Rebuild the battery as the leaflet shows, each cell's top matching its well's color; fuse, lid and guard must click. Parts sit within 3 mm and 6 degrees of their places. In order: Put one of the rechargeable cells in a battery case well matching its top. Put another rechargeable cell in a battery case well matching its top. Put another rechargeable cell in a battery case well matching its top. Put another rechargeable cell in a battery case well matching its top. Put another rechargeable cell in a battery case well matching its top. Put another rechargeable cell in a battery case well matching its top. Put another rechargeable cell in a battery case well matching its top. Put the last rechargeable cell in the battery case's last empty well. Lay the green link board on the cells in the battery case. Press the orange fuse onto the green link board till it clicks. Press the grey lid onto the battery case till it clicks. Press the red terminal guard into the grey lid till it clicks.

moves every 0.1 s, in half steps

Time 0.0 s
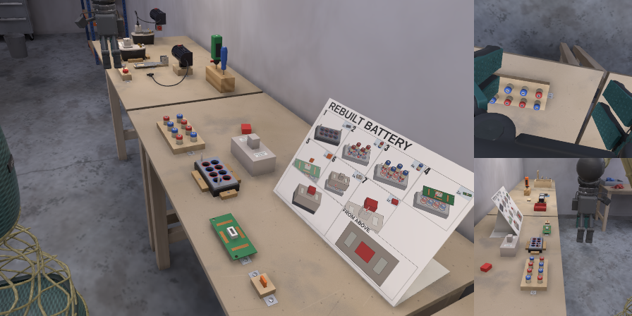C532 R405586523500600500466500594112e398499406

R500500500500500500497
R504502501500496500500
R509508504500488500493
R517514506500478500500
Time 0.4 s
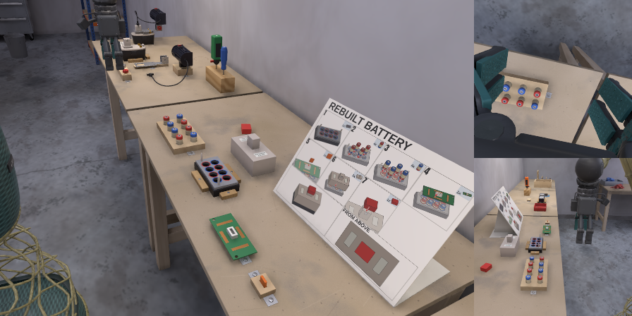C532 R406587524500600500461500592105e400499407

R523520509500470500495
R525522510500464500500
R526524510500462500495e550534505
R527524508500462500500
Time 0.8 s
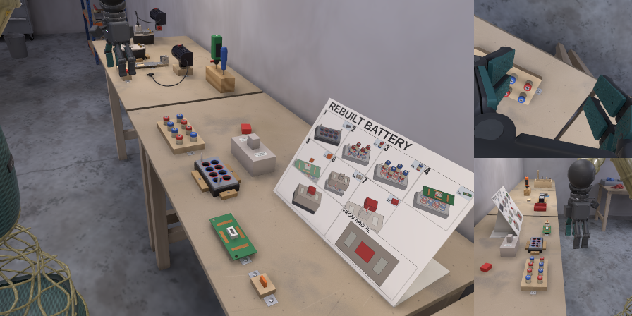C532 R412592526500600500437500578095e408505408

R529524508500462500495
R526522510500464500500
R526524512500464500495
R528524510500462500500e541536507
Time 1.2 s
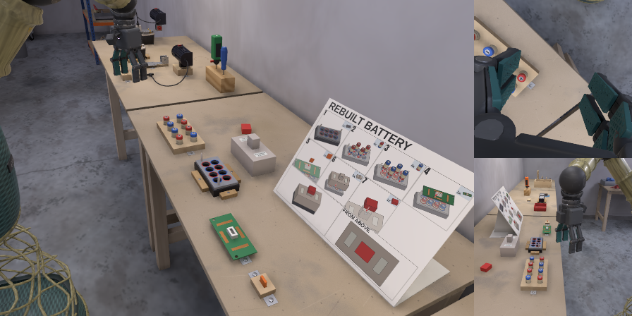C532 R418597528500600500418500557084e417512410

R529524508500462500495e544538506
R529524508500462500500
R526524510500462500495
R526524510500464500500
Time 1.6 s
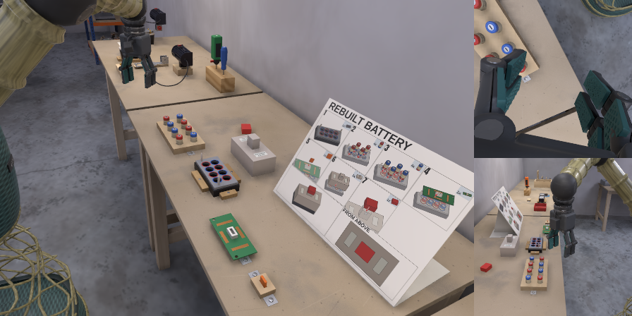C532 R424603530500600499405500531073e426520412

R528524510502464500495
R528524510502462498500e534538505
R526524510500462498495e534538505
R526524510500462500500e529536506
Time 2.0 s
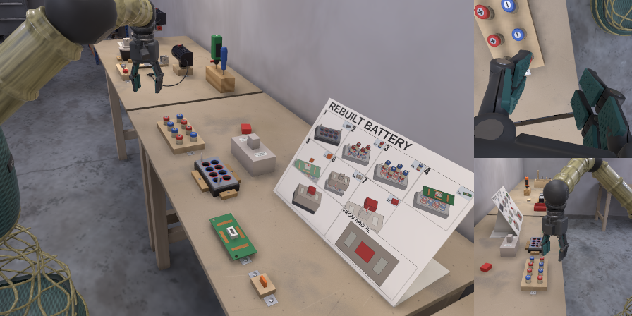C532 R430608532500600500400500503062e433528413

R527524508500464500495e525534508
R527524508500464500500e525534508
R528522510500462500495e525534508
R526524510500462500500e523534507
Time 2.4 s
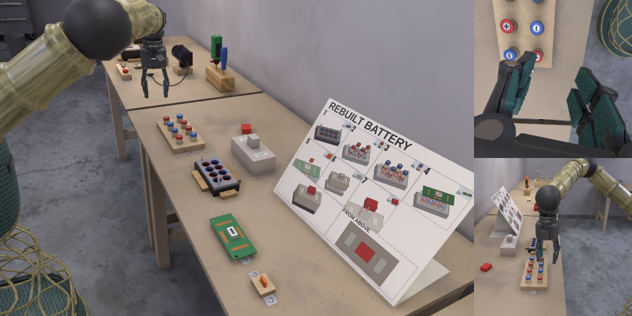C532 R436613534499600500403499475052e438535415

R525526510500464498500e521534507
R525532510500472498500e521532509
R526544510500480500500e520534511
R523550509500490500500e518530510
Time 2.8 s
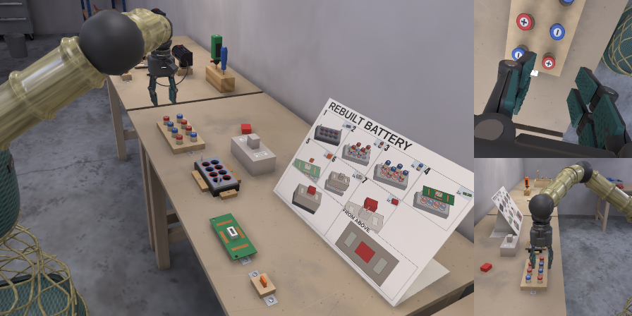C532 R441621536500600500410500457052e443543417

R513546505
R504530501
hold
hold
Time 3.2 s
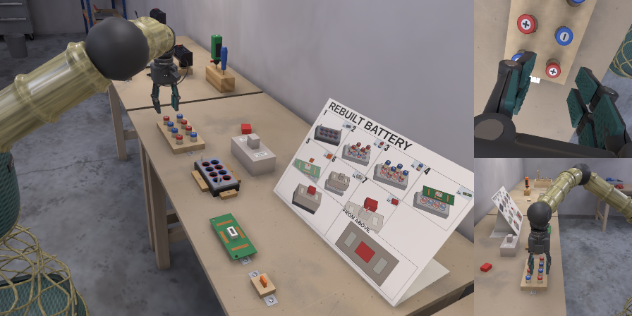C532 R443626537500600500410500457052e445546418

hold
hold
R500514502500500500488
R498528502500500500480
R497534503
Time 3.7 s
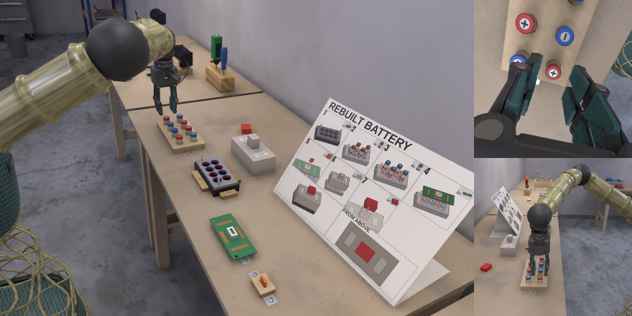C532 R442629537500600500410500457031e445547419

R497528503
R498522502e507516504
R500518500e508514500
hold
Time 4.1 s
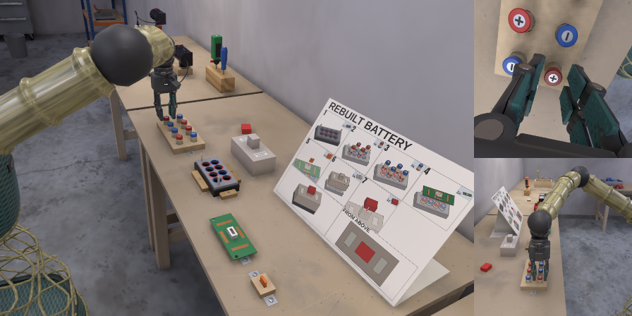C532 R442635537500600500410500457032e446549420

R500502500
hold
R500500500500500500482
hold
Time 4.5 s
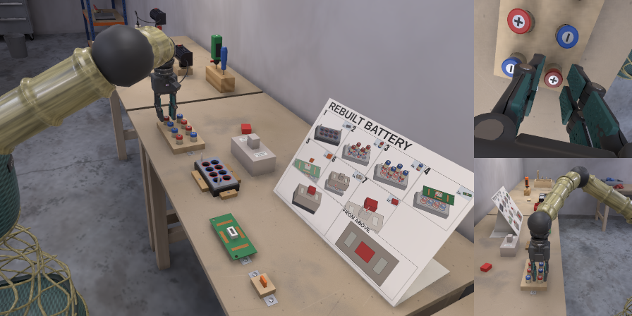C532 R442635537500600500410500457026e446549420

hold
hold
R500486500
R500466500
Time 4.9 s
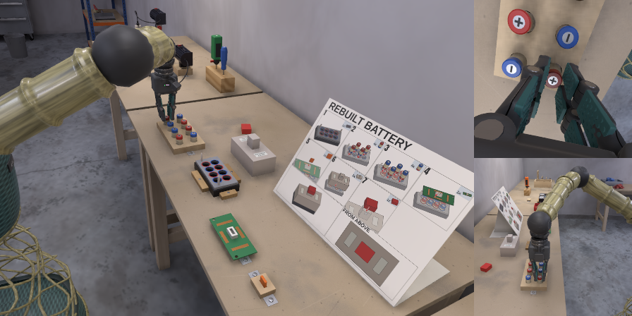C532 R442634537500600500410500457019e446549420

R501446496
R504438491e489478483
R511446478e496486470
R523464460
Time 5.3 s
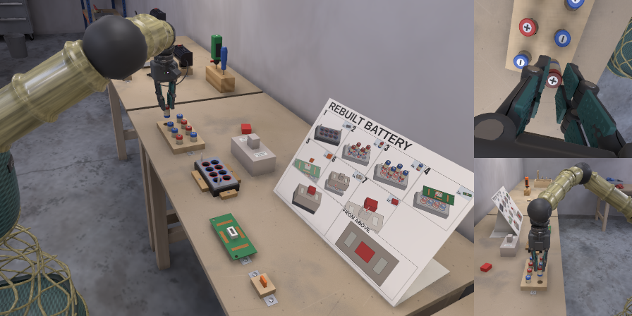C532 R444622535500600500410500457019e444544416

R536482440
R546494420e513504421
R553496409e514510411
R554498405e510510410
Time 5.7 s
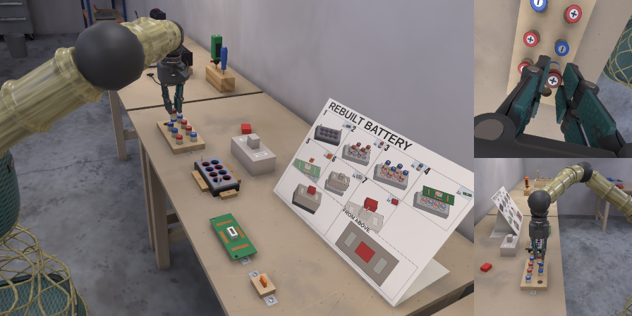C532 R453620519500600500410500457019e446545399

R554498405e505510411
R553498407e503510413
R555498408e501512414
R556498406498498500500e498514416
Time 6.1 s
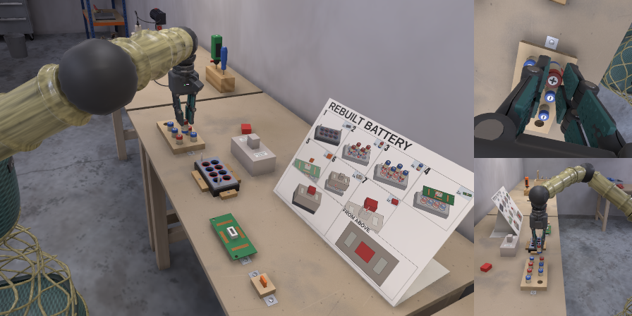C532 R465620499500600500410500457019e447547380

R556498406e496516417
R553498407e493518421
R550498415e491518428
R543498426
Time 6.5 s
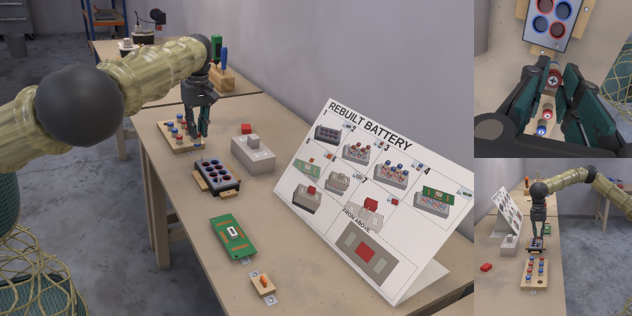C532 R477619479500600500410500456019e446551362

R531502445
R518508467
R509508486500500500500
hold
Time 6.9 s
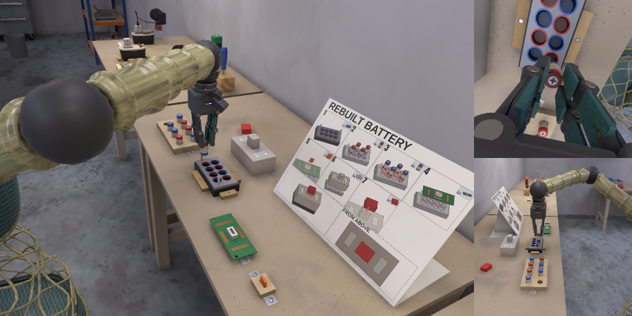C532 R482621470500600500410500456019e445553356

hold
hold
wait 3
R498498502
hold
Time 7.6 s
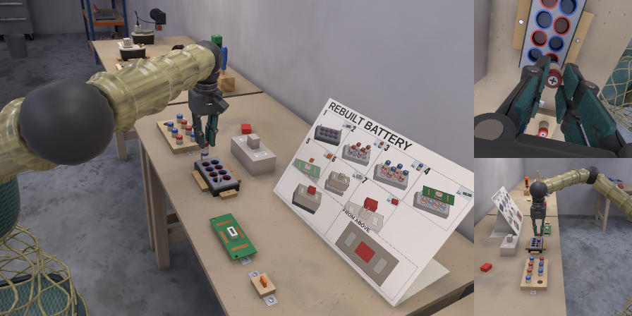C532 R482621470500600500410500456019e445553356

hold
R500500502
R500502502
R504514501
R508528502
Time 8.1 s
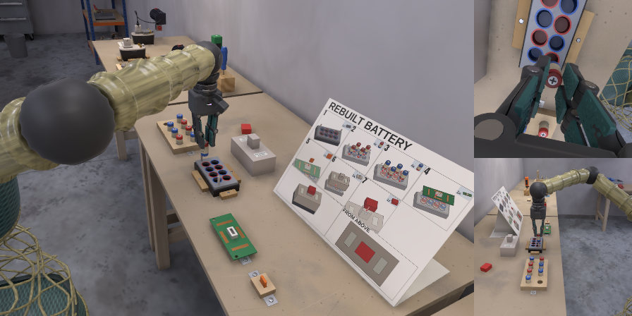C532 R482622471500600500410500456019e445553356

R506534501e510518502
R502532500e508518500
R498518500
hold
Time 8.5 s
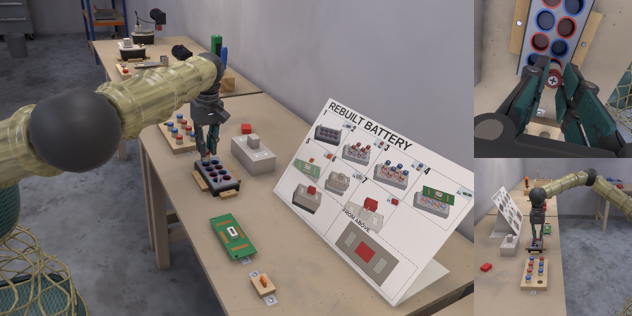C532 R483628471500600500410500456019e447556356

hold
hold
hold
R500500500
R500502500
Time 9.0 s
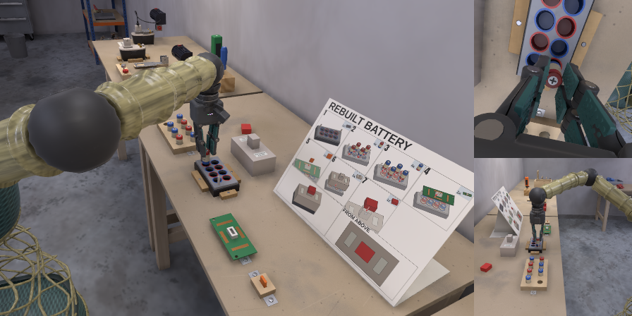C532 R483628471500600500410500456019e446556356

R500506500
R500510500
R500512500
R500510502
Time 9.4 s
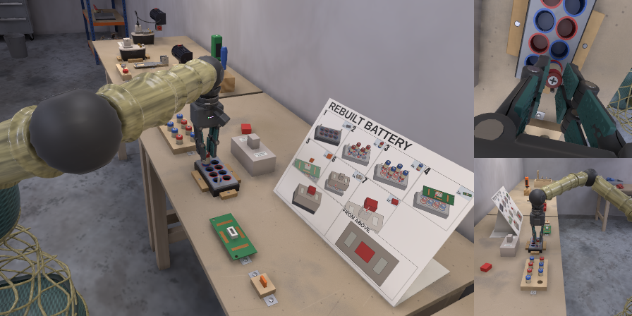C532 R483630470500600500410500456019e447557356

R500510502
R500510500
R500512500
R500510500500500500510
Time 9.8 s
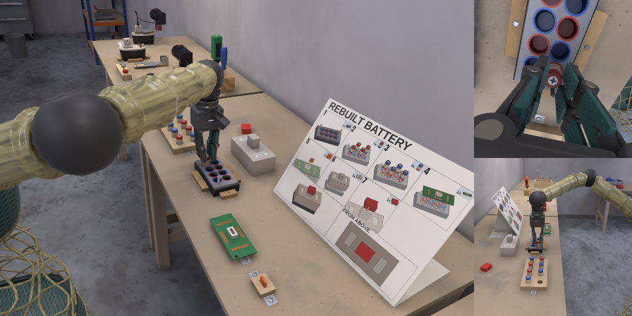C532 R483633470500600500410500456019e447558356

R498506502500500500509
R498502502
hold
R500500500
hold
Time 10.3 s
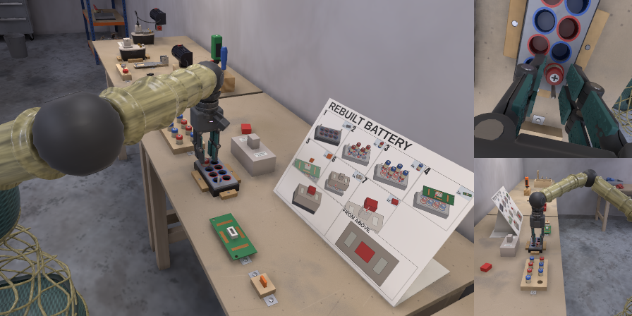C532 R483633471500600500410500456028e447558356

hold
R499482504
R496468509e499492506
R488470526e502488521
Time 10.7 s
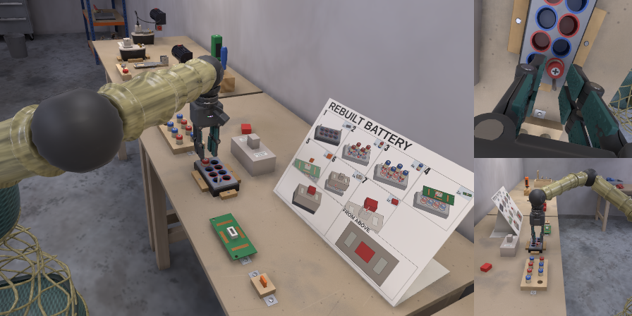C532 R482629472500600500410500456028e447557357

R481486547e506488538
R473494574e511486562
R463496592500500500503e513486581
R459496602e511486590
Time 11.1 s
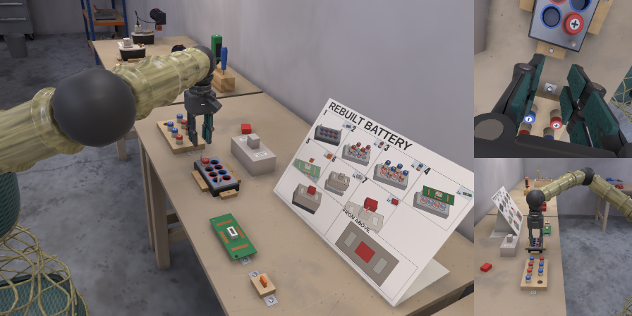C532 R476628488500600500410500456031e449554369

R459498603e508488594
R458498605e505488597
R460496606e503490597
R459496603e499494596
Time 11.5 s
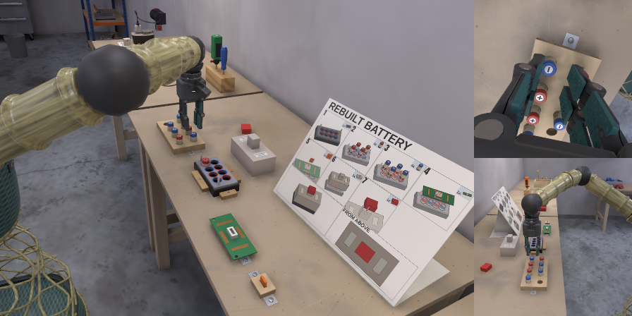C532 R467627511500600500410500456031e450551390

R459498602500502500503e495496595
R463500592e493498587
R471498576e493500570
R481504549
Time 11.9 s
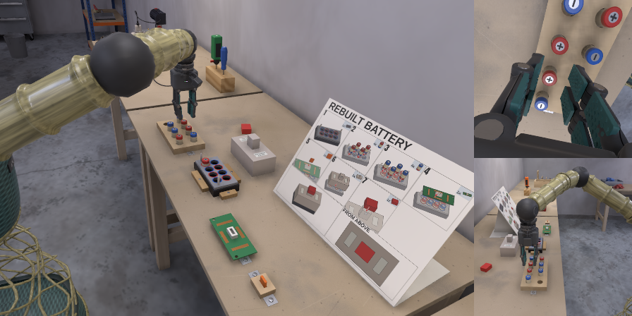C532 R460627529500600499410499457034e449551410

R490508526
R495508511
hold
hold
hold
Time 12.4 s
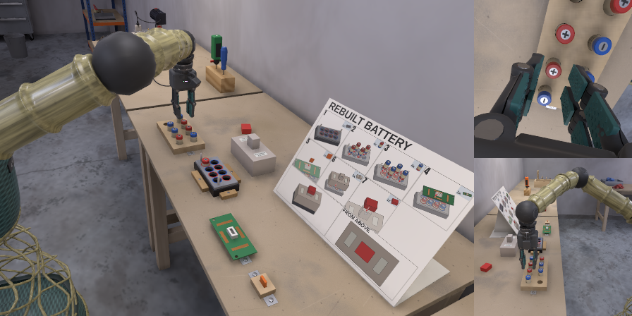C532 R459629532500600500410500457034e448551413

hold
hold
R500498498
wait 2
R500500500
hold
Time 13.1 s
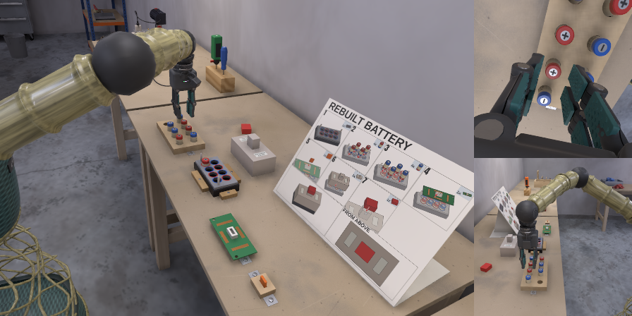C532 R459628531500600500410500457034e448551413

R500502500500500500497
R500516500
R500530502
R500530502
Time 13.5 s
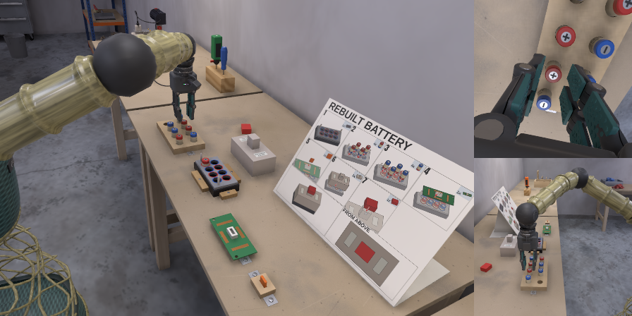C532 R459632531500600500410500457031e449552413

R500522502e508514500
R498512500
hold
hold
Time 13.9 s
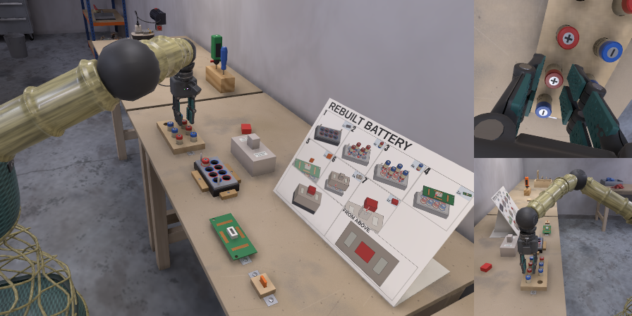C532 R459635532500600500410500457031e450554413

R500498500500500500482
R500500500
hold
hold
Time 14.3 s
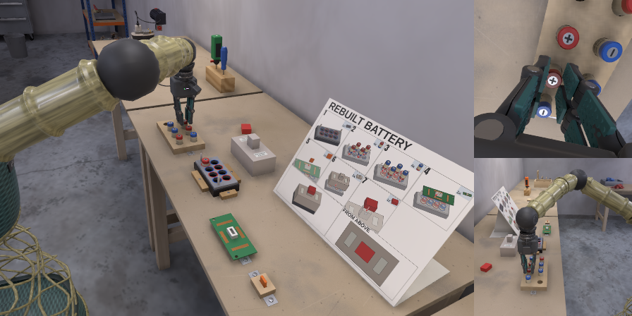C532 R459635532500600500410500457019e450554413

R498496500
R500480500
R500460500
R501442496
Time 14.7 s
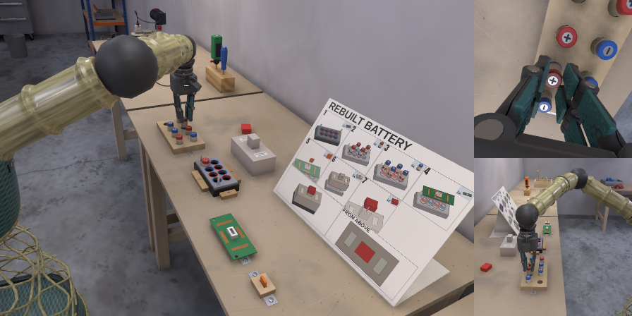C532 R459631531500600500410500457019e449552413

R505440489e491480484
R514452474e496488470
R524472458500500500500e501492457
R533486436e505498440
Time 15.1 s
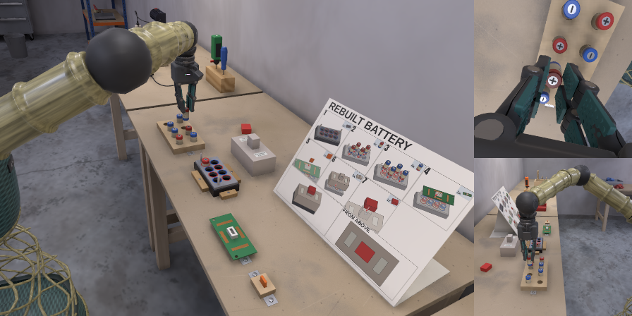C532 R462621526500600500410500457019e448548407

R540494421e506502426
R544498411e506506417
R547498408e504508417
R547498410e502508418
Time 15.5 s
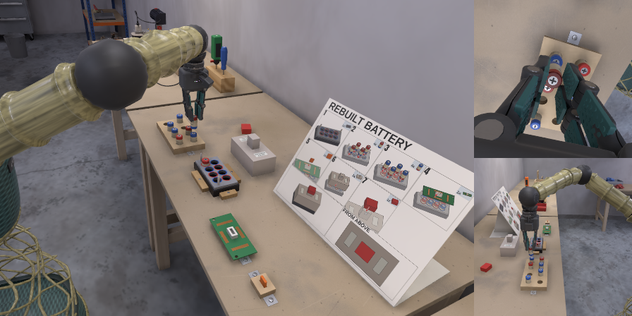C532 R471620508500600500410500457019e449549389

R547496410e499510420
R547496410e497510421
R547498408e495512423
R547498410e492514426
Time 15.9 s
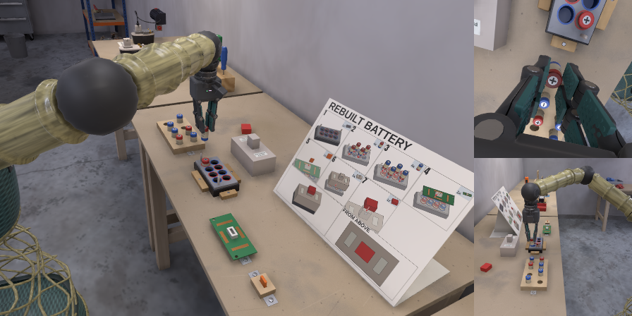C532 R482619488500600500410500457019e449552372

R544498411e491514430
R540500421e491514439
R533504436e492512451
R524520456
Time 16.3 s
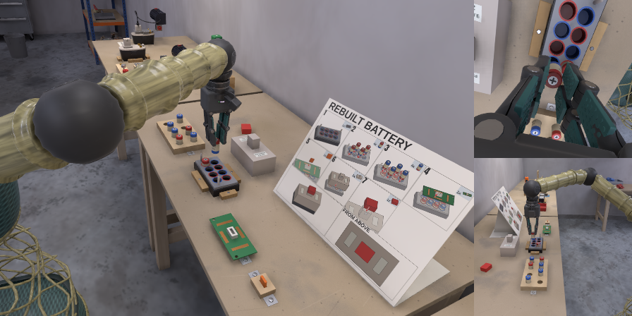C532 R491620471500600500410500457019e447555358

R514532474
R505538489
R500534498
R500520502
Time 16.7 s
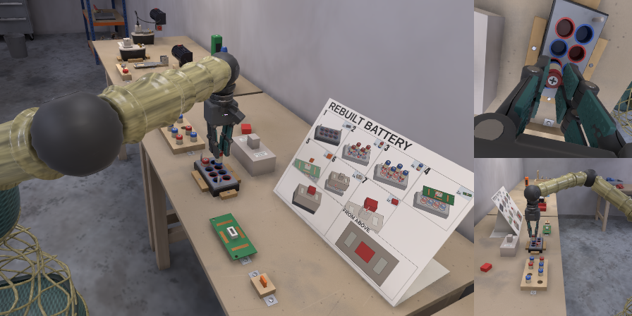C532 R493627467500600500410500457019e447558356

hold
hold
hold
hold
hold
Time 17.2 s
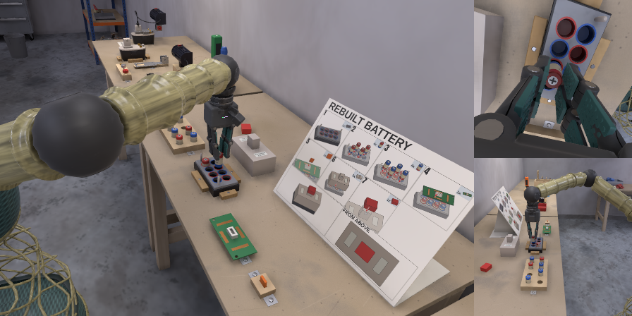C532 R493628467500600500410500457019e447558356

R500498502
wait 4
R500502500
R500506500
R500510500
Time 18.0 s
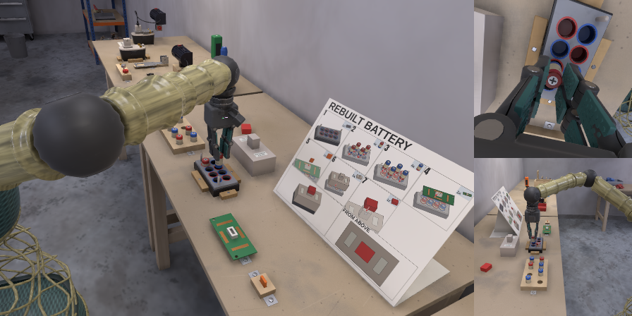C532 R493629467500600500410500457019e448558356

R498510500e504510499
R498510502
R500510502
R500512500
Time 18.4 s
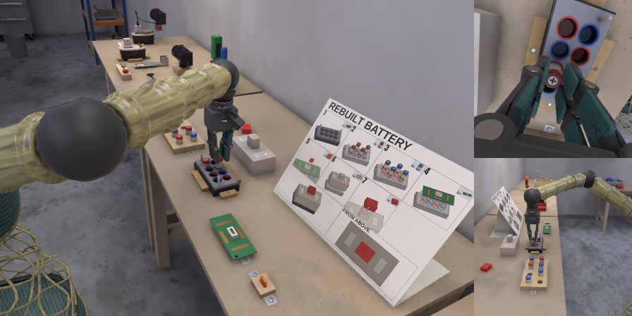C532 R493631467500600500410500457019e448560356

R500512500
R498510500
R498508502500500500510
R500504502500500500509
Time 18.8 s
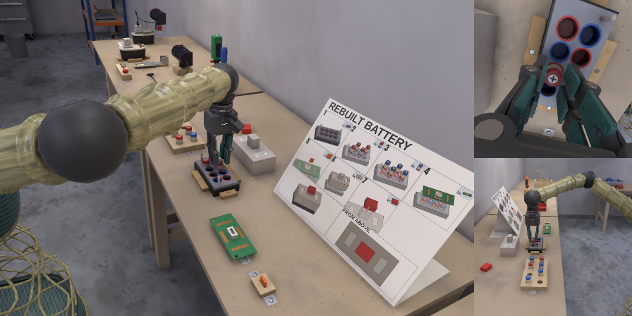C532 R493633467500600500410500457029e449560356

hold
hold
hold
hold
R498484502
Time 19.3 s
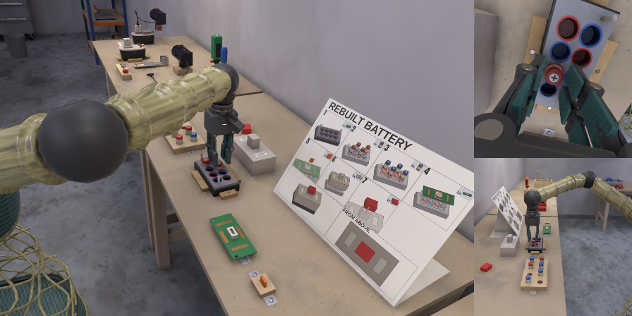C532 R493633467500600500410500457028e449560356

R494470507
R487470522e499488514
R479482540e504492528
R470494561e508490545
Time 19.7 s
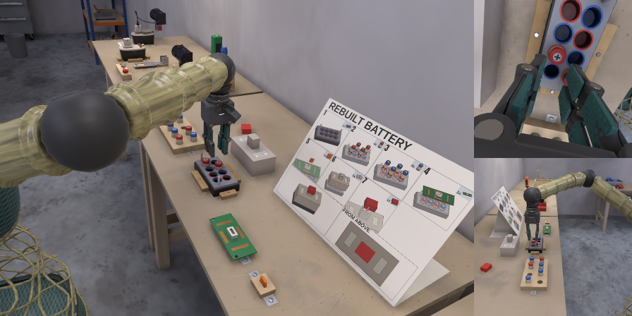C532 R490628474500600500410500457028e448558359

R460496577500500500503e509484561
R451496590e509484572
R448496595500500500504e508486575
R450498595e507486579
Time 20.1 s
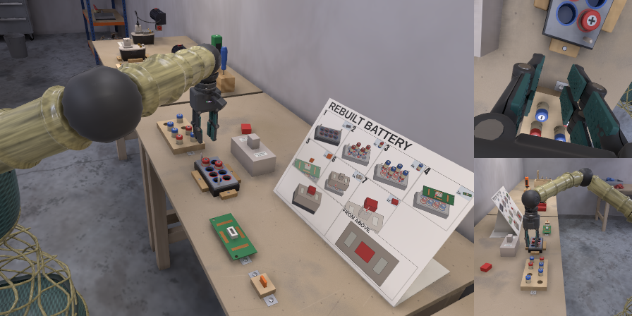C532 R479628493500600499410500457033e450555374

R451498594e505486581
R451498594e501490580
R451496592e498492582
R458498581e497494571
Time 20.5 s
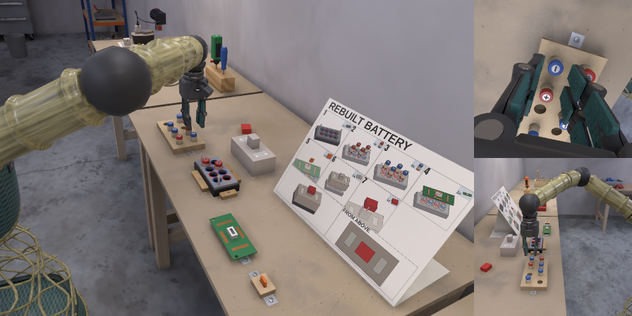C532 R469627512500600499410500457033e451552392

R465498564502500500503e498494557
R477504540502500500503e498498536
R489508522e500502518
R496508509e502506509
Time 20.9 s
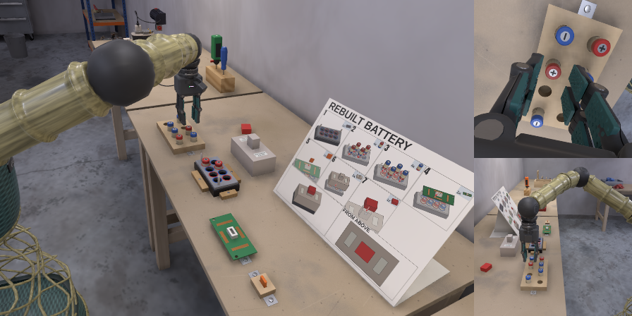C532 R465628520500600500410500457036e450552402

hold
hold
hold
hold
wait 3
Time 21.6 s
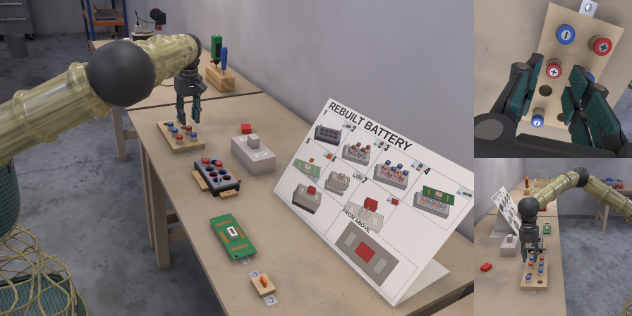C532 R465629520500600500410500457036e450552402

R498516500500500500496
R498532500
R500532500
R500522500
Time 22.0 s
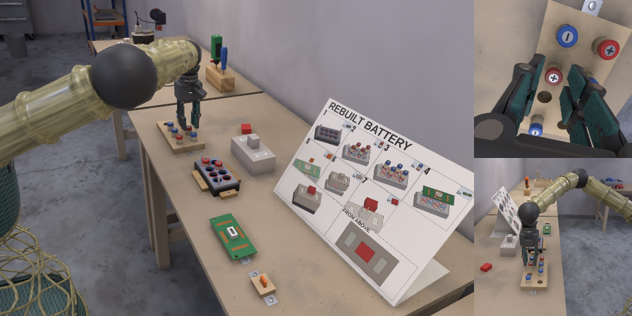C532 R464634520499600500410500457032e451553402

R498512500
hold
R500500500
R500498500500500500482
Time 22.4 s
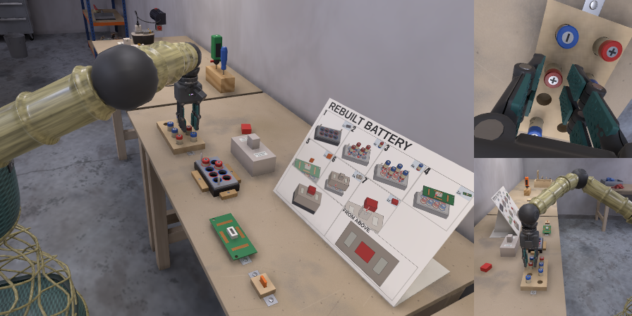C532 R464635520500600500410500457031e451554402

hold
hold
R500500500
R500496500
R500478500e498496498
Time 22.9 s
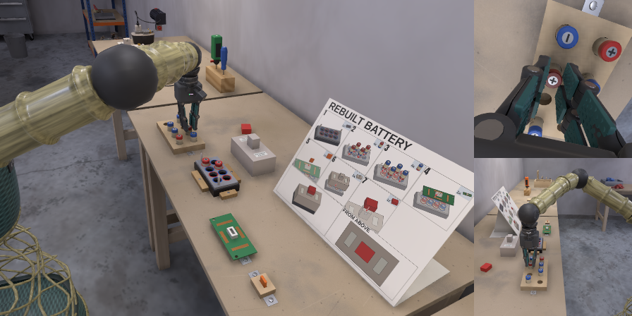C532 R464634520499600500410500457019e451554402

R500456500e493486494
R501442494e490478490
R503438484e489478483
R511452468e493484468
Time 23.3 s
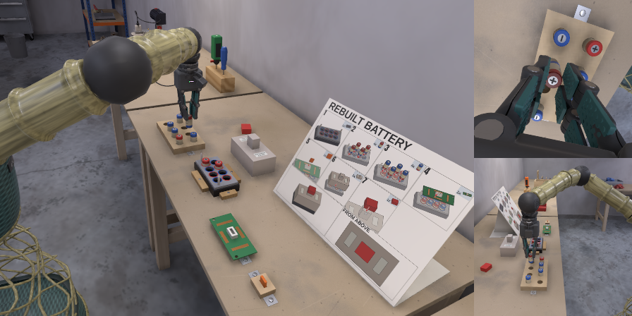C532 R465622518500600500410500457019e449550400

R520474447e497494450
R531490423e500500428
R537494408e500504416
R539496400e498508409
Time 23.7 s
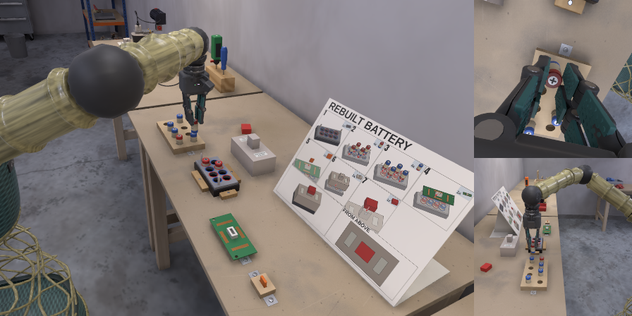C532 R472620501500600501410500457019e449549385

R539498400498498500500e493510410
R539498400e491512412
R539498400e490516414
R539498400e486516415
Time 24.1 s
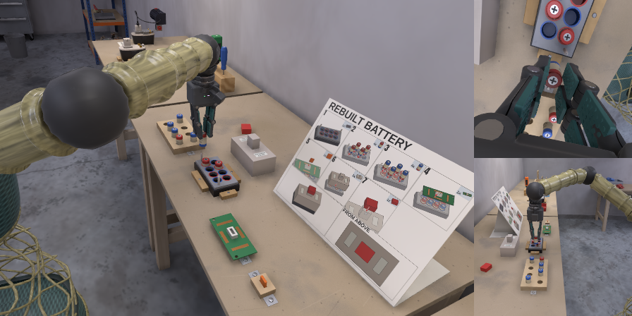C532 R481620479500600500410500456019e447552365

R539496400e483516418
R534498409e484516427
R529504425e487516440
R522518446
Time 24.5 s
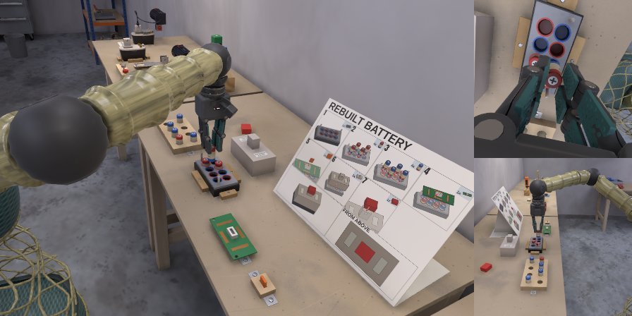C532 R488620461500600500410500456019e444556349

R513530468
R505538487
R501536496
R498520500
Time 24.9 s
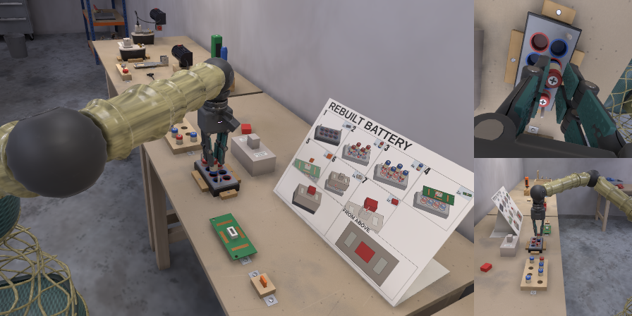C532 R489628457500600499410500456019e444559346

hold
R500498502
hold
hold
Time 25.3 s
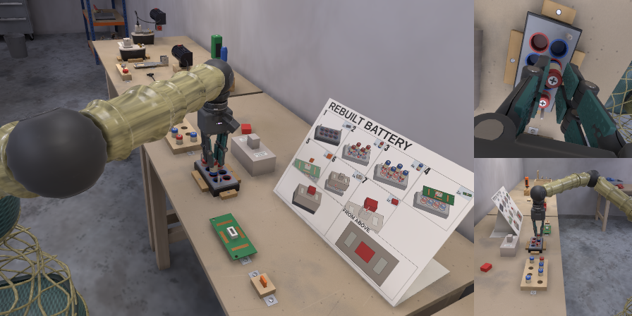C532 R489628457500600500410500456019e444559346

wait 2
R500502502
R500506502
R500510502
R498510500
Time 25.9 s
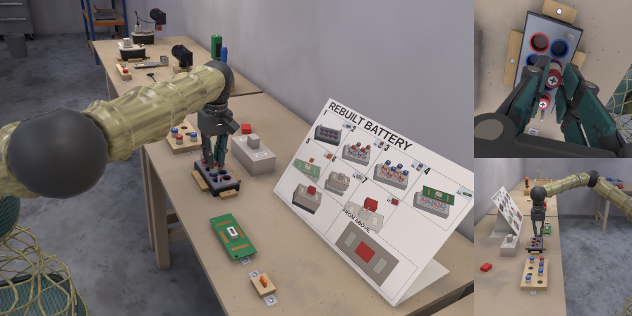C532 R489629458500600500410500456019e445560346

R498510500
R500510500e505512497
R500510502
R500512502
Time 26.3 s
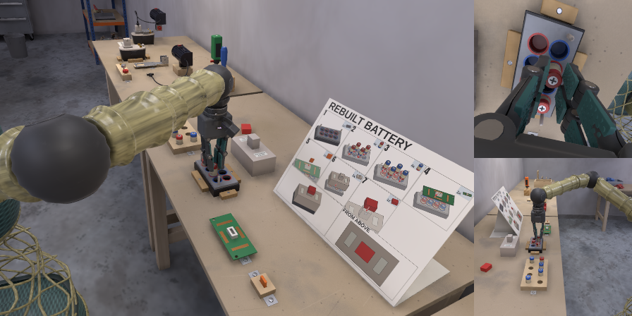C532 R489632458500600500410500456019e445561346

R500510502
R500508500500500500510
R500504500500500500509
hold
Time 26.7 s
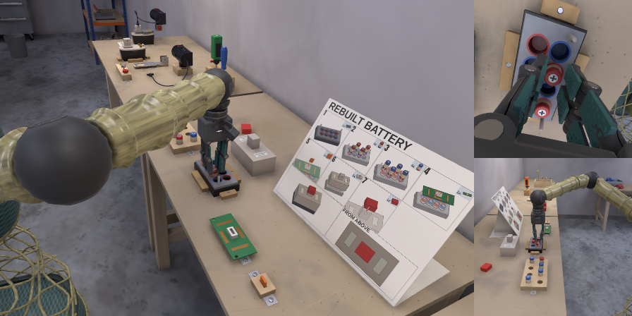C532 R489634458500600500410500456029e446562346

hold
hold
hold
R498484502
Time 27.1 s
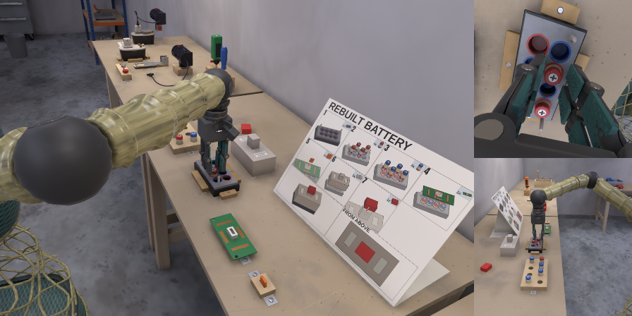C532 R489633458500600500410500456028e446562346

R495470505
R488470518
R479484532
R468492552e509490535
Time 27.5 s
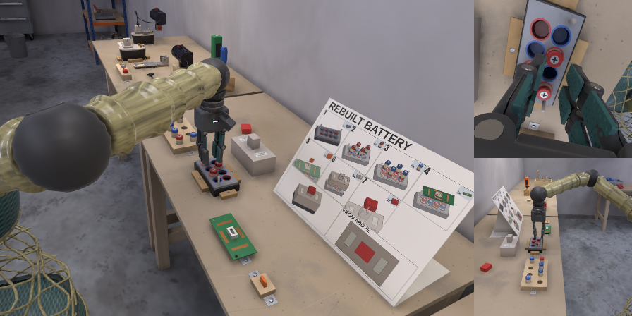C532 R486628462500600500410500456028e445559348

R456496568500500500503e512488548
R448498579e512484558
R444496584e510478566
R442496585e509480570
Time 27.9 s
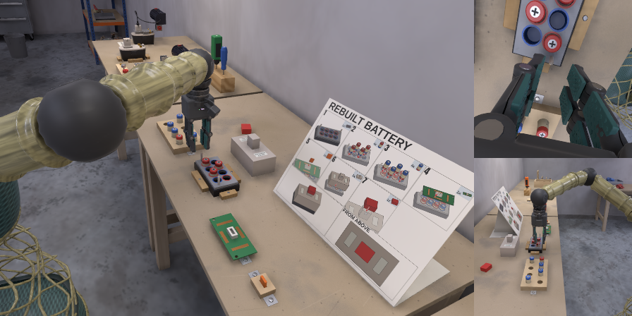C532 R475628479500600499410500456031e447555361

R444498584e509482570
R444498584e507484571
R447496582502502500503e505484571
R454498570e503488562
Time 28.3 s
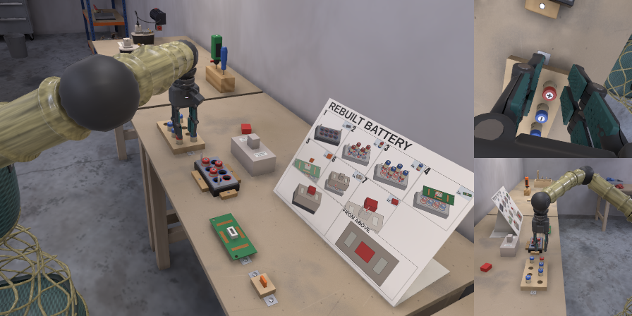C532 R463627497500600500410500457035e449551377

R463500555e501490549
R476506536e503498533
R485508519e502502517
R494506507
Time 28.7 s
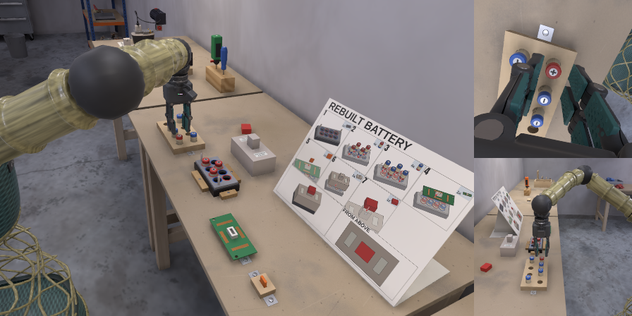C532 R458629504500600500410500457034e449550385

hold
hold
R500516500500500500497
R500530500
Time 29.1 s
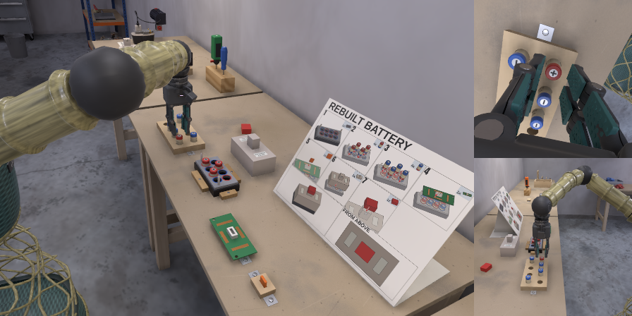C532 R458631504500600500410500457031e450550385

R500532500
R500522500
R498510500
hold
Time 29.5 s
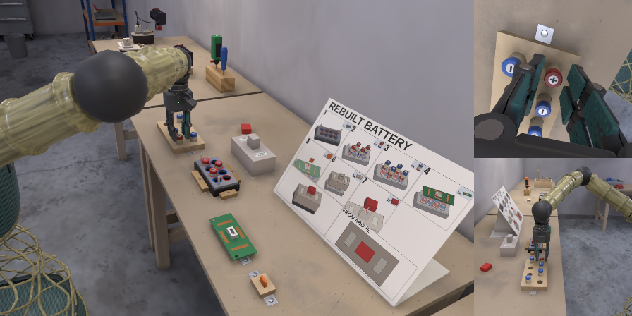C532 R458635504500600500410500457031e450552386

R500500500
R500500500500500500482
hold
hold
hold
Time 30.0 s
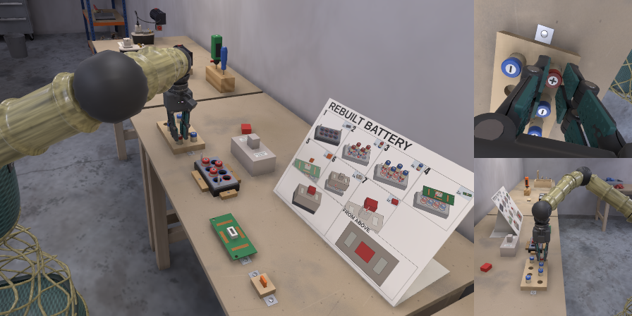C532 R458635504500600500410500457019e450552385

R500496500
R500478500e498498498
R500458500e495490495
R503444497e490480492
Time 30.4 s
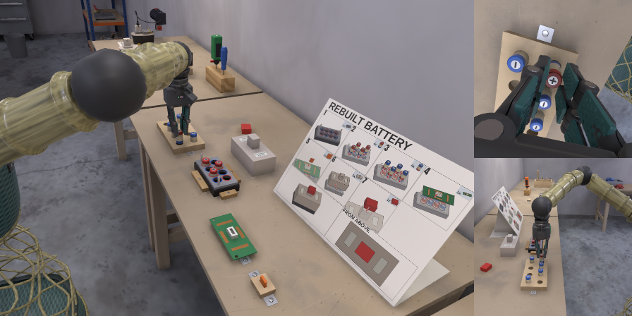C532 R459629503500600500410500457019e450551385

R507438489e487478487
R518450475e489488475
R533468460e494498462
R550482441e497506448
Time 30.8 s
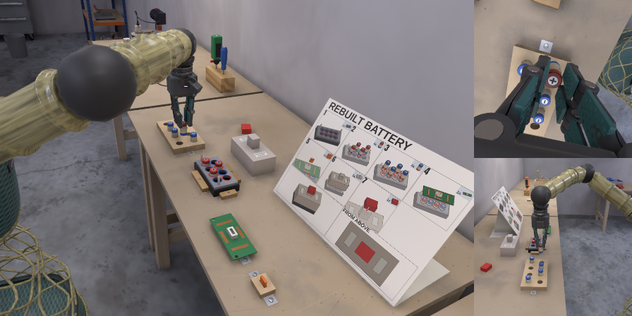C532 R464620497500600500410500457019e448548379

R559490429e497512438
R563492420e496516434
R565494418e494518435
R565498418e493520437
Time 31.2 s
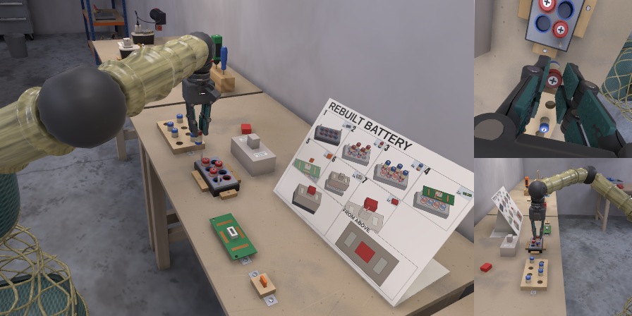C532 R478618480500600501410500457019e447552365

R565502420e495520441
R565502420498498500500e494520445
R564502422e493520449
R559504429e492518455
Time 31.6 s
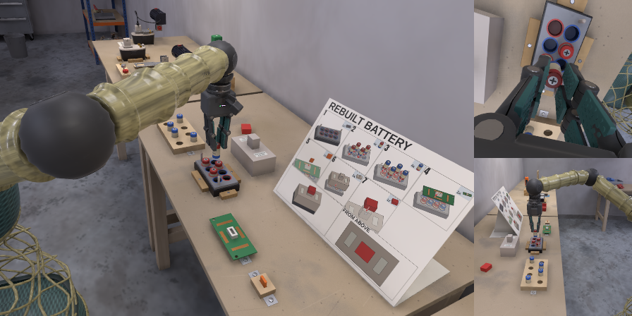C532 R493619462500600500410500456019e445556352

R548508439e494516464
R533520460e497518475
R519532478
R508538492
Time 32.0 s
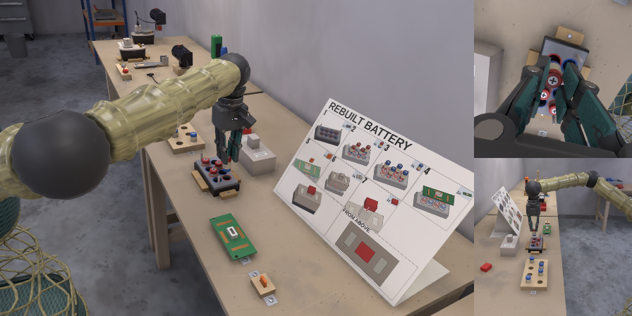C532 R499624454500600500410500456019e445560347

R500534498
R498522500
hold
hold
hold
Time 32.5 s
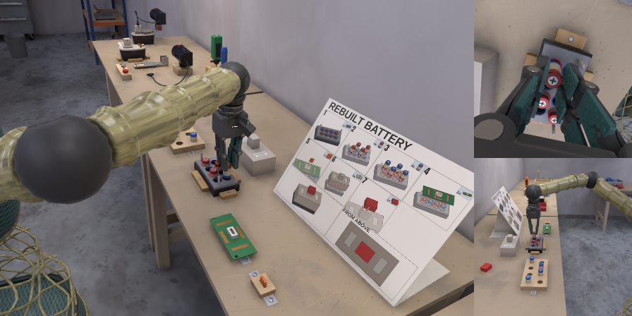C532 R499628454500600500410500456019e445562346

hold
hold
R500498502
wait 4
R498502502
R497506503
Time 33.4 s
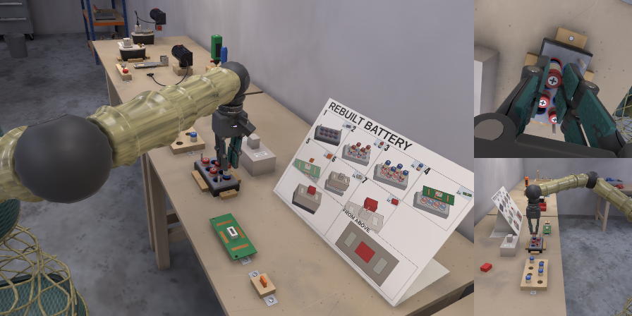C532 R499628455500600500410500456019e446562347

R500508502
R500510500
R500510500
R500510500
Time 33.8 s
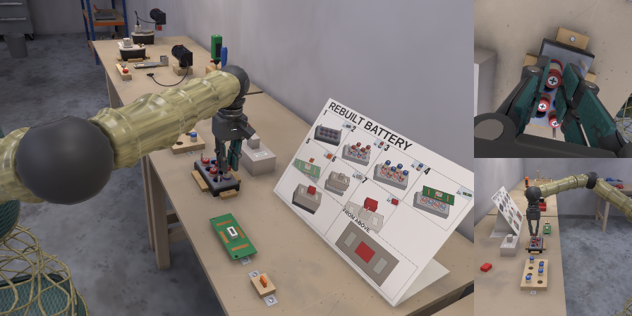C532 R499631455500600500410500456019e446562347

R500510502
R498512502
R498512500e503512495
R500508500500500500510
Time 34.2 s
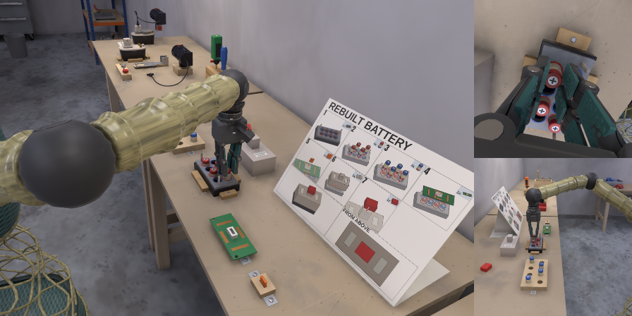C532 R499633454500600500410500456019e446564346

R500504502500500500509
hold
hold
hold
hold
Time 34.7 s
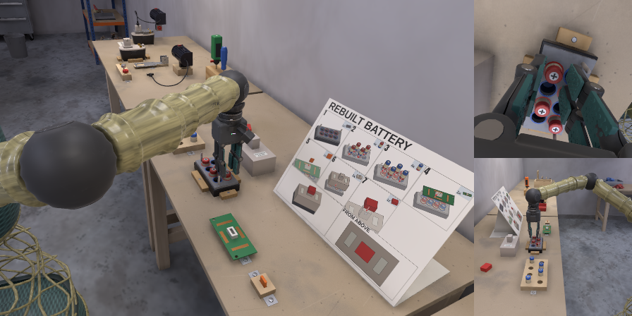C532 R499633455500600500410500456028e447564347

R498484502
R494468507
R487470524
R478484542
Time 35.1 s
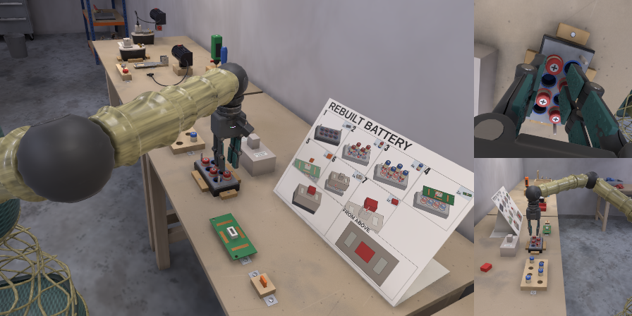C532 R498629457500600500410500456028e446562348

R469494567e512490546
R456498587e516488559
R450500595e515484569
R449498599500500500503e514484575
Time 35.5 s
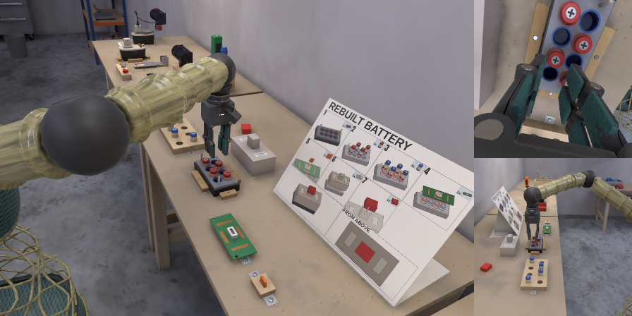C532 R489628474500600499410500456028e449558361

R450498597e512484576
R452498598e509486578
R449496599e507486581
R450498597e503486580
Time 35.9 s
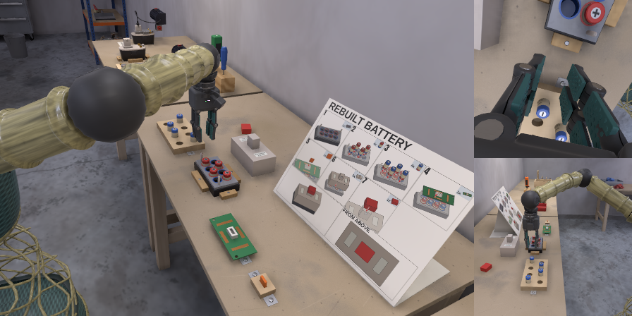C532 R478628495500600499410499456031e451555378

R450498597e502488584
R449498599e499490586
R452498598e495492587
R450498597502502500503e493494589
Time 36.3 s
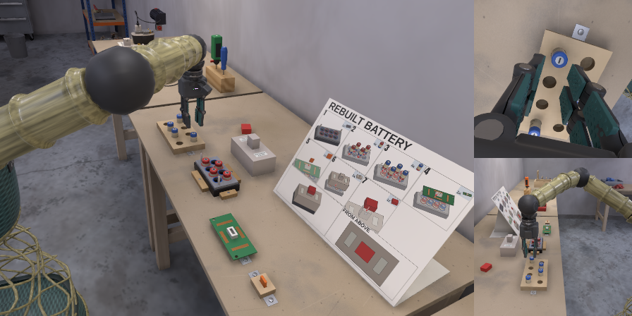C532 R467627516500600499410499456031e451553398

R450496597e490496590
R451498594e487496585
R457500585e487500579
R464500570e488502565
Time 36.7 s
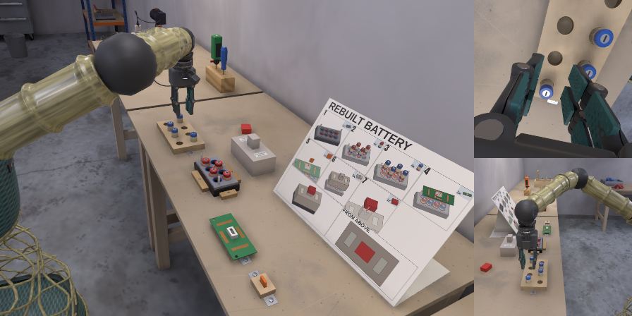C532 R457627536500600499410499457034e448552417

R476504546e492504543
R487508524e497506522
R496506509
hold
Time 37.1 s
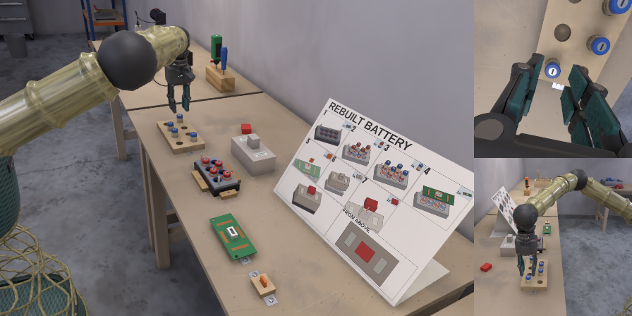C532 R453628543500600500410499457034e447553424

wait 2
R500500500
hold
R500502498
hold
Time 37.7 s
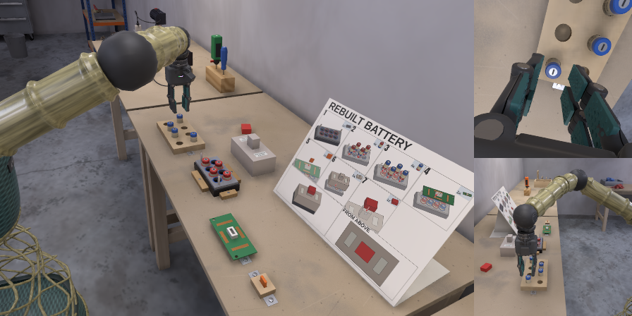C532 R453629543500600500410500457034e447553423

hold
hold
R500514502500500500497
R500530502
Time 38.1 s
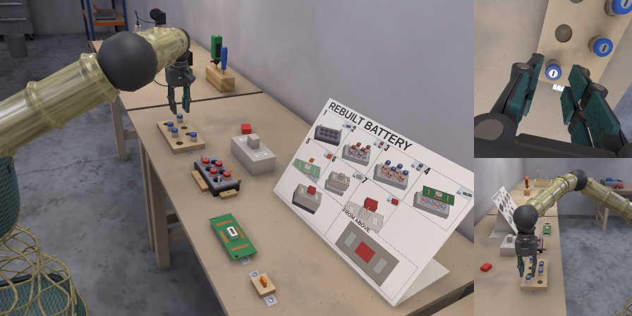C532 R454631543500600500410500457034e447553423

R500532500
R500522500
R498510500
hold
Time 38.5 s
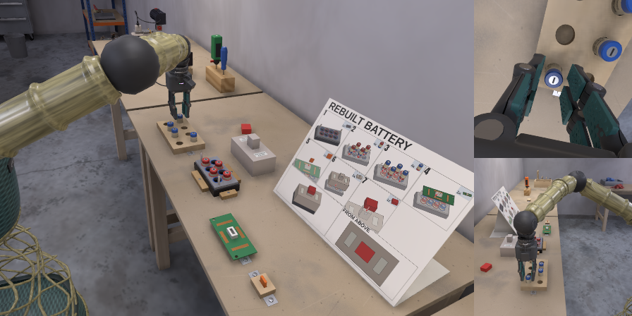C532 R454635543500600500410500457031e448555424

hold
R500500500500498500482
hold
hold
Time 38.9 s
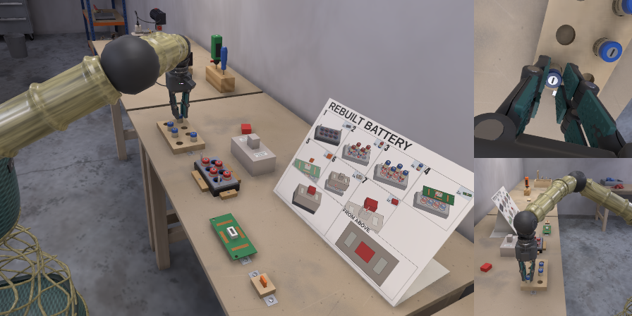C532 R454635543500600500410500456019e448555424

hold
R500496500
R500478500e498494498
R500458500e495486495
R501442494e492478490
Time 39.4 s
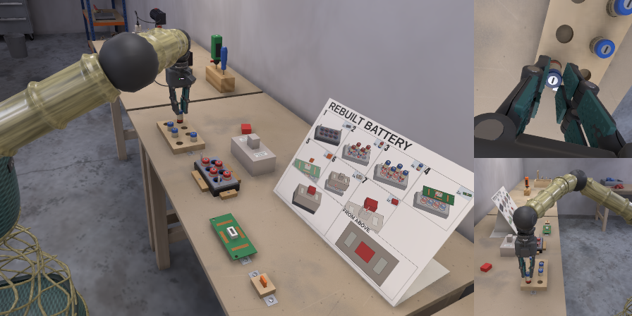C532 R454629543500600500410500456019e448554423

R505438487e492476482
R515454470e497482469
R525474450e505490452
R536488430e511496433
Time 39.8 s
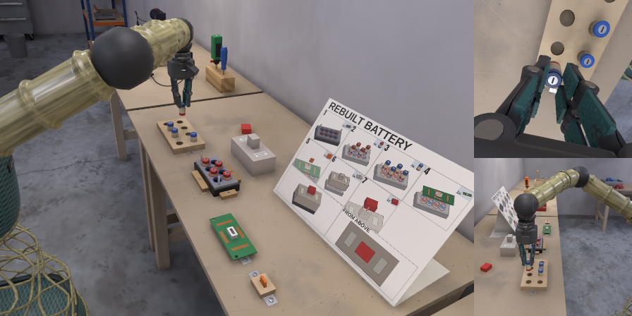C532 R458620535500600500410500456019e447550416

R544494413e513500421
R547498406e511502412
R550498405e509504412
R547498406e506506415
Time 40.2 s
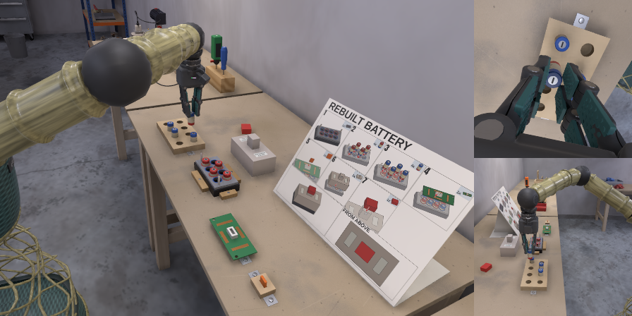C532 R469620514500600500410500456019e450550398

R547498406e503508415
R548498406e500510416
R550496405e498510418
R549496406e495512419
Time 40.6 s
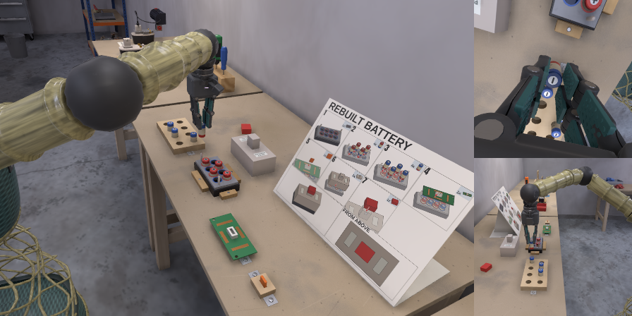C532 R479619494500600500410500456019e450552379

R547498408e494514425
R543500415e493512431
R536504428e494512445
R525516450e496514462
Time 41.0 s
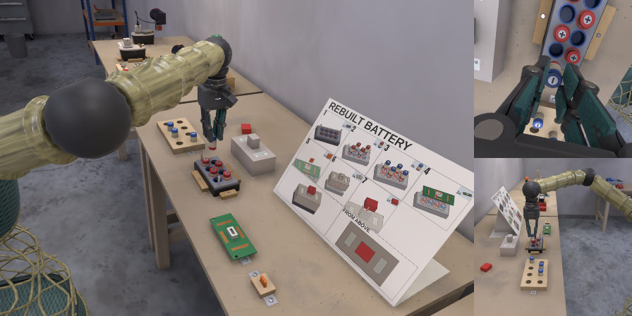C532 R488620477500600500410500456019e448555364

R515530470e501518476
R507538487
R500536498
R500522502
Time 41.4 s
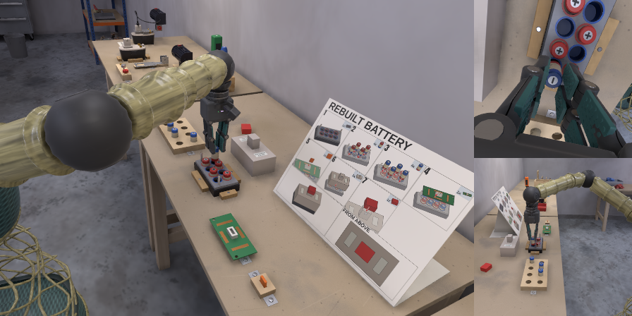C532 R490628474500600500410500456019e449559360

R500506502
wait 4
R498498502
hold
hold
hold
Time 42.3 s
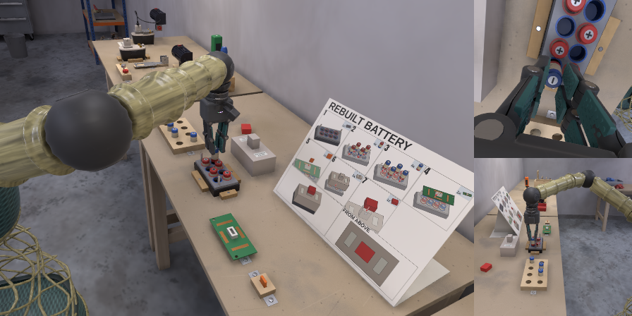C532 R489628474500600500410500456019e449559361

hold
R500502502
R500506502
R500510500
R500512500
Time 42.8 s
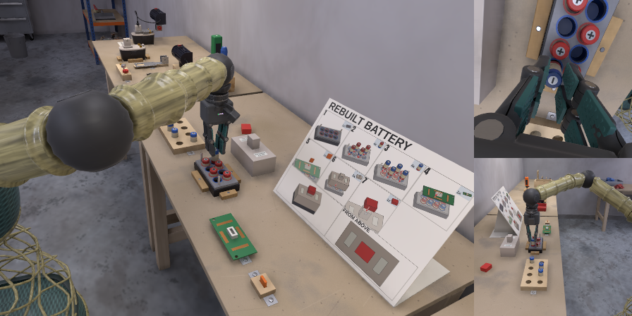C532 R490629474500600500410500456019e449559361

R498510500
R498510502
R498510502
R500510502
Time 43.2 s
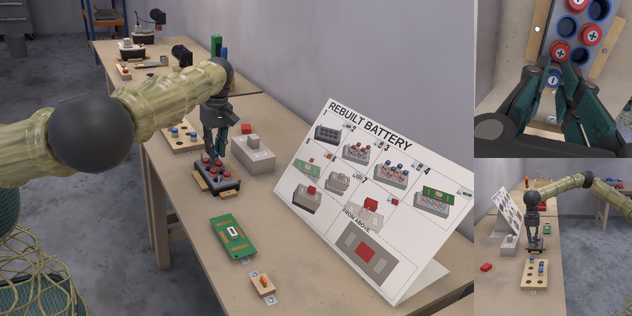C532 R489632474500600500410500456019e450560361

R500510500
R500508500500500500510e504510499
R498504502500500500509
hold
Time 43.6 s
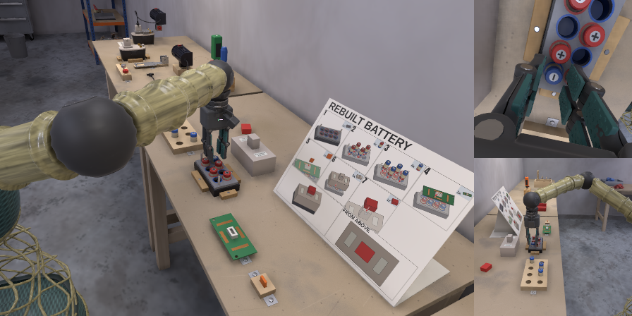C532 R489633474500600500410500456028e450561361

R500500500
hold
R500500500
hold
hold
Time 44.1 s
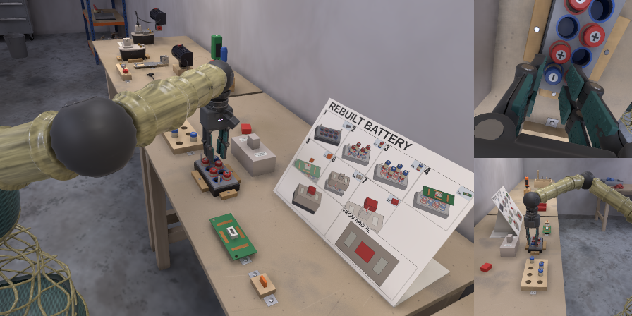C532 R489634474500600500410500456028e450561361

R498484502
R497470505
R486470517
R475482531
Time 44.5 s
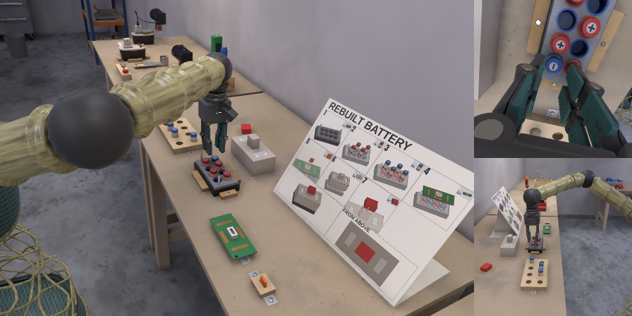C532 R487629477500600500410500456028e450559362

R462492549e505490534
R451496563500500500503e506490546
R440498575e505486559
R438496578e505486562
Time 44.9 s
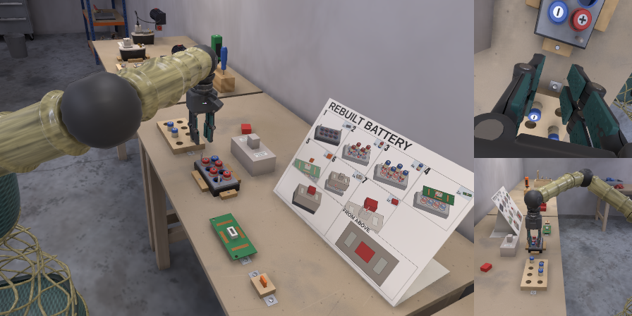C532 R476628491500600500410500456031e450556372

R437496580e502484566
R438500578e500484572
R437498580e498484571
R438496578e497486571
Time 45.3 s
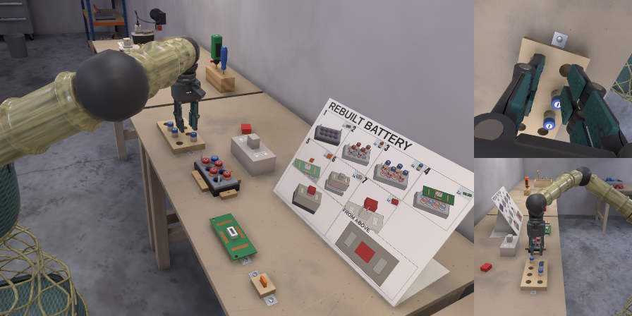C532 R463627508500600500410500456031e451552387

R438496578500500500503e494488572
R440498575e494490572
R448498566e492492562
R457500554e493494550
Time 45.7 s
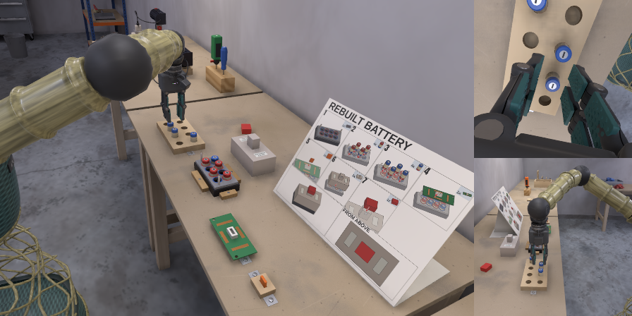C532 R451627523500600499410500456034e449549402

R472504533e497500530
R486510517
hold
hold
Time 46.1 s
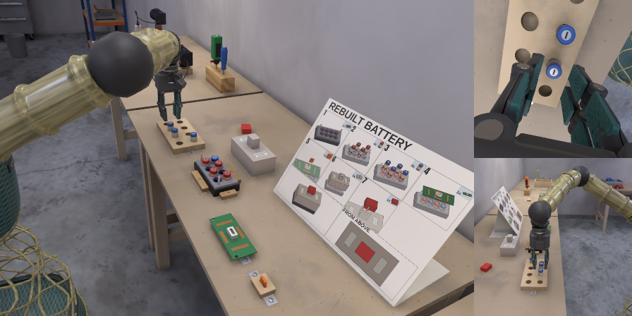C532 R448629526500600499410500456034e449550408

hold
hold
hold
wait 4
R498516500500502500497
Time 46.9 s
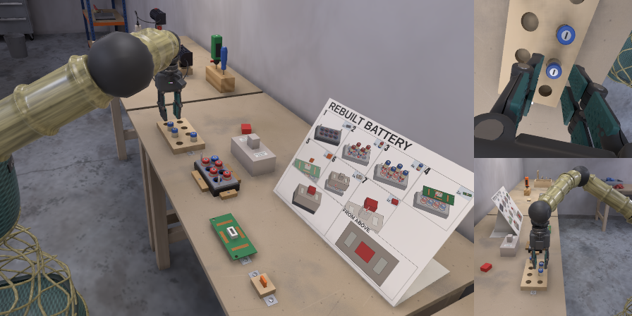C532 R448629526500600500410500456034e449550407

R498532500
R500532500
R500522500
R500510500
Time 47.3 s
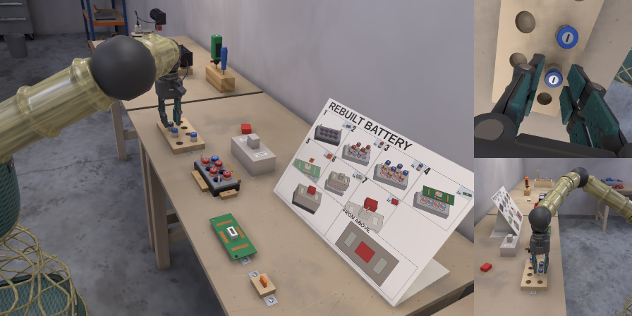C532 R448635526500600499410499457031e449551408

hold
R500500500
R498500500500500500482
hold
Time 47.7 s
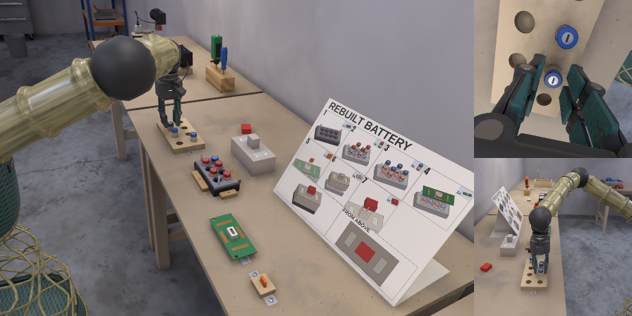C532 R448635526500600500410499457023e450551408

hold
hold
R500496500
R500480500e499498496
R500460500e495490493
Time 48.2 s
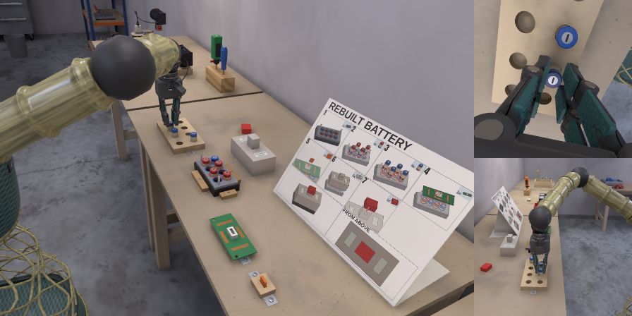C532 R448633526500600500410500457019e449551408

R503444497e490480488
R507438489e489476483
R514452474e494484470
R526472459e499492457
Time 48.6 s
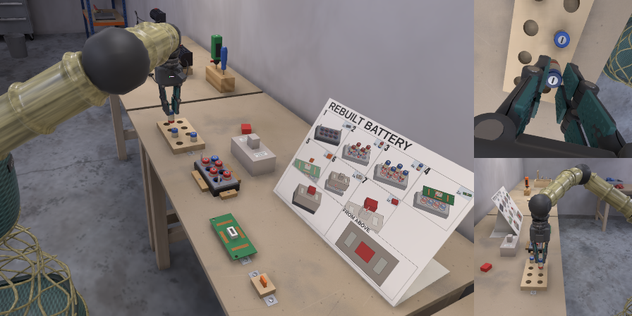C532 R449622523500600500410500457019e448547403

R538486439500498500500e503502439
R546494424e506508428
R552498415e504510417
R554498414e502510418
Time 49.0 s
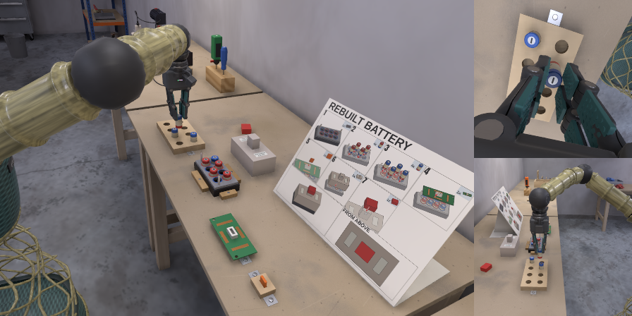C532 R459620508500600500410500456019e449548388

R552498413e500514418
R552498413e497514420
R554498414e495514423
R554498412e492516425
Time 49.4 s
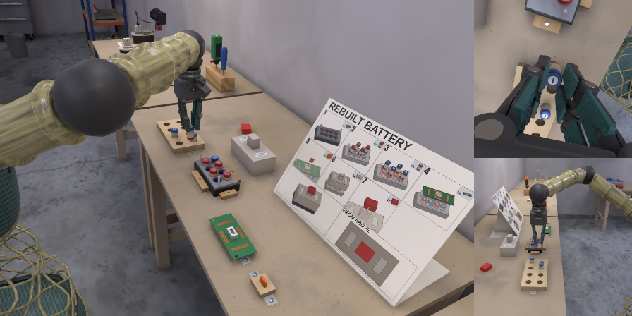C532 R471619489500600500410500456019e448552370

R552498413e492518426
R551498417e490518432
R545500426e490516443
R539506437
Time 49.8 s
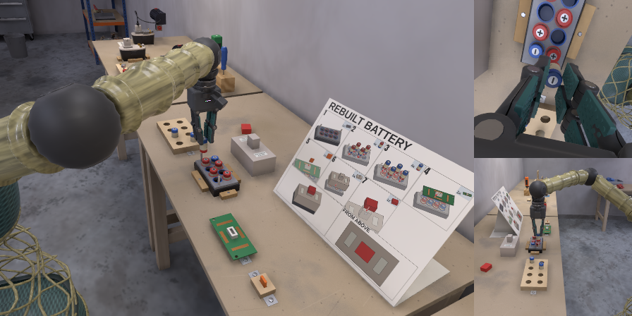C532 R482619471500600500410500456019e446556355

R526518457
R516530475
R506536491
R500534498
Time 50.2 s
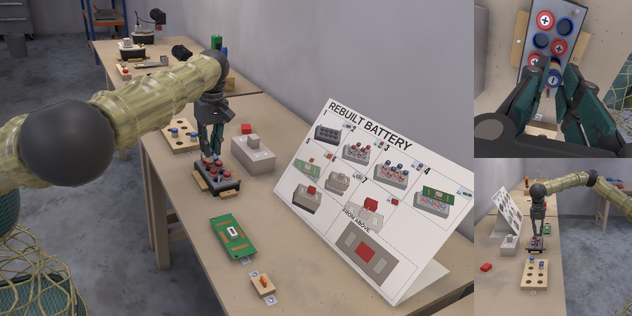C532 R486625464500600500410500456019e446558351

R498520500
hold
R500498502
Re502506498
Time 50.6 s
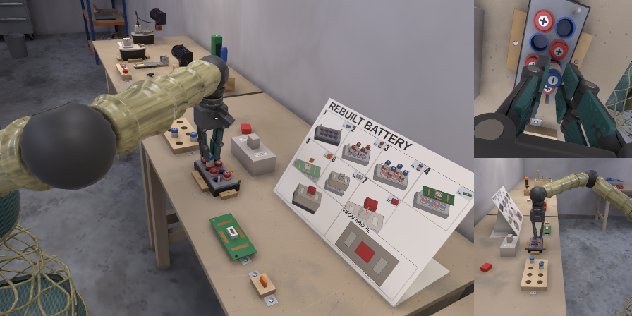C532 R486628464500600500410500456019e446559351

hold
hold
hold
R498502500
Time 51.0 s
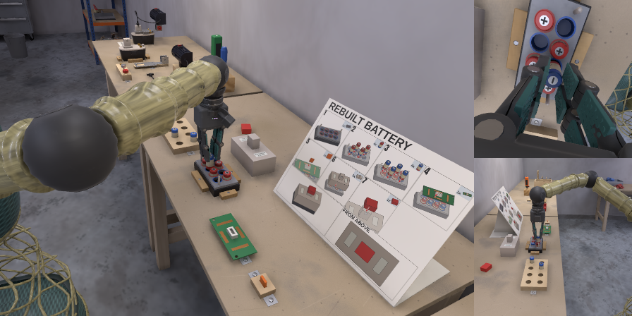C532 R486628464500600500410500456019e446560351

R498504500
R500508500
R500508502
R500510502
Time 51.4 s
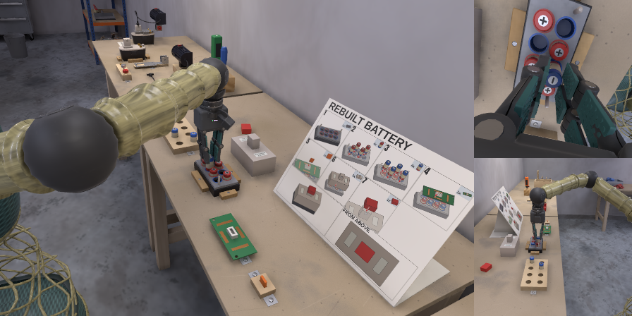C532 R486629464500600500410500456019e447560351

R500510500
R500510500
R498510502
R498512502
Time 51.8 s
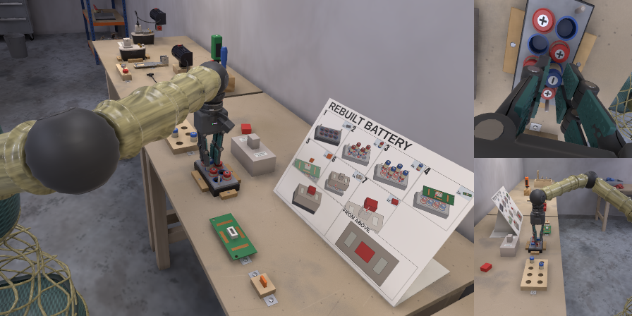C532 R486632464500600500410500456019e447561351

R500512500500498500510
R500506500500500500509
R500502500500500500500
hold
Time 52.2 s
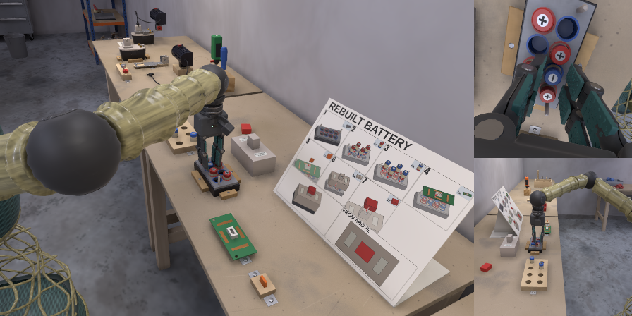C532 R486633464500600500410500456028e447562351

hold
hold
R497484503
R494468507e498492502
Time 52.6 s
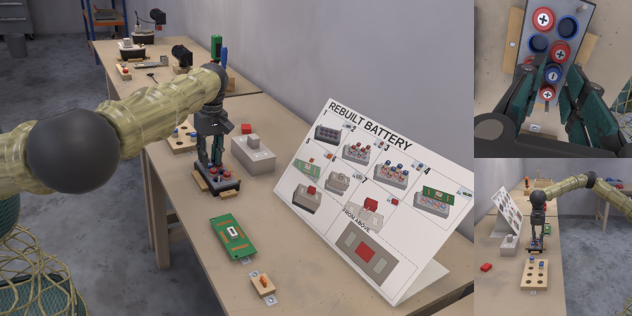C532 R486631465500600500410500455028e447561351

R485470519e501492513
R478484536e505490526
R464494560e508484545
R452496577500500500503e509480559
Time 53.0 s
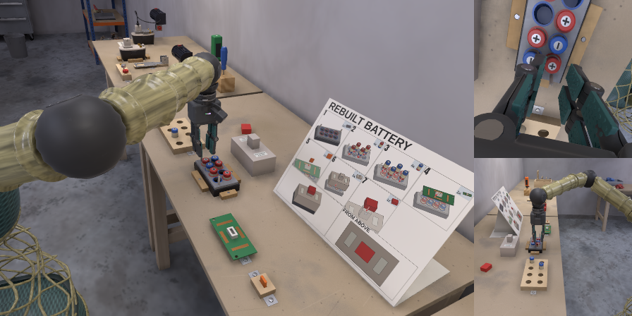C532 R480628474500600500410500456028e448559356

R444496586e509478570
R441496589500502500503e509480572
R441496591e509482578
R441498589e507484579
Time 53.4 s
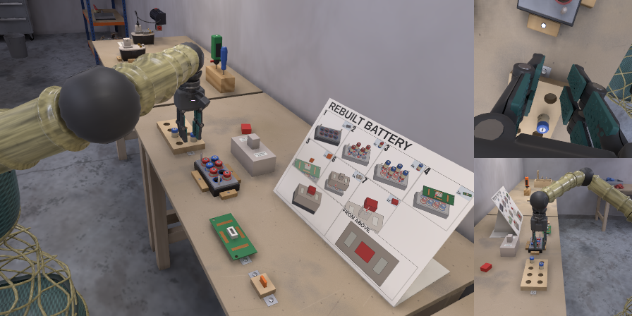C532 R467628493500600499410500456033e450554373

R443496590e503484580
R444496588e501486580
R451498575e499490571
R460500561502500500503e498494557
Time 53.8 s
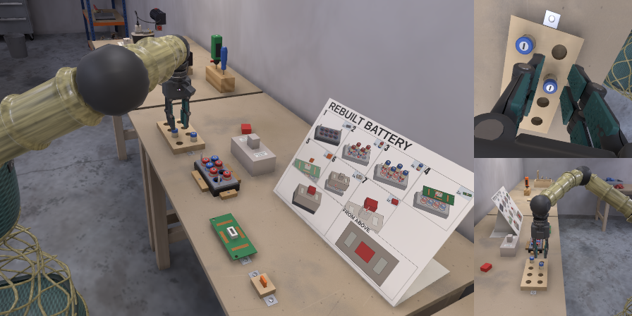C532 R456627511500600499410500456033e450551390

R475504539e500498537
R487508522e502502521
R494508509
R498504502500500500500
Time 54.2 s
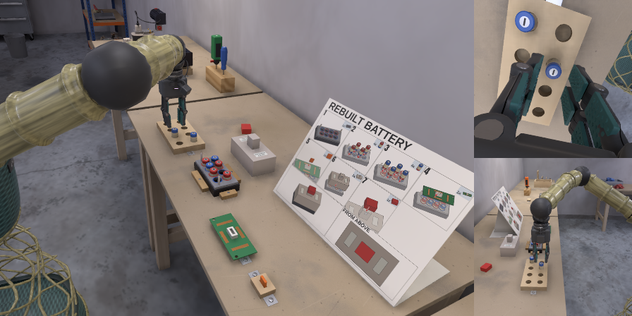C532 R453629515500600500410500456036e450551396

hold
R500498500
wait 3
R500516500500500500496
R500530500
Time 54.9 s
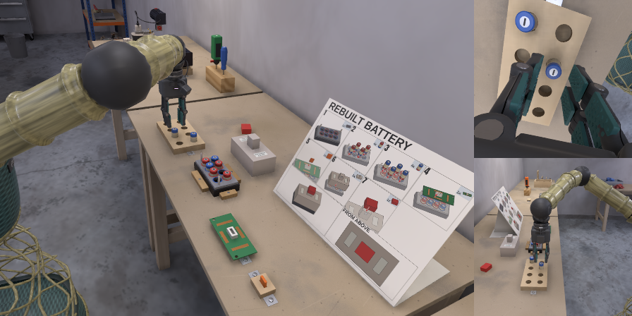C532 R453630515500600500410500456035e450551396

R500532500
R500522502
R498512502
hold
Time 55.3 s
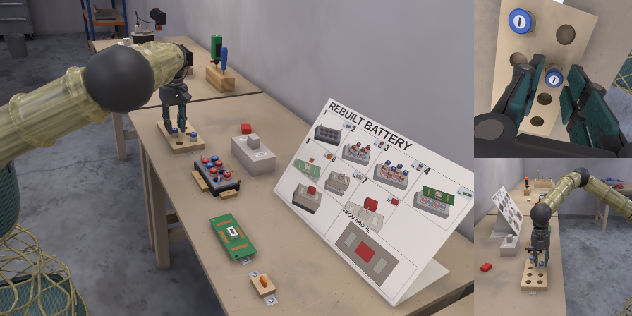C532 R453635515500600500410500456032e451553397

hold
R500498500500500500482
hold
hold
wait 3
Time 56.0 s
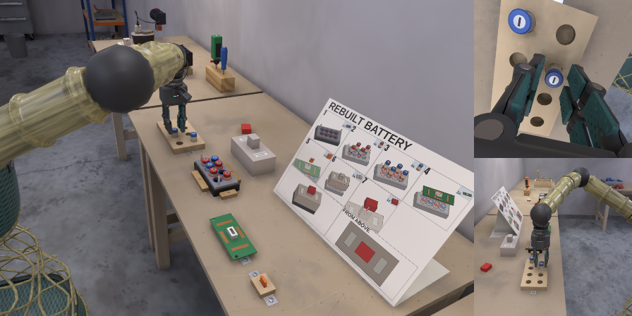C532 R453635515500600500410500456028e451553397

hold
hold
R498496500
R498478500e499498496
R500456498e495490493
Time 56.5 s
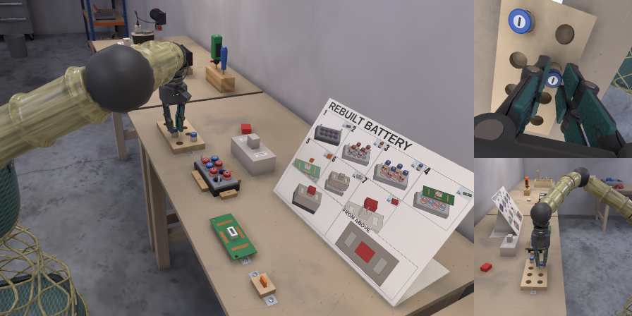C532 R453633515500600500410500456019e451552396

R505442495e490480488
R509438488e487478483
R523454472e493488468
R537474453e498498454
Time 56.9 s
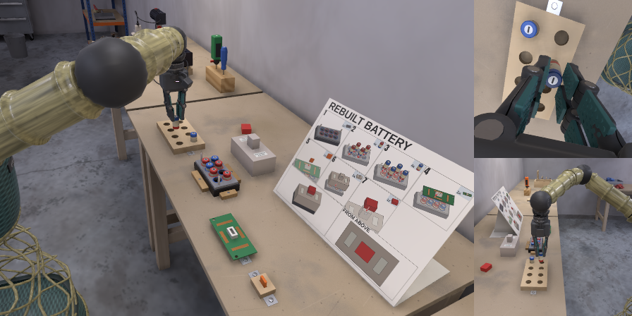C532 R455621512500600500410500456019e449549392

R552488434e502506437
R560496421e502514427
R566498414e500518424
R568498415e498518426
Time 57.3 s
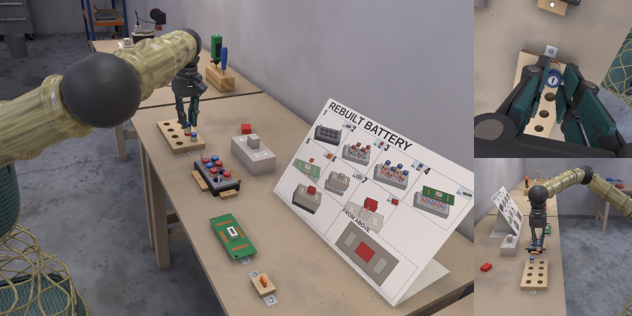C532 R468620496500600500410500456019e449551377

R568498415e495518429
R566498414498498500500e494518433
R567498412e492518435
R566496416e491518439
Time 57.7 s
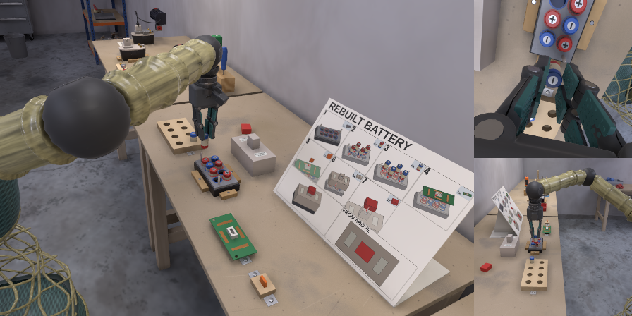C532 R483619477500600500410500456019e448556361

R560498423e491518447
R552504434e493516456
R537518453
R525530473
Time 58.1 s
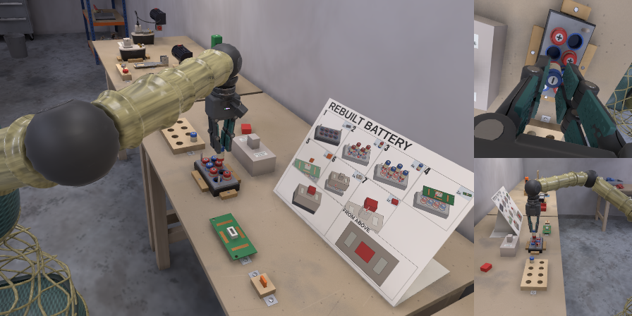C532 R495621463500600500410500456019e447559352

R510536490
R502536498
R498522500
hold
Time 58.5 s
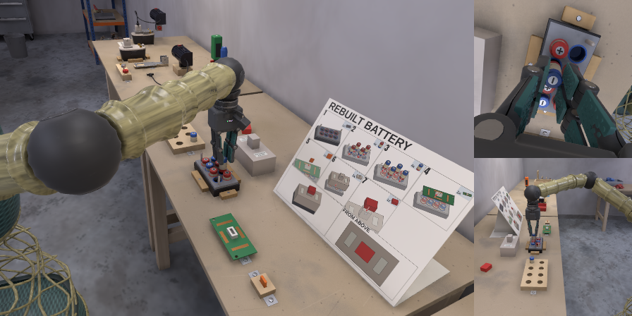C532 R496628461500600499410500456019e447562351

hold
hold
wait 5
R500500502
R497504503
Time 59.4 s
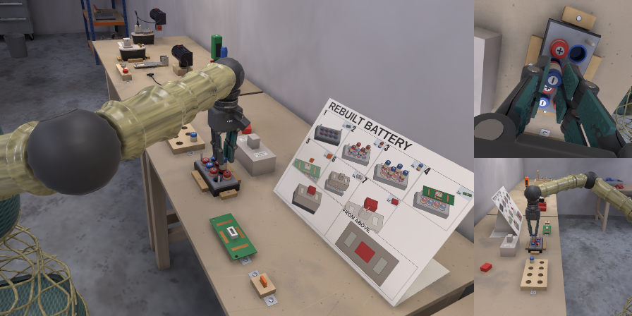C532 R496628461500600500410500456019e447562351

R497506503
R498508502
R500510500
R500510500
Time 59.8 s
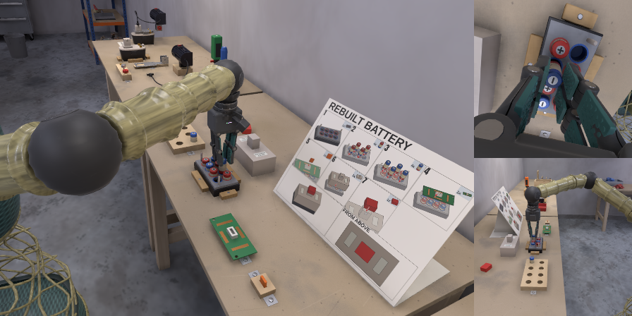C532 R496629461500600500410500456019e448562351

R500500500
hold
hold
hold
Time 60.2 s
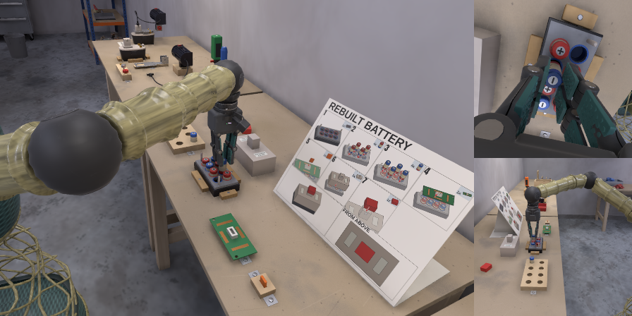C532 R496629461500600500410500456019e447562351

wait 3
R500496500
R500494500
R500498500
R498506500
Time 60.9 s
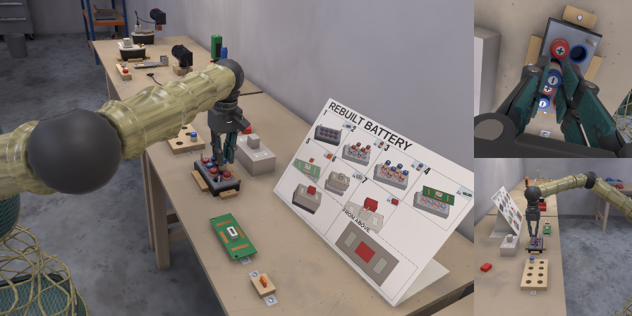C532 R496629461500600500410500456019e447562351

R498510500
R500510502
R500512502
R500512502
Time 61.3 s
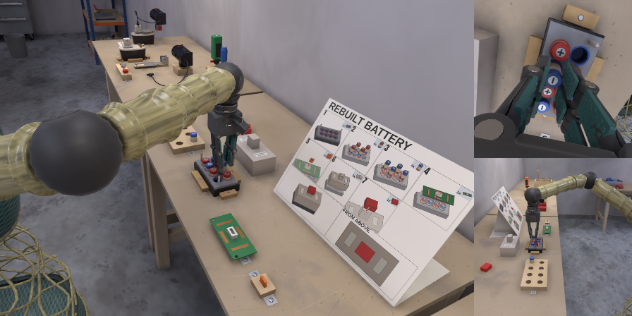C532 R496631461500600499410500456019e448562351

R498510502
R498510502502500500510
R500506502502500500509
R500502502
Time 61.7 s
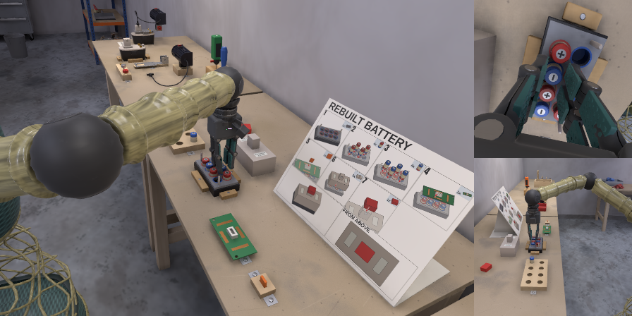C532 R496633461500600500410500456029e448563351

hold
R498500500
hold
hold
R500484502
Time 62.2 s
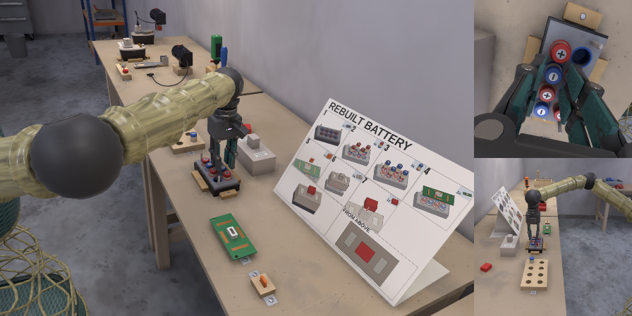C532 R496634461500600500410500456028e448563351

R497470505e497492503
R490470518e501490513
R482482533e505490524
R472492553e507486541
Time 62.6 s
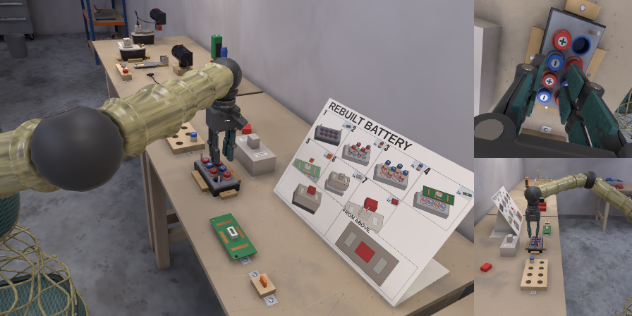C532 R494628465500600500410500456028e448561353

R462496571498500500503e511486554
R455496582e512484564
R454498588500500500504e510482568
R454498588e509486570
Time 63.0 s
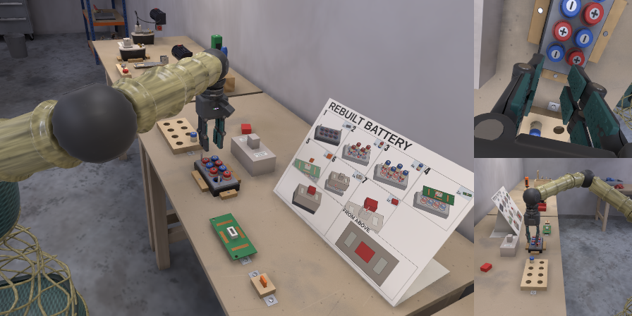C532 R485628481500600499410500456032e450557366

R451496590e507486571
R452496588e504486573
R455496584500502500500e502488572
R461496573e503492562
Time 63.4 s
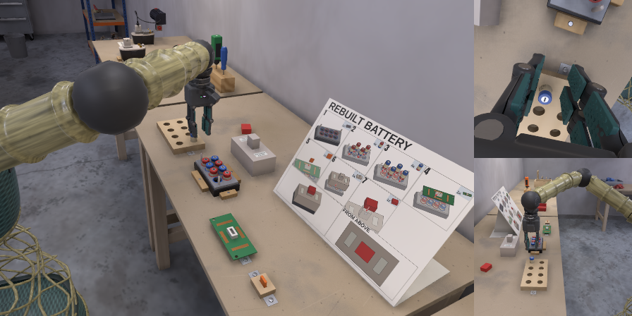C532 R475627500500600499410500456032e451554383

R469500557502500500503
R480504536
R490508518
R496508507
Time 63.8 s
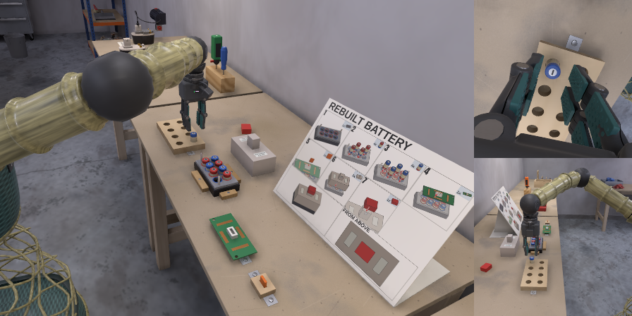C532 R470628509500600500410500456036e452554391

hold
hold
hold
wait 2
R500514500500500500496
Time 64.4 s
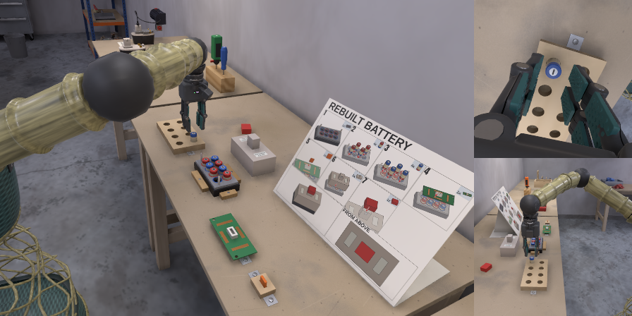C532 R470629509500600500410500456036e452554391

R500530502
R500532502
R500524500
Re504510499
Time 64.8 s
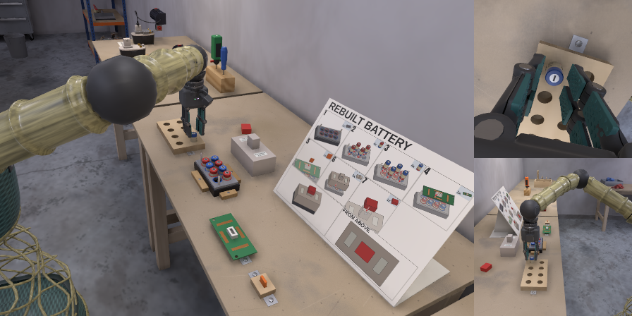C532 R470634509500600500410500456032e453556391

hold
R500500500
hold
R498500502500500500482
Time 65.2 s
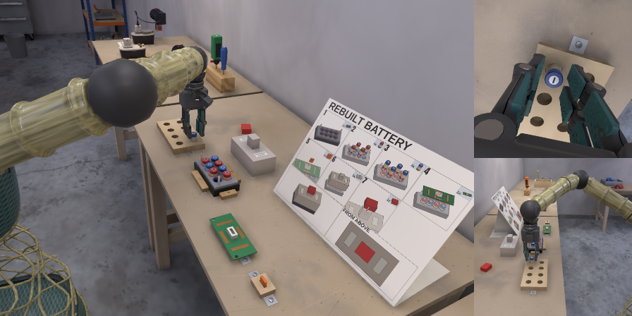C532 R470635509500600500410500456032e453557391

hold
R500500500
hold
R500488500
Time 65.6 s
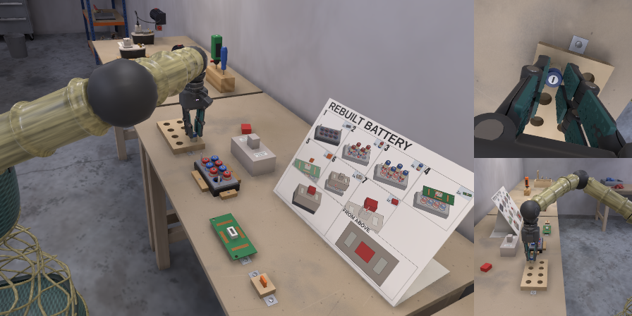C532 R470635509500600500410500456020e453557391

R500470500
R500450498500500500504
R501438494e490478492
R506442481e490484479
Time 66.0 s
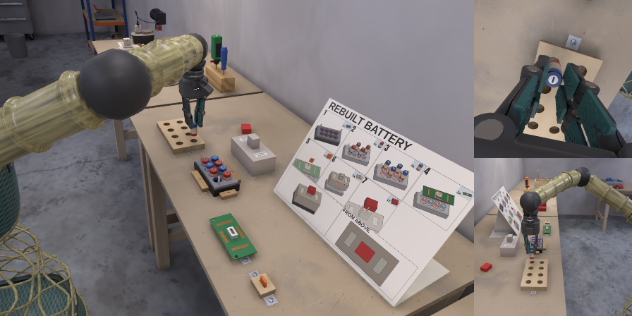C532 R470624508500600500410500456020e451553390

R514458464e491488465
R523476444e495496448
R529486423e495502429
R534492409e493508419
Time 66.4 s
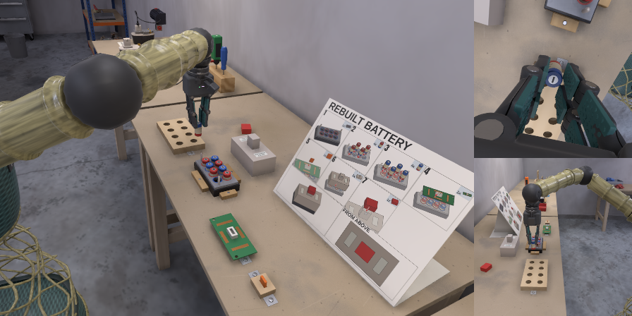C532 R476619494500600500410500456020e450551379

R536494403e490512416
R538494404e487512419
R535498405e487514421
R535500405e486516423
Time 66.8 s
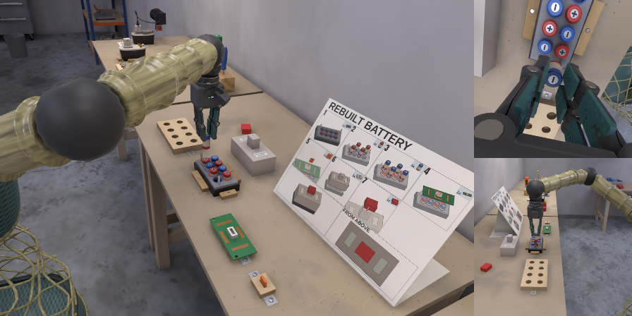C532 R484618474500600500410500456020e447554361

R538502404e484518425
R536504412498498500500e485520431
R529506423e484518441
R521514441e489516457
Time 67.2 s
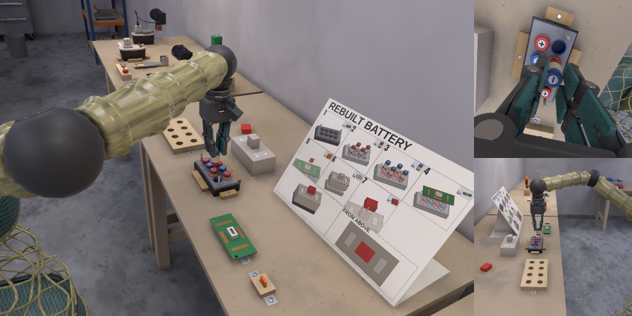C532 R491619455500600500410500456020e444559345

R515526462e494518470
R508536481
R503538495
R500526500
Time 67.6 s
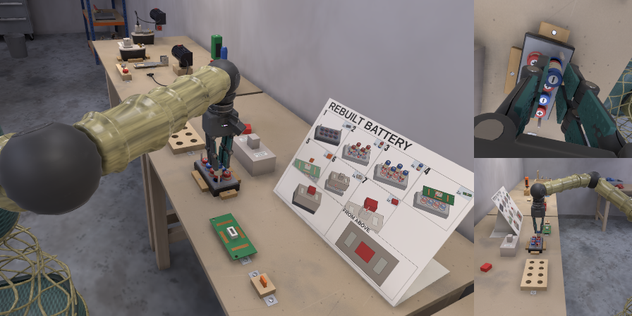C532 R493627451500600500410500455020e443562341

R498512502
hold
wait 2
R500500502
R499502504
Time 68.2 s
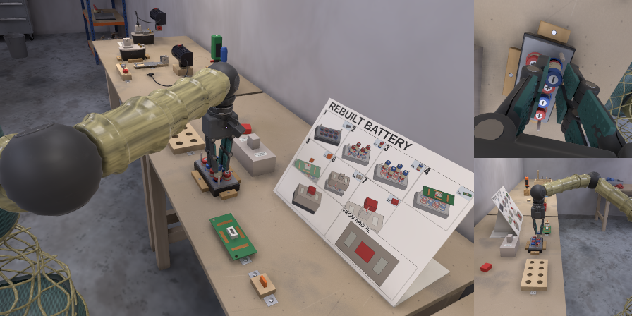C532 R493628451500600500410500456020e444562341

R497506503
R498508502
R500510500
R500510500
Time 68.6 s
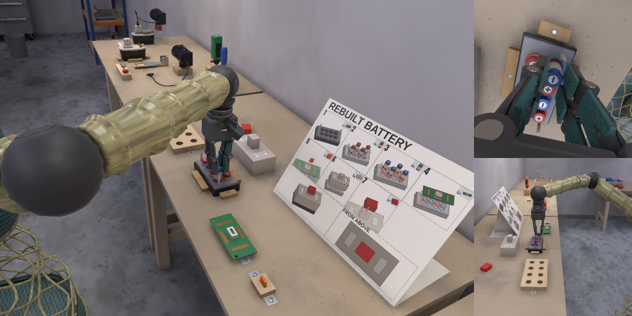C532 R493630452500600500410500456020e444563342

R500512502
R498510502
R498510502
R500510500
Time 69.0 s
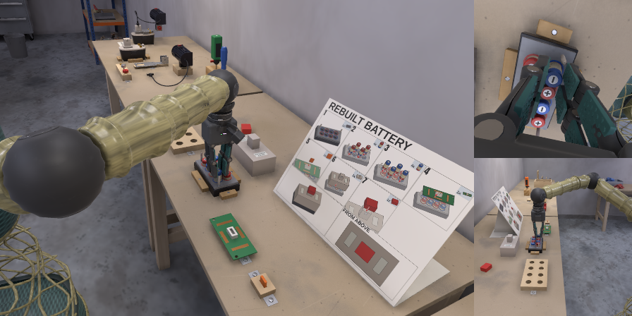C532 R492633452500600500410500455020e444564342

R500508500500500500510e503510497
R500504502500500500508
hold
hold
hold
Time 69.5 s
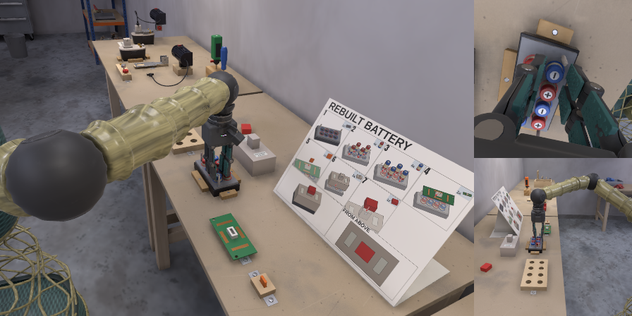C532 R493633452500600500410500455028e445565342

hold
R500482498
R501466494500500500505
R502470480
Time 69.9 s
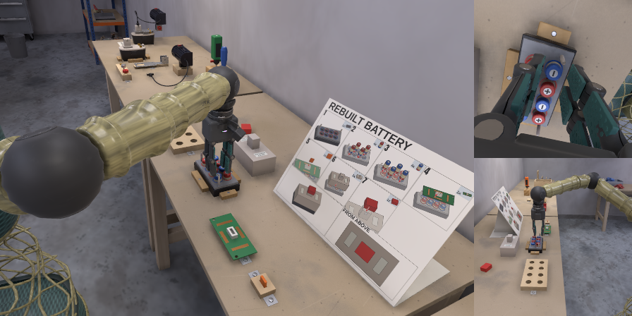C532 R493629451500600500410500455034e444563341

R507484461500500500513
R515494432e479518446
R520496408500500500514e472526430
R523502395e467528425
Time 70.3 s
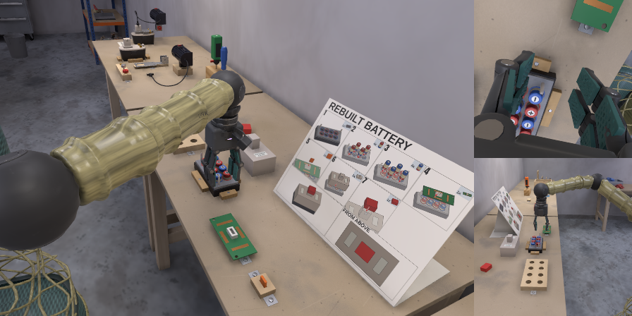C532 R497628435500600500411500455058e439566331

R524510393500500500514e463528426
R524518393e464534431
R523524397498500500511e465534437
R520526408e469532446
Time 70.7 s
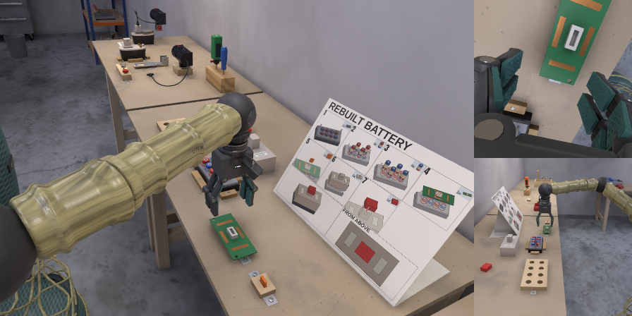C532 R502632412500600500411500455080e432573315

R517524424
R511522451
R506520475
R502512492
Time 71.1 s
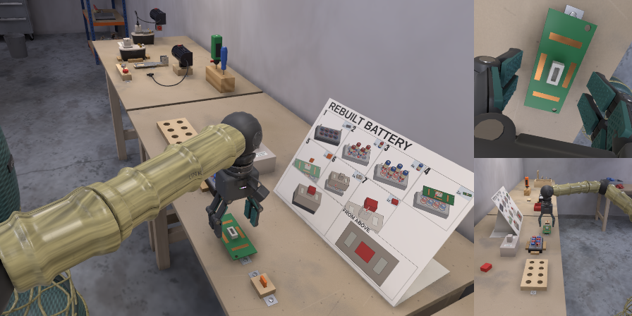C532 R504637402500600500411500455080e428578309

R500504500500500500500
hold
hold
R498516500500502500493
R496532499
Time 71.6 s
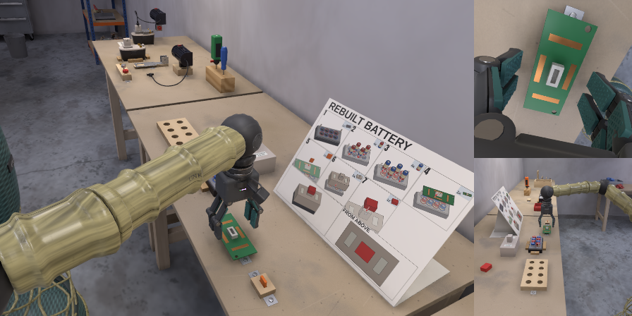C532 R504638402500600500410500456080e428578308

R496534499
R498524502
R500512502
hold
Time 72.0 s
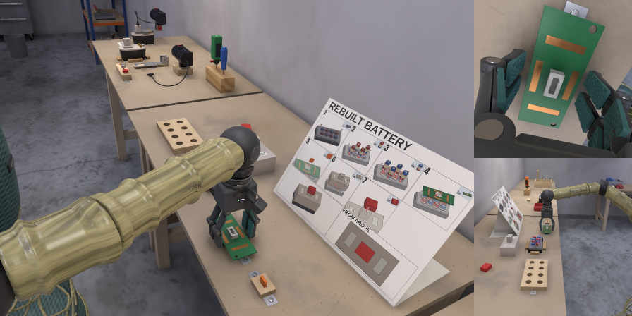C532 R504644402500600500410500456073e428580308

hold
R498498502500500500482
hold
hold
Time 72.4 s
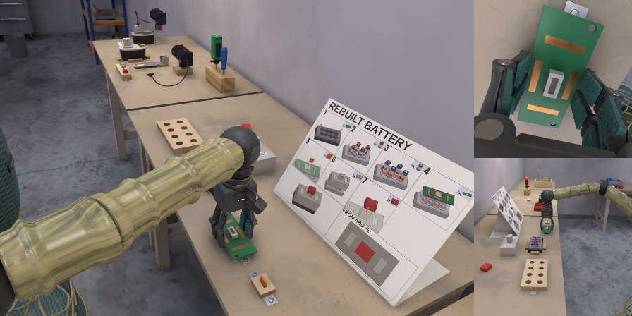C532 R504644402500600500410500456060e428580308

hold
R500498502
R500482502
R499468506e500494502
R496462518e504488509
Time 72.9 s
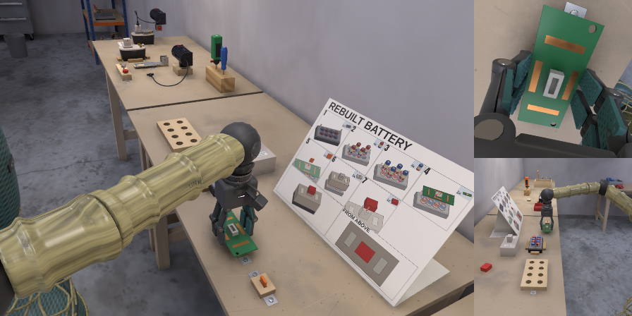C532 R504641402500600500410500456060e428579308

R492464535e512484519
R489460557e519474533
R484456574e525468544
R480458588e528466551
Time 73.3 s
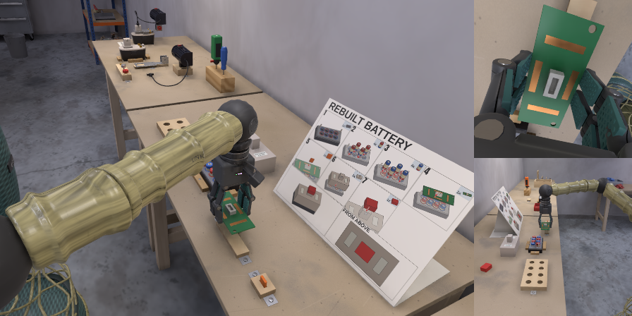C532 R501633413500600500410500456060e431574315

R481466594e530466558
R480480598e533468565
R480490600e532472567
R478496600e532478567
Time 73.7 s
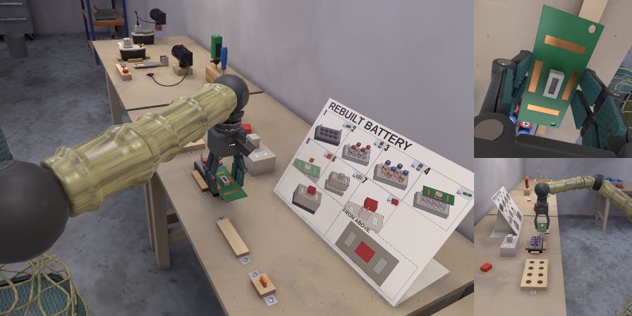C532 R497628434500600500410499456060e438567329

R478498600e531480570
R480502598500498498500e530482570
R482504592e528484570
R484502572e520488556
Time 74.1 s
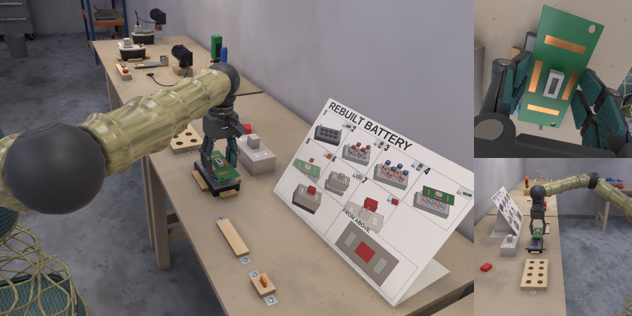C532 R493628455500600499410500455060e445562344

R488504555
R493512531502500500500
R497518514
R500514502
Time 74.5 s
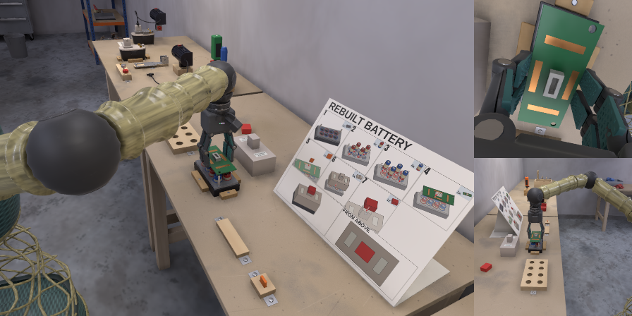C532 R491631463500600500410500455060e447562351

hold
hold
hold
R498500502
R498504502
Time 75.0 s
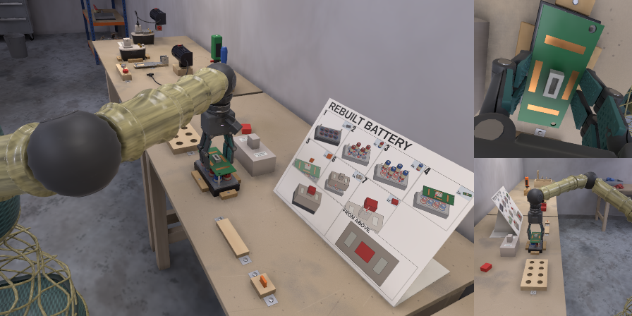C532 R491632463500600500410500455060e447562350

R498506500
R500508500
R500508500
R500508500
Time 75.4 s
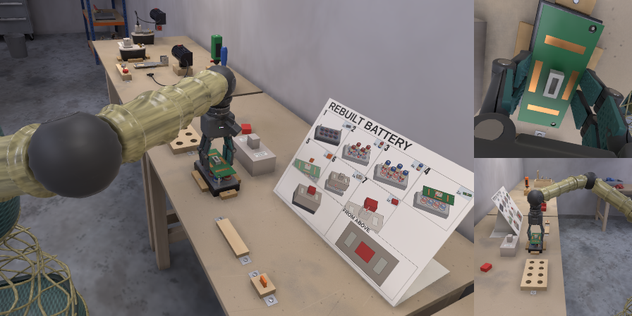C532 R491633463500600500410500455060e448563350

R498508500
R498510500
R500510502
R500508502
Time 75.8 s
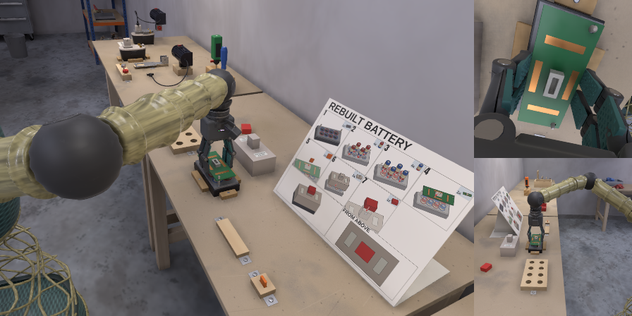C532 R491635463500600500410500455060e448563350

R500500500
R500500500
hold
hold
hold
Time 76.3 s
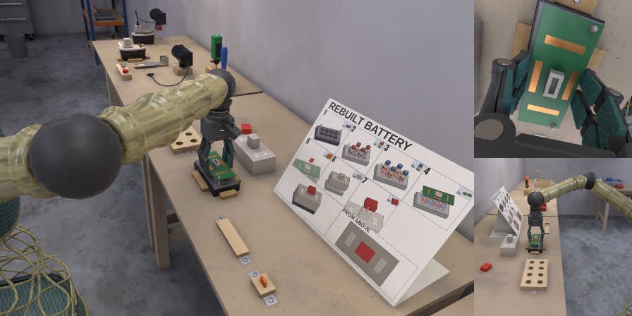C532 R491635463500600500410500455060e448563350

hold
R500500502500500500513
hold
hold
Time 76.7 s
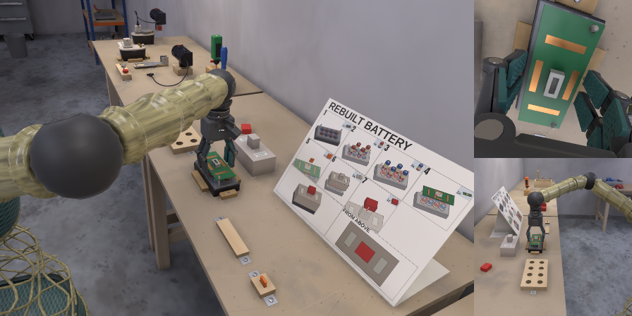C532 R491635463500600500410500455073e448563351

hold
R500494500
R500476498
R501458494
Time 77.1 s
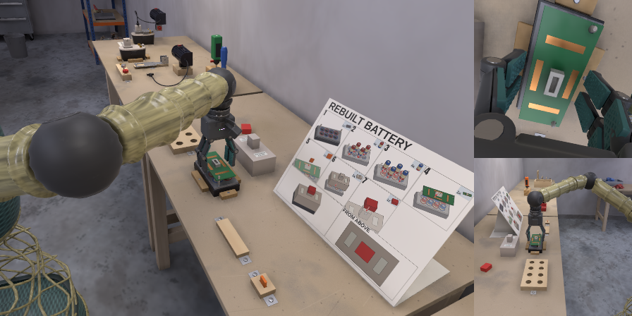C532 R491633462500600500410500455073e447562350

R504456480
R511468461500500500494e487498468
R519484433e483510449
R526494410500500500491e478518434
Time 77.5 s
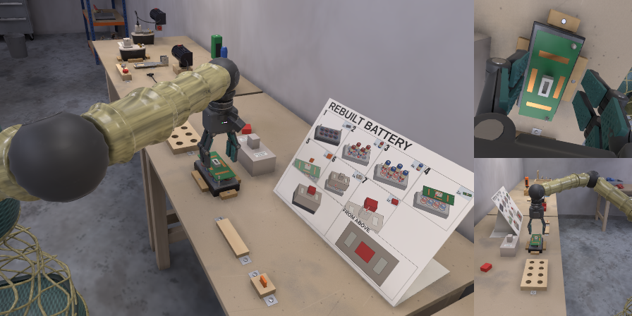C532 R493626454500600500410500456067e444561344

R531496398e473522428
R531498396498500500495e470522430
R531500396e470524432
R532502394500498500496e470526434
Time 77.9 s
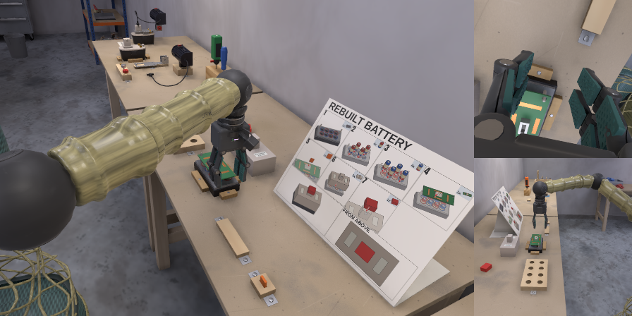C532 R501626432500600500410500455057e438566328

R532506394e469526438
R532510394498500500495e468528442
R532510394498500500500e469528446
R531510396498500500495e470528450
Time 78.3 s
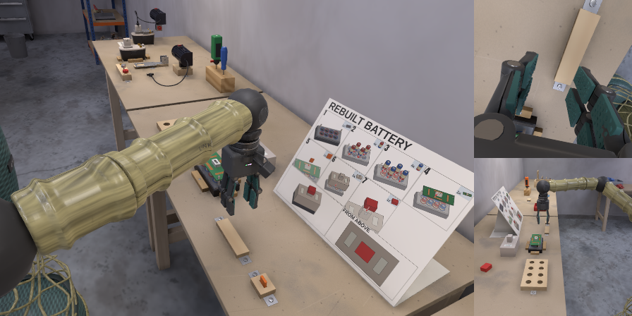C532 R508628408500600500411500455048e431573315

R531510396e470526452
R531510396500500500496e471526457
R532510394e470526459
R531510396498498500497e475524466
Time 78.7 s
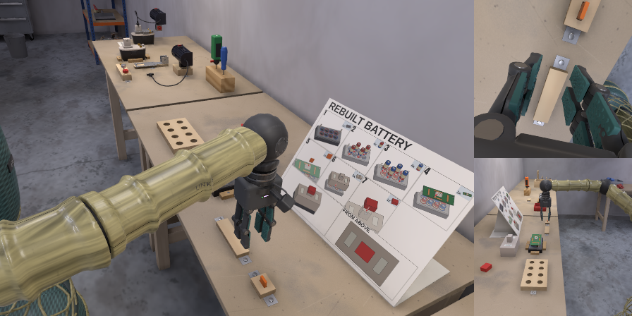C532 R515630385500600501411500455038e424579305

R526508410e479520473
R521508431e484516480
R514512456
R507514477
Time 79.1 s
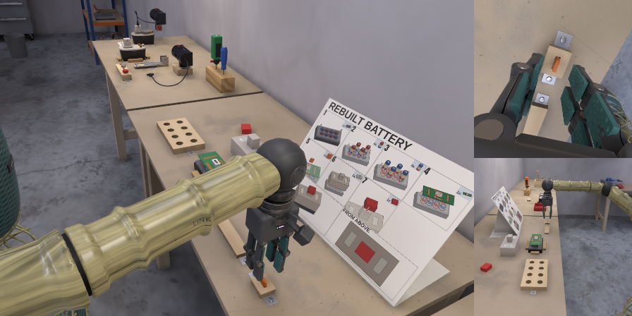C532 R520633369500600500411500454035e421582300

R502508492
hold
hold
hold
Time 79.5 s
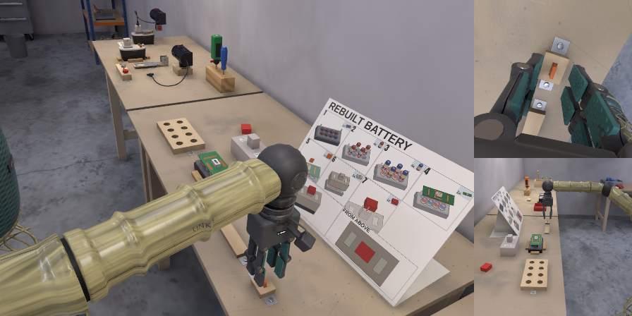C532 R520634368500600500411500454035e421583300

R499516504500504500483
R497532503500506500481
R498532502
R498522502
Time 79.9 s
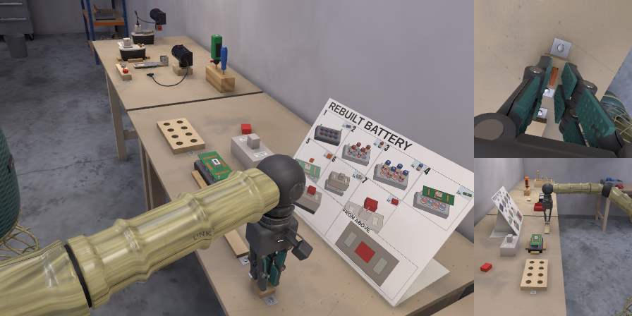C532 R520640368500600500410500456016e421584299

hold
R500504502
hold
R500500502500500500484
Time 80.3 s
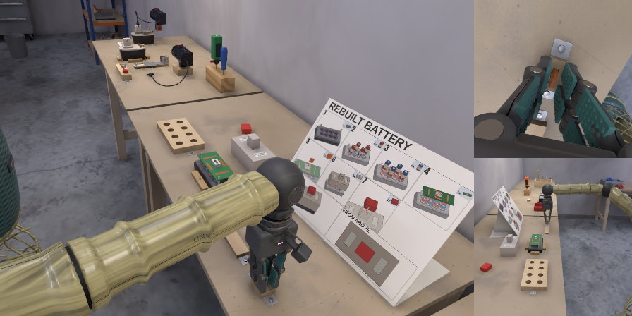C532 R520641368500600500410500456016e421584299

hold
hold
hold
hold
hold
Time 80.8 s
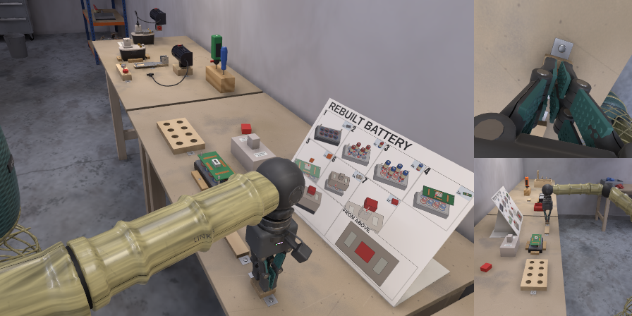C532 R520641368500600500410500456005e421584300

R498476500
R498456502
R495452511
R493462523
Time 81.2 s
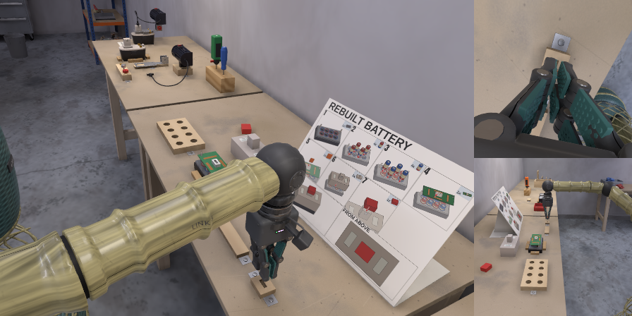C532 R520633370500600500410500456005e421582300

R488476544e510490512
R481484567e516492518
R472486588
R470484600
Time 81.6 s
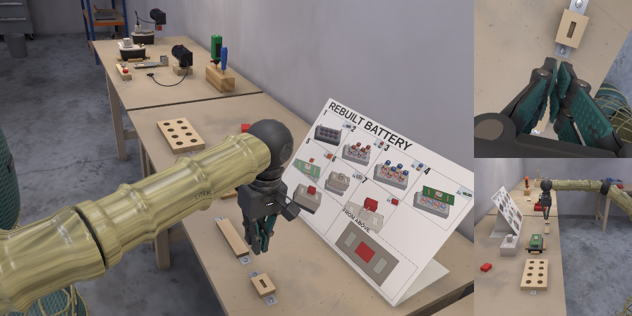C532 R515630385500600500410500456005e424579304

R469482604
R469484602e528476541
R469484602e529478543
R469484602e528474547
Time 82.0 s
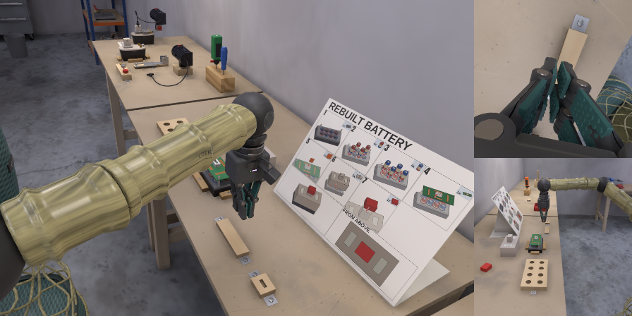C532 R508626407500600500410500456005e430573313

R469484602e528468551
R467484603e529472554
R469486604e530474558
R469490604500498500500e529474562
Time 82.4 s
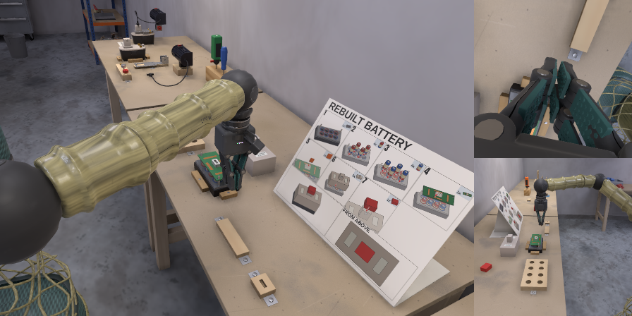C532 R501624429500600500410500456005e436566325

R469492604e529476564
R469494602e526476565
R468500599e526478567
R471502596e524482567
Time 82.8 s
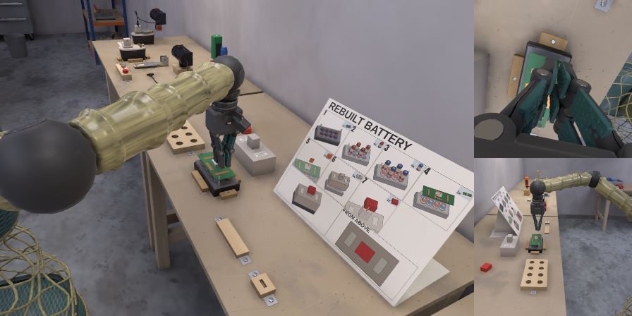C532 R494623451500600499410499456005e442561340

R476502581e520486558
R480502561e515492544
R488510536
R494516517
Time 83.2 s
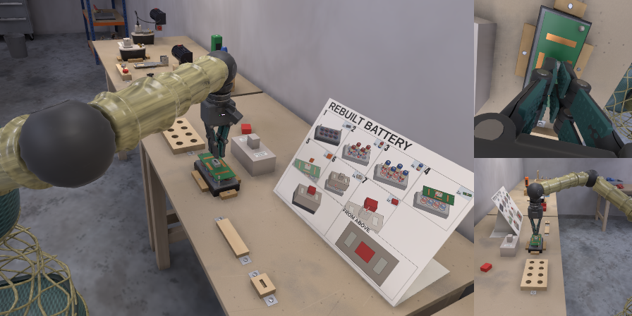C532 R491625463500600499410500456005e446559351

R499512504
R500504500
hold
hold
R500500502
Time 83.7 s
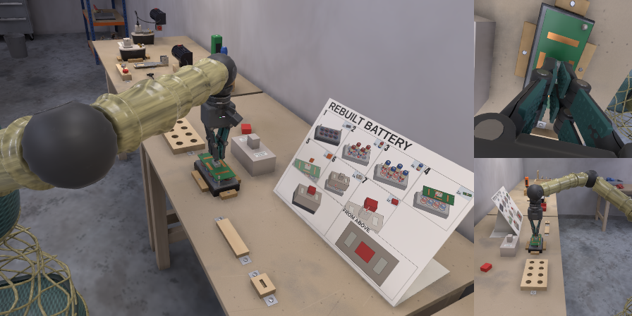C532 R491626463500600500410500456005e446559351

R498504502
R498508502
R498510502
R500510500
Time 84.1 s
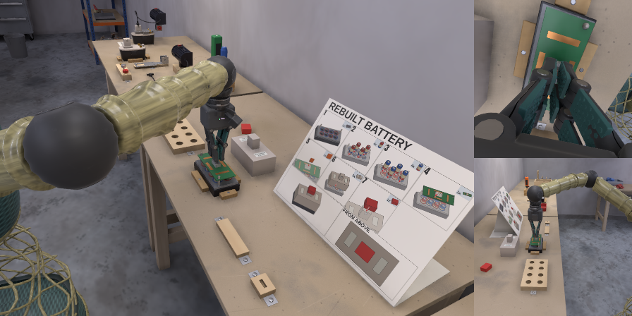C532 R491628463500600500410500456005e447560351

R500510500
R500512500
R500516500
R500520500
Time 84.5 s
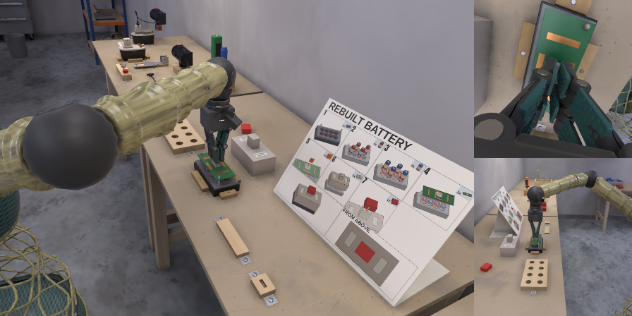C532 R491629463500600500410500455005e447560351

R500522500
R500526500
R500526500
R500524500
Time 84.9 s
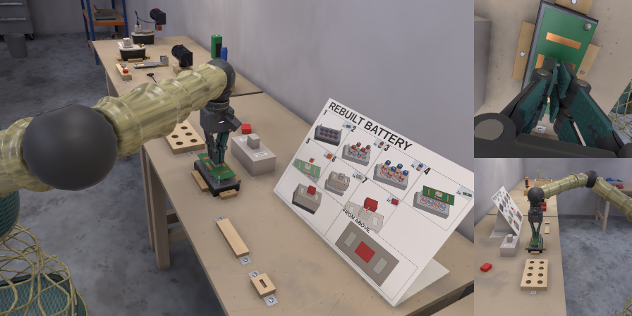C532 R491630463500600500410500456005e447560351

hold
R502502500
hold
hold
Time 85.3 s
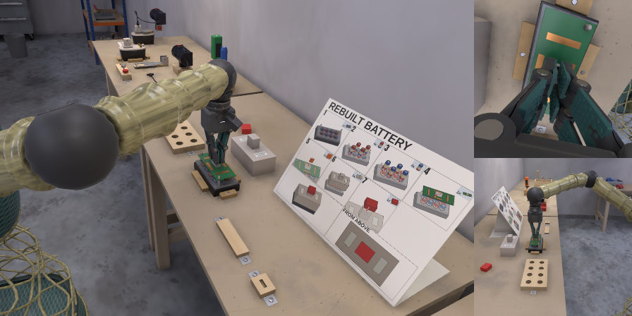C532 R491630463500600500410500456005e447560351

R498502502
hold
hold
R500500500
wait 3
R500500502500500500512
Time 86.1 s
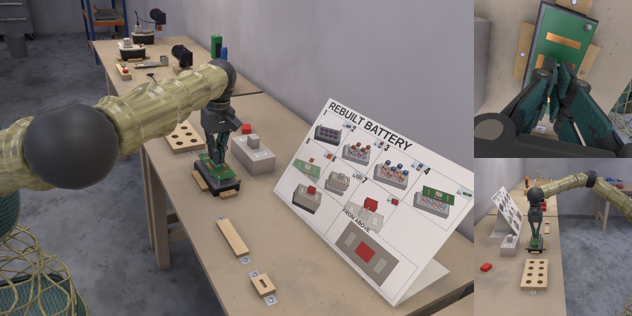C532 R491630463500600500410500456005e447560351

hold
hold
hold
R500494500
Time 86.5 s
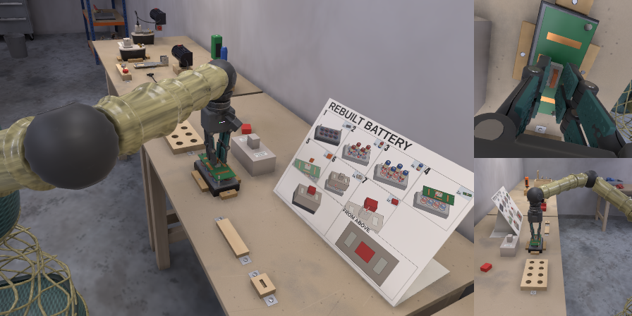C532 R491630463500600500410500456018e447560351

R500478502
R505464507500500500504
R516466518
R533476534500500500511e512496539
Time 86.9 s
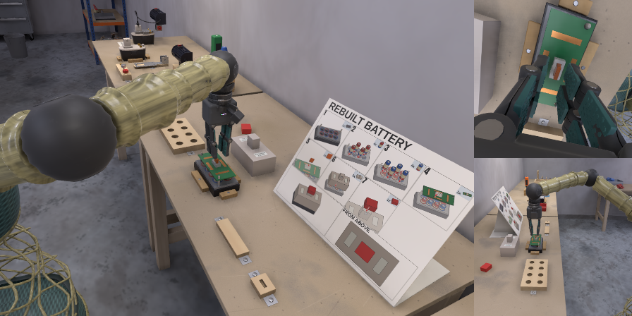C532 R493624465500600500410500455022e446557353

R556480553e521502564
R570480565500500500511e525502583
R576478572e524500595
R574478572500500498507e520504595
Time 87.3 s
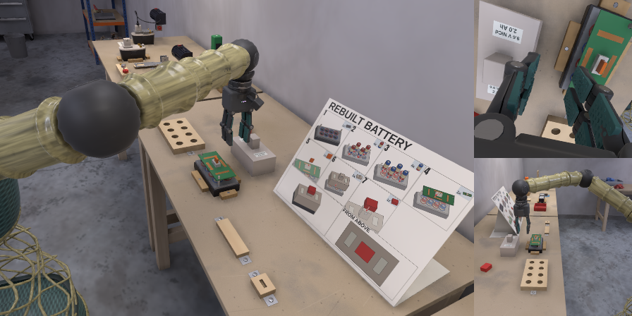C532 R506619477499600500410499456043e451557370

R566480564e515506587
R551488548e511508570
R532500530
R515508514
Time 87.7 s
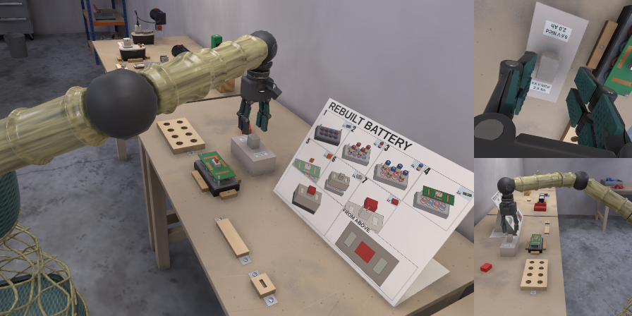C532 R518617488499600500410499456050e454559386

R505506505
hold
R500500500
hold
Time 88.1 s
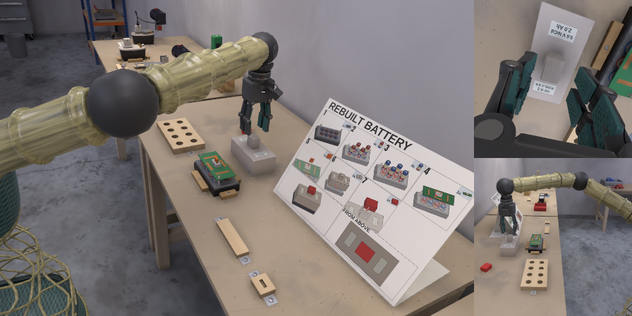C532 R519618489500600500410500455050e454559387

hold
R500518500500500500496
R500538502500502500490
R502550502
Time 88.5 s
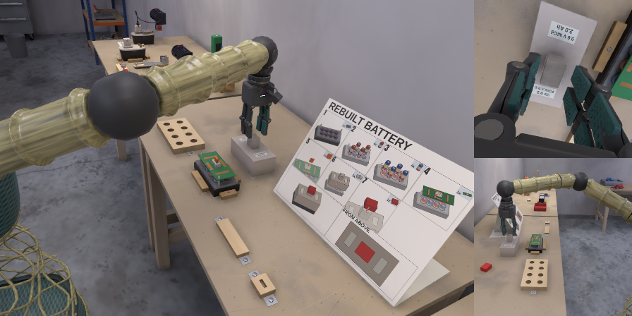C532 R519622489500600500410500456040e455561386

R502548502e509522498
R500534500e509520498
R500522500
R500510500
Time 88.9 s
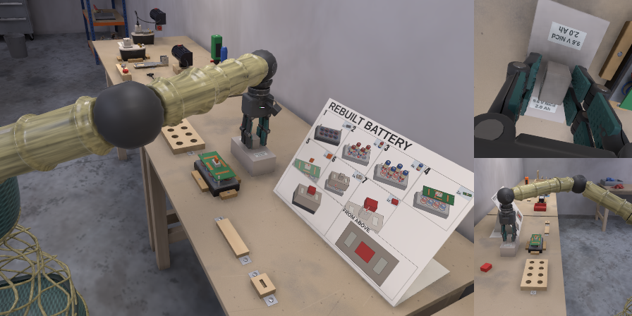C532 R519630489500600500410500456040e456564386

hold
hold
R498498502500500500475
hold
hold
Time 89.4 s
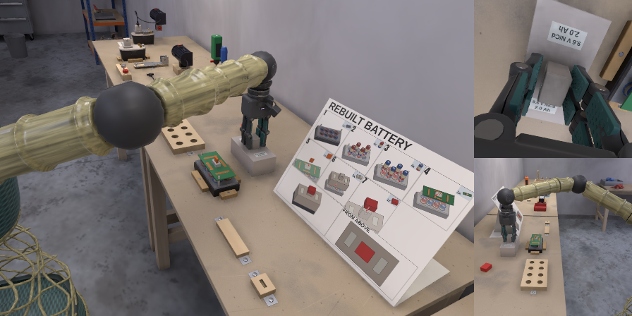C532 R519630489500600500410500456028e456565386

R500500500
hold
hold
R500488500
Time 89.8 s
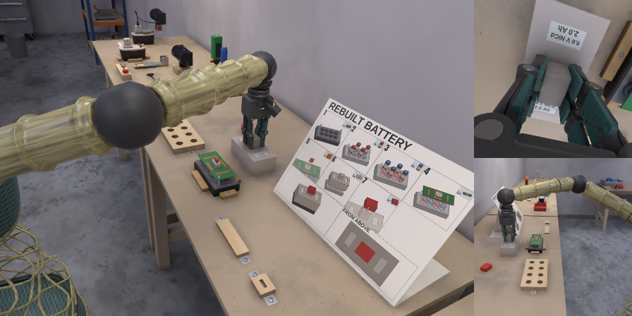C532 R519630489500600500410500456027e456565386

R500468500
R495444497
R486424491e488470489
R474420478e485468474
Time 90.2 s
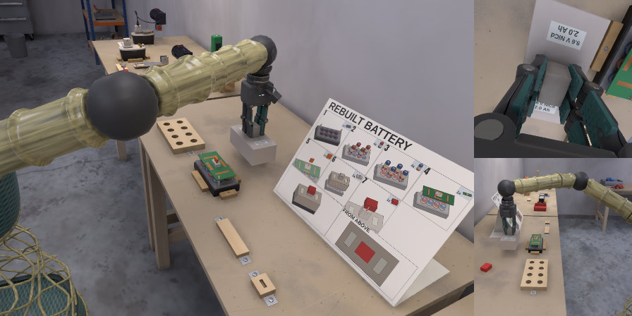C532 R517617488500600500410500456027e454560385

R463434465e481466457
R449454452e477470438
R435470441e477478421
R427484433e475486410
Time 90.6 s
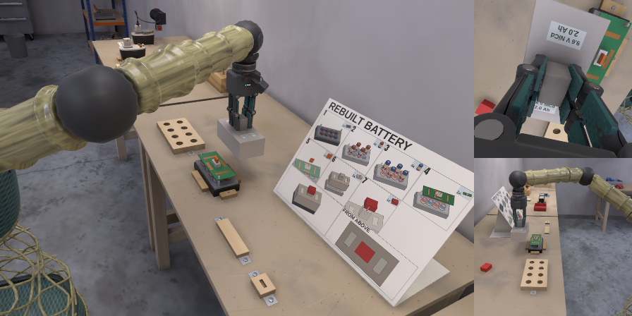C532 R505608476501600500410501456027e449553372

R427494431e475492410
R435506441e478498423
R449518454500498502500e482504441
R466534470e492512461
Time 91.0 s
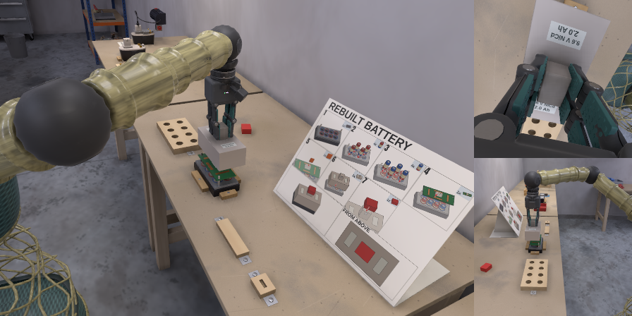C532 R493611464501600501410501456027e444553354

R481548484e501518478
R492552492e507520489
R496546499e507518495
R498528502e506510499
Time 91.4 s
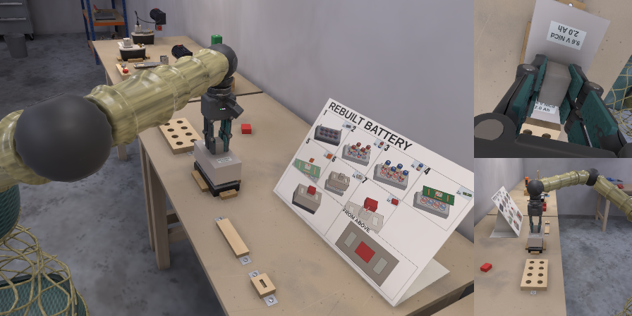C532 R491621463500600500410500456027e445556351

R498512502e502504500
hold
hold
hold
R500500500
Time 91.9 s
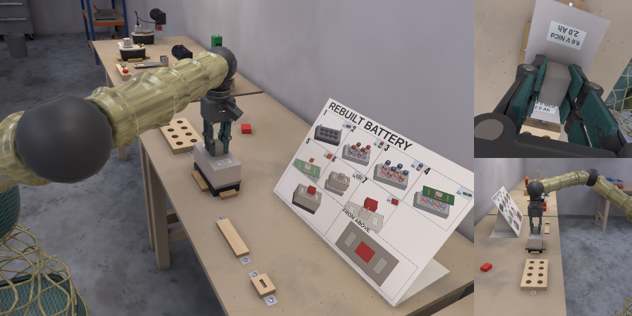C532 R491622463500600500410500456027e445557351

R498504500
R498506500
R500508500
R500510500
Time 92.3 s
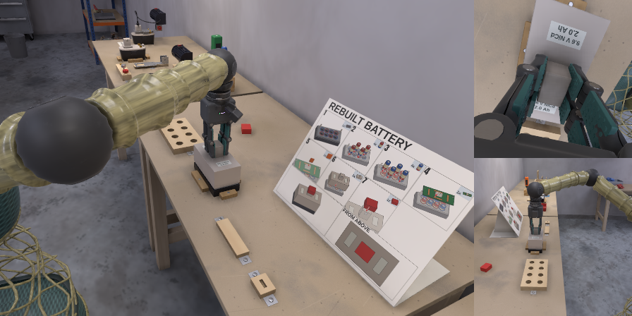C532 R491623463500600500410500456027e445557351

R498510500
R498508500
R500512500
R500516500
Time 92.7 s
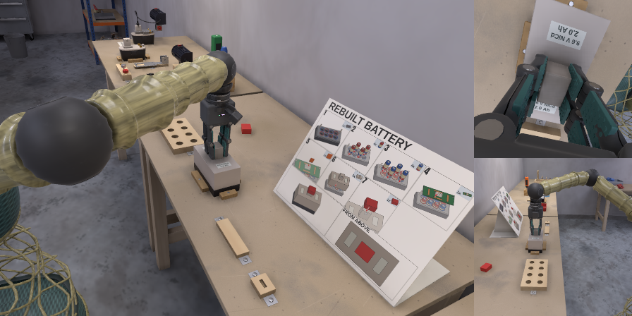C532 R491624463500600500410500456027e445558351

R500520500
R500526500
R500528500
R500500500
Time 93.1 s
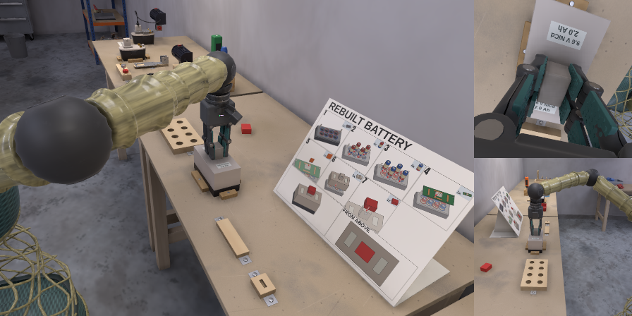C532 R491624463500600501410501456027e445557351

hold
hold
hold
hold
hold
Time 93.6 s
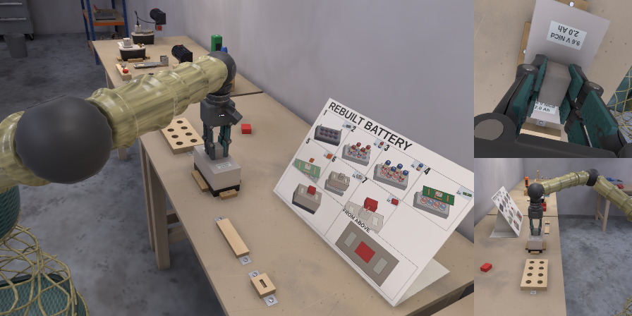C532 R491624463500600500410500456027e445557351

R500502500500500502513
hold
hold
R498498502
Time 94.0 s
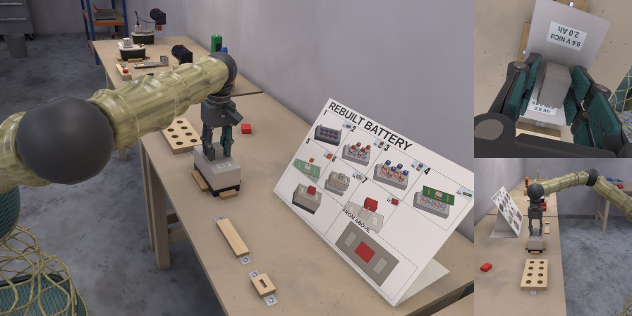C532 R491625462500600500410500456040e445557351

R498490502
R498472502
R500456502
R501448506e494482509
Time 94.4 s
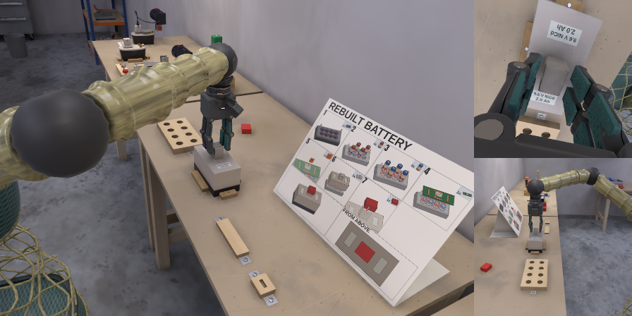C532 R491618463499600500410500456040e444555351

R504454517498502498500e500484520
R510472537498504500500e508486539
R518486559500506500504e516490559
R525494581500510500500e519492582
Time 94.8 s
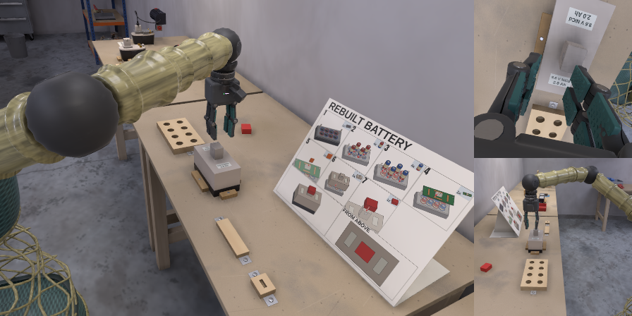C532 R494612472500600500409500459043e445552359

R528498594500512500506e520494597
R529502601500514500500e520498603
R529506601500514498500e518502604
R529514599500514498500e516508604
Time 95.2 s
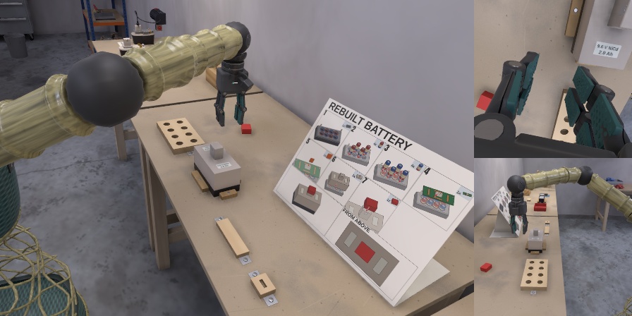C532 R500613494499600500405499468046e450551381

R529524599500514498504e514516603
R530534595500512498500e512524601
R529544592500512498500e510530601
R529546592500514498503e507534600
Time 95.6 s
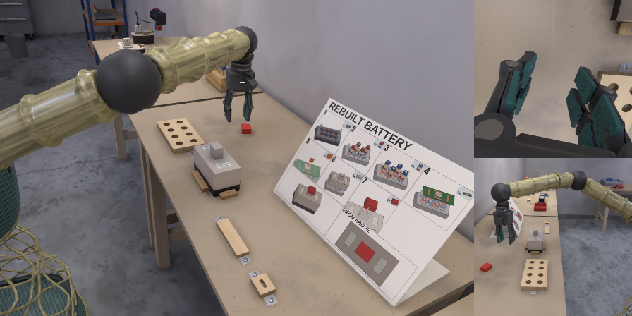C532 R506621514499600499403499478052e452556404

R529544592500514498505e502538601
R527546592500512498500e499544604
R526544586500512498500
R524538577502510498500
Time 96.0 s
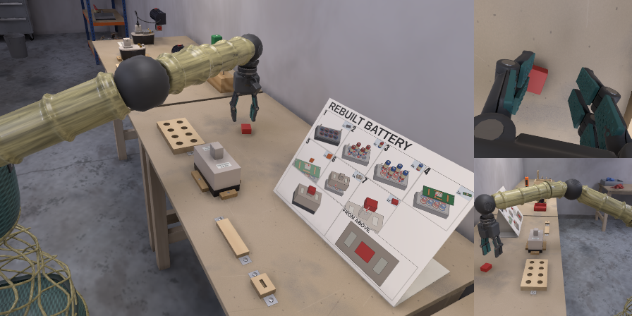C532 R512630533499600499401499487055e452566427

R518532559502508498500
R511528535
R507522516500502498500
hold
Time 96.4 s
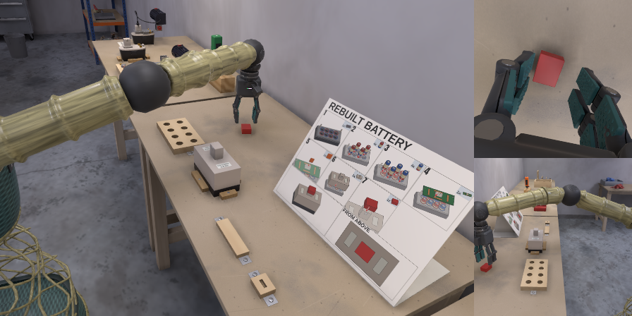C532 R514635540499600500401499490055e451571438

hold
hold
R500500500
R504504501500502500493
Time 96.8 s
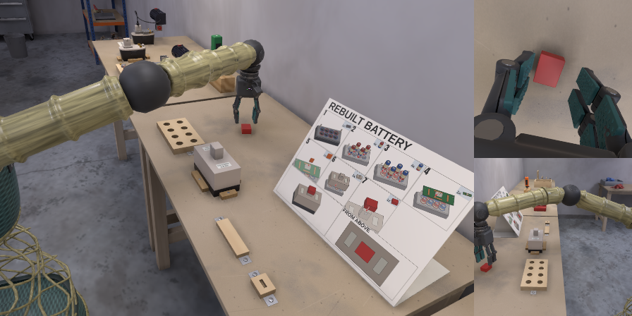C532 R514635540500600500401500490055e451572438

R507512504
R509520506500502500500
R505522505
R502522502
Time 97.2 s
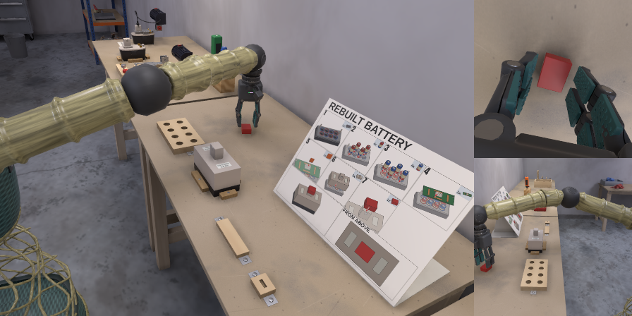C532 R516639541499600500400499491048e451574440

R498520500e507514497
R498522500
R500522502
R500516502
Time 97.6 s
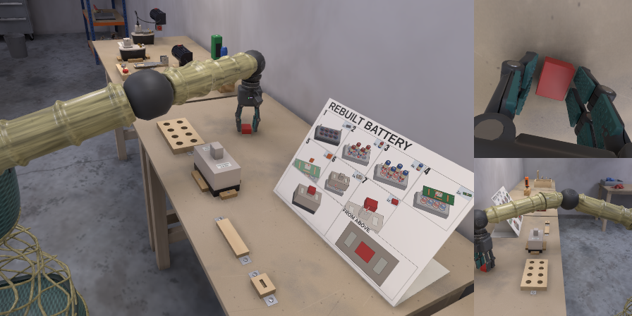C532 R516644541500600500400500491048e452577439

hold
hold
R500498498500502500475
hold
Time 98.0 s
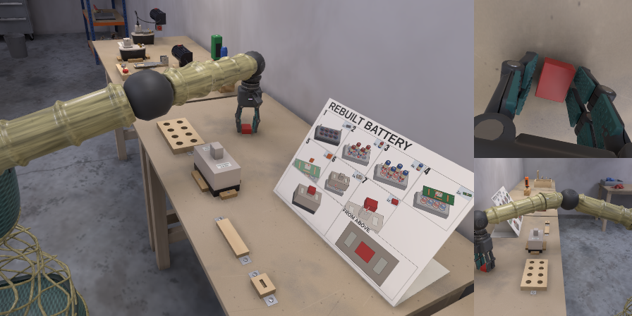C532 R516644541500600500400500492048e452577439

R498500500
hold
hold
hold
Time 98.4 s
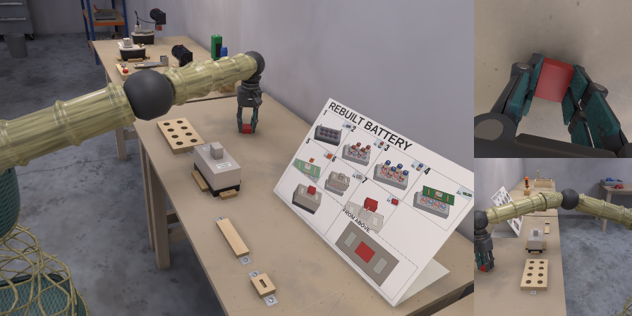C532 R516644541500600500400500492034e452577439

R500498500
R500486500
R498470498
R495462487500498498500
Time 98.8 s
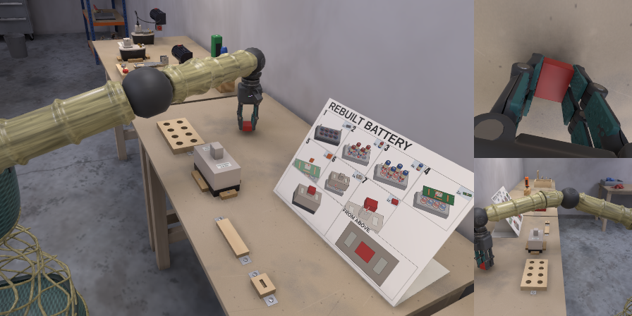C532 R515640541500600500400500492034e451575439

R490466471500496500500
R485464448500492500500e511466433
R479456430500490500500e512458410
R473450416500488502500e508452401
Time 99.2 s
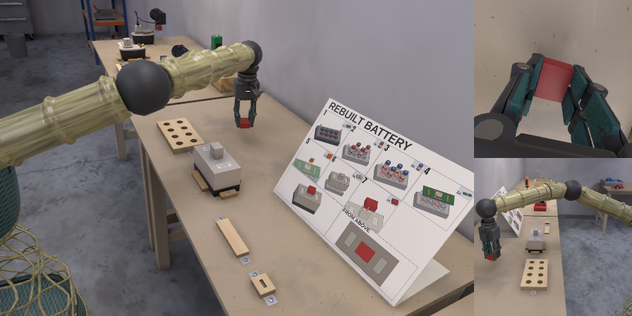C532 R512632529501600500401501486034e453567425

R470446413500488502500e504452400
R472448414500488502500e499456402
R472450414500488502500e495462405
R472450414500488502500e492466408
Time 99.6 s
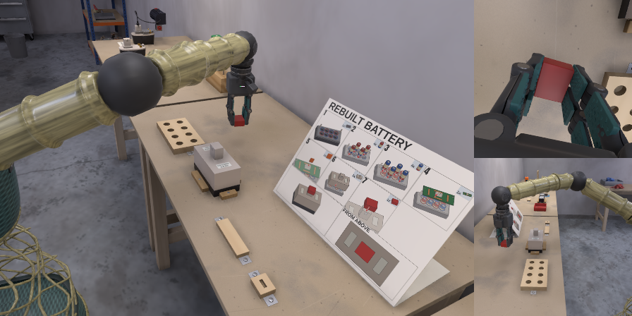C532 R506621510501600501403501477034e453557404

R472448412498486502500e488468407
R473452410498486502500e486474407
R471460408500486502500e484480404
R470474405500488502500e483488402
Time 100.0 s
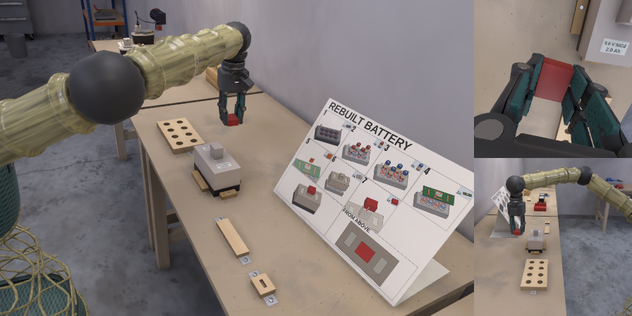C532 R500612490500600501406501467034e450551383

R469484401500488502500e481494400
R468494403498486502500e481500402
R470500405498486502500e480506405
R475504421500490502500e481508420
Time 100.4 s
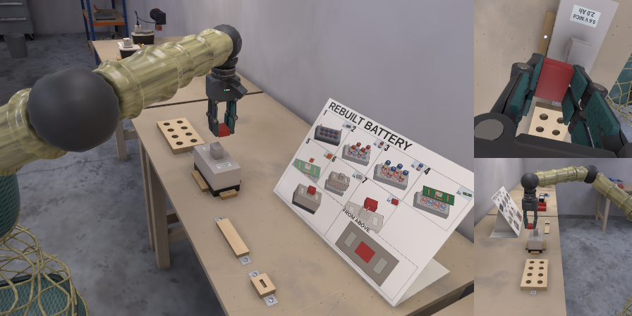C532 R493611470500600500409500458034e445551361

R480506440500494502500e485510439
R488510462
R496518483498498500500
R499516496
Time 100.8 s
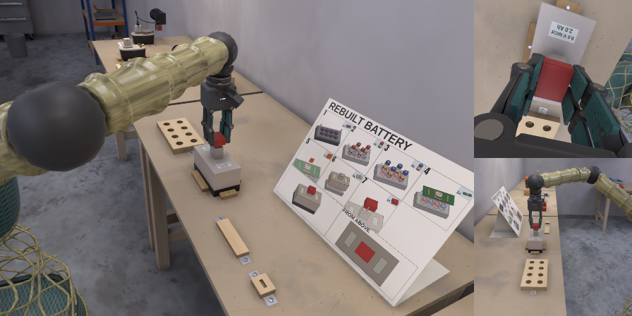C532 R491614463500600500410500456034e443553352

hold
hold
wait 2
R500502500
R500506500
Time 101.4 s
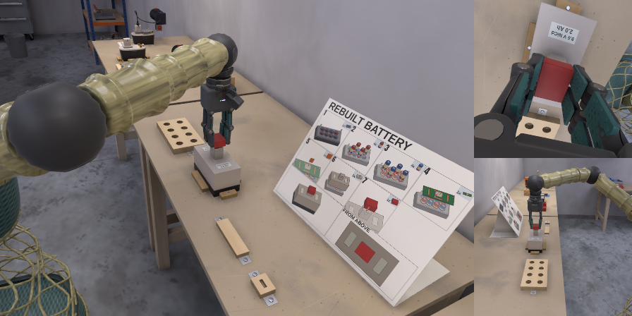C532 R491614463500600500410500456034e443553351

R500508500
R500510500
R498510500
R498512502
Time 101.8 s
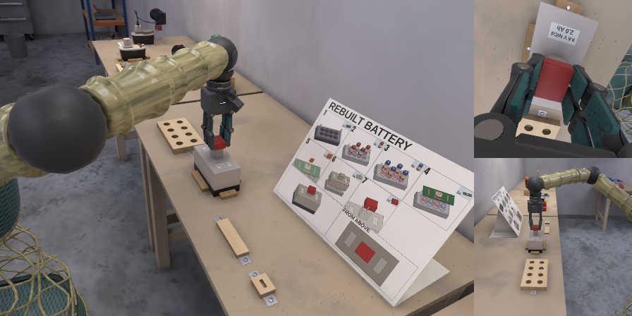C532 R491616462500600500410500456034e444554351

R500512502
R500510500
R500510500
R500510500
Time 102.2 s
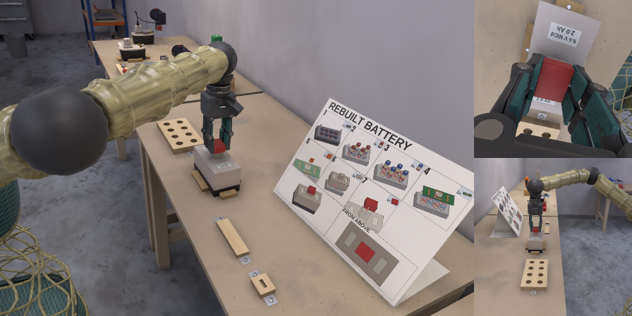C532 R491619462500600500410500456034e444554351

R500510502
R500510502
R500514502
R500520502e506514499
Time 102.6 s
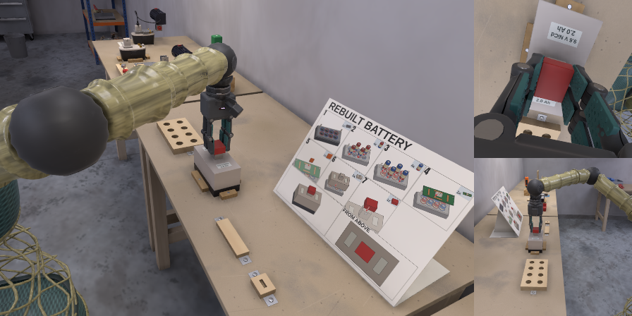C532 R491620462501600500410500456034e444554351

R500524502
R500526500
R502500502
hold
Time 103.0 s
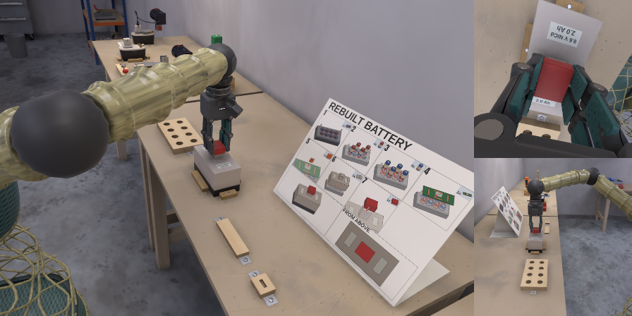C532 R491620462500600500410500456034e444555351

hold
hold
hold
hold
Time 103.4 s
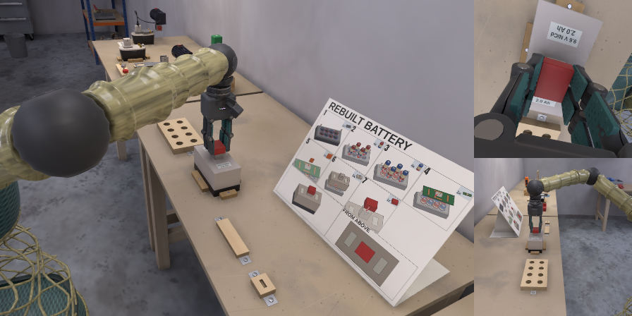C532 R491620463500600500410500456034e444555351

R500500500500500500518
hold
hold
hold
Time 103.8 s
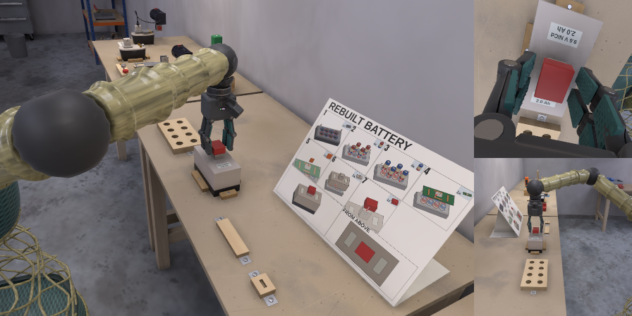C532 R491620462500600500410500456053e444555351

R498488502
R498468502
R494442499500500500504
R484422497e484472497
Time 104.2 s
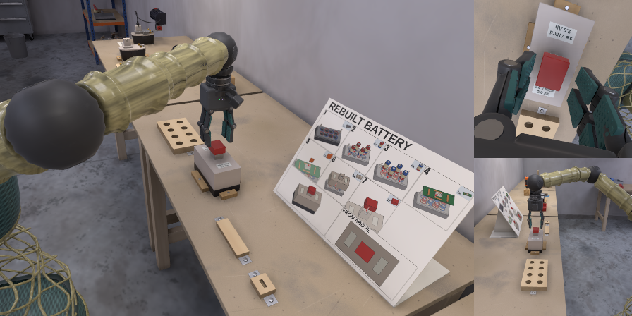C532 R490611462500600500410500456056e443552351

R471418492500500500535e480472487
R456424484e474472478
R451442483500500500532e475478476
R458460487
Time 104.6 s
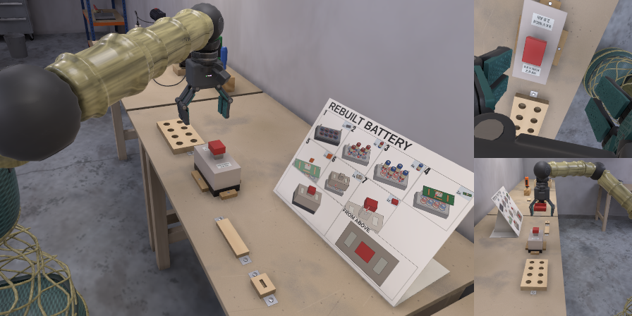C532 R481597459501600500410501456100e438546347

R475480492
R490494498
R498498500
hold
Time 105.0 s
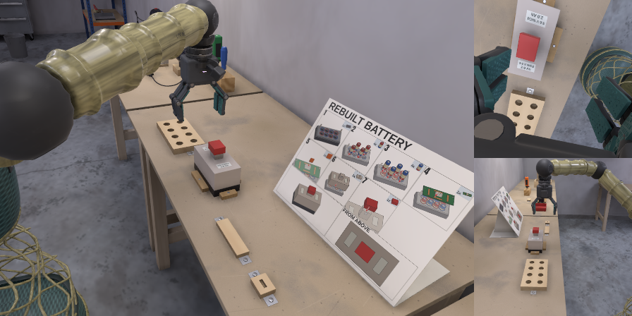C532 R479595458500600500410500456100e436545346

hold
hold
hold
hold
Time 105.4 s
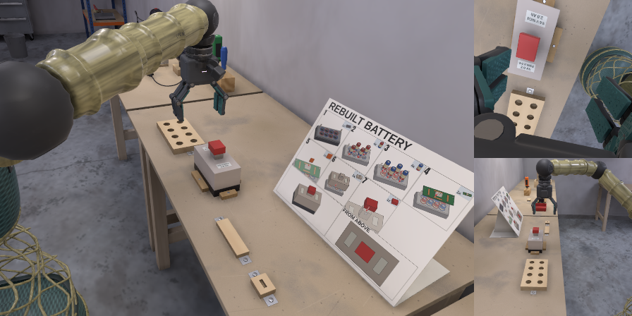C532 R479595458500600500410500456100e436545346

hold
hold
hold
hold
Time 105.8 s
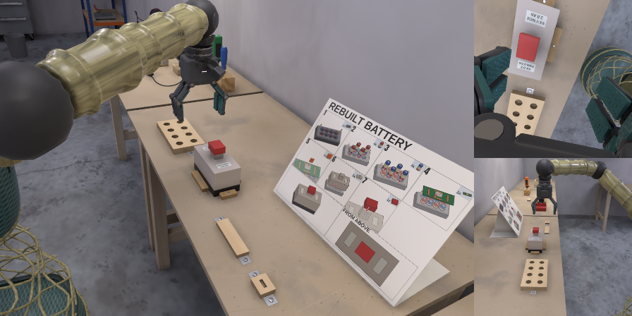C532 R479595458500600500410500456100e436545346

done
